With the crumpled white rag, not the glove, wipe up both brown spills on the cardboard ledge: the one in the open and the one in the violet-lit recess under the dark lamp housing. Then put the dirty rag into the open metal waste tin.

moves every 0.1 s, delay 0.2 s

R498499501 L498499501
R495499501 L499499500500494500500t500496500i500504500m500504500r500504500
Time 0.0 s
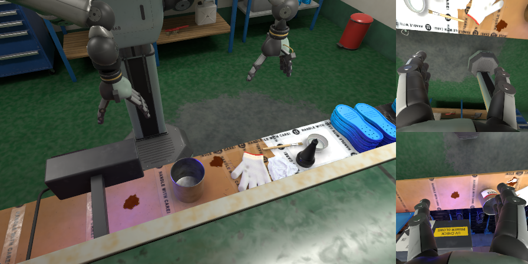C550 R438644392499600500595500531126t500425645i523574647m500574647r477574647e372552422 L566635437501600499405501468126t500576645i523426647m500426647r477426647e547550510

R491499500 L500500499500486500500t500493500i500507500m500507500r500507500
R485500499 L500502498500476499500t500490500i500510500m500510500r500510500
R480500498 L500503496499465499500t500489500i500510500m500510500r500510500
R475499498 L501504494499459500500t500491500i500511500m500511500r500511500
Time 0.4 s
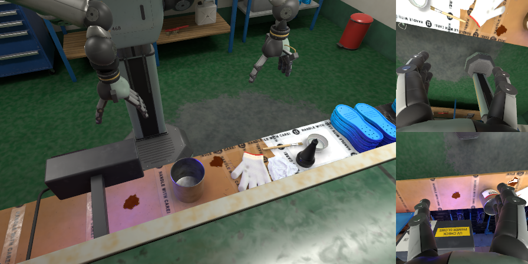C550 R435644391499600500595501531126t500425645i523574647m500574647r477574647e369552422 L566636436501600500414501450118t500569645i523433647m500433647r477433647e548551509

R472499497 L501504495499457500500t500493500i500511500m500511500r500511500e500505491
R470499497 L501504495499456500500t500494500i500511500m500511500r500511500
R469499497 L501504494499455500500t500494500i500511500m500511500r500511500
R470499498e478499504 L502504494499456500500t500493500i500511500m500511500r500511500e499504491
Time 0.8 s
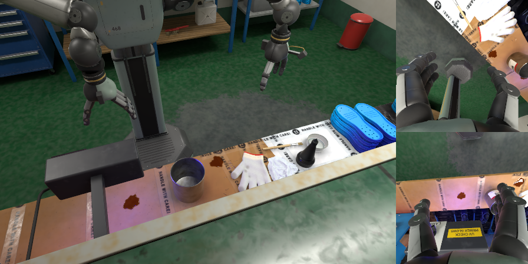C550 R424644390500600500595500532126t500425645i523574647m500574647r477574647e359553423 L567638434501600499461499408095t500560646i523447647m500447647r477447647e549553507

R469500498e479499505 L502504495499455499500t500492499i500511500m500511500r500511500
R469499497 L502504495499455500500t500491499i500511500m500511500r500511500
R470499497 L501504495498456500500t500490500i500510500m500510500r500510500e500504492
R469499497 L502504494498455500500t500490500i500505500m500505500r500505500e499503492
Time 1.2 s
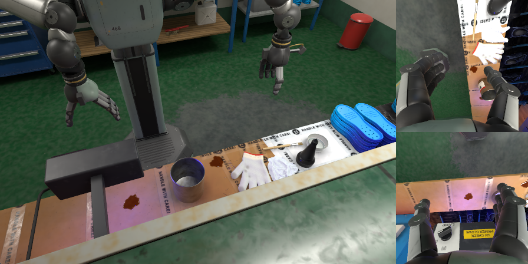C550 R411644389500600500595500532126t500425645i523574647m500574647r477574647e349552425 L568640431502600498526497404074t500552645i523460647m500460647r477460647e550556504

R469499498 L502503494498455500500t500490500i500504500m500504500r500504500
R469500498 L502504495498456501500t500490500e500505491
R470499497 L502505495498456501500t500500499i500501500m500501500r500501500e499504491
R471499497 L501504495498456501500t500491499i500506499m500506499r500506499
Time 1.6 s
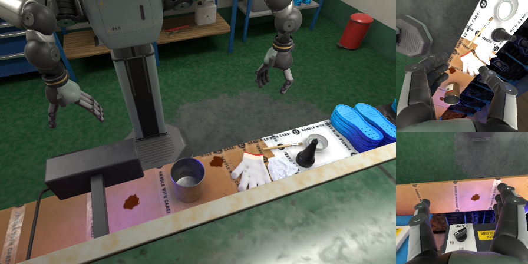C550 R398644387500600500595500532126t500425645i523574647m500574647r477574647e338553428 L570642428503600496581496442058t500541645i523466647m500466647r477466647e550557502

R470499497 L502505495498455501500t500498500i500501500m500501500r500501500e499505491
R470499498 L502504495498456501500t500495500e498504490
R470500498 L502504495498456501500e500507491
R470500498 L502504495498456502500i500499500m500499500r500499500e499506491
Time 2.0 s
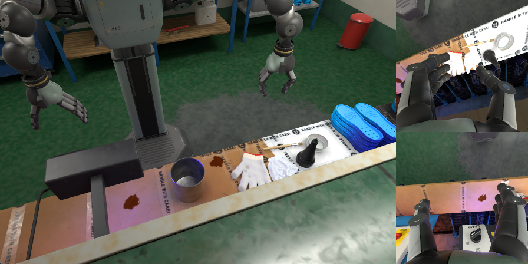C550 R385644386500600500595500532126t500425645i523574647m500574647r477574647e329555431 L571645425504600496600496504051t500537645i523468647m500468647r477468647e550559500

R471499498 L503504495497455502500e500506493
R474499498 L502504495497457501500e500506492
R477499498 L502504495498459501500e498504491
R482499498 L502503496498465502500e498504492
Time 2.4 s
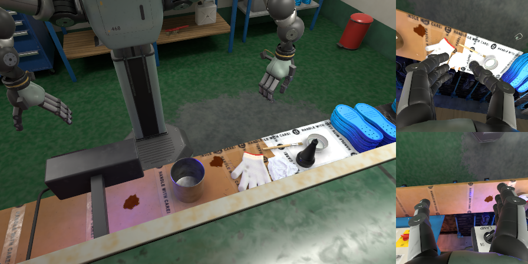C550 R373644385500600501595500532126t500425645i523574647m500574647r477574647e321558435 L572647422504600494577500564050t500535645i523467647m500467647r477467647e550562498

R487499499 L501503498498474501500
R492499501 L500501499499486501500
L500499501500494500500
hold
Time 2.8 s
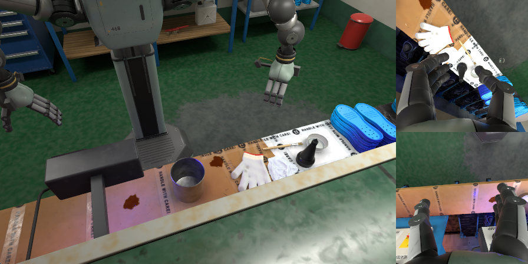C550 R367644384500600501595500532126t500425645i523574647m500574647r477574647e318559437 L573648420504600494546503589050t500535645i523467647m500467647r477467647e550563496

L499499501
hold
hold
hold
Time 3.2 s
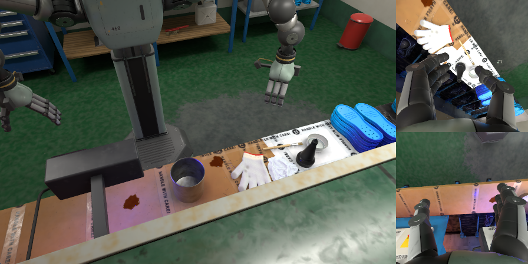C550 R367644384500600501595500532126t500425645i523574647m500574647r477574647e318559437 L573648420505600494544503590050t500535645i523467647m500467647r477467647e550563496

L499498502
R500499502
hold
hold
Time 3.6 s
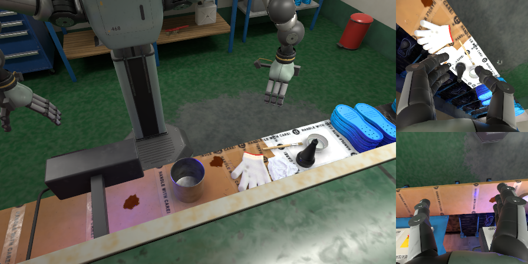C550 R367644384500600501595500532126t500425645i523574647m500574647r477574647e318559437 L573648421505600494545503589050t500535645i523467647m500467647r477467647e550563496

R499499501
hold
L501499502499500500500
L503497503498500501500
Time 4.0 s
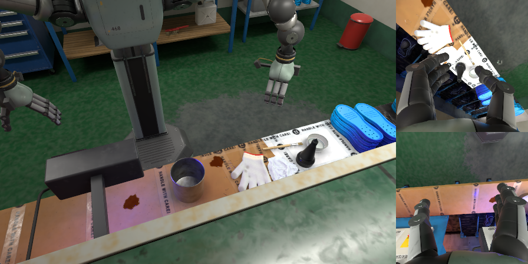C550 R367644384500600501595500532126t500425645i523574647m500574647r477574647e318559437 L573648421505600494545503589050t500535645i523467647m500467647r477467647e550563496

L505496504498500501500
L508495505497501501500
L510494506496501501500
L511493507496500501500
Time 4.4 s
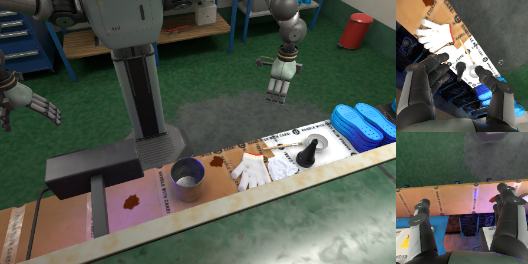C550 R367644384500600501595500532126t500425645i523574647m500574647r477574647e318559437 L574647421504600492545506589050t500535645i523467647m500467647r477467647e551563498

L513492508495500502500
L515492509494501502500
L516491511492501502500
L517490512491501502500
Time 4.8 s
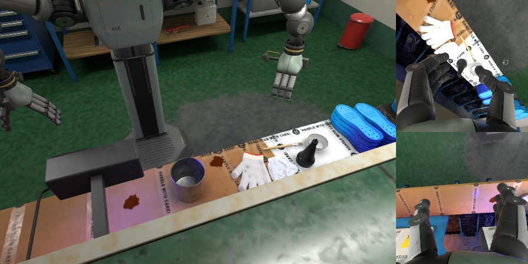C550 R367644384500600501595500532126t500425645i523574647m500574647r477574647e318559437 L580644424501599485545513588050t500535645i523467647m500467647r477467647e554563504

L518491513491501502500
L519491513491501502500
L519492513490502502500
L519492514488502502500
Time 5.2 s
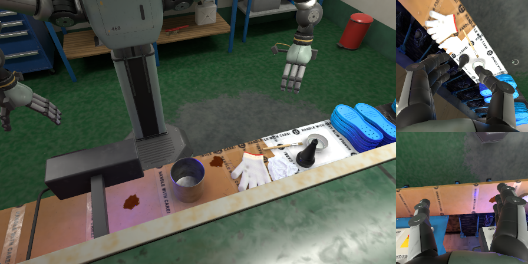C550 R367644384500600501595500532126t500425645i523574647m500574647r477574647e318559437 L588640428498596472546526585050t500535645i523467647m500467647r477467647e558566516

L518493515487501502500
L518494516487501502500
L517496516486502501500
L516497515485502501500
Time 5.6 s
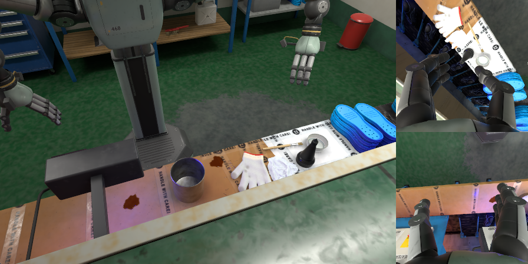C550 R367644384500600501595500532126t500425645i523574647m500574647r477574647e318559437 L597637434493588454547544577050t500535645i523467647m500467647r477467647e563575533

L514499514485502501500
L513501513484502500500
L511502511483501500500
L509504509483501500500
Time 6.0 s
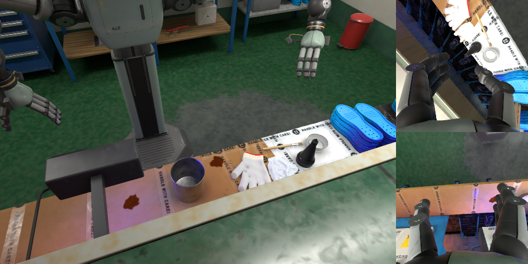C550 R368644384500600501595500532126t500425645i523574647m500574647r477574647e318559437 L604637440490575435549561563050t500535645i523467647m500467647r477467647e565589547

L507505507482501499500
L504505504482501499500
L502508501481500499500e491549513
L504511494482498497500e488551506
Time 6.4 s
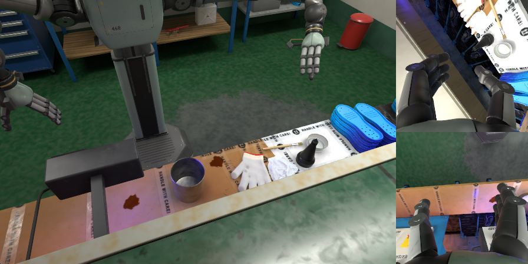C550 R368644384500600501595500532126t500425645i523574647m500574647r477574647e318559437 L608639442490558419550573546050t500535645i523467647m500467647r477467647e564604555

L510520485484492493500e486555500
L515526476487485491500e483556494
L514528470489481491500e480557488
L508523466489480493500e478554482
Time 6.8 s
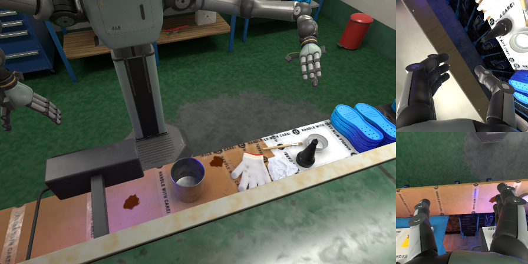C550 R368644384500600501595500532126t500425645i523574647m500574647r477574647e318559437 L613647436503535406553579531050t500535645i523467647m500467647r477467647e558632557

L501519465490480496500e475552477
L495514464491480499500e473549471
L488510463492480501500e471545466
L481508461493481504500e469542461
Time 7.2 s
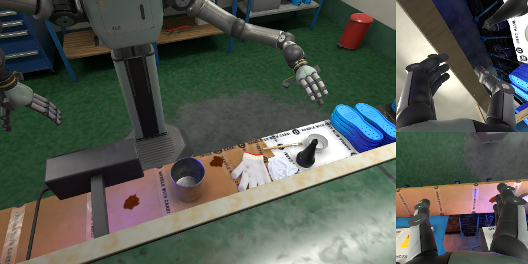C550 R368644384500600501595500532126t500425645i523574647m500574647r477574647e318559437 L615656420532521407548580534050t500535645i523467647m500467647r477467647e548654548

L473503461493482508500e467536457
L468499464494483510500e465531455
L476493476496483510500e465525455
L497489500500480509500e466520458
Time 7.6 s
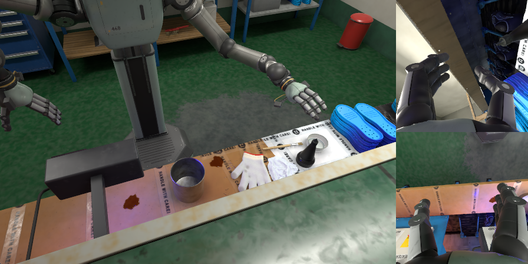C550 R368644384500600501595500532126t500425645i523574647m500574647r477574647e318559437 L607658405551516416533587537050t500535645i523467647m500467647r477467647e538666535

L514493520506479510500e467514459
L519502523513484511500e474506456
L512509512518493510500e483497454
L502510500521500510500e489490453
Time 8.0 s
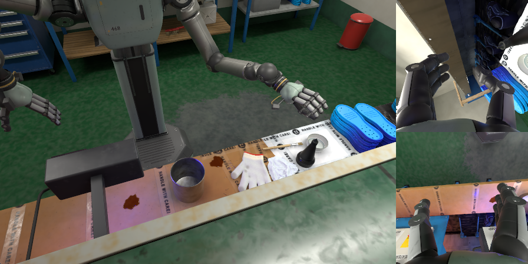C550 R367644384500600501595500532126t500425645i523574647m500574647r477574647e318559437 L608656407569532435506587549050t500535645i523467647m500467647r477467647e520676513

L492509493520506511500e492485455
L483507489518511511500e494483460
L477506485518515511500e497480463
L473506479519518510500e503477466
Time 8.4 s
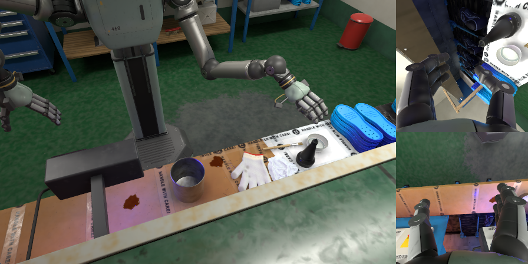C550 R367644384500600501595500532126t500425645i523574647m500574647r477574647e318559437 L605661405557559443499569572050t500535645i523467647m500467647r477467647e515671494

L473506476519519508500
L477506479519518506500
L481504486519517505500
L483502492517516504500
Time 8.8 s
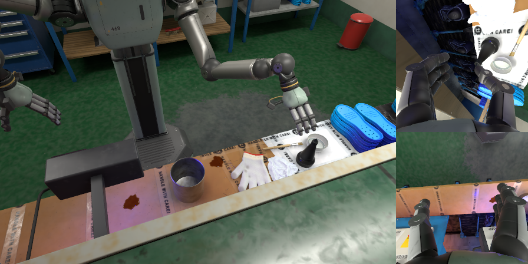C550 R367644384500600501595500532126t500425645i523574647m500574647r477574647e318559437 L593665395535580451514547587050t500535645i523467647m500467647r477467647e518661482

L486500496515514504500
L487499498514512503500
L490498501513511503500
L492497503511509503500
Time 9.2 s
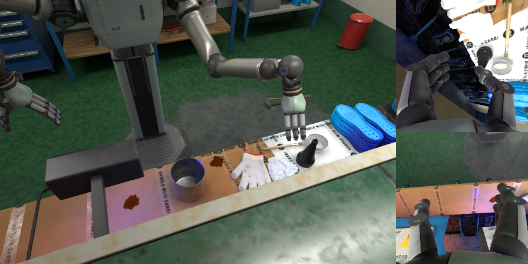C550 R367644384500600501595500532126t500425645i523574647m500574647r477574647e318559437 L587666393522591465530528591050t500535645i523467647m500467647r477467647e521654477

L493496504510508503500
L494497504508507502500
L496497504506505501500
L498497503505503501500
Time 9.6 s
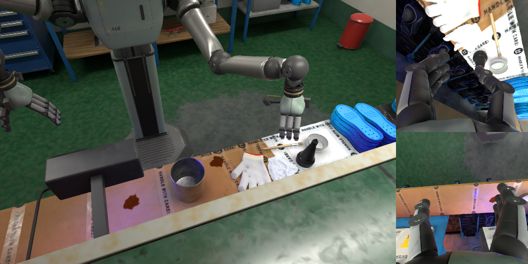C550 R367644384500600501595500532126t500425645i523574647m500574647r477574647e318559437 L583665394514597479542513590050t500535645i523467647m500467647r477467647e524646472

L498497503503502501500
L499498502501501501500
hold
hold
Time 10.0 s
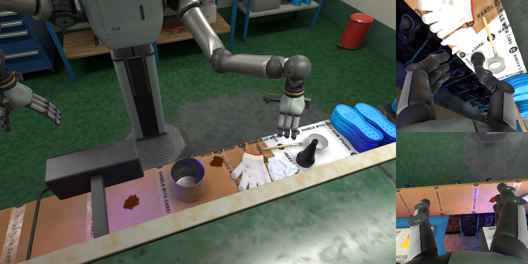C550 R367644384500600501595500532126t500425645i523574647m500574647r477574647e318559437 L582664395513598483545509589050t500535645i523467647m500467647r477467647e525644471

R500500501 L500501501
R500504501e503503499 L499505501e501503500
R500511501e503510499 L499511501e501510500
R500517502e502518499 L500517501e501516499
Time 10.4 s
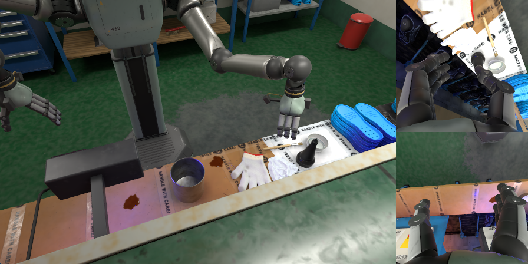C550 R367645384500600501595500532126t500425645i523574647m500574647r477574647e318559437 L582665395512598483545510589050t500535645i523467647m500467647r477467647e525645472

R500523502e502522498 L500522501e500520499
R500525501e502523497 L500524501e500521500
R500524501e502523497 L500524502e500521500
R500521501e502521498 L500521502e500519499
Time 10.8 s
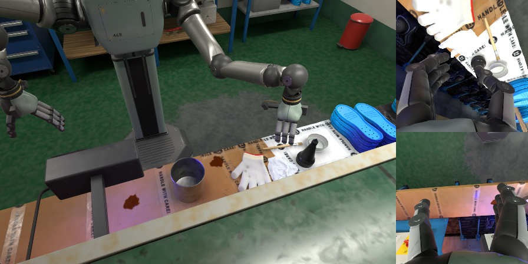C550 R367655384500600501595500532126t500425645i523574647m500574647r477574647e318568437 L582675395512598483545510589050t500535645i523467647m500467647r477467647e525654472

R500518502499500500500e502520499 L500518501e500518498
R500520502e502521499 L499520501e500519499
R500521501e503521498 L499521501e501519499
R499520500e503521497 L500520501e501519499
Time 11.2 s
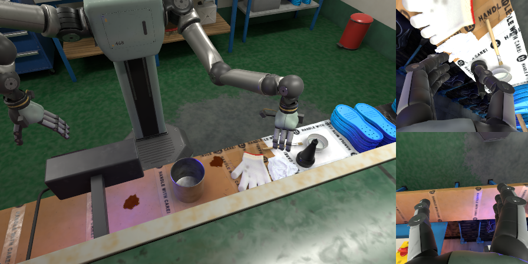C550 R367663384500600500595500532126t500425645i523574647m500574647r477574647e318575437 L583683395512598483545510589050t500535645i523467647m500467647r477467647e525661472

R500519501e503520498 L500519501e500518498
R500519502e503520498 L500519502e500518499
R500518502e503519498 L500518502e501518499
R500519501e503520498 L500519501e501518499
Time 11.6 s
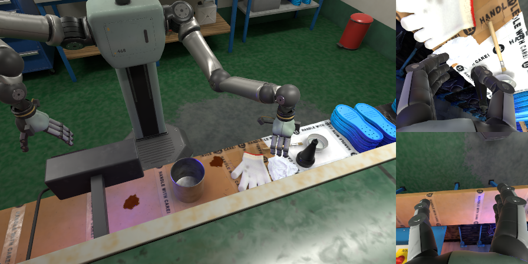C550 R367673384500600500595500532126t500425645i523574647m500574647r477574647e318586437 L582693395512598483545509589050t500535645i523467647m500467647r477467647e525672472

R500520501e503521498 L500520501e501519499
R500517501e503520498 L500517501e501518498
R500510501e503515499 L500511501e501513497
R500504501 L499504501e501506498
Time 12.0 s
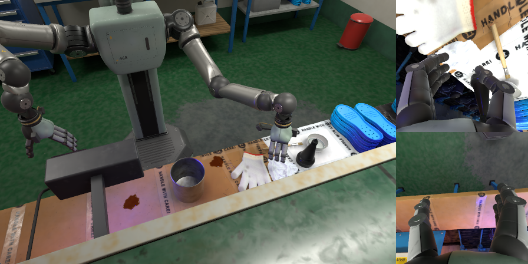C550 R367681384500600500595500532126t500425645i523574647m500574647r477574647e318595437 L583702395512598483545509589050t500535645i523467647m500467647r477467647e525681472

hold
hold
hold
hold
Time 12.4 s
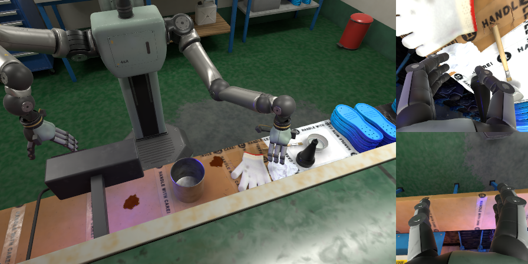C550 R367682384500600500595500532126t500425645i523574647m500574647r477574647e318597437 L582703395512598483545510589050t500535645i523467647m500467647r477467647e525683472

hold
L503504497502500501500
L507509493504500503500
R500499501 L509514491505500504500
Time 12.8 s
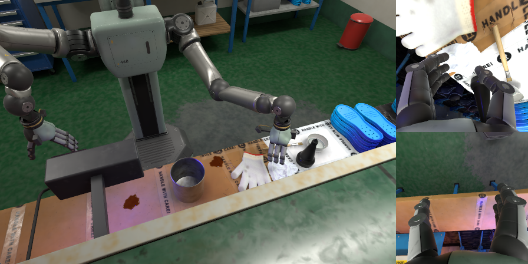C550 R367683384500600500595500532126t500425645i523574647m500574647r477574647e318597437 L582703395512598484545509589050t500535645i523467647m500467647r477467647e525683472

L509516491505501504500
L507517492504501503500
L505517495503500502500
L502516498
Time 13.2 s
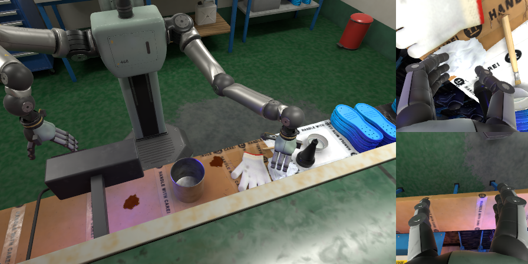C550 R367683384500600500595500532126t500425645i523574647m500574647r477574647e318597437 L587711390506600492545504589050t500535645i523467647m500467647r477467647e529668466

L501513500500500500500
L500510501
L499508502
L499507502
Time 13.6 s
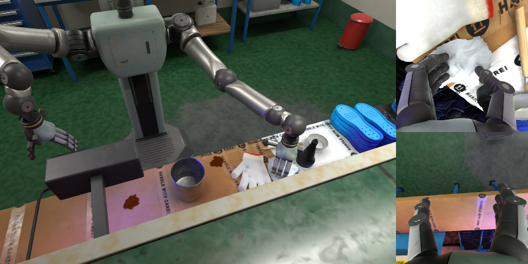C550 R367682384500600500595500532126t500425645i523574647m500574647r477574647e318597437 L587716389505600494545503589050t500535645i523467647m500467647r477467647e530664465

L500505502
L500504502
hold
L499503502
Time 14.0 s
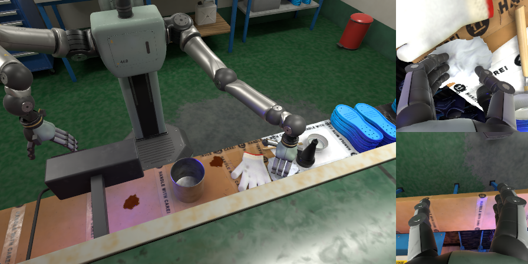C550 R367683384500600500595500532126t500425645i523574647m500574647r477574647e318597437 L587716389505600494545503589050t500535645i523467646m500467647r477467647e530663465

Lt500499501i500501501m500502500r500502500
Lt500496500i500505500m500505500r500505500
Lt500495500
L500502502i500505500m500505500r500505500
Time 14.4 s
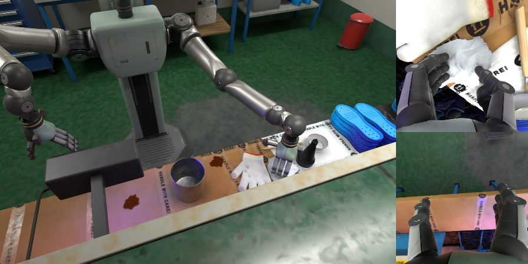C550 R367683384500600500595500532126t500425645i523574647m500574647r477574647e318597437 L587716389505600494545503589048t500534645i523468647m500469647r477469647e530664465

Lt500495500i500505500m500505500r500505500
Lt500495500i500505500m500505500r500505500
L499503502i500505500m500505500r500505500
L499502502t500496500i500505500m500505500r500505500
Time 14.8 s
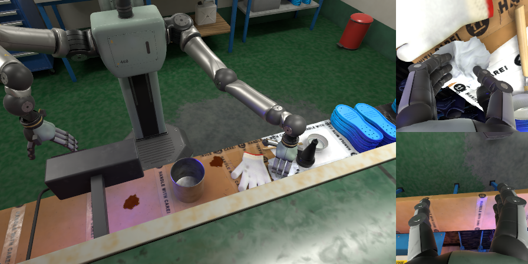C550 R367683384500600500595500532126t500425645i523574647m500574647r477574647e318597437 L588716389505600494545503589038t500530645i523473646m500475647r477475647e530663465

Lt500496500i500504500m500505500r500505500
Lt500496500i500504500m500505500r500505500
Lt500496501i500504501m500505500r500506500
L499503502t500496501i500504501m500506500r500506500
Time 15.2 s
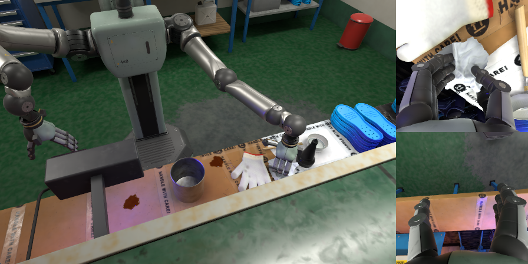C550 R367683384500600500595500532126t500425645i523574647m500574647r477574647e318597437 L588716389505600494545503589028t500526645i523478646m500480647r477480647e530664465

Lt500496500i500504500m500506500r500506500
L499503502t500495500i500505500m500506500r500506500
Lt500494500i500505500m500506500r500506500
Li500505500m500506500r500506500
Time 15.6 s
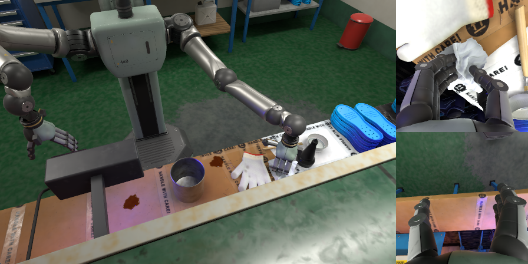C550 R367683384500600500595500532126t500425645i523574647m500574647r477574647e318597437 L587716389505600493545504589018t500522645i523483646m500487647r477487647e530664465

L499502502t500495500i500504500m500506500r500506500
Lt500495500i500504500m500506499r500506499
Lt500495500i500504500m500506499r500506499
Lt500495500i500504501m500506500r500506500
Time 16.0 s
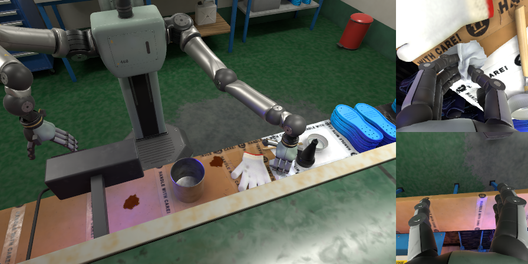C550 R367683384500600500595500532126t500425645i523574647m500574647r477574647e318597437 L587716389505600494545504589005t500516645i523488646m500493647r477494647e530664465

Lt500495500i500504501m500505500
L499503502t500495500i500504501
Lt500499500i500505500
Li500505500m500503499
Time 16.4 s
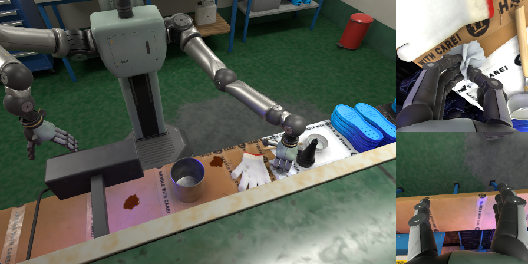C550 R367683384500600500595500532126t500425645i523574647m500574647r477574647e318597437 L587716389505600493545504589000t500514646i523492647m500496648r477499647e530664465

L500503502i500505500
Lt500495498i500500499m500505498r500502499
Lt500490496i500501499m500507497r500504498
L499502502t500485494i500503498m500509496r500506497
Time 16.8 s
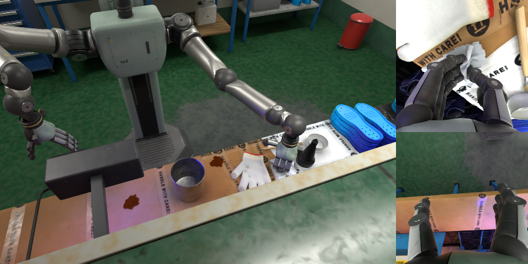C550 R367683384500600500595500532126t500425645i523574647m500574647r477574647e318597437 L587716389505600494545504589000t500514646i523498646m500496648r477500647e530663465

Li500504498m500510495r500506497
hold
Lt500486494
hold
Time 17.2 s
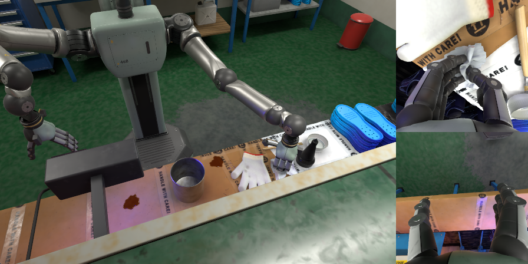C550 R367683384500600500595500532126t500425645i523574647m500574647r477574647e318597437 L587716389505600494545504589000t500512645i523500644m500495648r477506644e530664465

L499502502
hold
L499498502
L499490503
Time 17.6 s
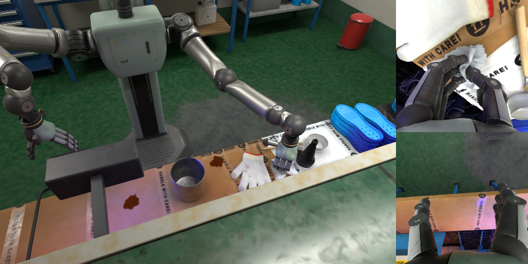C550 R367683384500600500595500532126t500425645i523574647m500574647r477574647e318597437 L587716389505600493545504589000t500512645i523501644m500494648r477506644e530664465

L497478503
L495465504
L492457505499499500500m500513495
L483461506496496500500
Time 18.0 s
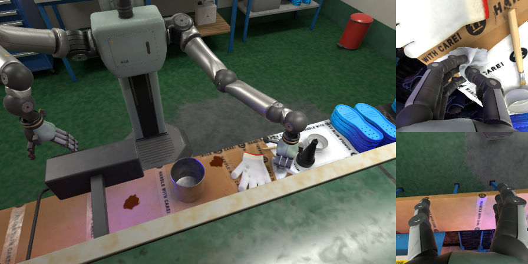C550 R367683384500600500595500532126t500425645i523574647m500574647r477574647e318597437 L587707389505600493545504589000t500510645i523501644m500493648r477507643e530665465

L473470507494493501500
L464480508492491501500
L455489509488488501500
L448498509486486502500
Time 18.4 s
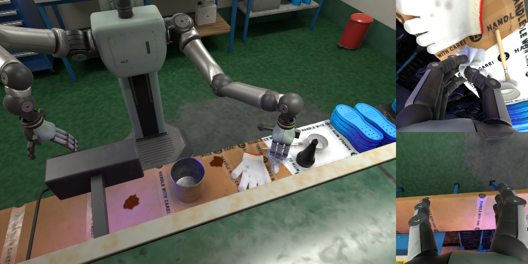C550 R367683384500600500595500532126t500425645i523574647m500574647r477574647e318597437 L576693392506599485536512592000t500509644i523501644m500492649r477507643e525676467

L443501510485485503500
L438502510484484504500e461546519
L439502510483484505500
L440502510483484506500
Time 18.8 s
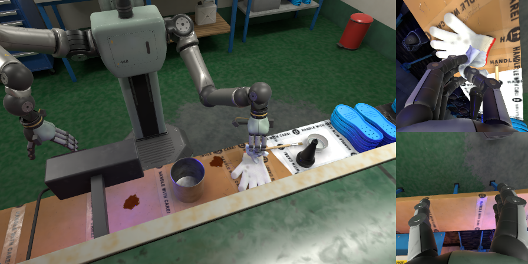C550 R367683384500600500595500532126t500425645i523574647m500574647r477574647e318597437 L552693395509593464515534593000t500509644i523501644m500492649r477507643e510698475

L442506510484486507500
L448511509485488507500
L461522507488491506500
L477531505493494504500
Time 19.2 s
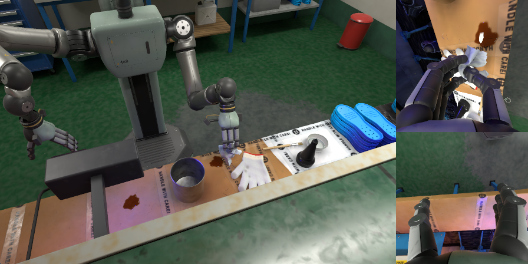C550 R367683384500600500595500532126t500425645i523574647m500574647r477574647e318597437 L527696399511582444492557582000t500508644i523501644m500492649r477507643e496713488

L489534503
L496533502
L500528501
L500522501
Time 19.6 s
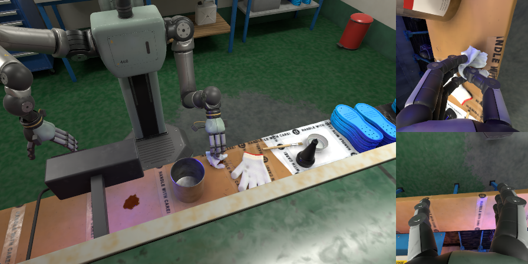C550 R367683384500600500595500532126t500425645i523574647m500574647r477574647e318597437 L520709400511579440485561578000t500508644i523501644m500492649r477507643e487720500

L501512502
hold
L501500501
hold
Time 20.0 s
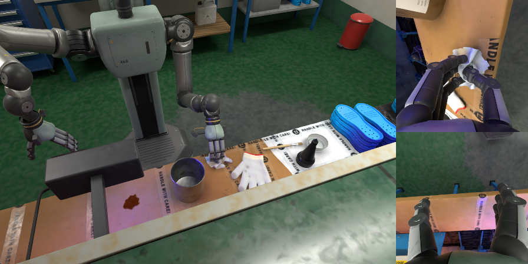C550 R367683384500600500595500532126t500425645i523574647m500574647r477574647e318597437 L520716400511579440486561578000t500508644i523501644m500492649r477507643e483721502

hold
hold
L501499501499500500500
L502499501
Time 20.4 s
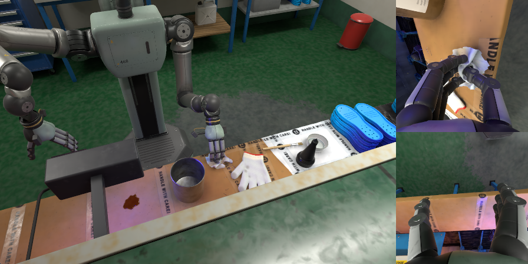C550 R367683384500600500595500532126t500425645i523574647m500574647r477574647e318597437 L520716399511579440486561578000t500508644i523501644m500492649r477507643e483721502

hold
hold
hold
L504500497
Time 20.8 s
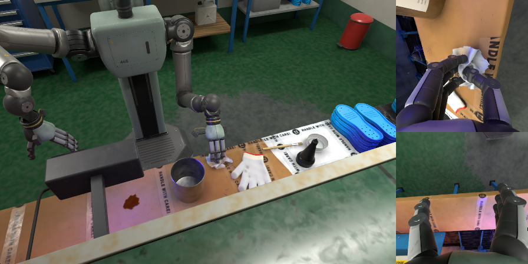C550 R367683384500600500595500532126t500425645i523574647m500574647r477574647e318597437 L521716399511579439486562577000t500508644i523501644m500492649r477507643e483721502

L511500492501499500500
L512500495
L508500506
L500501513
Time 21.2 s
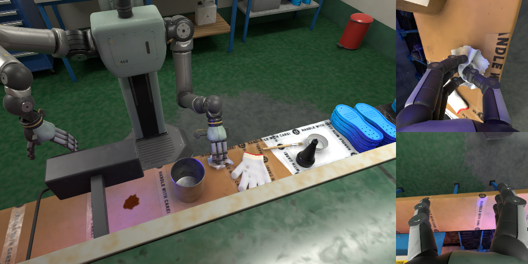C550 R367683384500600500595500532126t500425645i523574647m500574647r477574647e318597437 L523716397511579440485561578000t500508644i523501644m500492649r477507643e483720500

L494501513
L490501509
L487500506
L486500500
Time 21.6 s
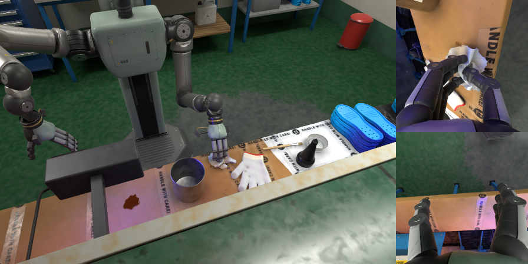C550 R367683384500600500595500532126t500425645i523574647m500574647r477574647e318597437 L522716402511579440485561578000t500507644i523501644m500491649r477507643e483722503

L485500494
L488500489
L494500486
L501501485
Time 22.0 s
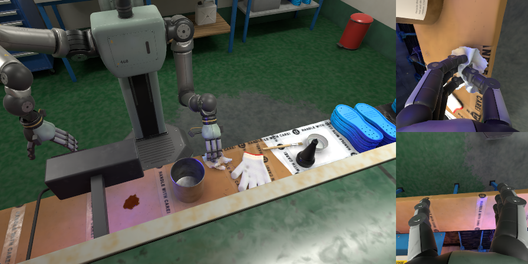C550 R367683384500600500595500532126t500425645i523574647m500574647r477574647e318597437 L516716400512579440485561578000t500507643i523501644m500491649r477507643e486722504

L507501486
L513500491
L518500496
L520500502
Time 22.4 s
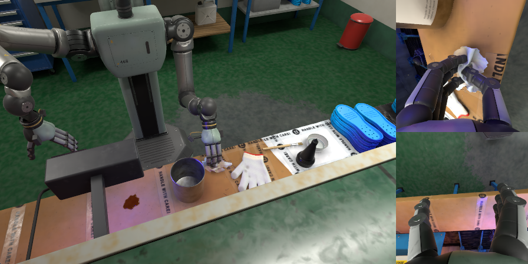C550 R367683384500600500595500532126t500425645i523574647m500574647r477574647e318597437 L518716394511579440485561578000t500507643i523501644m500491650r477507643e486720499

L519500509
L514500515
L508500518
L501500519
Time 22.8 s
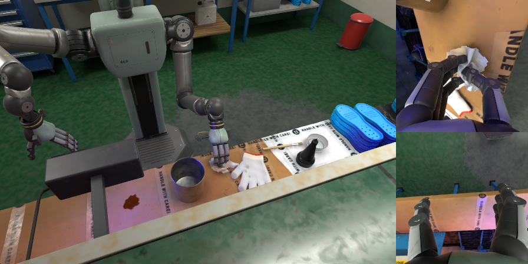C550 R367683384500600500595500532126t500425645i523574647m500574647r477574647e318597437 L525716396511579440485561578000t500507643i523501644m500491650r477507643e483720498

L493500518
L486500513
L481500507
L479500499
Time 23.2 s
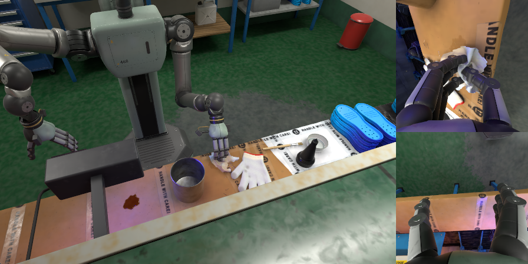C550 R367683384500600500595500532126t500425645i523574647m500574647r477574647e318597437 L524716403511579440485561578000t500507643i523501644m500491650r477507643e482721502

L480500492
L485500485
L492500480
L500500479
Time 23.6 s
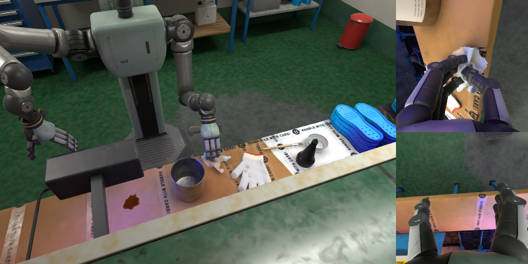C550 R367683384500600500595500532126t500425645i523574647m500574647r477574647e318597437 L515716400512579440485561578000t500507643i523501644m500491650r477507643e486722506

L509500481
L518500487
L524500494
L525500503
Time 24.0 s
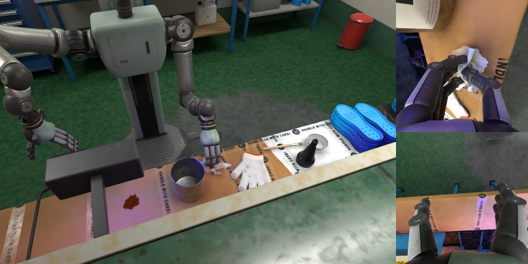C550 R367683384500600500595500532126t500425645i523574647m500574647r477574647e318597437 L516716393511579440485561578000t500507643i523501644m500491650r477507643e486720500

L524500512
L518500519
L511500524
L501500524
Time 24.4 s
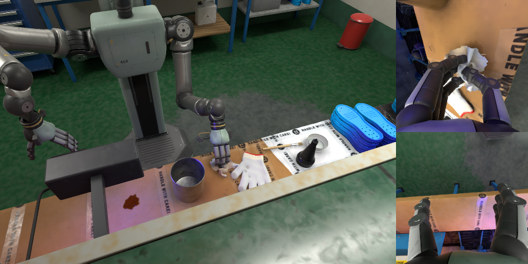C550 R367683384500600500595500532126t500425645i523574647m500574647r477574647e318597437 L527716396511579440485561578000t500507643i523501644m500491650r477507643e482719497

L490500522
L481500516
L475500509
L473500499
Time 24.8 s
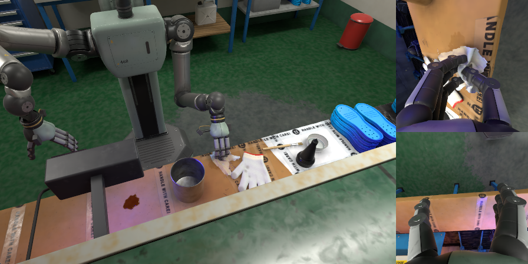C550 R367683384500600500595500532126t500425645i523574647m500574647r477574647e318597437 L525716404511579440485561578000t500507643i523501644m500491650r477506643e480721502

L475500488
L482501480
L490501475
L500500474
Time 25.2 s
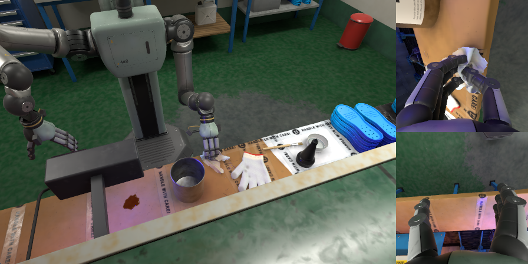C550 R367683384500600500595500532126t500425645i523574647m500574647r477574647e318597437 L514716402512579440485561578000t500507643i523501644m500491650r477507643e485723508

L512500476
L522500483
L529500492
L525500499499500500500
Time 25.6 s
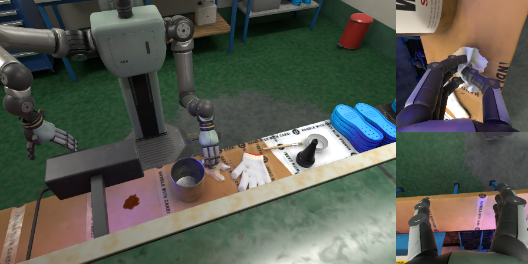C550 R367683384500600500595500532126t500425645i523574647m500574647r477574647e318597437 L517716391511579440485561578000t500507643i523501644m500491650r477507643e486719498

L512500501
hold
hold
L504500503
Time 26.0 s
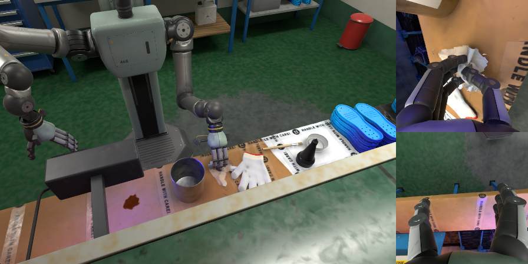C550 R367683384500600500595500532126t500425645i523574647m500574647r477574647e318597437 L523716390511579440485561578000t500507643i523501644m500491650r477507643e484718495

L513500511
L520500519
L516500526
L505500528
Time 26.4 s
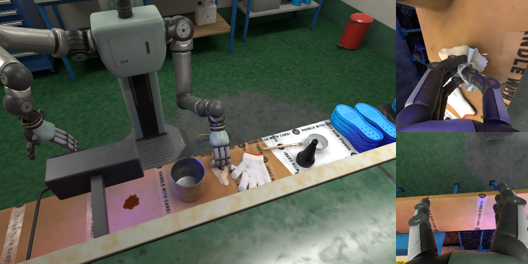C550 R367683384500600500595500532126t500425645i523574647m500574647r477574647e318597437 L527716394511579440485561577000t500507643i523501644m500491650r477507643e482719496

L492500525
L483500520
L477500510
L475500501
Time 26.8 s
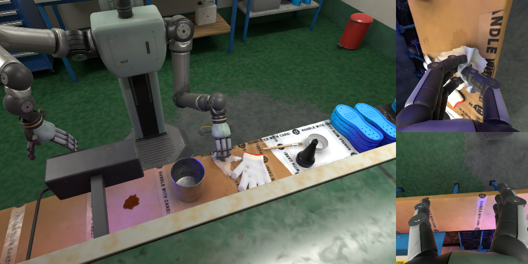C550 R367683384500600500595500532126t500425645i523574647m500574647r477574647e318597437 L525716404512579439485562577000t500507643i523501644m500491650r477506644e479722503

L476500492
L481500485
L489500481
L498500479
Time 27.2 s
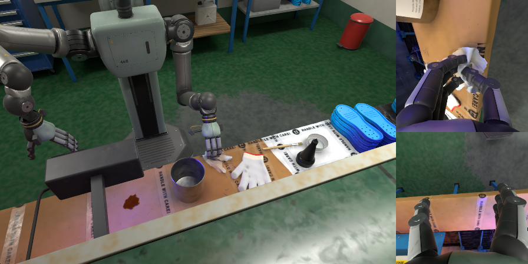C550 R367683384500600500595500532126t500425645i523574647m500574647r477574647e318597437 L515716401512579440485561578000t500507643i523501644m500491650r477507643e484723506

L508500481
L515500486
L519500494
L521500501
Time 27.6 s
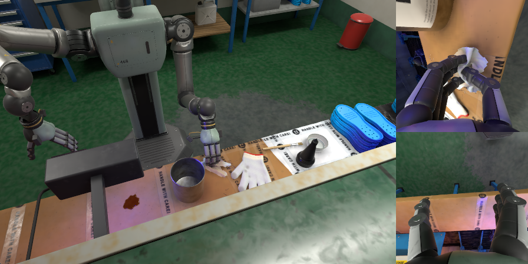C550 R367683384500600500595500532126t500425645i523574647m500574647r477574647e318597437 L517716393512579440485561578000t500507643i523501644m500491650r477507643e485720499

L520500508
L516500513
L509500517
L503500518
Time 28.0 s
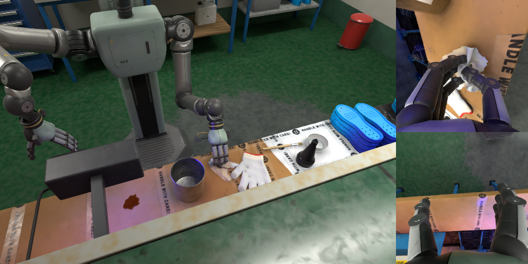C550 R367683384500600500595500532126t500425645i523574647m500574647r477574647e318597437 L524716395511579440485561578000t500507643i523501644m500491650r477507643e482719497

L495500516
L490500512
L487500506
L485500501
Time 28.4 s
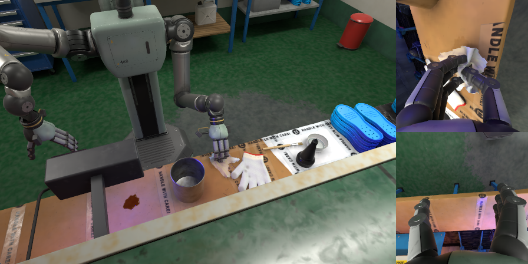C550 R367683384500600500595500532126t500425645i523574647m500574647r477574647e318597437 L523716402512579440485562577000t500507643i523501644m500491650r477506644e480721502

L486500496
L490500492
L495500489
L500500489
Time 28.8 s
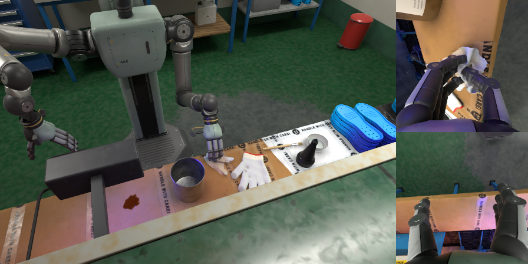C550 R367683384500600500595500532126t500425645i523574647m500574647r477574647e318597437 L518716400512579440485561578000t500507643i523501644m500491650r477507643e483722504

L505500491
L508500493
L510500497
L511500500
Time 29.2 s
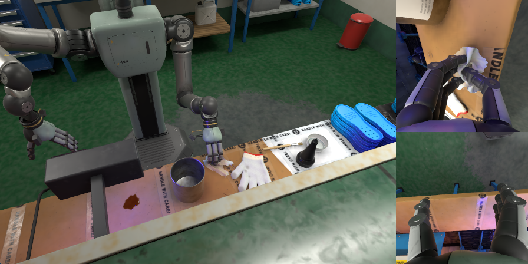C550 R367683384500600500595500532126t500425645i523574647m500574647r477574647e318597437 L519716396512579440485561578000t500507643i523501644m500491650r477507643e483721501

hold
hold
L500498501
L501490502
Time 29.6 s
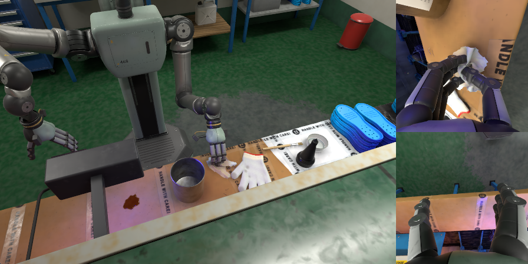C550 R367683384500600500595500532126t500425645i523574647m500574647r477574647e318597437 L521716395511579440485561578000t500507643i523501644m500491650r477507643e482720499

L501480503
L498470504
L495463505
L486466510500501500500
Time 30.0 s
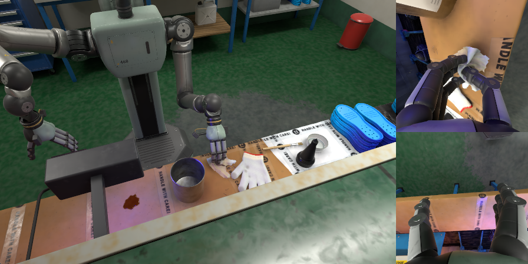C550 R367683384500600500595500532126t500425645i523574647m500574647r477574647e318597437 L521709396512579440485562577000t500507643i523501644m500491650r477507643e485719497

L475469515
L470477517
L469483517
L474489514
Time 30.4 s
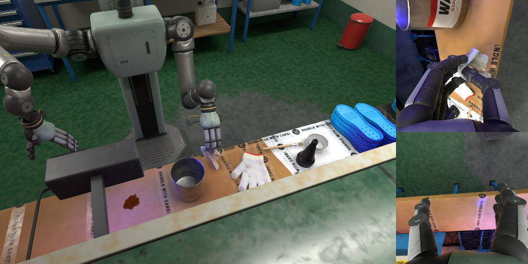C550 R367683384500600500595500532126t500425645i523574647m500574647r477574647e318597437 L511696402512579439486562577000t500507643i523501644m500491650r477507643e491718495

L482492510
L491496506
L497498503
hold
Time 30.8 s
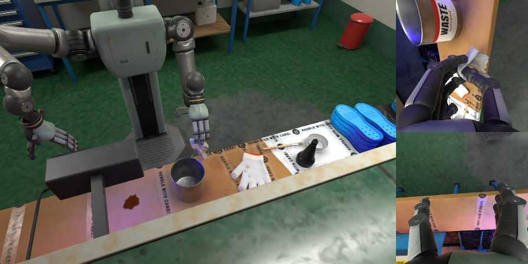C550 R367683384500600500595500532126t500425645i523574647m500574647r477574647e318597437 L503692406512579440486562578000t500507643i523501644m500491650r477507643e493718497

hold
hold
hold
L501500501499500500500
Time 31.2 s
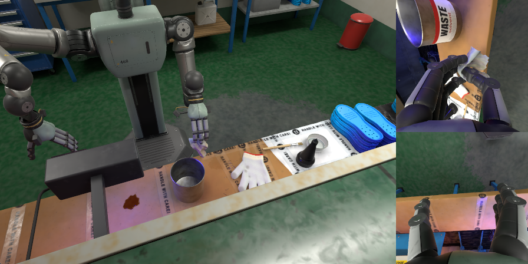C550 R367683384500600500595500532126t500425645i523574647m500574647r477574647e318597437 L503692406511579440486561578000t500507643i523501644m500491650r477507643e493718497

hold
hold
hold
hold
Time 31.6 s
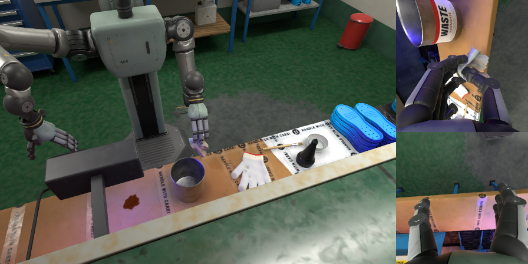C550 R367683384500600500595500532126t500425645i523574647m500574647r477574647e318597437 L503692406511578439486562577000t500507643i523501644m500491650r477507643e493718497

hold
hold
hold
hold
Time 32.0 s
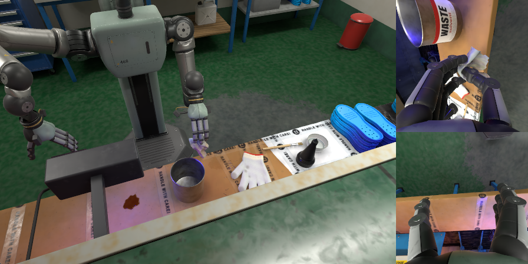C550 R367683384500600500595500532126t500425645i523574647m500574647r477574647e318597437 L503692406511578439486562577000t500507643i523501644m500491650r477507643e493718497

hold
hold
hold
hold
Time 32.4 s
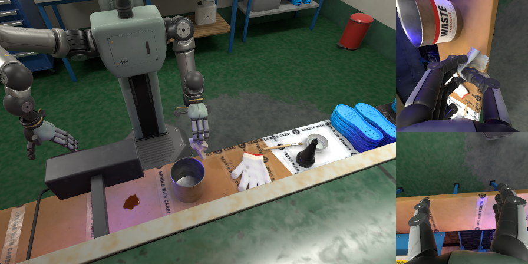C550 R367683384500600500595500532126t500425645i523574647m500574647r477574647e318597437 L503692406511578439486562577000t500507643i523501644m500491650r477507643e493718497

hold
hold
hold
hold
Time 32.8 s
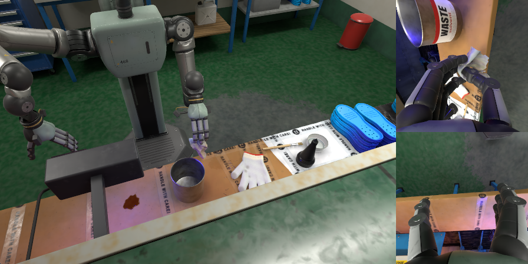C550 R367683384500600500595500532126t500425645i523574647m500574647r477574647e318597437 L503692406511578439486562577000t500507643i523501644m500491650r477507643e493718497

hold
hold
hold
hold
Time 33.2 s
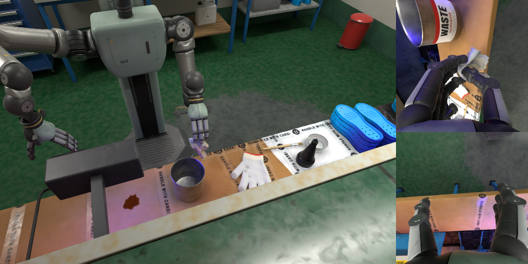C550 R367683384500600500595500532126t500425645i523574647m500574647r477574647e318597437 L503692406511578439486562577000t500507643i523501644m500491650r477507643e493718497

hold
hold
hold
hold
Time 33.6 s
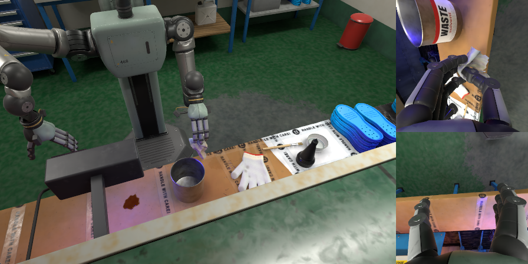C550 R367683384500600500595500532126t500425645i523574647m500574647r477574647e318597437 L503692406511578439486562577000t500507643i523501644m500491650r477507643e493718497

hold
hold
hold
hold
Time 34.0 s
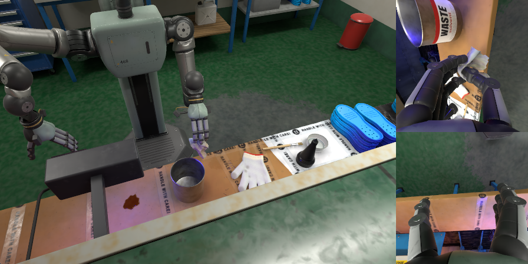C550 R367683384500600500595500532126t500425645i523574647m500574647r477574647e318597437 L503692406511578439486562577000t500507643i523501644m500491650r477507643e493718497

hold
hold
hold
hold
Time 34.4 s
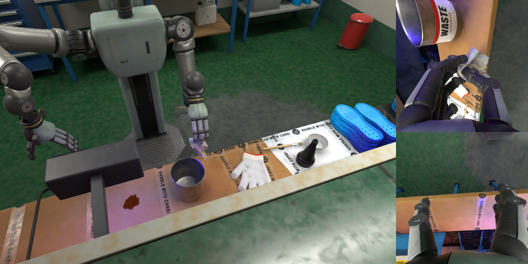C550 R367683384500600500595500532126t500425645i523574647m500574647r477574647e318597437 L503692406511578439486562577000t500507643i523501644m500491650r477507643e493718497

hold
hold
hold
hold
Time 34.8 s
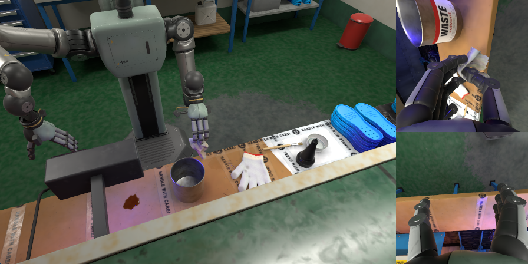C550 R367683384500600500595500532126t500425645i523574647m500574647r477574647e318597437 L503692406511578439486562577000t500507643i523501644m500491650r477507643e493718497

hold
hold
hold
hold
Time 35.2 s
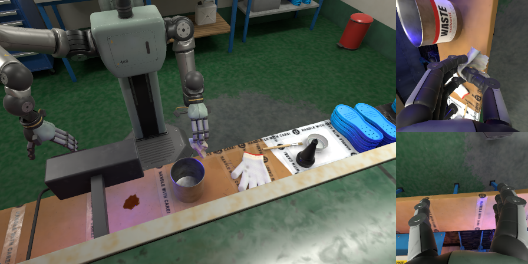C550 R367683384500600500595500532126t500425645i523574647m500574647r477574647e318597437 L503692406511578439486562577000t500507643i523501644m500491650r477507643e493718497

hold
hold
hold
hold
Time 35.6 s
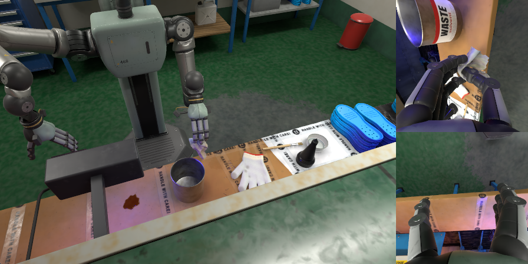C550 R367683384500600500595500532126t500425645i523574647m500574647r477574647e318597437 L503692406511578439486562577000t500507643i523501644m500491650r477507643e493718497

hold
hold
hold
hold
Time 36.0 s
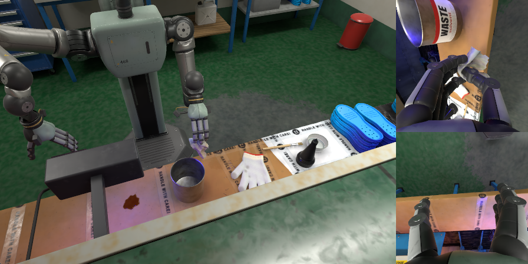C550 R367683384500600500595500532126t500425645i523574647m500574647r477574647e318597437 L503692406511578439486562577000t500507643i523501644m500491650r477507643e493718497

hold
hold
hold
hold
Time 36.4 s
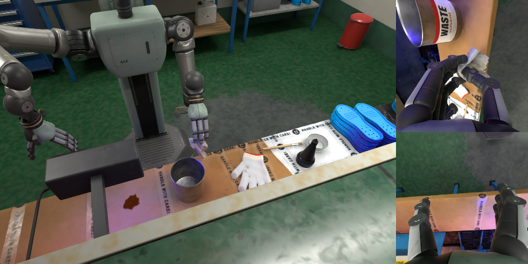C550 R367683384500600500595500532126t500425645i523574647m500574647r477574647e318597437 L503692406511578439486562577000t500507643i523501644m500491650r477507643e493718497

hold
hold
hold
hold
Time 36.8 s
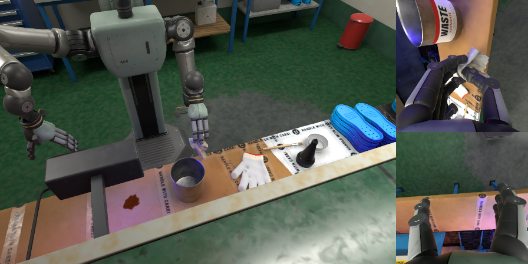C550 R367683384500600500595500532126t500425645i523574647m500574647r477574647e318597437 L503692406511578439486562577000t500507643i523501644m500491650r477507643e493718497

hold
hold
hold
hold
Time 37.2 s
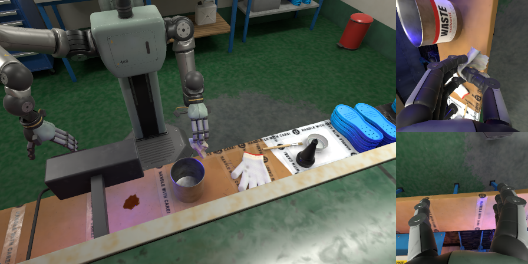C550 R367683384500600500595500532126t500425645i523574647m500574647r477574647e318597437 L503692406511578439486562577000t500507643i523501644m500491650r477507643e493718497

hold
hold
hold
hold
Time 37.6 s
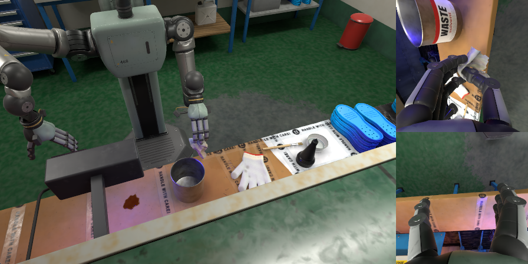C550 R367683384500600500595500532126t500425645i523574647m500574647r477574647e318597437 L503692406511578439486562577000t500507643i523501644m500491650r477507643e493718497

hold
hold
hold
hold
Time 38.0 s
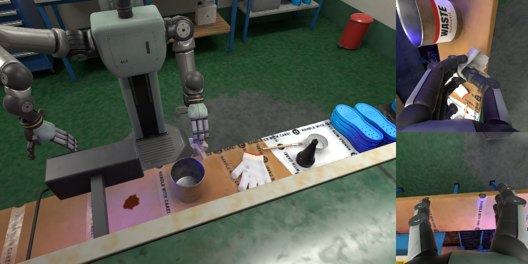C550 R367683384500600500595500532126t500425645i523574647m500574647r477574647e318597437 L503692406511578439486562577000t500507643i523501644m500491650r477507643e493718497

hold
hold
L488499497
L474499491500501500500
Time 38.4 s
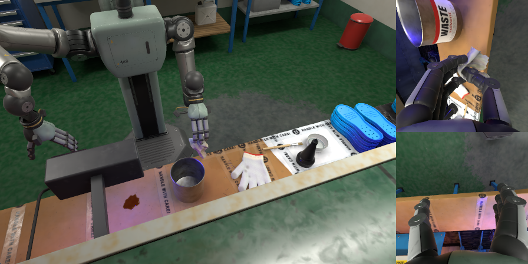C550 R367683384500600500595500532126t500425645i523574647m500574647r477574647e318597437 L503692406511578439486562577000t500507643i523501644m500491650r477507643e493718497

L459500485499502500500
L448500481499502500500
L442500480499502500500
L440499478498503501500
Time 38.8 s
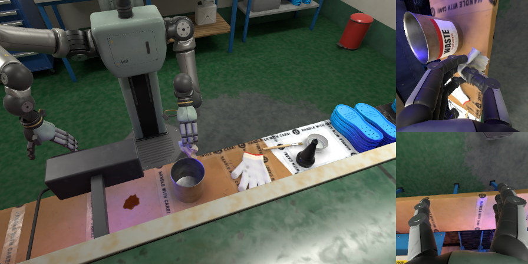C550 R367683384500600500595500532126t500425645i523574647m500574647r477574647e318597437 L486693400511578439488562577000t500507643i523501644m500491650r477507643e495716493

L441500475498503501500
L443501471498503501500
L447503465498504501500
L450504460498504501500
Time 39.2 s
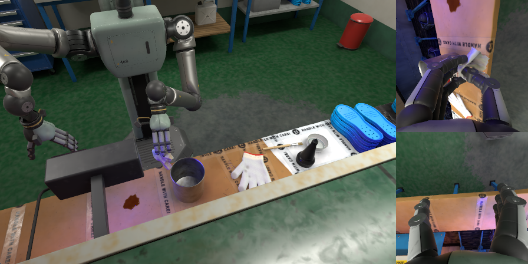C550 R367683384500600500595500532126t500425645i523574647m500574647r477574647e318597437 L461693388509577437490564576000t500507643i523501644m500491650r477507643e492710482

L457505456498504501500
L464506453497504500500
L476509451497504500500
L490512452498503501500
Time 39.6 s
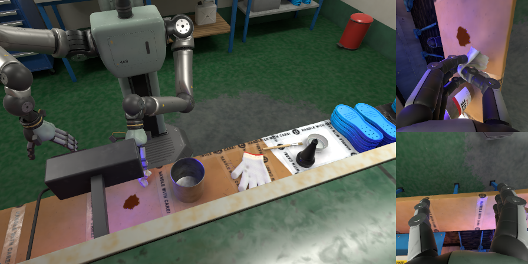C550 R367683384500600500595500532126t500425645i523574647m500574647r477574647e318597437 L442696369506575435494566575000t500507643i523501644m500491650r477507643e482701470

L498515452
L501517457498502501500
L499522478
L497527499
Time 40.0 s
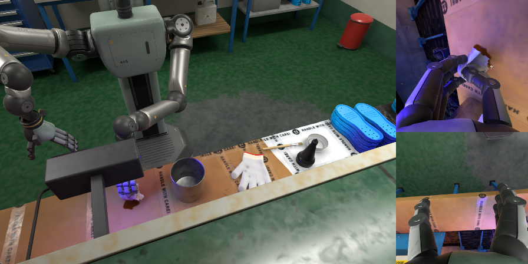C550 R367683384500600500595500532126t500425645i523574647m500574647r477574647e318597437 L439703348503575433496567574000t500507643i523501644m500491650r477507643e474693463

L496526509
L496521511
L498512508
hold
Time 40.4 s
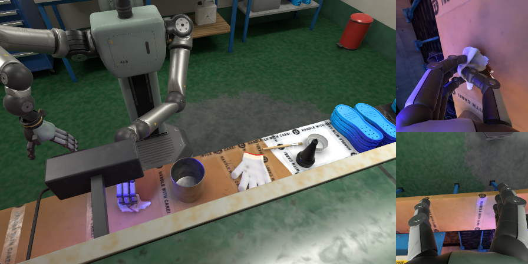C550 R367683384500600500595500532126t500425645i523574647m500574647r477574647e318597437 L437713349503574433496567574000t500507643i523501644m500491650r477507643e474695466

hold
hold
L503500502
L507500504501500500500
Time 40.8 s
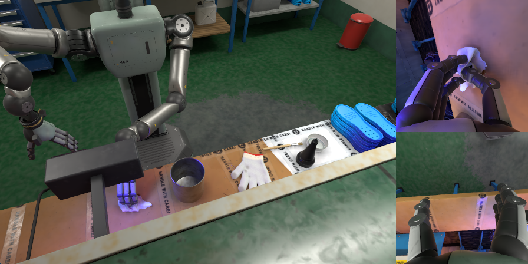C550 R367683384500600500595500532126t500425645i523574647m500574647r477574647e318597437 L437715350503574433496567574000t500507643i523501644m500491650r477507643e475697467

L509500506
L508500509
L505500511500500499500
L500499512
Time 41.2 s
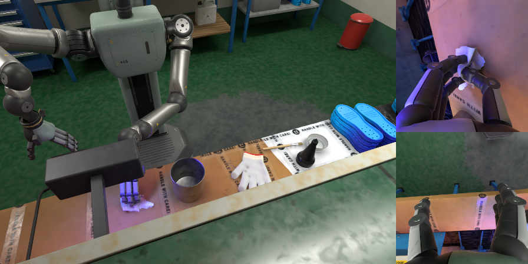C550 R367683384500600500595500532126t500425645i523574647m500574647r477574647e318597437 L439715352503574433496567574000t500507643i523501644m500491650r477507643e476699468

L496500511
L493501510
L491500507
L488500504
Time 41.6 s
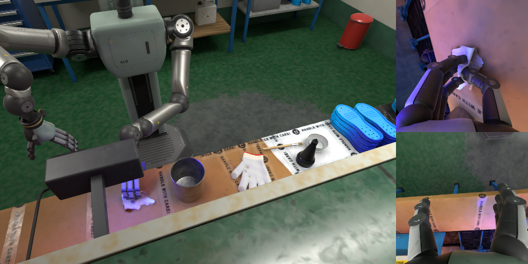C550 R367683384500600500595500532126t500425645i523574647m500574647r477574647e318597437 L438716356503574433497567574000t500507643i523501644m500491650r477507643e478701471

L487500500
L487500496
L489500492
L492500490
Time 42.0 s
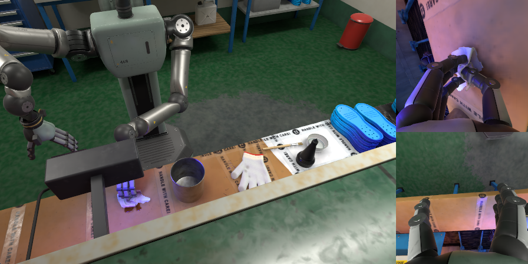C550 R367683384500600500595500532126t500425645i523574647m500574647r477574647e318597437 L433716356503574433497567574000t500507643i523501644m500491650r477507643e476700470

L497500489
L501500488
L506500488
L511500490
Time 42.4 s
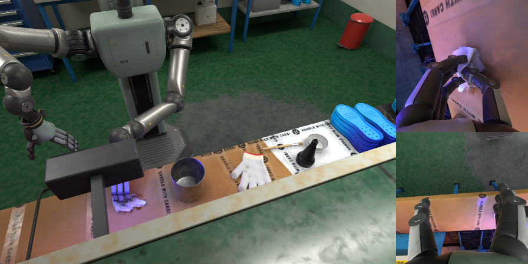C550 R367683384500600500595500532126t500425645i523574647m500574647r477574647e318597437 L431716351503574433497567574000t500507643i523501644m500491650r477507643e472696466

L514500493
L516500498
L518500503
L517500507
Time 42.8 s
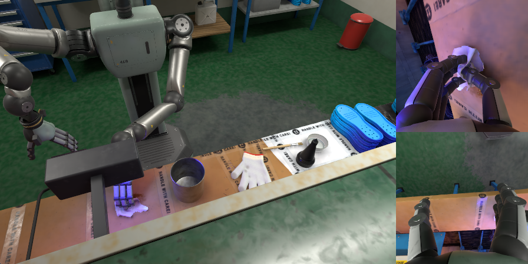C550 R367683384500600500595500532126t500425645i523574647m500574647r477574647e318597437 L435716348503574433497567574000t500507643i523501644m500491650r477507643e472695465

L515500511
L511500514
L506500516
L500500518
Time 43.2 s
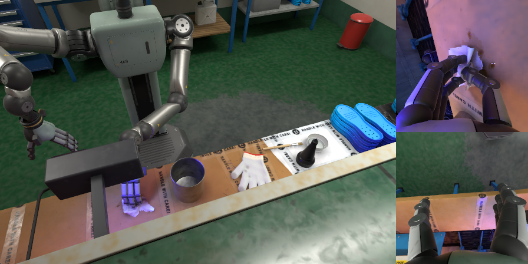C550 R367683384500600500595500532126t500425645i523574647m500574647r477574647e318597437 L442716351503574433497567574000t500507643i523501644m500491650r477506644e477700469

L495499516
L490500514
L485500510
L482500505
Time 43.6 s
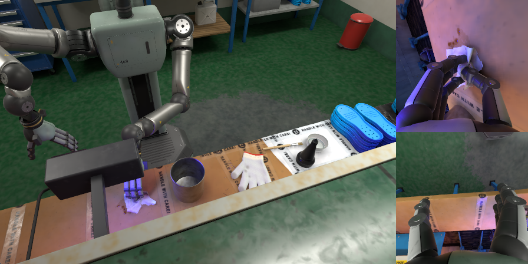C550 R367683384500600500595500532126t500425645i523574647m500574647r477574647e318597437 L440716358503574433497567574000t500506643i523501644m500491650r477506644e479703472

L481500499
L482500494
L484500489
L489500485
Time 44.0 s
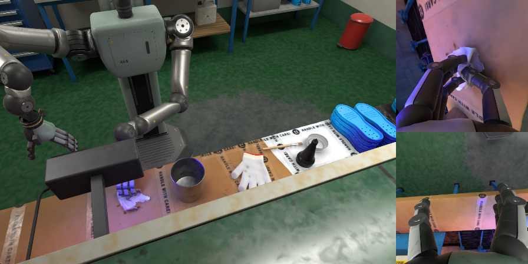C550 R367683384500600500595500532126t500425645i523574647m500574647r477574647e318597437 L432716358504574433497567574000t500506643i523501644m500491650r477506644e476700470

L494500483
L501500482
L508500483
L514499485
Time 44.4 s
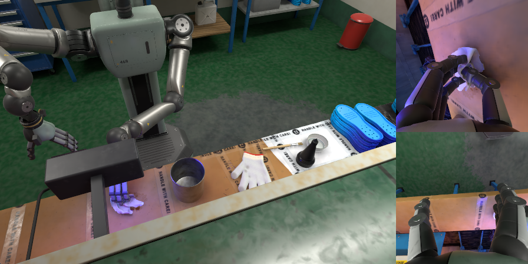C550 R367683384500600500595500532126t500425645i523574647m500574647r477574647e318597437 L429716351504575433497567575000t500506643i523501644m500491650r477507643e471695466

L519499491
L523500496
L523499503
L522499509
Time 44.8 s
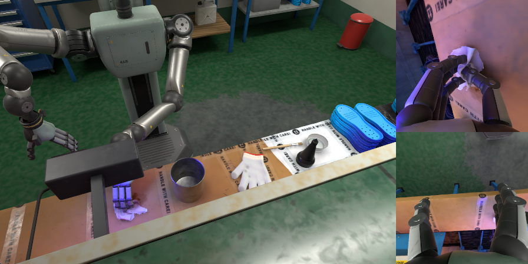C550 R367683384500600500595500532126t500425645i523574647m500574647r477574647e318597437 L436716346503575433497567574000t500506643i523501644m500491650r477507643e472694465

L519500514
L514499518
L507499521
L500500522
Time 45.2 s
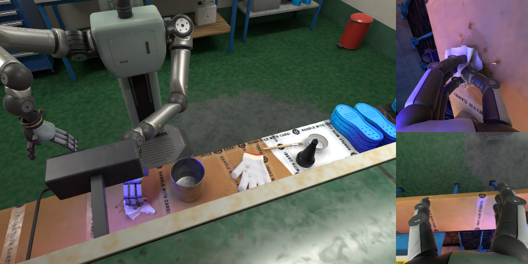C550 R367683384500600500595500532126t500425645i523574647m500574647r477574647e318597437 L444716351503574433497567574000t500506643i523501644m500491650r477506644e478700469

L492500520
L485500518
L486500512
L493500505
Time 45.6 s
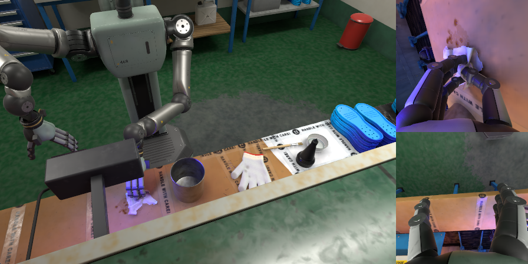C550 R367683384500600500595500532126t500425645i523574647m500574647r477574647e318597437 L441716360503574433497567574000t500506643i523501644m500491650r477506644e480704473

hold
hold
hold
hold
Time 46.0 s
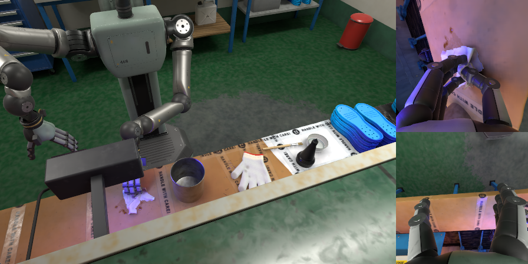C550 R367683384500600500595500532126t500425645i523574647m500574647r477574647e318597437 L439716361503574433497567574000t500506643i523501644m500491650r477506644e480704473

L492499501500500501500
L481499500
L477499495
L478499489
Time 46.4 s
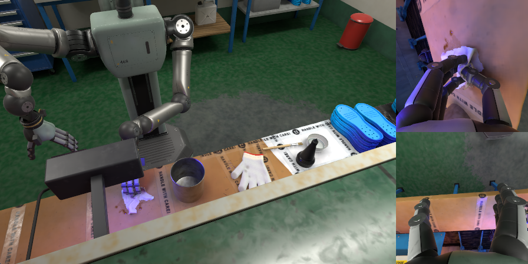C550 R367683384500600500595500532126t500425645i523574647m500574647r477574647e318597437 L435716361503574433496567574000t500506643i523501644m500491650r477506644e478703473

L483499485
L489499482
L498500480
L504500480e494486489
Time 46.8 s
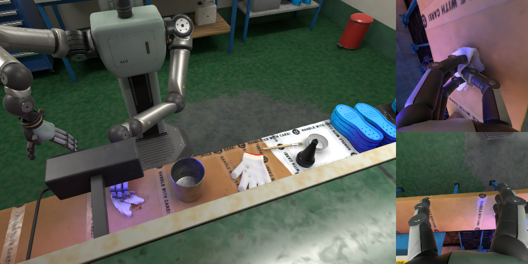C550 R367683384500600500595500532126t500425645i523574647m500574647r477574647e318597437 L428716354503575433496567575000t500506643i523501644m500491650r477507643e472697467

L511499483
L517500487
L521500493
L524500499
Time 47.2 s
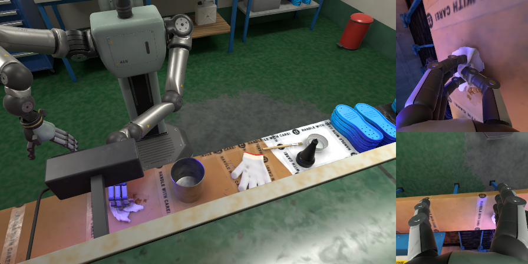C550 R367683384500600500595500532126t500425645i523574647m500574647r477574647e318597437 L430716347503575434497567575000t500506643i523501644m500491650r477507643e470693464

L524500506
L522500512
L516500516
L511499520
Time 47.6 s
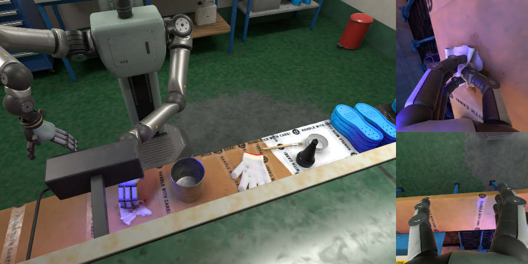C550 R367683384500600500595500532126t500425645i523574647m500574647r477574647e318597437 L440716347503574433497567574000t500506643i523501644m500491650r477506644e474695465

L504499521
L498500521
L490500518
L485500514
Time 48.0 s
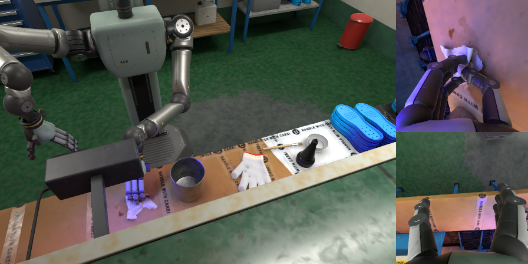C550 R367683384500600500595500532126t500425645i523574647m500574647r477574647e318597437 L443716355503574433496567574000t500506643i523501644m500491650r477506644e479701471

L481500509
L480499503
L479500497
L481500491
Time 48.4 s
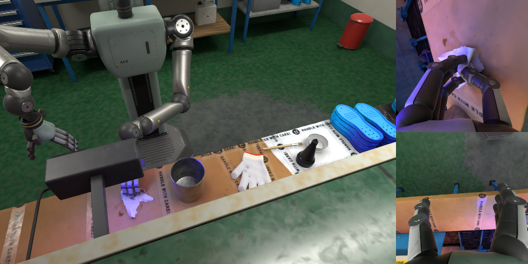C550 R367683384500600500595500532126t500425645i523574647m500574647r477574647e318597437 L436716360503574433497567574000t500506643i523501644m500491650r477506644e480703472

L486500487
L491500484
L497499483
L503499482
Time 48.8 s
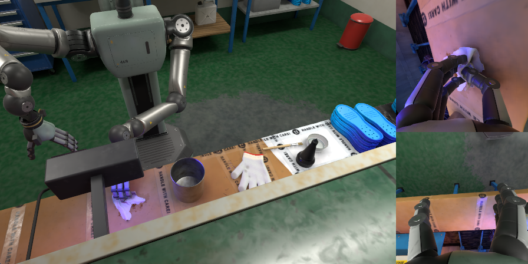C550 R367683384500600500595500532126t500425645i523574647m500574647r477574647e318597437 L429716354503575433497567574000t500506643i523501644m500491650r477507643e473697467

L511500484
L515500489
L519499494
L521499499
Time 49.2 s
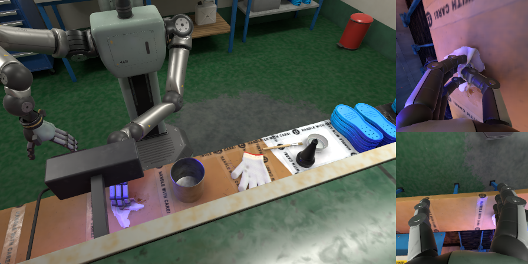C550 R367683384500600500595500532126t500425645i523574647m500574647r477574647e318597437 L432716347503575433497567575000t500506643i523501644m500491650r477507643e472694464

L520499505
L519499510
L514500514
L509500517
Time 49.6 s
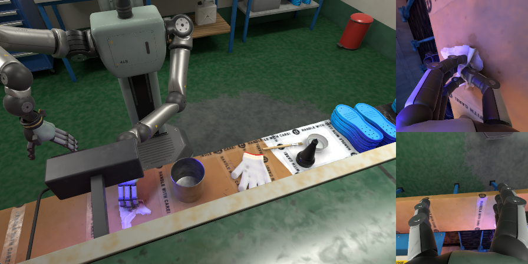C550 R367683384500600500595500532126t500425645i523574647m500574647r477574647e318597437 L440716349503574433497567574000t500506643i523501644m500491650r477507643e476697467

L503500518
L498500518
L492500515
L488500512
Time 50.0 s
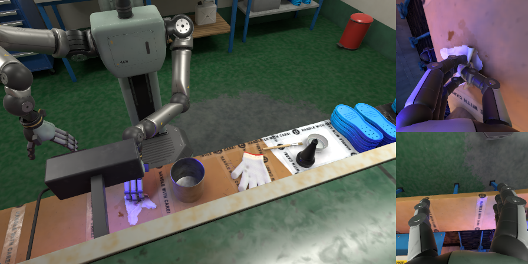C550 R367683384500600500595500532126t500425645i523574647m500574647r477574647e318597437 L442716356503574433497567574000t500506643i523501644m500491650r477506644e479702471

L484500507
L482500502
L482500497
L484500493
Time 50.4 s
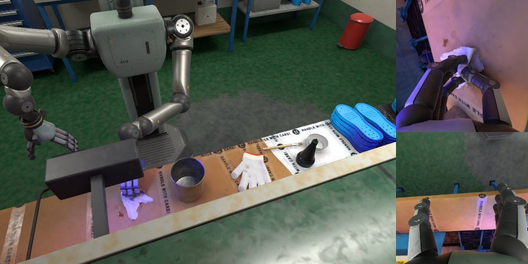C550 R367683384500600500595500532126t500425645i523574647m500574647r477574647e318597437 L436716358503574433496567574000t500506643i523501644m500491650r477506644e478702471

L487499489
L492499486
L498500485
L503499485
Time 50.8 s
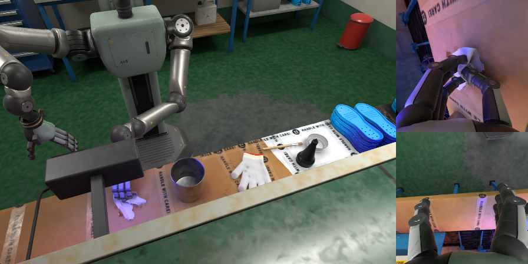C550 R367683384500600500595500532126t500425645i523574647m500574647r477574647e318597437 L430716354503575433497567574000t500506643i523501644m500491650r477507643e474698468

L504499490
hold
hold
hold
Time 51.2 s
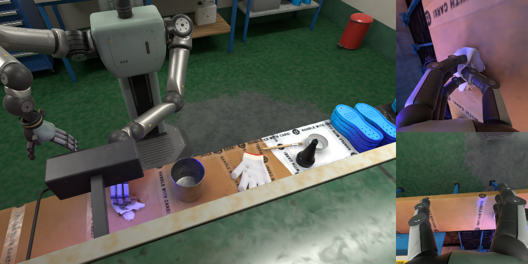C550 R367683384500600500595500532126t500425645i523574647m500574647r477574647e318597437 L431716349503575433496567575000t500506643i523501644m500491650r477507643e472695465

L500500500
L501500492
L503500480e496482487
L510500479
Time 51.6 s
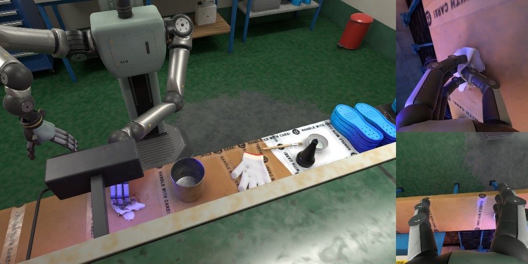C550 R367683384500600500595500532126t500425645i523574647m500574647r477574647e318597437 L431716348503574433496567574000t500506643i523501644m500491650r477507643e471694465

L520500486
L525499496
L526499503
L523499511
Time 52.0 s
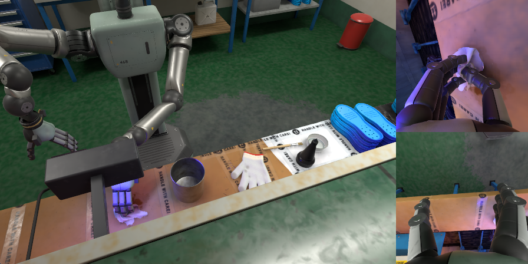C550 R367683384500600500595500532126t500425645i523574647m500574647r477574647e318597437 L437716342503575433497567574000t500506643i523501644m500491650r477507643e473690462

L520499517
L514499522
L508499525
L501500526
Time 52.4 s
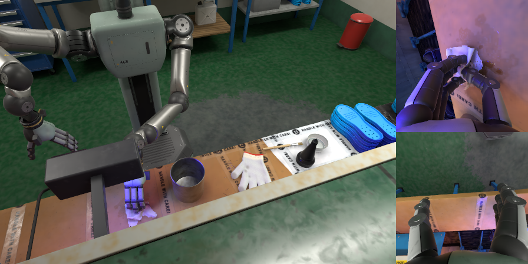C550 R367683384500600500595500532126t500425645i523574647m500574647r477574647e318597437 L445716348503574433496567574000t500506643i523501644m500491650r477506643e479697467

L494500525
L487500523
L482500519
L478500512
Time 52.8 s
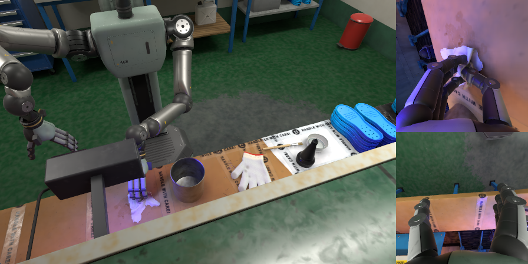C550 R367683384500600500595500532126t500425645i523574647m500574647r477574647e318597437 L443716358503574433497567574000t500506643i523501644m500491650r477506644e482703473

L476500505
L475500498
L477500491
L481500484
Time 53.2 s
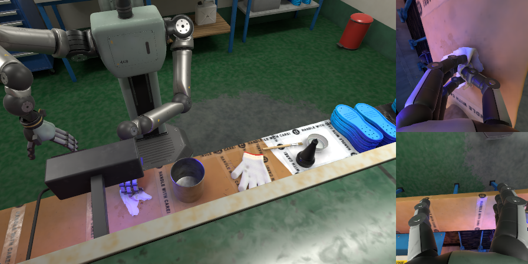C550 R367683384500600500595500532126t500425645i523574647m500574647r477574647e318597437 L433716361503574433496567574000t500506643i523501644m500491650r477506644e479702471

L486499479
L494499476
L500499474
L508500477
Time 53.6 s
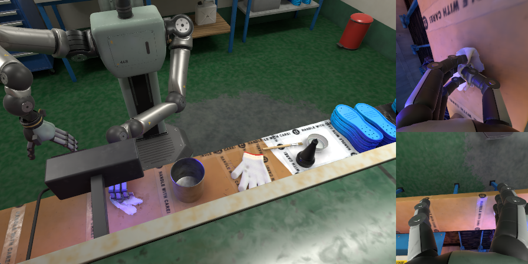C550 R367683384500600500595500532126t500425645i523574647m500574647r477574647e318597437 L427716352503575433497567575000t500506643i523501644m500491650r477507643e472695465

L514500479499501501500
L520499484
L524499489
L526500496
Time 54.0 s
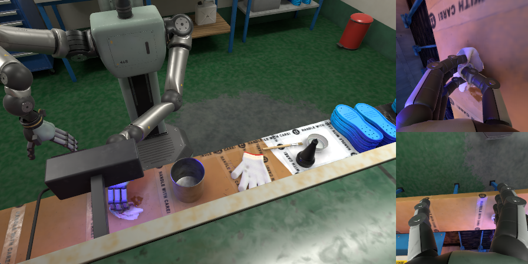C550 R367683384500600500595500532126t500425645i523574647m500574647r477574647e318597437 L432716343502574433497567574000t500506643i523501644m500491650r477507643e471690462

L527500503
L524499511
L519499518
L512500523
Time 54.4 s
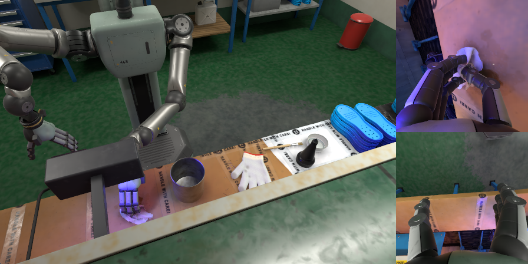C550 R367683384500600500595500532126t500425645i523574647m500574647r477574647e318597437 L443716343502574433497567574000t500506643i523501644m500491650r477506644e476694464

L507500526
L499500525
L493499524
L487500521
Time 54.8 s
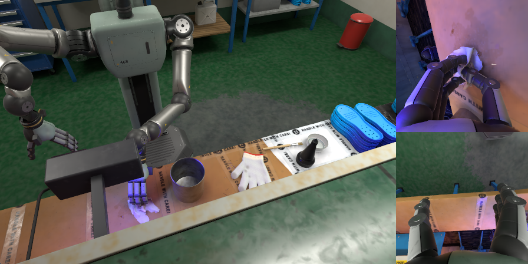C550 R367683384500600500595500532126t500425645i523574647m500574647r477574647e318597437 L446716353502574433497567574000t500506643i523501644m500491650r477506644e481701471

L482500516
L479500510
L477500504
L479500497
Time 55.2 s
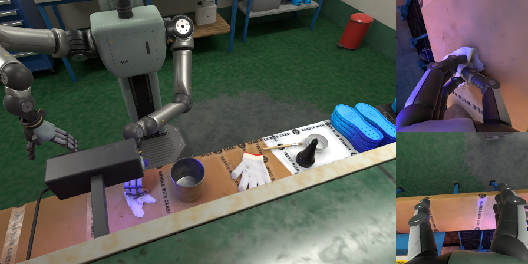C550 R367683384500600500595500532126t500425645i523574647m500574647r477574647e318597437 L440716360502574433497567574000t500506643i523501644m500491650r477506644e482704473

L481500492
L484500486
L489500482
L496500480
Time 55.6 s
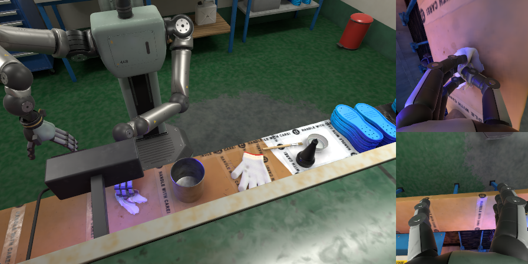C550 R367683384500600500595500532126t500425645i523574647m500574647r477574647e318597437 L430716357502574433497567574000t500506643i523501644m500491650r477506643e476699469

L502500479
L507500481
L512499484r500499501e500487491
L516499488
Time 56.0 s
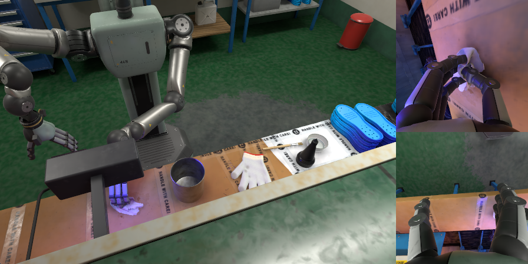C550 R367683384500600500595500532126t500425645i523574647m500574647r477574647e318597437 L430716348502574433497567574000t500506643i523501644m500491650r477507643e472693464

L519500492
L514499497
hold
hold
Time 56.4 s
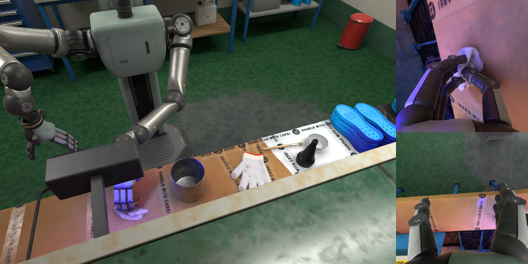C550 R367683384500600500595500532126t500425645i523574647m500574647r477574647e318597437 L436716344502574433497567574000t500506643i523501644m500491650r477506644e474692463

hold
L503500502
L510500504500499499500
L516499507
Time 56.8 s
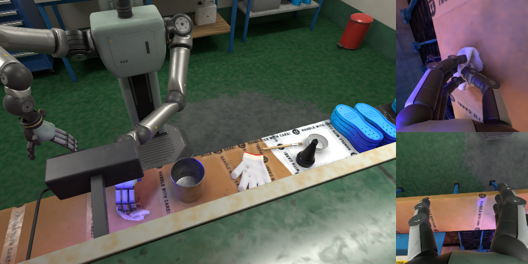C550 R367683384500600500595500532126t500425645i523574647m500574647r477574647e318597437 L437716344502574433497567574000t500506643i523501644m500491650r477506644e475692463

L516499511
L512500514
L506499517
L502500519
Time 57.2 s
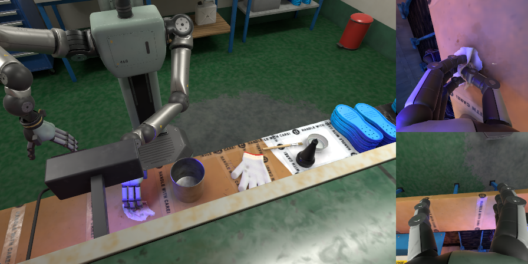C550 R367683384500600500595500532126t500425645i523574647m500574647r477574647e318597437 L443716348503574433497567574000t500506643i523501644m500491650r477506644e479696466

L497500518
L493500516
L489499513
L486500510
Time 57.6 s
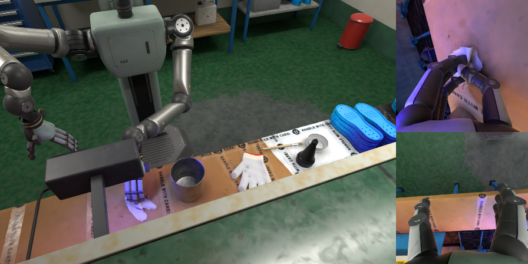C550 R367683384500600500595500532126t500425645i523574647m500574647r477574647e318597437 L442716355503574433497567574000t500506643i523501644m500491650r477505644e481701470

L485500506
L485499501
L486500496
L487500492
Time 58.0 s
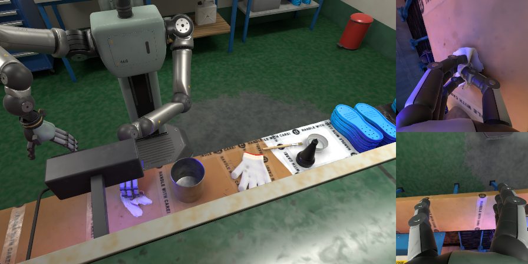C550 R367683384500600500595500532126t500425645i523574647m500574647r477574647e318597437 L436716357504574433497567574000t500506643i523501644m500491650r477505644e480700470

L491500489
L495500487
L500499486
L503499485
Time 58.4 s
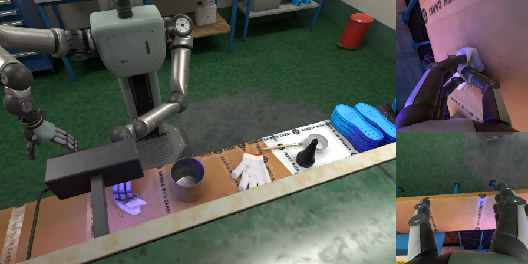C550 R367683384500600500595500532126t500425645i523574647m500574647r477574647e318597437 L432716354504574433497567574000t500506643i523501644m500491650r477506644e477697467

L507499488
L510499490
L513500493
L514499497
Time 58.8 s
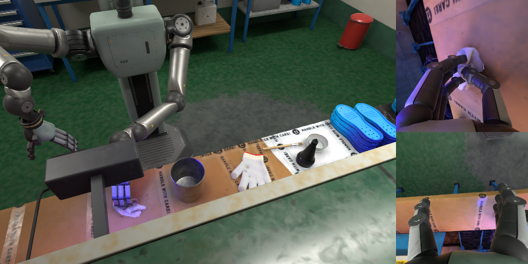C550 R367683384500600500595500532126t500425645i523574647m500574647r477574647e318597437 L434716347504574433497567574000t500506643i523501644m500491650r477506644e474693464

L515499502
L513500505
L511500509
L509500511
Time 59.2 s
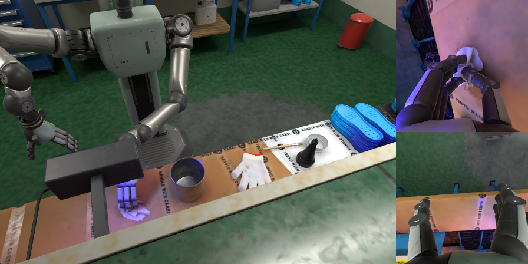C550 R367683384500600500595500532126t500425645i523574647m500574647r477574647e318597437 L438716346503574433497567574000t500506643i523501644m500491650r477506644e476694464

L505500513
L502500513
L498500513
L495500512
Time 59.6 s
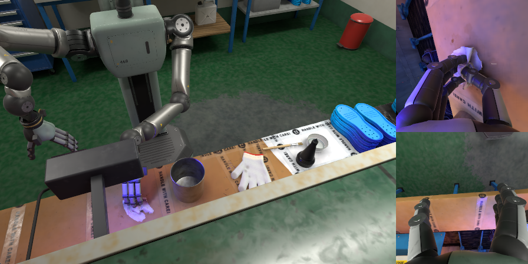C550 R367683384500600500595500532126t500425645i523574647m500574647r477574647e318597437 L441716351503574433497567574000t500506643i523501644m500491650r477505644e480698468

L492500510
L490500508
L489500504
L489499501
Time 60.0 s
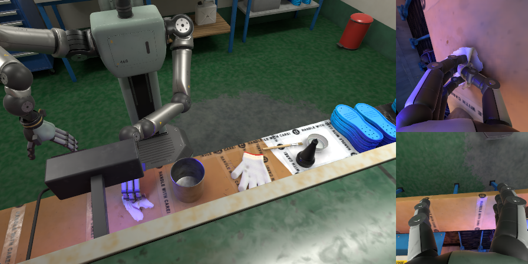C550 R367683384500600500595500532126t500425645i523574647m500574647r477574647e318597437 L439716355503574433497567574000t500506643i523501644m500491650r477505644e480700469

L490499498
L492500495
L494499493
L496499492
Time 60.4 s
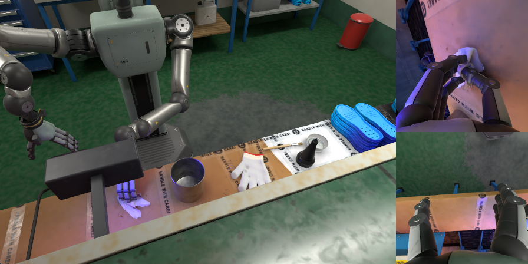C550 R367683384500600500595500532126t500425645i523574647m500574647r477574647e318597437 L434716354504574433497567574000t500506643i523501644m500491650r477506644e478698468

L499500491
L502500491
L506499492
L508500494
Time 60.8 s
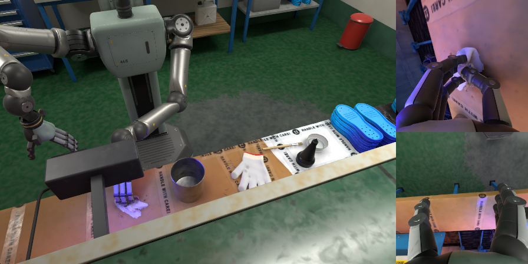C550 R367683384500600500595500532126t500425645i523574647m500574647r477574647e318597437 L433716350504574433497567574000t500506643i523501644m500491650r477506644e475695466

L509500496
L509499499
L510499501
L509500504
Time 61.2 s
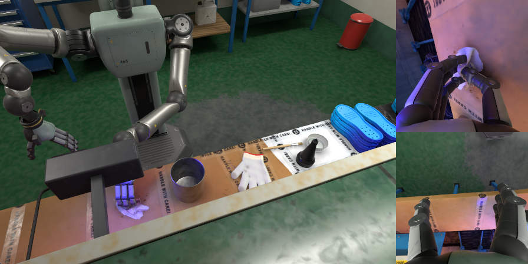C550 R367683384500600500595500532126t500425645i523574647m500574647r477574647e318597437 L436716348503574433497567574000t500506643i523501644m500491650r477506644e476695465

L507500506
L504499507
hold
L501500502
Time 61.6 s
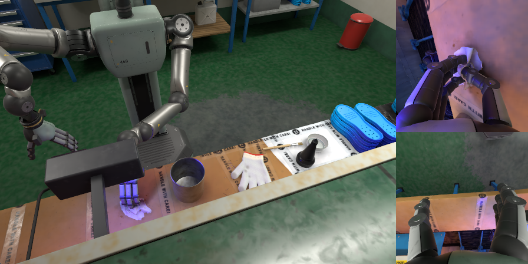C550 R367683384500600500595500532126t500425645i523574647m500574647r477574647e318597437 L439716349503574433497567574000t500506643i523501644m500491650r477505644e478696466

hold
hold
L501487503
L501474506
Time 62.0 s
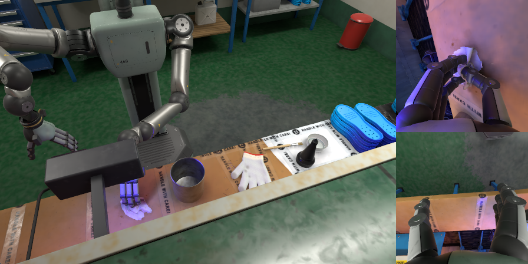C550 R367683384500600500595500532126t500425645i523574647m500574647r477574647e318597437 L439716350503574433497567574000t500506643i523501644m500491650r477505644e478697467

L501462511
L502457517
L503463530
L505472542
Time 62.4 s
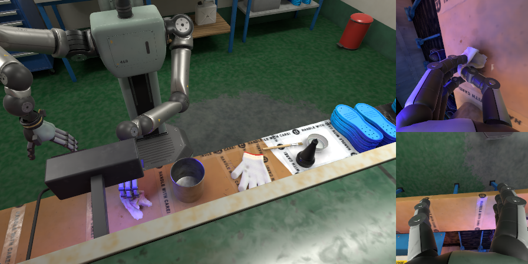C550 R367683384500600500595500532126t500425645i523574647m500574647r477574647e318597437 L440702354503574433497567574000t500506643i523501644m500491650r477506644e478696466

L507478548
L507481547501500500500
L505486539
L503490528
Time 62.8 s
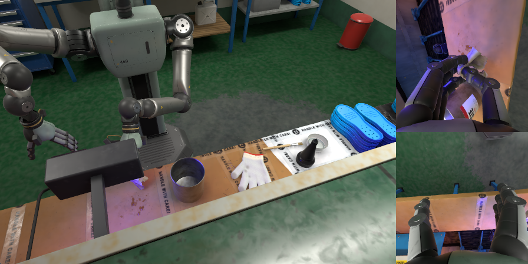C550 R367683384500600500595500532126t500425645i523574647m500574647r477574647e318597437 L442692373503574433497567574000t500506643i523501644m500491650r477506644e481703473

L502495515
hold
hold
hold
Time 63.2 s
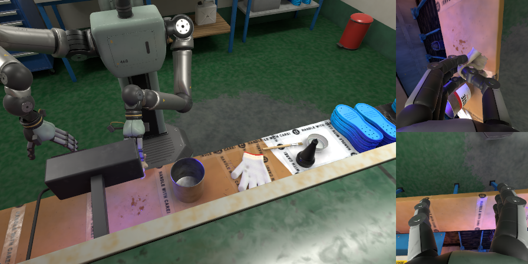C550 R367683384500600500595500532126t500425645i523574647m500574647r477574647e318597437 L443690381503574433497567574000t500506643i523501644m500491650r477506644e482705475

hold
hold
hold
hold
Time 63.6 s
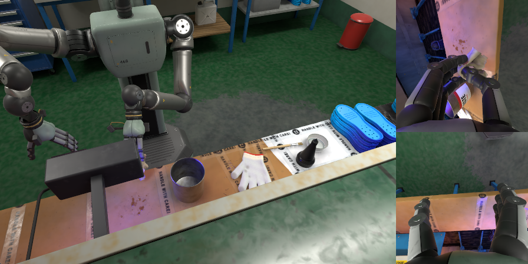C550 R367683384500600500595500532126t500425645i523574647m500574647r477574647e318597437 L443690381503575434497567575000t500506643i523501644m500491650r477506644e482705475

hold
hold
hold
hold
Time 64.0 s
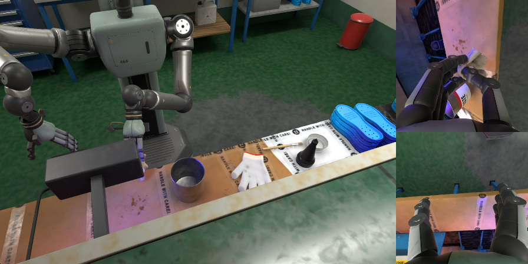C550 R367683384500600500595500532126t500425645i523574647m500574647r477574647e318597437 L443690381503575434497567575000t500506643i523501644m500491650r477506644e482705475

hold
hold
hold
hold
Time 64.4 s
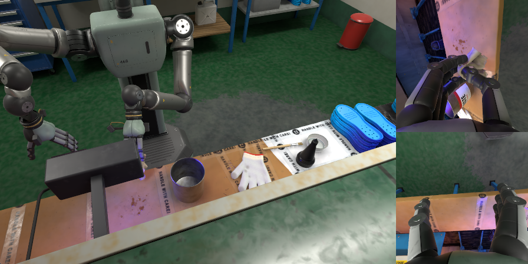C550 R367683384500600500595500532126t500425645i523574647m500574647r477574647e318597437 L443690380503575434497567575000t500506643i523501644m500491650r477506644e482705475

hold
hold
hold
hold
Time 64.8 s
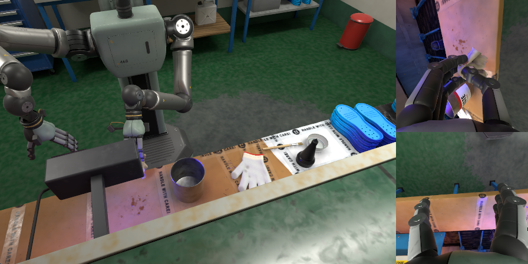C550 R367683384500600500595500532126t500425645i523574647m500574647r477574647e318597437 L443690381503575434497567575000t500506643i523501644m500491650r477506644e482705475

hold
hold
hold
hold
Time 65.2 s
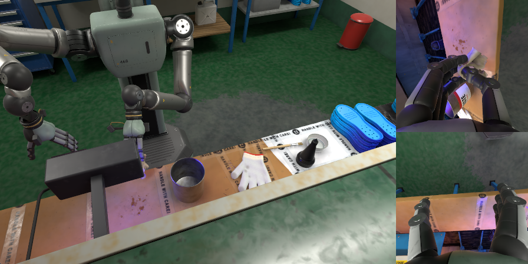C550 R367683384500600500595500532126t500425645i523574647m500574647r477574647e318597437 L443690381503575434497567575000t500506643i523501644m500491650r477506644e482705475

hold
hold
hold
hold
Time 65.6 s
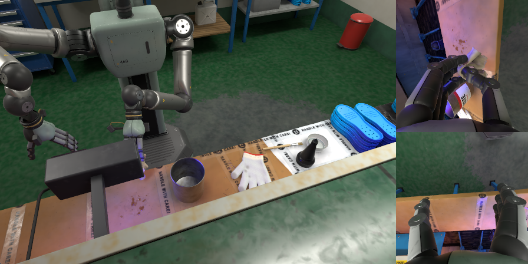C550 R367683384500600500595500532126t500425645i523574647m500574647r477574647e318597437 L443690381503575434497567575000t500506643i523501644m500491650r477506644e482705475

hold
hold
hold
hold
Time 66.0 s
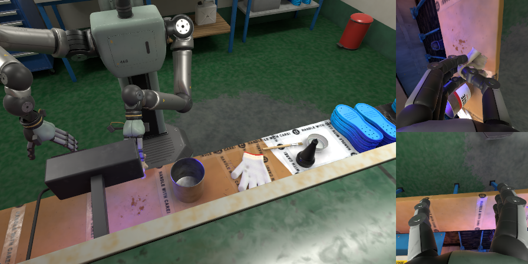C550 R367683384500600500595500532126t500425645i523574647m500574647r477574647e318597437 L443690381503575434497567575000t500506643i523501644m500491650r477506644e482705475

hold
hold
hold
hold
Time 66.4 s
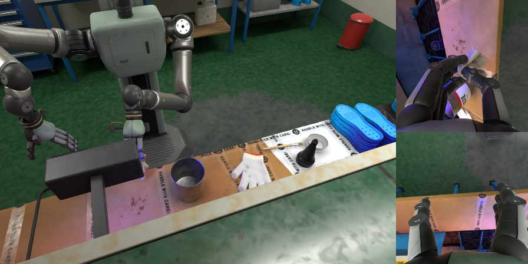C550 R367683384500600500595500532126t500425645i523574647m500574647r477574647e318597437 L443690381503575434497567575000t500506643i523501644m500491650r477506644e482705475

hold
hold
hold
hold
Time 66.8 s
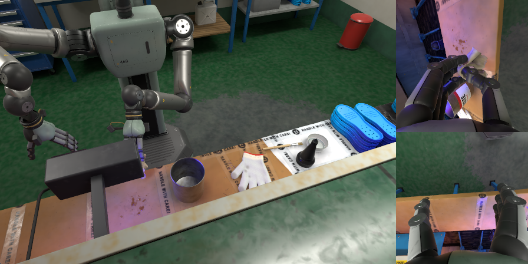C550 R367683384500600500595500532126t500425645i523574647m500574647r477574647e318597437 L443690381503575434497567575000t500506643i523501644m500491650r477506644e482705475

hold
hold
hold
hold
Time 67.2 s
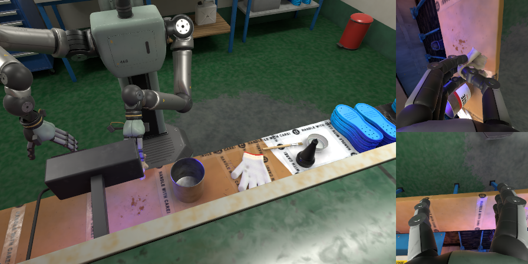C550 R367683384500600500595500532126t500425645i523574647m500574647r477574647e318597437 L443690381503575434497567575000t500506643i523501644m500491650r477506644e482705475

hold
hold
L505504493
L511511483
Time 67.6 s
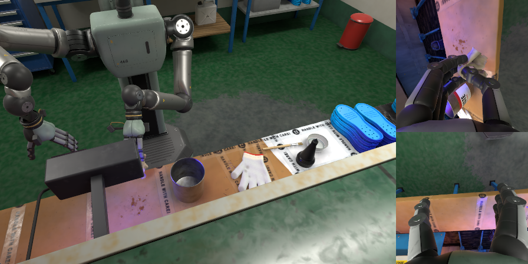C550 R367683384500600500595500532126t500425645i523574647m500574647r477574647e318597437 L443690381503575434497567575000t500506643i523501644m500491650r477506644e482705475

L516518473
L518522469499501500500
L516526473
L511529480
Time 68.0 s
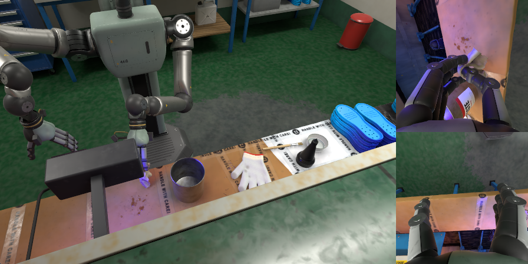C550 R367683384500600500595500532126t500425645i523574647m500574647r477574647e318597437 L449697369503575434497567575000t500506643i523501644m500491650r477506644e482705475

L507529486
L505527491
L503525494
L502520496
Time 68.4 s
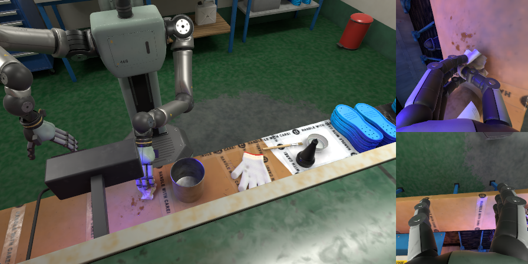C550 R367683384500600500595500532126t500425645i523574647m500574647r477574647e318597437 L452710362503575433497567574000t500506643i523501644m500491650r477506644e484706476

L502511498
hold
hold
hold
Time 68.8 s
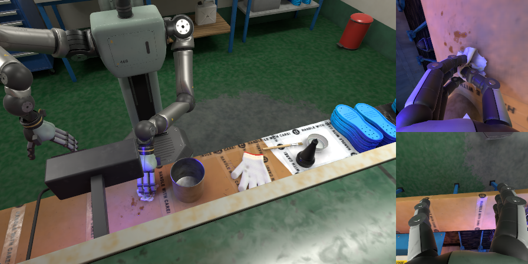C550 R367683384500600500595500532126t500425645i523574647m500574647r477574647e318597437 L453715360503574433497567574000t500506643i523501644m500491650r477506644e485706477

L499500501
L496500500500499501500
L495499497
L498499491
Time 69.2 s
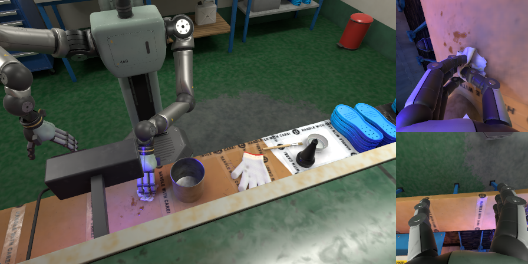C550 R367683384500600500595500532126t500425645i523574647m500574647r477574647e318597437 L452716360503574433496567574000t500506643i523501644m500491650r477506644e485706476

L503500486
L505500482
L506500481
L507499481
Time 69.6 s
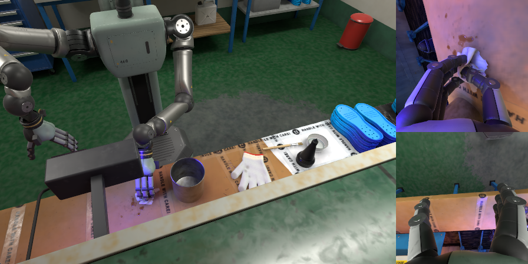C550 R367683384500600500595500532126t500425645i523574647m500574647r477574647e318597437 L452716354503575433496567574000t500506643i523501644m500491650r477506644e483703473

L507500483
L506499485
L506499489
L505500493
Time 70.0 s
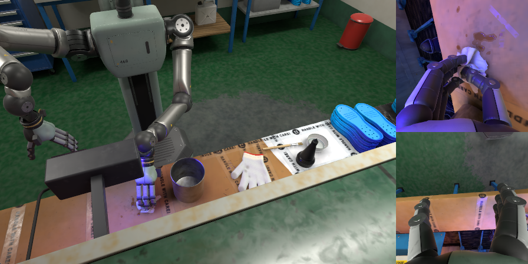C550 R367683384500600500595500532126t500425645i523574647m500574647r477574647e318597437 L455716347503575433496567574000t500506643i523501644m500491650r477506644e481698468

L504500498
L502499503
L500500508
L498500513
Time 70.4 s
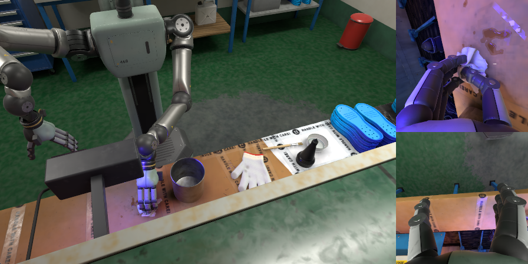C550 R367683384500600500595500532126t500425645i523574647m500574647r477574647e318597437 L456716345503574433496567574000t500506643i523501644m500491650r477506644e481697467

L497500517
L495500519
L493500520
L492499520
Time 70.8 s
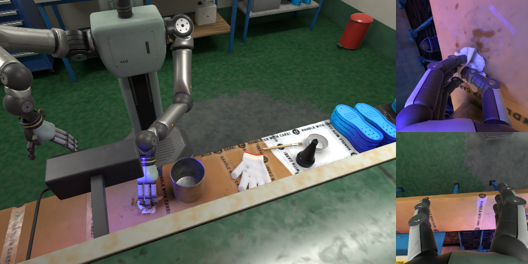C550 R367683384500600500595500532126t500425645i523574647m500574647r477574647e318597437 L454716351503574433496567574000t500506643i523501644m500491650r477506644e483701471

L492500519
L492500517
L493500513
L494500508
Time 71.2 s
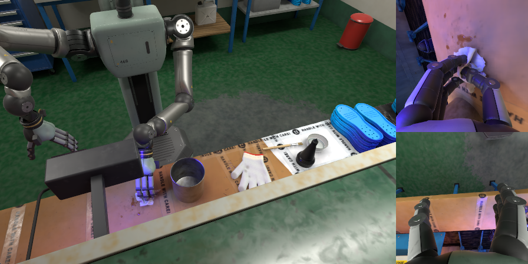C550 R367683384500600500595500532126t500425645i523574647m500574647r477574647e318597437 L451716359503574433496567574000t500506643i523501644m500491650r477506644e484705475

L496500503
L497499498
L499500493
L501500488
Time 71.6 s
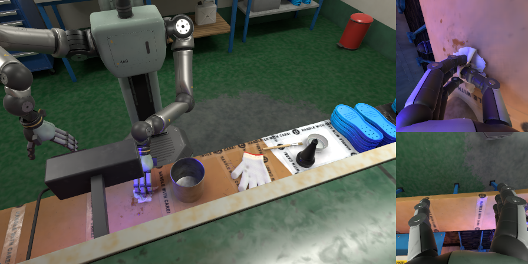C550 R367683384500600500595500532126t500425645i523574647m500574647r477574647e318597437 L449716360503574433496567574000t500506643i523501644m500491650r477506644e484706476

L503499485
L504499482
L506500480
L507500480
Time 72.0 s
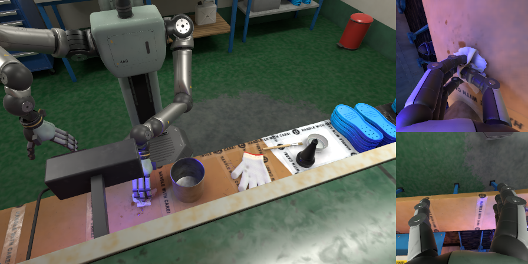C550 R367683384500600500595500532126t500425645i523574647m500574647r477574647e318597437 L450716354503575433496567574000t500506643i523501644m500491650r477506644e482702472

L507499483i500501500
L507499485
L506500489
L505499493
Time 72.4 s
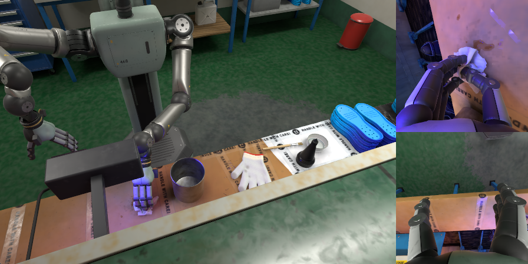C550 R367683384500600500595500532126t500425645i523574647m500574647r477574647e318597437 L452716346503575433496567574000t500506643i523501644m500491650r477506644e480697467

hold
L502499503
L500500508
L498500513
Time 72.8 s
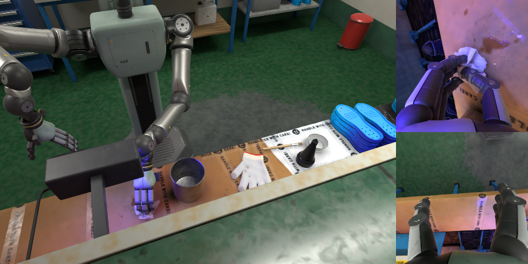C550 R367683384500600500595500532126t500425645i523574647m500574647r477574647e318597437 L453716344503574433496567574000t500506643i523502644m500491650r477506644e480696466

L496499517
L495499519
L494500520
L492500520
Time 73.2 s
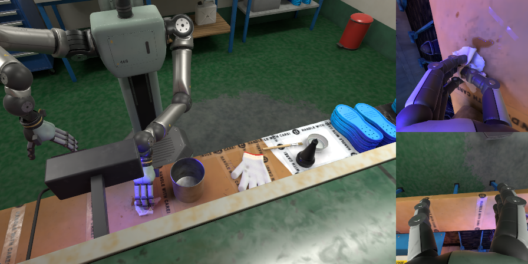C550 R367683384500600500595500532126t500425645i523574647m500574647r477574647e318597437 L452716350503574433496567574000t500506643i523502644m500491650r477506644e481700470

L492499519
L492500516
L493500513
L494500509
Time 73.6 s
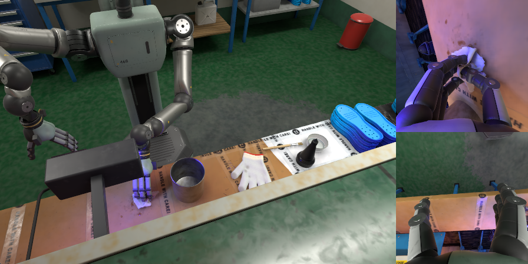C550 R367683384500600500595500532126t500425645i523574647m500574647r477574647e318597437 L448716358503574433496567574000t500506643i523502644m500491650r477506644e483704474

L496500505
hold
hold
hold
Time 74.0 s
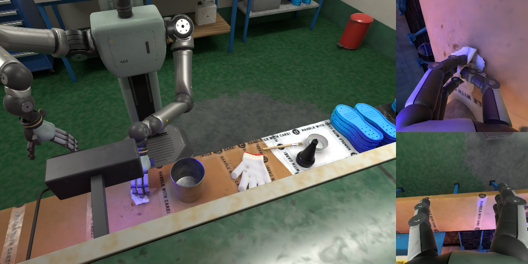C550 R367683384500600500595500532126t500425645i523574647m500574647r477574647e318597437 L447716360503574433496567574000t500506643i523502644m500491650r477506644e483705475

L499499500
L498500497500501499500
L499500492
L501499488
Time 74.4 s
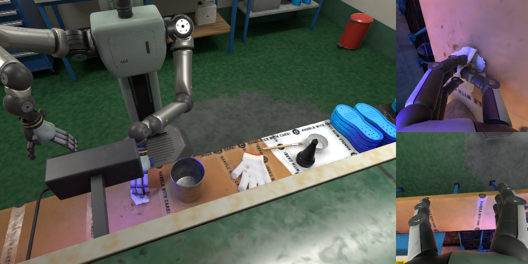C550 R367683384500600500595500532126t500425645i523574647m500574647r477574647e318597437 L446716359503574433497567574000t500506643i523502644m500491650r477506644e483704474

L503500484
L505500482
L506499481
L507500481
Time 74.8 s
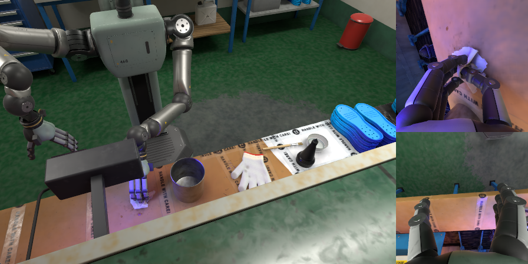C550 R367683384500600500595500532126t500425645i523574647m500574647r477574647e318597437 L447716353503574433497567574000t500506643i523502644m500491650r477506644e481701471

L507500482
L506499485
L506499488
L506500493
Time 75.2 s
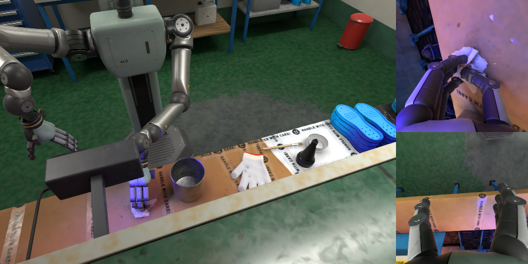C550 R367683384500600500595500532126t500425645i523574647m500574647r477574647e318597437 L449716346503575433497567574000t500506643i523502644m500491650r477506644e479697467

hold
L502499503
L501499508
L499500513
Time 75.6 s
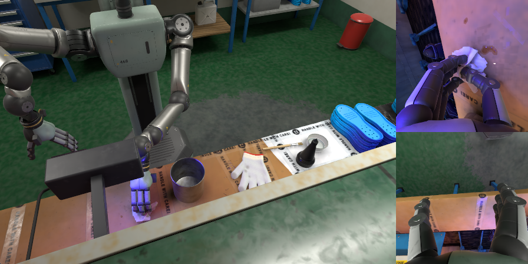C550 R367683384500600500595500532126t500425645i523574647m500574647r477574647e318597437 L451716343503574433497567574000t500506643i523502644m500491650r477506644e479695465

L496500517
L495499519
L493499520
L492499520
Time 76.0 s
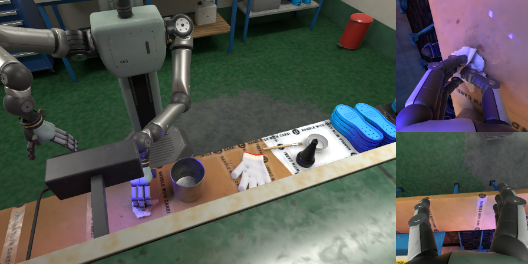C550 R367683384500600500595500532126t500425645i523574647m500574647r477574647e318597437 L450716348503574433497567574000t500506643i523502644m500491650r477506644e480698468

L492500519
L493499516
L493499513
L494500508
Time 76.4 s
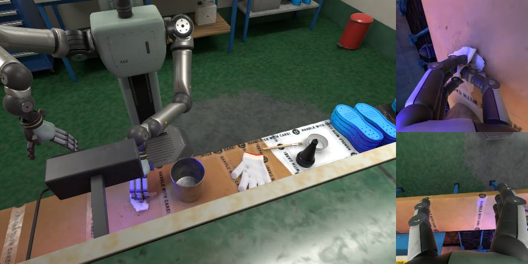C550 R367683384500600500595500532126t500425645i523574647m500574647r477574647e318597437 L446716356503574433497567574000t500506643i523502644m500491650r477506644e482703472

L495500503
L497500498
L499500493
L501500489
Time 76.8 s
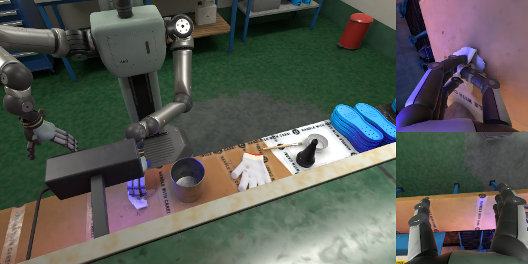C550 R367683384500600500595500532126t500425645i523574647m500574647r477574647e318597437 L444717359503574433497567574000t500506643i523502644m500491650r477506644e482704474

L503500485
L505500482
L506500480
L507500481
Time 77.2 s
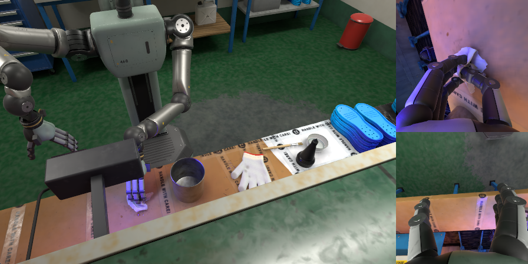C550 R367683384500600500595500532126t500425645i523574647m500574647r477574647e318597437 L444717352503574433497567574000t500506643i523502644m500491650r477506644e479700470

L507500482
L507500485
L506500489
L505500493
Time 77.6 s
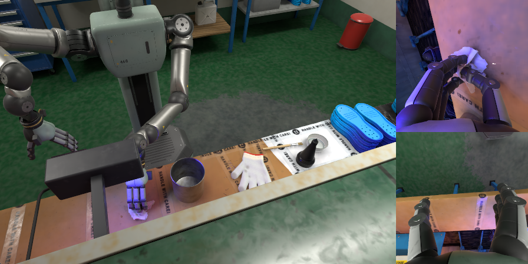C550 R367683384500600500595500532126t500425645i523574647m500574647r477574647e318597437 L447716344503575433497567574000t500506643i523502644m500491650r477506644e477695465

L504499497
L503499502
L501500508
L498500513
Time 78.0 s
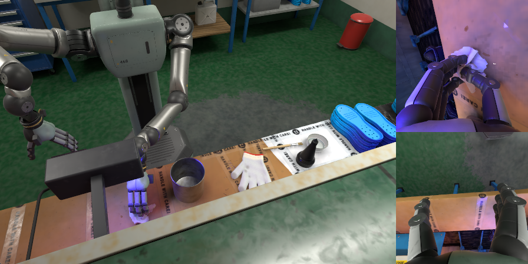C550 R367683384500600500595500532126t500425645i523574647m500574647r477574647e318597437 L448716342503574433497567574000t500506643i523502644m500491650r477506644e477694464

L496499517
L494499520
L494500520
L493500520
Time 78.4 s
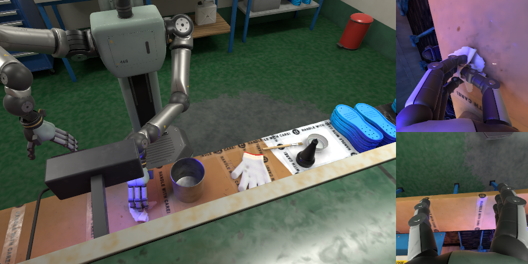C550 R367683384500600500595500532126t500425645i523574647m500574647r477574647e318597437 L446716348503574433497567574000t500506643i523502644m500491650r477506644e479698468

L492499519
L492500517
L493500513
L494500509
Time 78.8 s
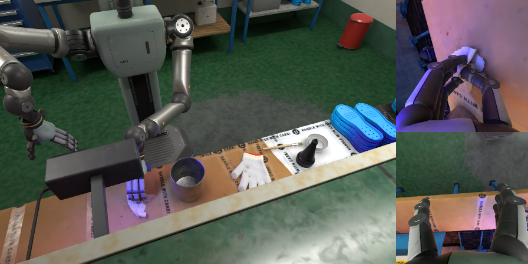C550 R367683384500600500595500532126t500425645i523574647m500574647r477574647e318597437 L443717356503574433497567574000t500506643i523502644m500491650r477506644e481702472

L495500505
hold
hold
hold
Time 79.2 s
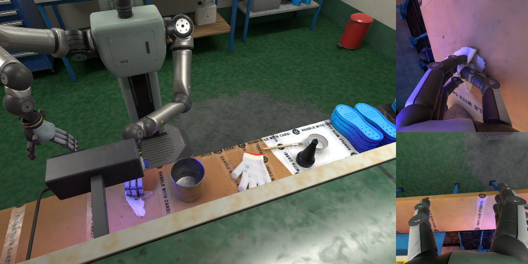C550 R367683384500600500595500532126t500425645i523574647m500574647r477574647e318597437 L441717358503574433497567574000t500506643i523502644m500491650r477506644e481703473

L499499497
L498499491
L497500486
L497499483
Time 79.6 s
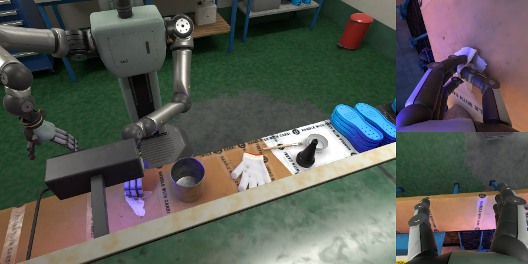C550 R367683384500600500595500532126t500425645i523574647m500574647r477574647e318597437 L441717356503574433497567574000t500506643i523502644m500491650r477506644e480702471

L496499482
L496500479
L496499480
L496499481
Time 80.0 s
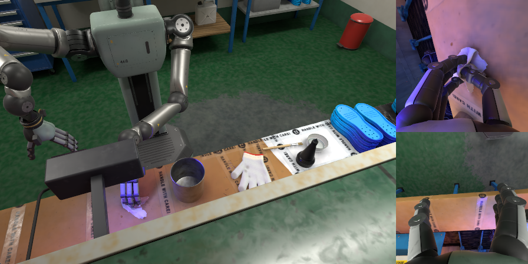C550 R367683384500600500595500532126t500425645i523574647m500574647r477574647e318597437 L439717348503574433497567574000t500506643i523502644m500491650r477506644e475696466

L493499486
L490499492
L490499495
L494499493e496487492
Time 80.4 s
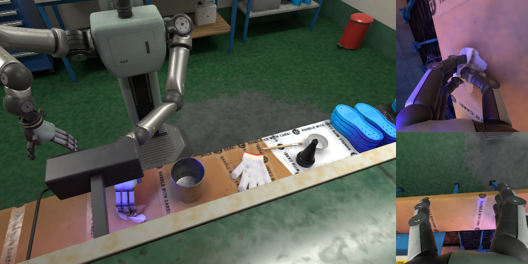C550 R367683384500600500595500532126t500425645i523574647m500574647r477574647e318597437 L436716341503575433497567575000t500506643i523502644m500491650r477506644e471690462

L499499492
L505499492500499501500
L508499494
L510500498
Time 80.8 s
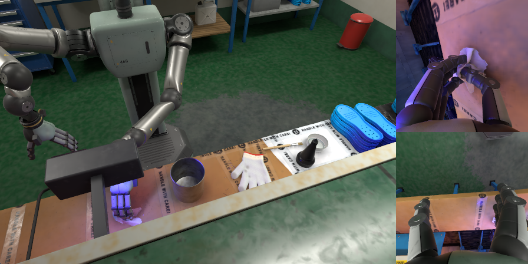C550 R367683384500600500595500532126t500425645i523574647m500574647r477574647e318597437 L434716338503574433497567574000t500506643i523502644m500491650r477506644e470686460

L510500503
L508500508
L504500511
L499499511
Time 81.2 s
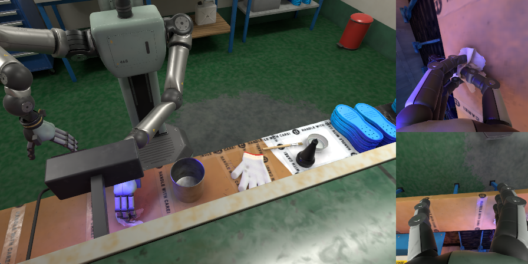C550 R367683384500600500595500532126t500425645i523574647m500574647r477574647e318597437 L438716338503574433496567574000t500506643i523502644m500491650r477506644e471686459

L495500510
L492500507
L491500502
L491499497
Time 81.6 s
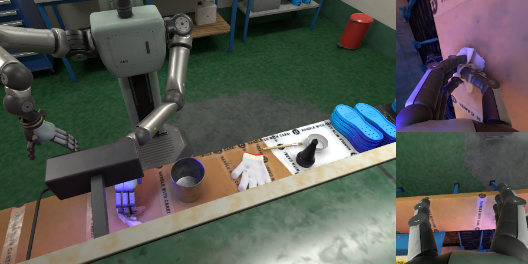C550 R367683384500600500595500532126t500425645i523574647m500574647r477574647e318597437 L437716342503574433496567574000t500506643i523502644m500491650r477505644e473690462

L495499493
L499500491
L503499491
L507499493
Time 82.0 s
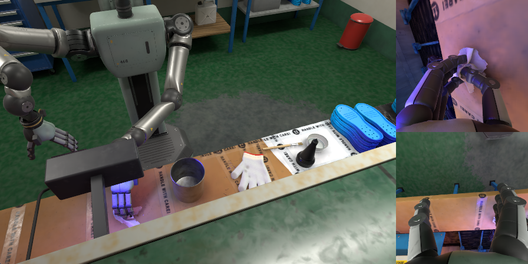C550 R367683384500600500595500532126t500425645i523574647m500574647r477574647e318597437 L434716339503575433496567574000t500506643i523502644m500491650r477506644e470686460

L510500497
L510499503
L508499505
hold
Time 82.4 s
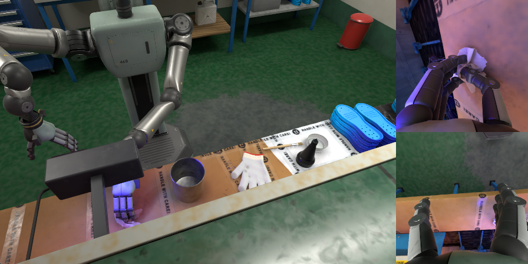C550 R367683384500600500595500532126t500425645i523574647m500574647r477574647e318597437 L437716337503575433496567574000t500506643i523502644m500491650r477506644e471686459

hold
hold
L500488506
L500476512
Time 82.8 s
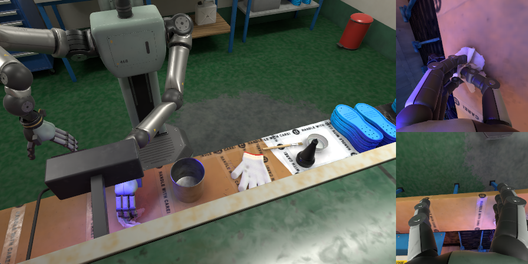C550 R367683384500600500595500532126t500425645i523574647m500574647r477574647e318597437 L438716338503575433496567574000t500506643i523502644m500491650r477506644e472687460

L501465520
L503461528
L507465538
L511469546
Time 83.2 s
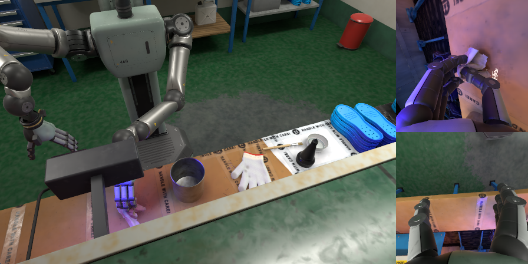C550 R367683384500600500595500532126t500425645i523574647m500574647r477574647e318597437 L438706344503574433496567574000t500506643i523502644m500491650r477506644e473689461

L514473550
L515473552
L514475551500500499500
L513477548
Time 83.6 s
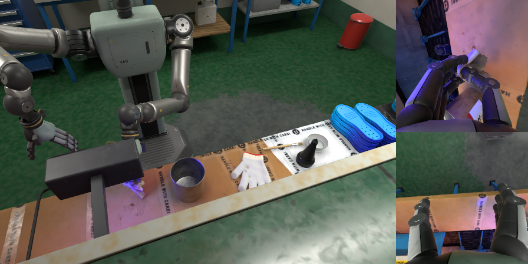C550 R367683384500600500595500532126t500425645i523574647m500574647r477574647e318597437 L444692366503574433496567574000t500506643i523502644m500491650r477506644e479700470

L510482539
L507487526
L504493514
hold
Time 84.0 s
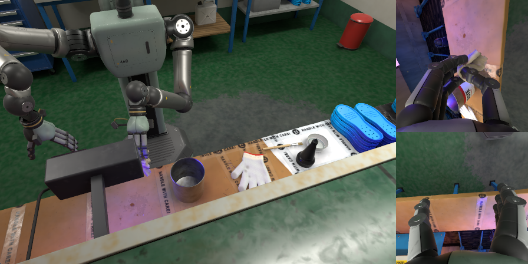C550 R367683384500600500595500532126t500425645i523574647m500574647r477574647e318597437 L448684382503574432497568574000t500506643i523502644m500491650r477506644e482705475

hold
hold
hold
hold
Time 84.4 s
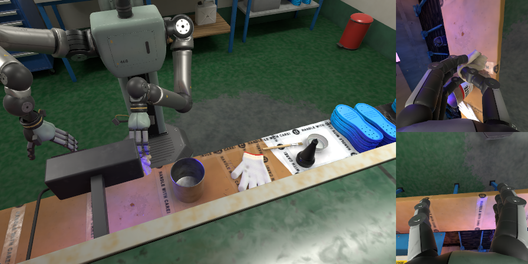C550 R367683384500600500595500532126t500425645i523574647m500574647r477574647e318597437 L448684384504574433497567574000t500506643i523502644m500491650r477506644e482705475

hold
hold
hold
hold
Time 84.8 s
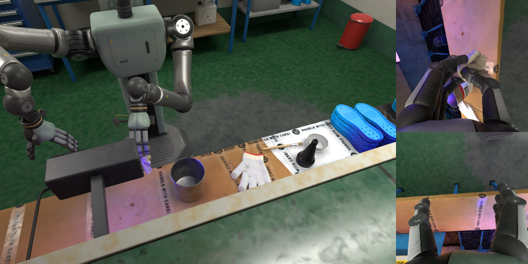C550 R367683384500600500595500532126t500425645i523574647m500574647r477574647e318597437 L448684384504574433497567574000t500506643i523502644m500491650r477506644e482705475

hold
hold
hold
hold
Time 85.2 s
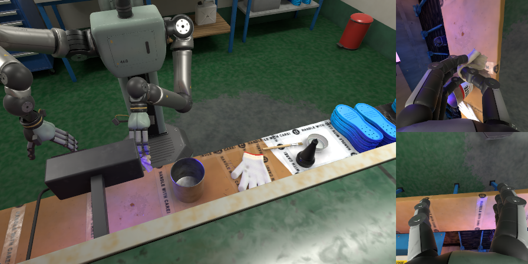C550 R367683384500600500595500532126t500425645i523574647m500574647r477574647e318597437 L448683384504574433497567574000t500506643i523502644m500491650r477506644e482705475

hold
hold
hold
hold
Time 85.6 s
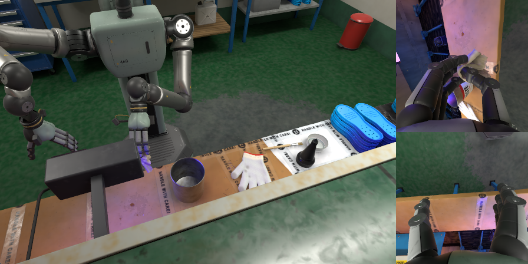C550 R367683384500600500595500532126t500425645i523574647m500574647r477574647e318597437 L448683384504574433497567574000t500506643i523502644m500491650r477506644e482705475

hold
hold
hold
hold
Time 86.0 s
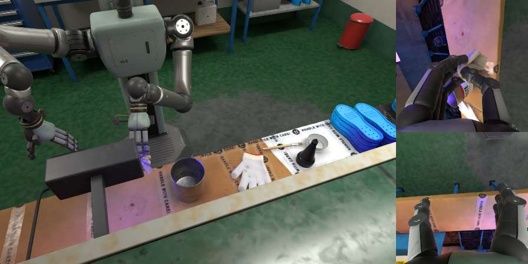C550 R367683384500600500595500532126t500425645i523574647m500574647r477574647e318597437 L448683384504574433497567574000t500506643i523502644m500491650r477506644e482705475

hold
hold
hold
hold
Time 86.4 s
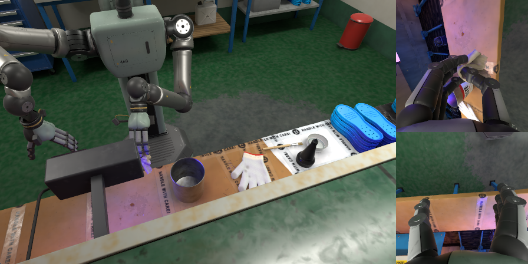C550 R367683384500600500595500532126t500425645i523574647m500574647r477574647e318597437 L448683384504574433497567574000t500506643i523502644m500491650r477506644e482705475

hold
hold
hold
hold
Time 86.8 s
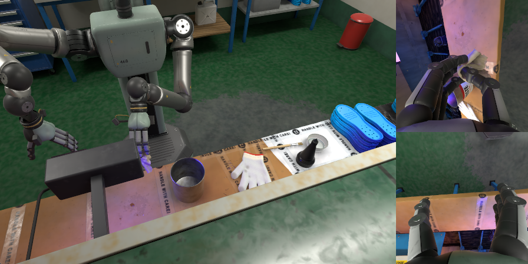C550 R367683384500600500595500532126t500425645i523574647m500574647r477574647e318597437 L448683384504574433497567574000t500506643i523502644m500491650r477506644e482705475

hold
hold
hold
hold
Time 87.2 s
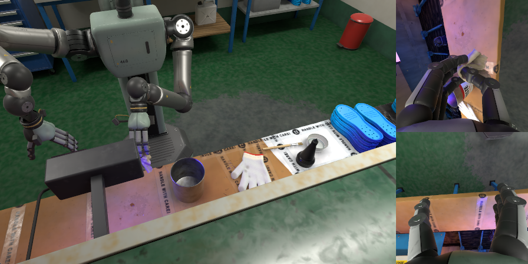C550 R367683384500600500595500532126t500425645i523574647m500574647r477574647e318597437 L448683384504574433497567574000t500506643i523502644m500491650r477506644e482705475

hold
hold
hold
hold
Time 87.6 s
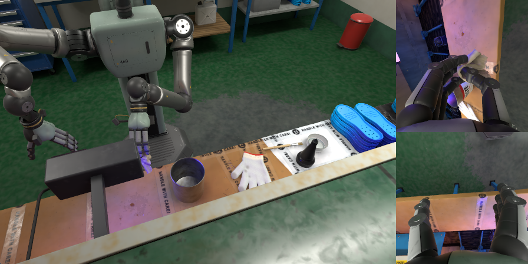C550 R367683384500600500595500532126t500425645i523574647m500574647r477574647e318597437 L448683384504574433497567574000t500506643i523502644m500491650r477506644e482705475

hold
hold
hold
L499505493501500500500
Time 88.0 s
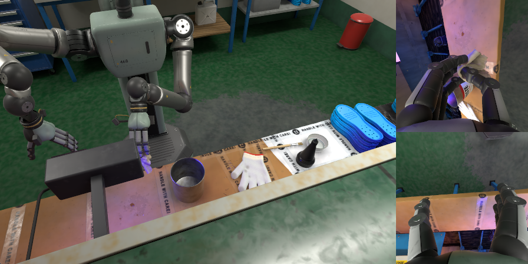C550 R367683384500600500595500532126t500425645i523574647m500574647r477574647e318597437 L448683384504574433497567574000t500506643i523502644m500491650r477506644e482705475

L497512482502499501500
L495519472504498501500
L493523466505497501500
L493525463504497501500
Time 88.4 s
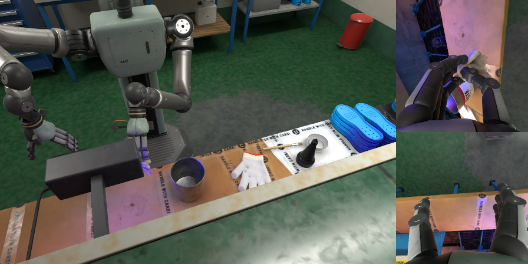C550 R367683384500600500595500532126t500425645i523574647m500574647r477574647e318597437 L447687378504576435496565576000t500506643i523502644m500491650r477506644e481704474

L493527464504497500500
L495528470503498500500
L497528479501499501500
L499529486
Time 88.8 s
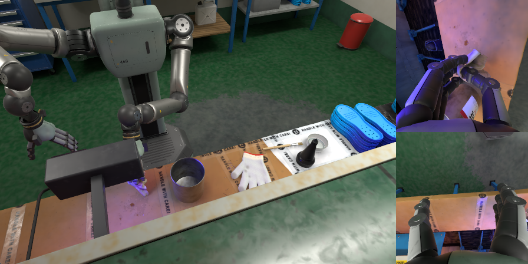C550 R367683384500600500595500532126t500425645i523574647m500574647r477574647e318597437 L444701361507581442492559580000t500506643i523502644m500491650r477506644e476696466

L500528491
L500524494
L500519495500500500500
L501511497
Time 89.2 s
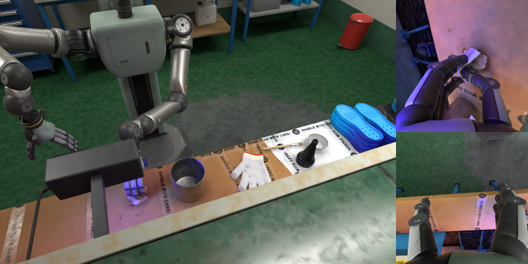C550 R367683384500600500595500532126t500425645i523574647m500574647r477574647e318597437 L443712356506581442491559581000t500506643i523502644m500491650r477506644e476696467

hold
hold
hold
hold
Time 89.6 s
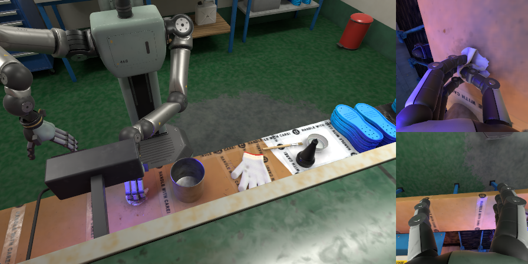C550 R367683384500600500595500532126t500425645i523574647m500574647r477574647e318597437 L443716354506581442491559581000t500506643i523502644m500491650r477506644e476697467

L499500500
L496500498
L495499495499500499500
L498499490
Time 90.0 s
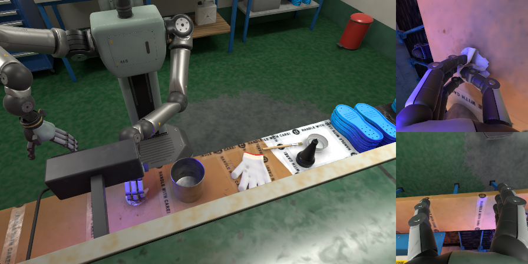C550 R367683384500600500595500532126t500425645i523574647m500574647r477574647e318597437 L443716354506581442491558581000t500506643i523502644m500491650r477506644e475696466

L502499488
L505499489
L508499491
L510500495
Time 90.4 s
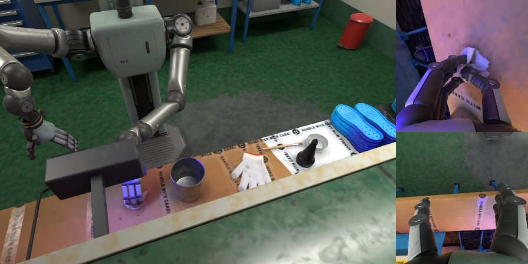C550 R367683384500600500595500532126t500425645i523574647m500574647r477574647e318597437 L443716349507581441491559580000t500506643i523502644m500491650r477506644e474692463

L509500500
L508499505
L505499509
L502500513
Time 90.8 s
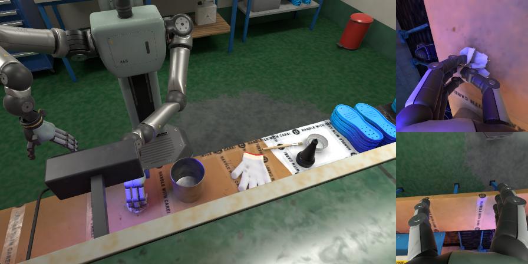C550 R367683384500600500595500532126t500425645i523574647m500574647r477574647e318597437 L446716348507581441491559580000t500506643i523502644m500491650r477506644e475693464

L498500515
L495499514
L493500511
L492499507
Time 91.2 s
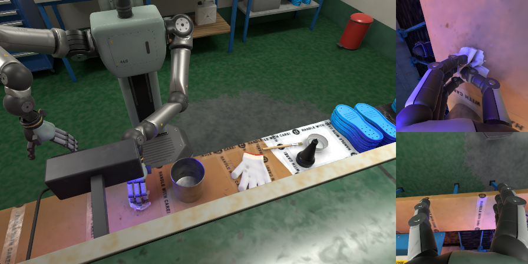C550 R367683384500600500595500532126t500425645i523574647m500574647r477574647e318597437 L446716353507581441491559580000t500506643i523502644m500491650r477506644e477697467

L492500503
L493500498
L496500493
L500500489
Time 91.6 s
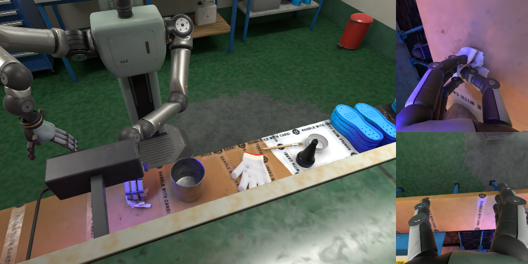C550 R367683384500600500595500532126t500425645i523574647m500574647r477574647e318597437 L442716354507581441492559580000t500506643i523502644m500491650r477506644e476696467

L503500487
L506499488
L508499490
L510500495
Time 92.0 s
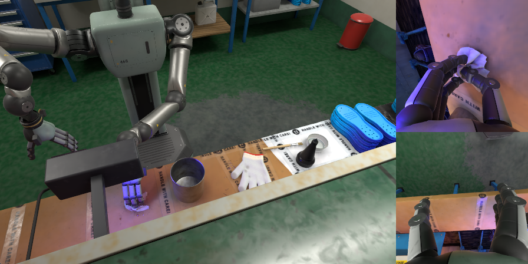C550 R367683384500600500595500532126t500425645i523574647m500574647r477574647e318597437 L443716349507581441491559580000t500506643i523502644m500491650r477506644e474693464

L509499500
L508499505
L505500509
L501500513
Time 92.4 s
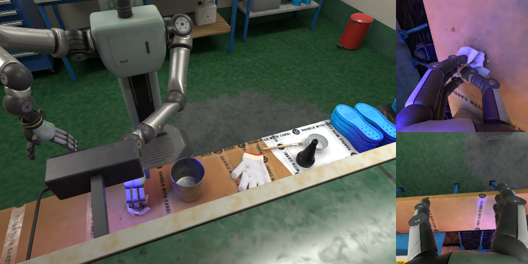C550 R367683384500600500595500532126t500425645i523574647m500574647r477574647e318597437 L446716347507581441491559580000t500506643i523502644m500491650r477506644e475692463

L498499515
L495499514
L493499512
L492499508
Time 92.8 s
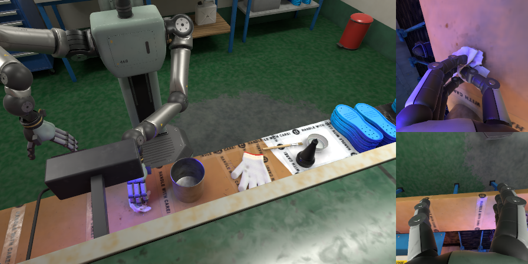C550 R367683384500600500595500532126t500425645i523574647m500574647r477574647e318597437 L446716352507580441491559580000t500506643i523502644m500491650r477506644e477696466

L492500502
L493500497
L496500493
L500500489
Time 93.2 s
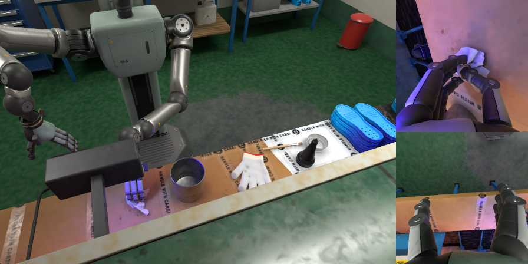C550 R367683384500600500595500532126t500425645i523574647m500574647r477574647e318597437 L443717354507581441492559580000t500506643i523502644m500491650r477506644e476697467

L504500487
L506500488
L508499490
L510499494
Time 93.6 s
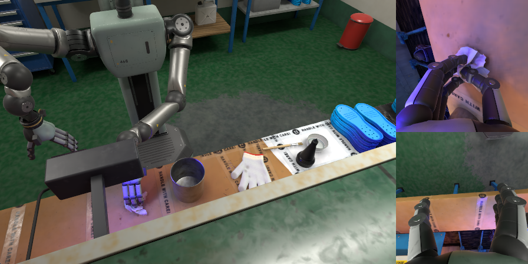C550 R367683384500600500595500532126t500425645i523574647m500574647r477574647e318597437 L443716349507581441491559580000t500506643i523502644m500491650r477506644e474693464

L508499498
hold
hold
hold
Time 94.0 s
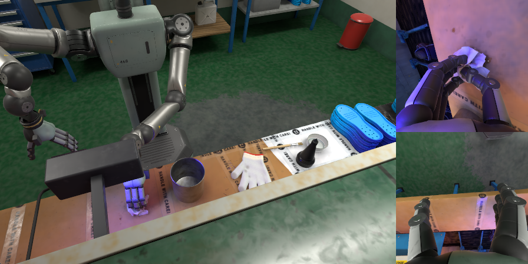C550 R367683384500600500595500532126t500425645i523574647m500574647r477574647e318597437 L445716347507581441491559580000t500506643i523502644m500491650r477506644e475692463

L501489504
L502478507
L502467511
L502462516
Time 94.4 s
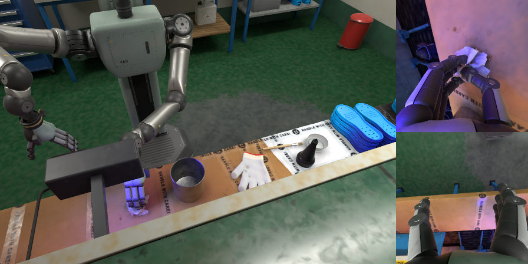C550 R367683384500600500595500532126t500425645i523574647m500574647r477574647e318597437 L446714348507581441491559580000t500506643i523502644m500491650r477506644e475692463

L503462526499499500500
L505466536498499500500
L506469543498500500500
L506471546498500500500
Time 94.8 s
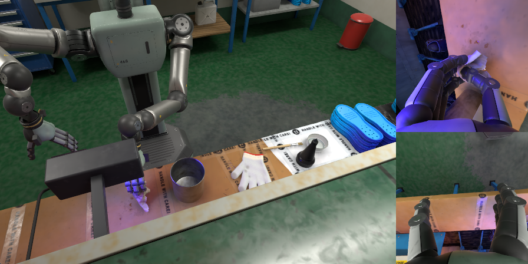C550 R367683384500600500595500532126t500425645i523574647m500574647r477574647e318597437 L447697359507579440491561579000t500506643i523502644m500491650r477506644e477695465

L506475544498500500500
L506477541498499500500
L504482531499499500500
L503486522499500500500
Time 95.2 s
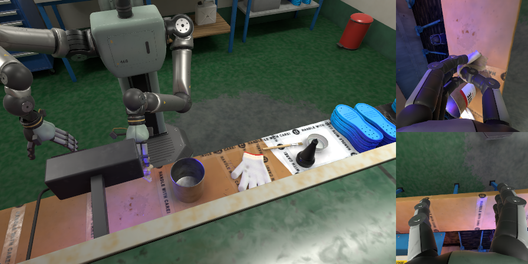C550 R367683384500600500595500532126t500425645i523574647m500574647r477574647e318597437 L450686377507577437491564576000t500506643i523502644m500491650r477506644e482701471

L502493512
L501498505
hold
L500499501
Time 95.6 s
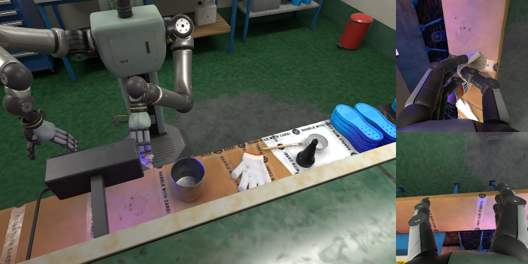C550 R367683384500600500595500532126t500425645i523574647m500574647r477574647e318597437 L450682383507576436491565576000t500506643i523502644m500491650r477506644e483702472

hold
hold
hold
hold
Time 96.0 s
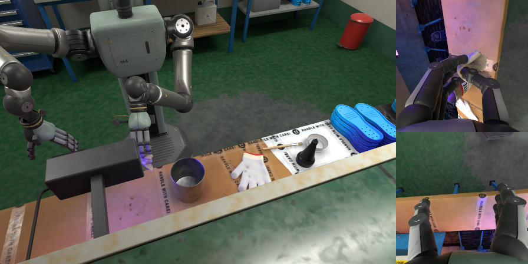C550 R367683384500600500595500532126t500425645i523574647m500574647r477574647e318597437 L450682383507576436491564576000t500506643i523502644m500491650r477506644e483702472

hold
hold
hold
hold
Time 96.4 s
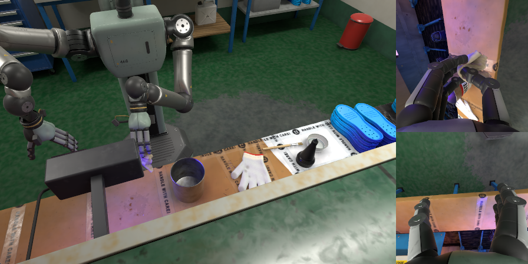C550 R367683384500600500595500532126t500425645i523574647m500574647r477574647e318597437 L450682383507576436491564576000t500506643i523502644m500491650r477506644e483702472

hold
hold
hold
hold
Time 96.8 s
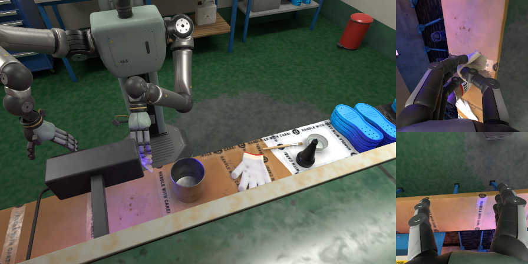C550 R367683384500600500595500532126t500425645i523574647m500574647r477574647e318597437 L450682383507576436491564576000t500506643i523502644m500491650r477506644e483702472

hold
hold
hold
hold
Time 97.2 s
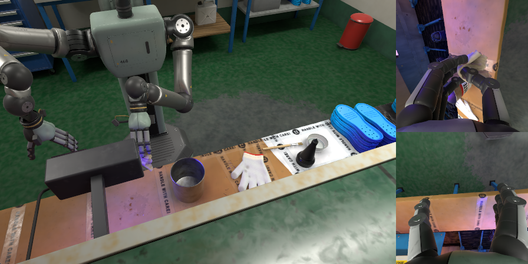C550 R367683384500600500595500532126t500425645i523574647m500574647r477574647e318597437 L450682383507576436491564576000t500506643i523502644m500491650r477506644e483702472

hold
hold
hold
hold
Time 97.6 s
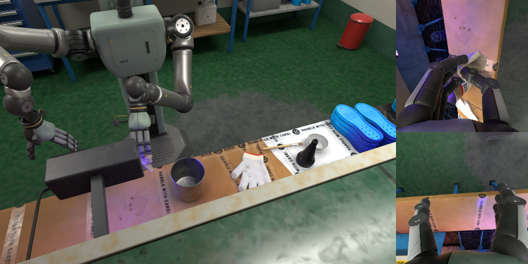C550 R367683384500600500595500532126t500425645i523574647m500574647r477574647e318597437 L450682383507576436491564576000t500506643i523502644m500491650r477506644e483702472

hold
hold
hold
hold
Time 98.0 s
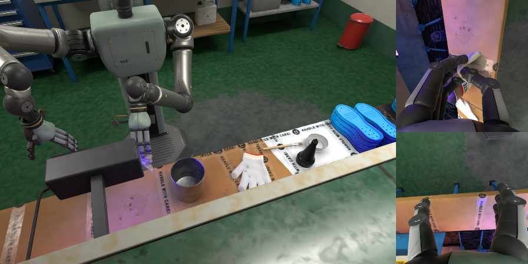C550 R367683384500600500595500532126t500425645i523574647m500574647r477574647e318597437 L450682383507576436491564576000t500506643i523502644m500491650r477506644e483702472

hold
hold
hold
hold
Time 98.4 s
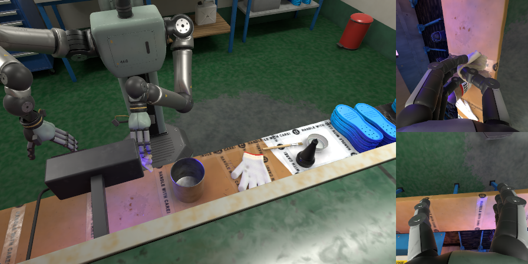C550 R367683384500600500595500532126t500425645i523574647m500574647r477574647e318597437 L450682383507576436491564576000t500506643i523502644m500491650r477506644e483702472

hold
hold
L497506493
L492513484499501500500
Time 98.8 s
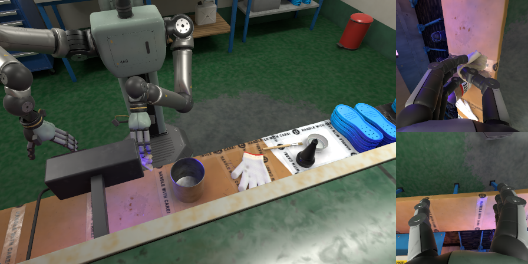C550 R367683384500600500595500532126t500425645i523574647m500574647r477574647e318597437 L450682383507576436491564576000t500506643i523502644m500491650r477506644e483702472

L487520476499503500500
L484524470498504500500
L482528467498503500500
L483529467498503500500
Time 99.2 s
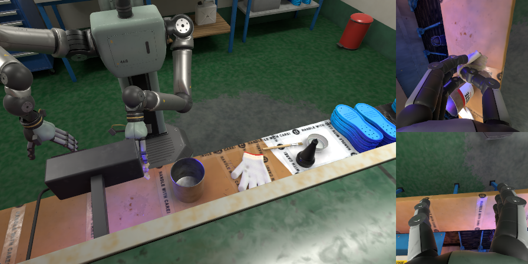C550 R367683384500600500595500532126t500425645i523574647m500574647r477574647e318597437 L445691373505576435493565576000t500506643i523502644m500491650r477506644e481701471

L488529473498503500500
L493530480
L497529487
L499527491
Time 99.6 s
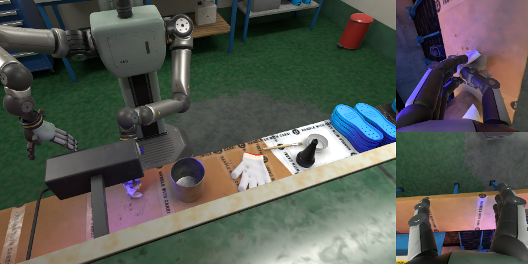C550 R367683384500600500595500532126t500425645i523574647m500574647r477574647e318597437 L439704360504575434496566575000t500506643i523502644m500491650r477506644e479700469

L500524493
L501521495
L501511498
hold
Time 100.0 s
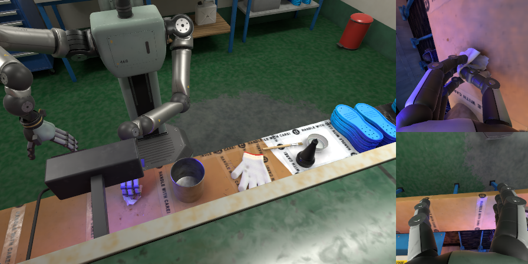C550 R367683384500600500595500532126t500425645i523574647m500574647r477574647e318597437 L439714356503575434496566575000t500506643i523502644m500491650r477506644e479700470

hold
hold
L499500499499501500500
L497500497
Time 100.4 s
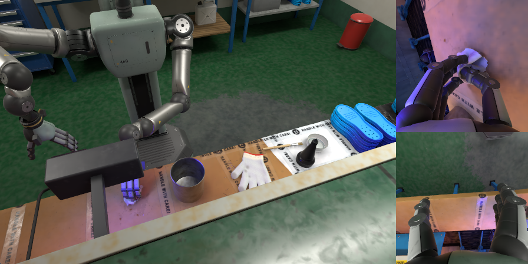C550 R367683384500600500595500532126t500425645i523574647m500574647r477574647e318597437 L439716356503575433496567574000t500506643i523502644m500491650r477506644e479701470

L499499491
L503499484
L506500479
L508500478
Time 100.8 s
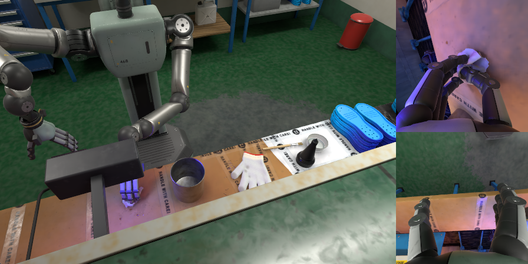C550 R367683384500600500595500532126t500425645i523574647m500574647r477574647e318597437 L439716352503574433497567574000t500506643i523502644m500491650r477506644e478698468

L508500480
L508500483
L508499488
L506499494
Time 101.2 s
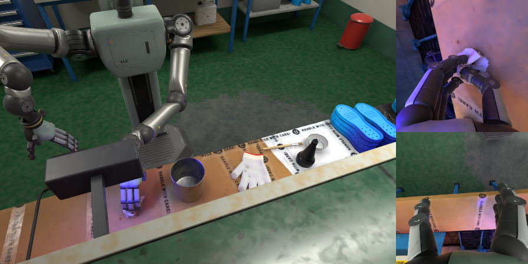C550 R367683384500600500595500532126t500425645i523574647m500574647r477574647e318597437 L442716342503574433497567574000t500506643i523502644m500491650r477506644e475692463

L504500501
L502500507
L499499514
L496499519
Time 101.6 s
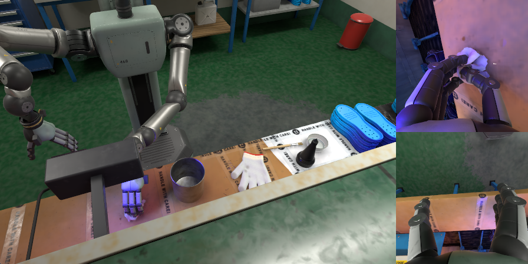C550 R367683384500600500595500532126t500425645i523574647m500574647r477574647e318597437 L443716341503574433497567574000t500506643i523502644m500491650r477506644e476691463

L494499523
L493499524
L492499522
L492500519
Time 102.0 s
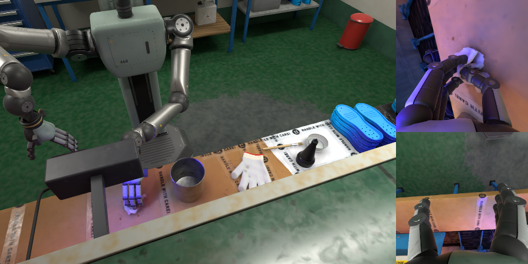C550 R367683384500600500595500532126t500425645i523574647m500574647r477574647e318597437 L441716351503574433497567574000t500506643i523502644m500491650r477506644e478698468

L493500514
L494501508
L496500501
L498500495
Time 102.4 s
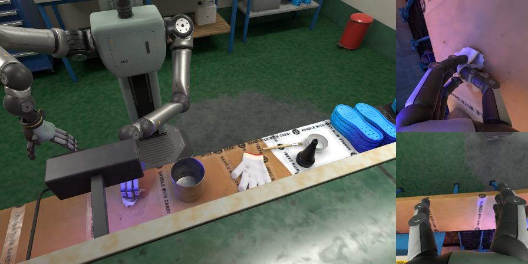C550 R367683384500600500595500532126t500425645i523574647m500574647r477574647e318597437 L438716356503574433497567574000t500506643i523502644m500491650r477506644e479701471

L501500488
L504500482
L506500479
L508500478
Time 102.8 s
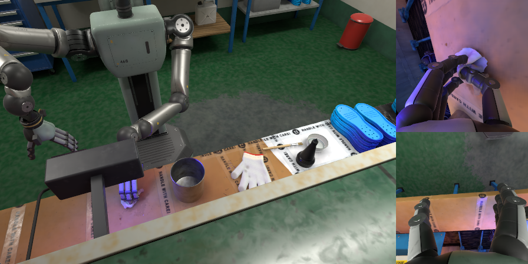C550 R367683384500600500595500532126t500425645i523574647m500574647r477574647e318597437 L438716352503574433497567574000t500506643i523502644m500491650r477506644e477698468

L509499479
L509500482
L508499487
L506499493
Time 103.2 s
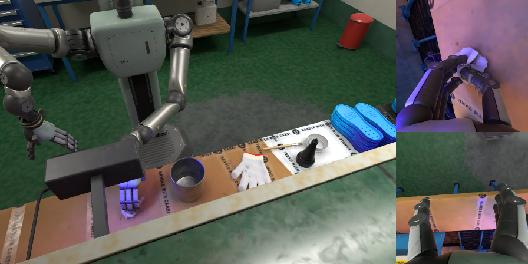C550 R367683384500600500595500532126t500425645i523574647m500574647r477574647e318597437 L441716342503574433497567574000t500506643i523502644m500491650r477506644e475692463

L504500500
L502499507
L500499514
L497499519
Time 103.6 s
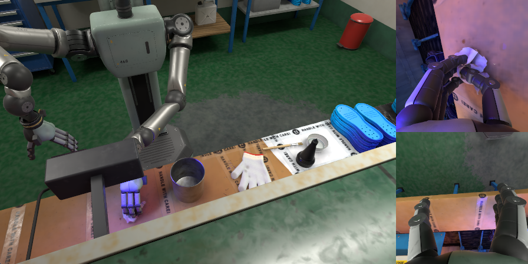C550 R367683384500600500595500532126t500425645i523574647m500574647r477574647e318597437 L442716341503574433497567574000t500506643i523502644m500491650r477506644e475692463

L494500523
L492500524
L492499522
L492500519
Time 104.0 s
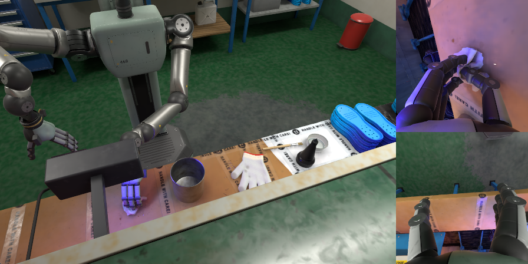C550 R367683384500600500595500532126t500425645i523574647m500574647r477574647e318597437 L440716350503574433497567574000t500506643i523502644m500491650r477505644e478698468

L493500514
L493500509
L495500501
L498500494
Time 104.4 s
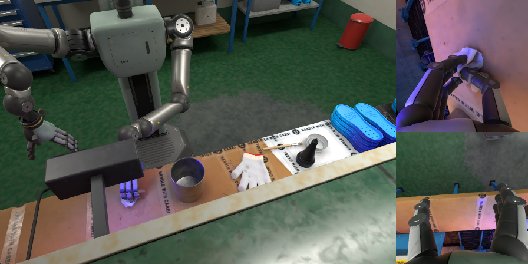C550 R367683384500600500595500532126t500425645i523574647m500574647r477574647e318597437 L437717356503574433497567574000t500506643i523502644m500491650r477505644e479701470

L501500487
L504500482
L507500478
L508500477
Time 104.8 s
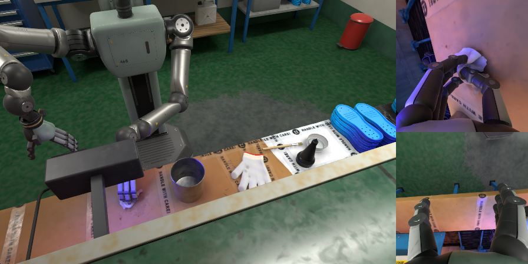C550 R367683384500600500595500532126t500425645i523574647m500574647r477574647e318597437 L437717351503574433497567574000t500506643i523502644m500491650r477506644e476698468

L509500479
L508499483
L506500490
L503500497
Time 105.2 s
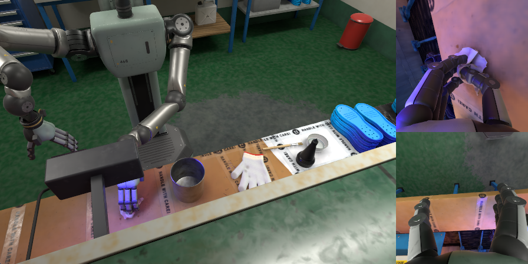C550 R367683384500600500595500532126t500425645i523574647m500574647r477574647e318597437 L440716342503574433497567574000t500506643i523502644m500491650r477506644e474692463

hold
hold
L502500499
L504500496
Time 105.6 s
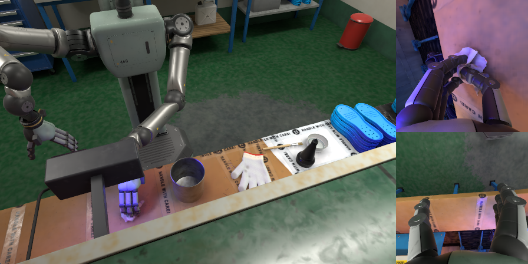C550 R367683384500600500595500532126t500425645i523574647m500574647r477574647e318597437 L440716341503574433497567574000t500506643i523502644m500491650r477506644e474691462

L505500497
L503499503
L501499510
L498499516
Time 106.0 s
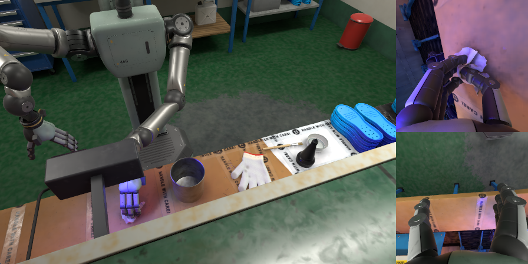C550 R367683384500600500595500532126t500425645i523574647m500574647r477574647e318597437 L441716340503574433497567574000t500506643i523502644m500491650r477506644e474691462

L495499521
L493500524
L492499523
L492499520
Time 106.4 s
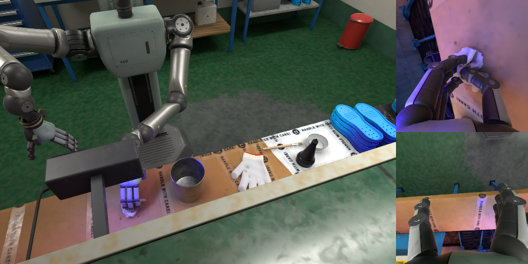C550 R367683384500600500595500532126t500425645i523574647m500574647r477574647e318597437 L439716349503574433497567574000t500506643i523502644m500491650r477506644e476697467

L492500517
L493500512
L496500507
L498500503
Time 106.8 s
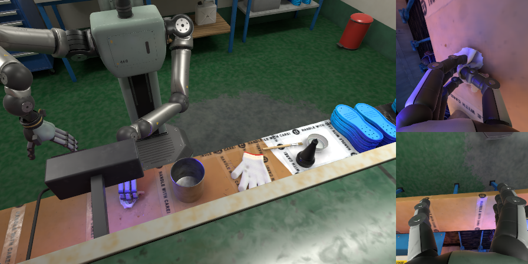C550 R367683384500600500595500532126t500425645i523574647m500574647r477574647e318597437 L436717355503574433497567574000t500506643i523502644m500491650r477506644e478700470

hold
hold
L501489503
L501478505
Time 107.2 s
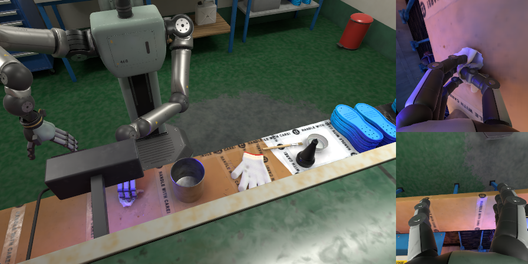C550 R367683384500600500595500532126t500425645i523574647m500574647r477574647e318597437 L435717356503574433497567574000t500506643i523502644m500491650r477506644e478700470

L502466508
L504460512
L509459519
L515462526
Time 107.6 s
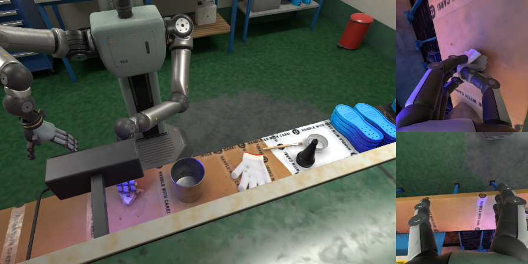C550 R367683384500600500595500532126t500425645i523574647m500574647r477574647e318597437 L436704359503574433497567574000t500506643i523502644m500491650r477506644e478699469

L520466532501499499500
L522468535
L522471534
L521474532
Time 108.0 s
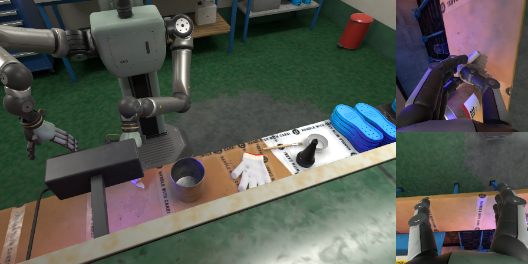C550 R367683384500600500595500532126t500425645i523574647m500574647r477574647e318597437 L444689372503574433497567574000t500506643i523502644m500491650r477506644e481701471

L516480525
L511485518
L506492509
hold
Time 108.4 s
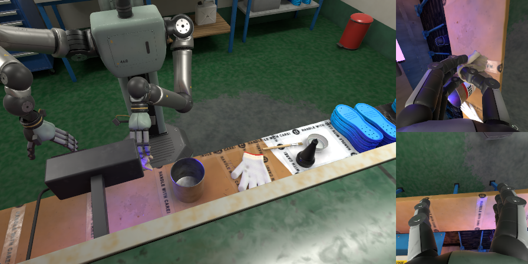C550 R367683384500600500595500532126t500425645i523574647m500574647r477574647e318597437 L450681382503574433497567574000t500506643i523502644m500491650r477506644e482703473

hold
hold
hold
hold
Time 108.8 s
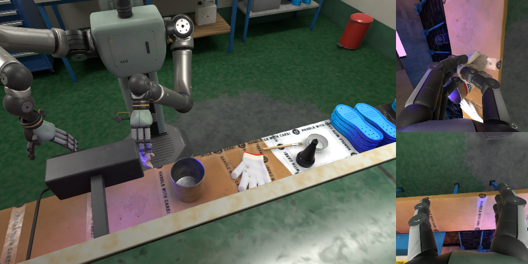C550 R367683384500600500595500532126t500425645i523574647m500574647r477574647e318597437 L451680383504575433497567574000t500506643i523502644m500491650r477506644e482703473

hold
hold
hold
hold
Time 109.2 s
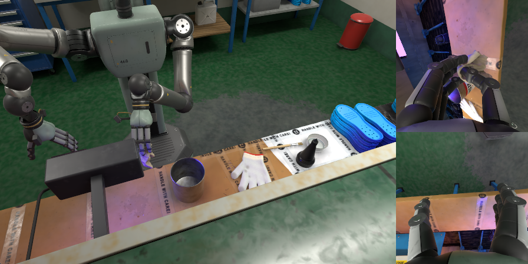C550 R367683384500600500595500532126t500425645i523574647m500574647r477574647e318597437 L451680383504575433497567574000t500506643i523502644m500491650r477506644e482703473

hold
hold
hold
hold
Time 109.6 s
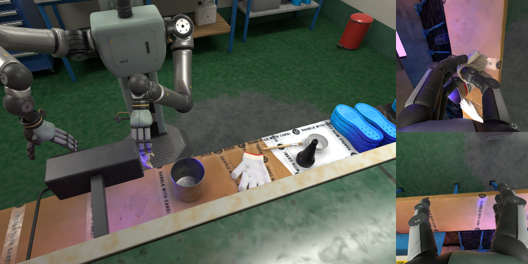C550 R367683384500600500595500532126t500425645i523574647m500574647r477574647e318597437 L451680383504575433497567574000t500506643i523502644m500491650r477506644e482703473

hold
hold
hold
hold
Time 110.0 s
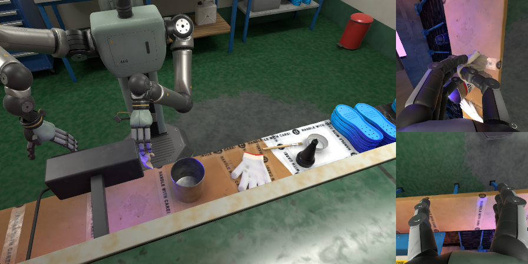C550 R367683384500600500595500532126t500425645i523574647m500574647r477574647e318597437 L451680383504575433497567574000t500506643i523502644m500491650r477506644e482703473

hold
hold
hold
hold
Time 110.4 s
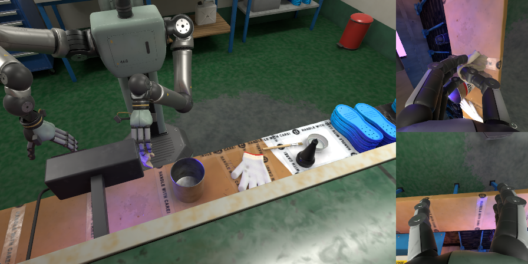C550 R367683384500600500595500532126t500425645i523574647m500574647r477574647e318597437 L451680383504575433497567574000t500506643i523502644m500491650r477506644e482703473

hold
hold
R500498501 L501498502
R500493501e502494498 L501493502e499494500
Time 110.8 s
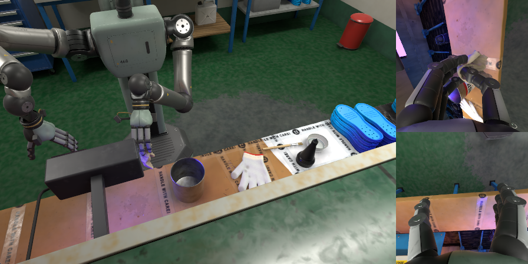C550 R367683384500600500595500532126t500425645i523574647m500574647r477574647e318597437 L451680383504575433497567574000t500506643i523502644m500491650r477506644e482703473

R501485502e502486498 L500485501e499486500
R501478502e502479498 L500478501e498479499
R501473502e502477499 L501473502e498476497
R500474501e502478499 L501475502e498477497
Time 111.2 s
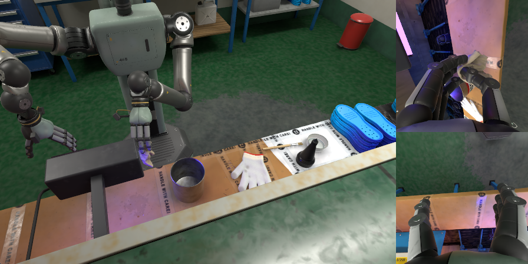C550 R367677384500600500595500532126t500425645i523574647m500574647r477574647e318592437 L451674383504574433497567574000t500506643i523502644m500491650r477506644e482698473

R501475501e502479499 L500476501e499478498
R501480501e502481498 L500480501e499480499
R501481501e502481498 L501480501e500480500
R500481501e502480498 L501481502e500480501
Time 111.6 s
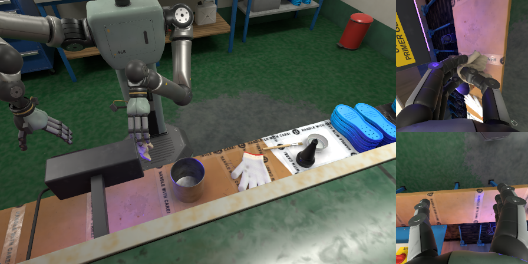C550 R367667384500600500595500532126t500425645i523574647m500574647r477574647e318582438 L451664383504574433497567574000t500506643i523502644m500491650r477506644e482688472

R500479502e502479498 L501479502e500479500
R500479502e502480498 L500479502e500479500
R501484502e501482497 L500484501e501482502
R501492501e502489497 L501492501e501489503
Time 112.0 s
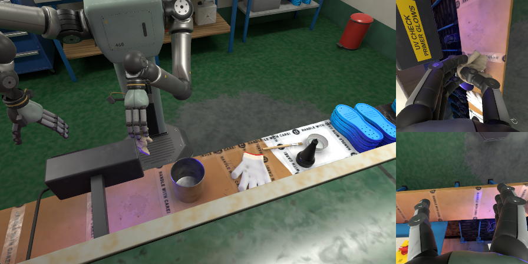C550 R367659384500600500595500532126t500425645i523574647m500574647r477574647e318576438 L451656383504575433497567574000t500506643i523502644m500491650r477506644e482682472

Re502497498 L501498501
hold
hold
hold
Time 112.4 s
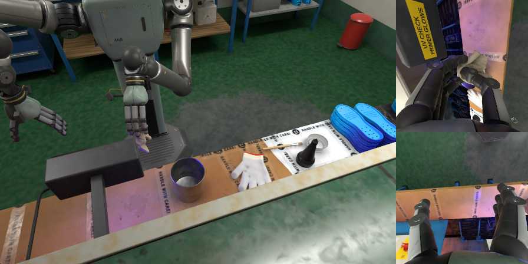C550 R367657384500600500595500532126t500425645i523574647m500574647r477574647e318571437 L451654383504575433497567575000t500506643i523502644m500491650r477506644e482677473

hold
hold
hold
L512499496502500500500
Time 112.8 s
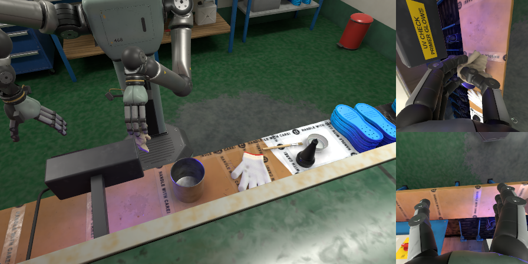C550 R367657384500600500595500532126t500425645i523574647m500574647r477574647e318571437 L451654383504575433497567574000t500506643i523502644m500491650r477506644e482677473

L524500490505500501500
L537500485508500501500
L546501481510500500500
L551501479510500500500
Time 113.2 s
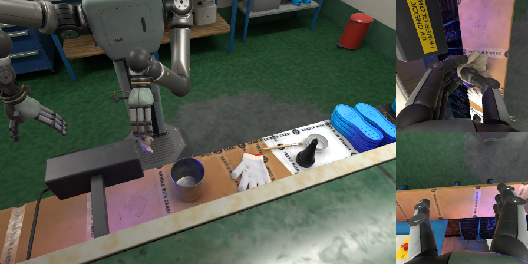C550 R367657384500600500595500532126t500425645i523574647m500574647r477574647e318571437 L458654380503578437496563578000t500506643i523502644m500491650r477506644e480677472

L552501478510500500500
L553501477511499501500
L549504479512499501500
L535516486513500500500
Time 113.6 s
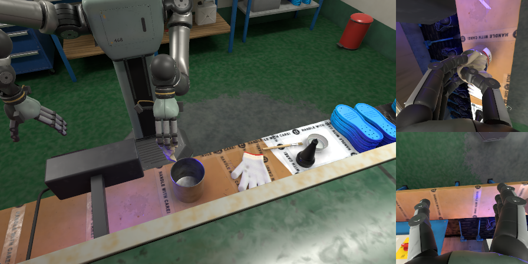C550 R367657384500600500595500532126t500425645i523574647m500574647r477574647e318571437 L482655369502588453496547588000t500506643i523502644m500491650r477506644e481666463

L518529493514500500500
L506536498513500500500
L500536501512500500500
L498533502510500500500
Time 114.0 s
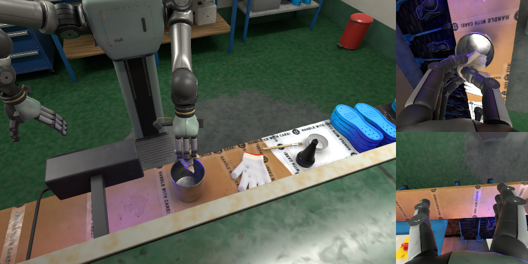C550 R367657384500600500595500532126t500425645i523574647m500574647r477574647e318571437 L492667365501596472496528596000t500506643i523502644m500491650r477506644e484659458

L498532501508500500500
L499530501506500500500
L500527501504499500500
L501524501504499501500
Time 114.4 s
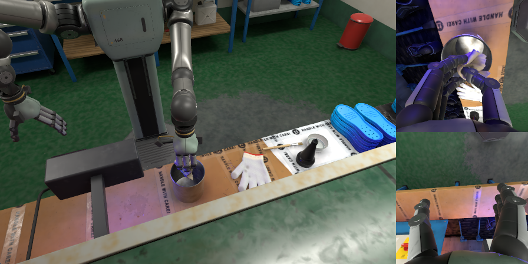C550 R367657384500600500595500532126t500425645i523574647m500574647r477574647e318571437 L491679365501599484496516599000t500506643i523502644m500491650r477506644e485658458

L501520500503500501500
L500511500
hold
hold
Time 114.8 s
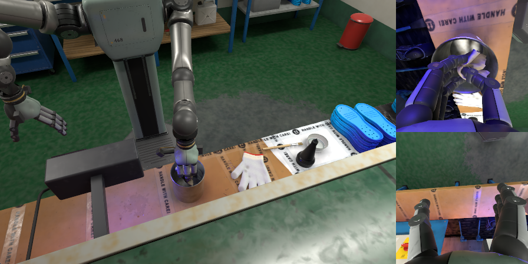C550 R367657384500600500595500532126t500425645i523574647m500574647r477574647e318571437 L491690364500599490495510599000t500506643i523502644m500491650r477506644e485658458

L501498502
hold
hold
L501499502
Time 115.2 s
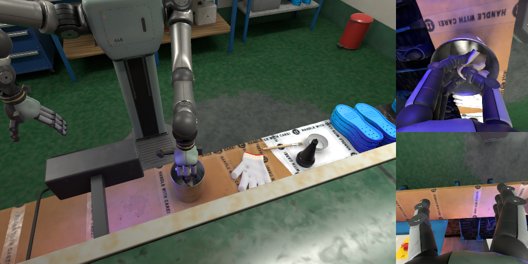C550 R367657384500600500595500532126t500425645i523574647m500574647r477574647e318571437 L491690364500599489495511599000t500506643i523502644m500491650r477506644e485658458

hold
hold
hold
hold
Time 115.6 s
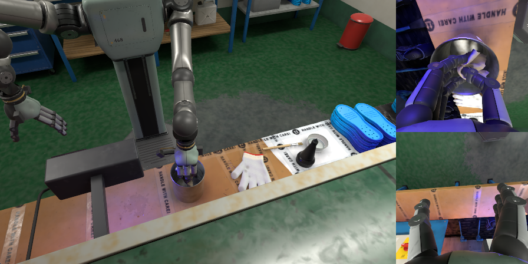C550 R367657384500600500595500532126t500425645i523574647m500574647r477574647e318571437 L491690364500599489495511599000t500506643i523502644m500491650r477506644e485658458

Lt500499499i500495501m500509495r500494501
Lt500510501i500484502m500497496r500482502
Lt500517502i500478502m500488497r500474502
Lt500518503i500481502m500487498r500479502
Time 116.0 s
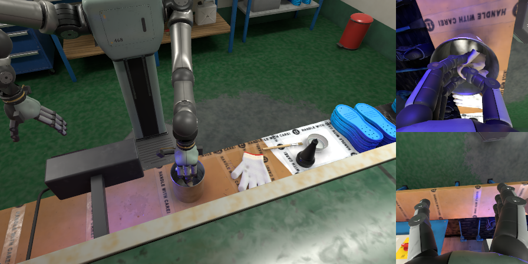C550 R367657384500600500595500532126t500425645i523574647m500574647r477574647e318571437 L491690364500599489495511599000t500507643i523497645m500491648r477500645e485658458

Lt500512501r500486501
hold
Lt500502500i500498500
hold
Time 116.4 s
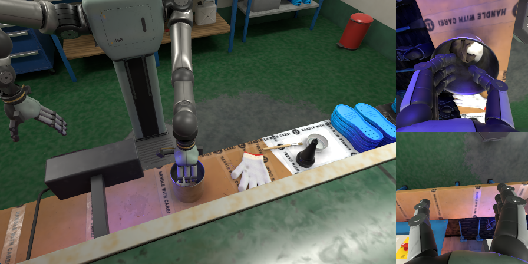C550 R367657384500600500595500532126t500425645i523574647m500574647r477574647e318571437 L491690364500599489495511599027t500523645i523479647m500478646r477479647e485658458

hold
L501489502498500500500
L500477503496500500500
L500468506493500500500
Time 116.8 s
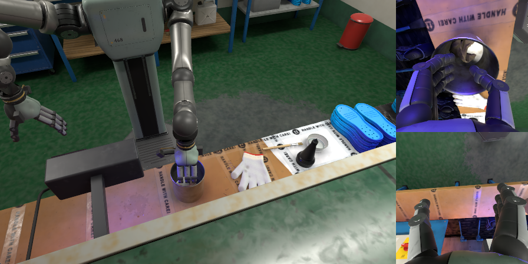C550 R367657384500600500595500532126t500425645i523574647m500574647r477574647e318571437 L491688364500599488495512599029t500524645i523478647m500478647r477478647e485659458

L500462510490500499500
L499461518487500499500
L498462526485500500500
L498467532484500500500
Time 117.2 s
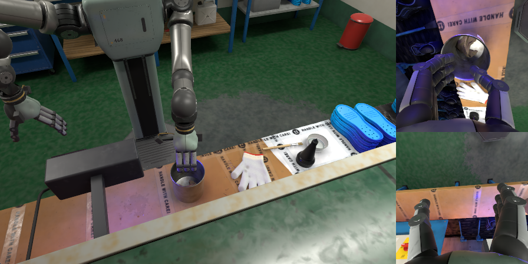C550 R367657384500600500595500532126t500425645i523574647m500574647r477574647e318571437 L491673368501596474495526596029t500524645i523478647m500478647r477478647e484664461

L498470533484500499500
L498477527487500499500
L499484519491500500500
L500492510496500500500
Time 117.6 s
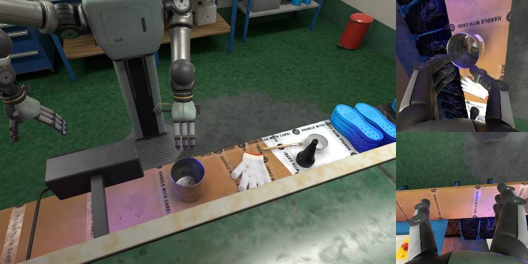C550 R367656384500600500595500532126t500425645i523574647m500574647r477574647e318571437 L489660380502588452496548588029t500524645i523478647m500478647r477478647e482675471

L500497504499500500500
hold
hold
hold
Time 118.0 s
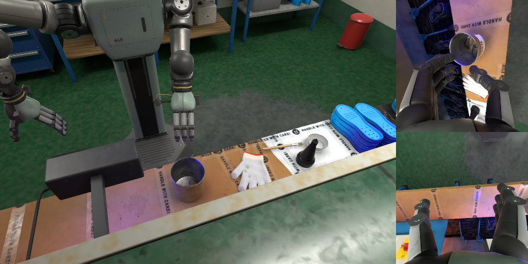C550 R367657384500600500595500532126t500425645i523574647m500574647r477574647e318571437 L489658383502586449496551586029t500524645i523478647m500478647r477478647e481676472

hold
hold
hold
hold
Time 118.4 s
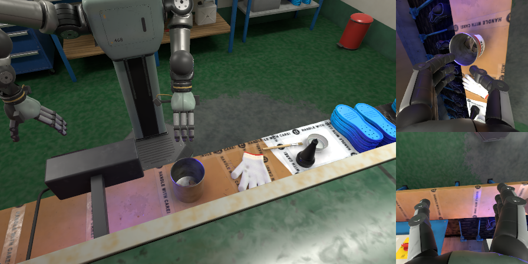C550 R367657384500600500595500532126t500425645i523574647m500574647r477574647e318571437 L489658383502586449496551586029t500524645i523478647m500478647r477478647e481676472

hold
hold
hold
hold
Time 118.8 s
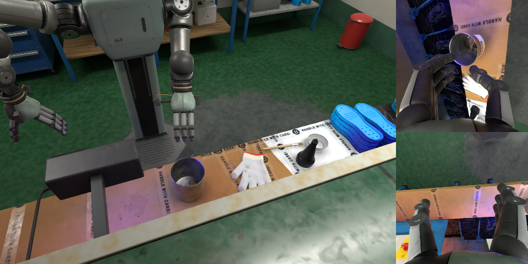C550 R367657384500600500595500532126t500425645i523574647m500574647r477574647e318571437 L489658383502586449496551586029t500524645i523478647m500478647r477478647e481676472

hold
hold
hold
hold
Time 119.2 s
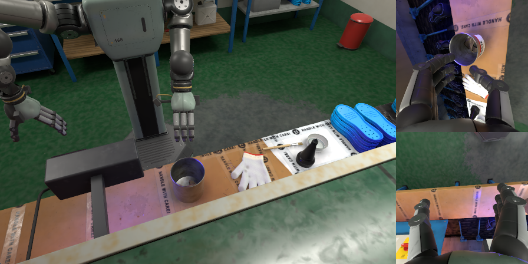C550 R367657384500600500595500532126t500425645i523574647m500574647r477574647e318571437 L489658383502586449496551586029t500524645i523478647m500478647r477478647e481676472

done
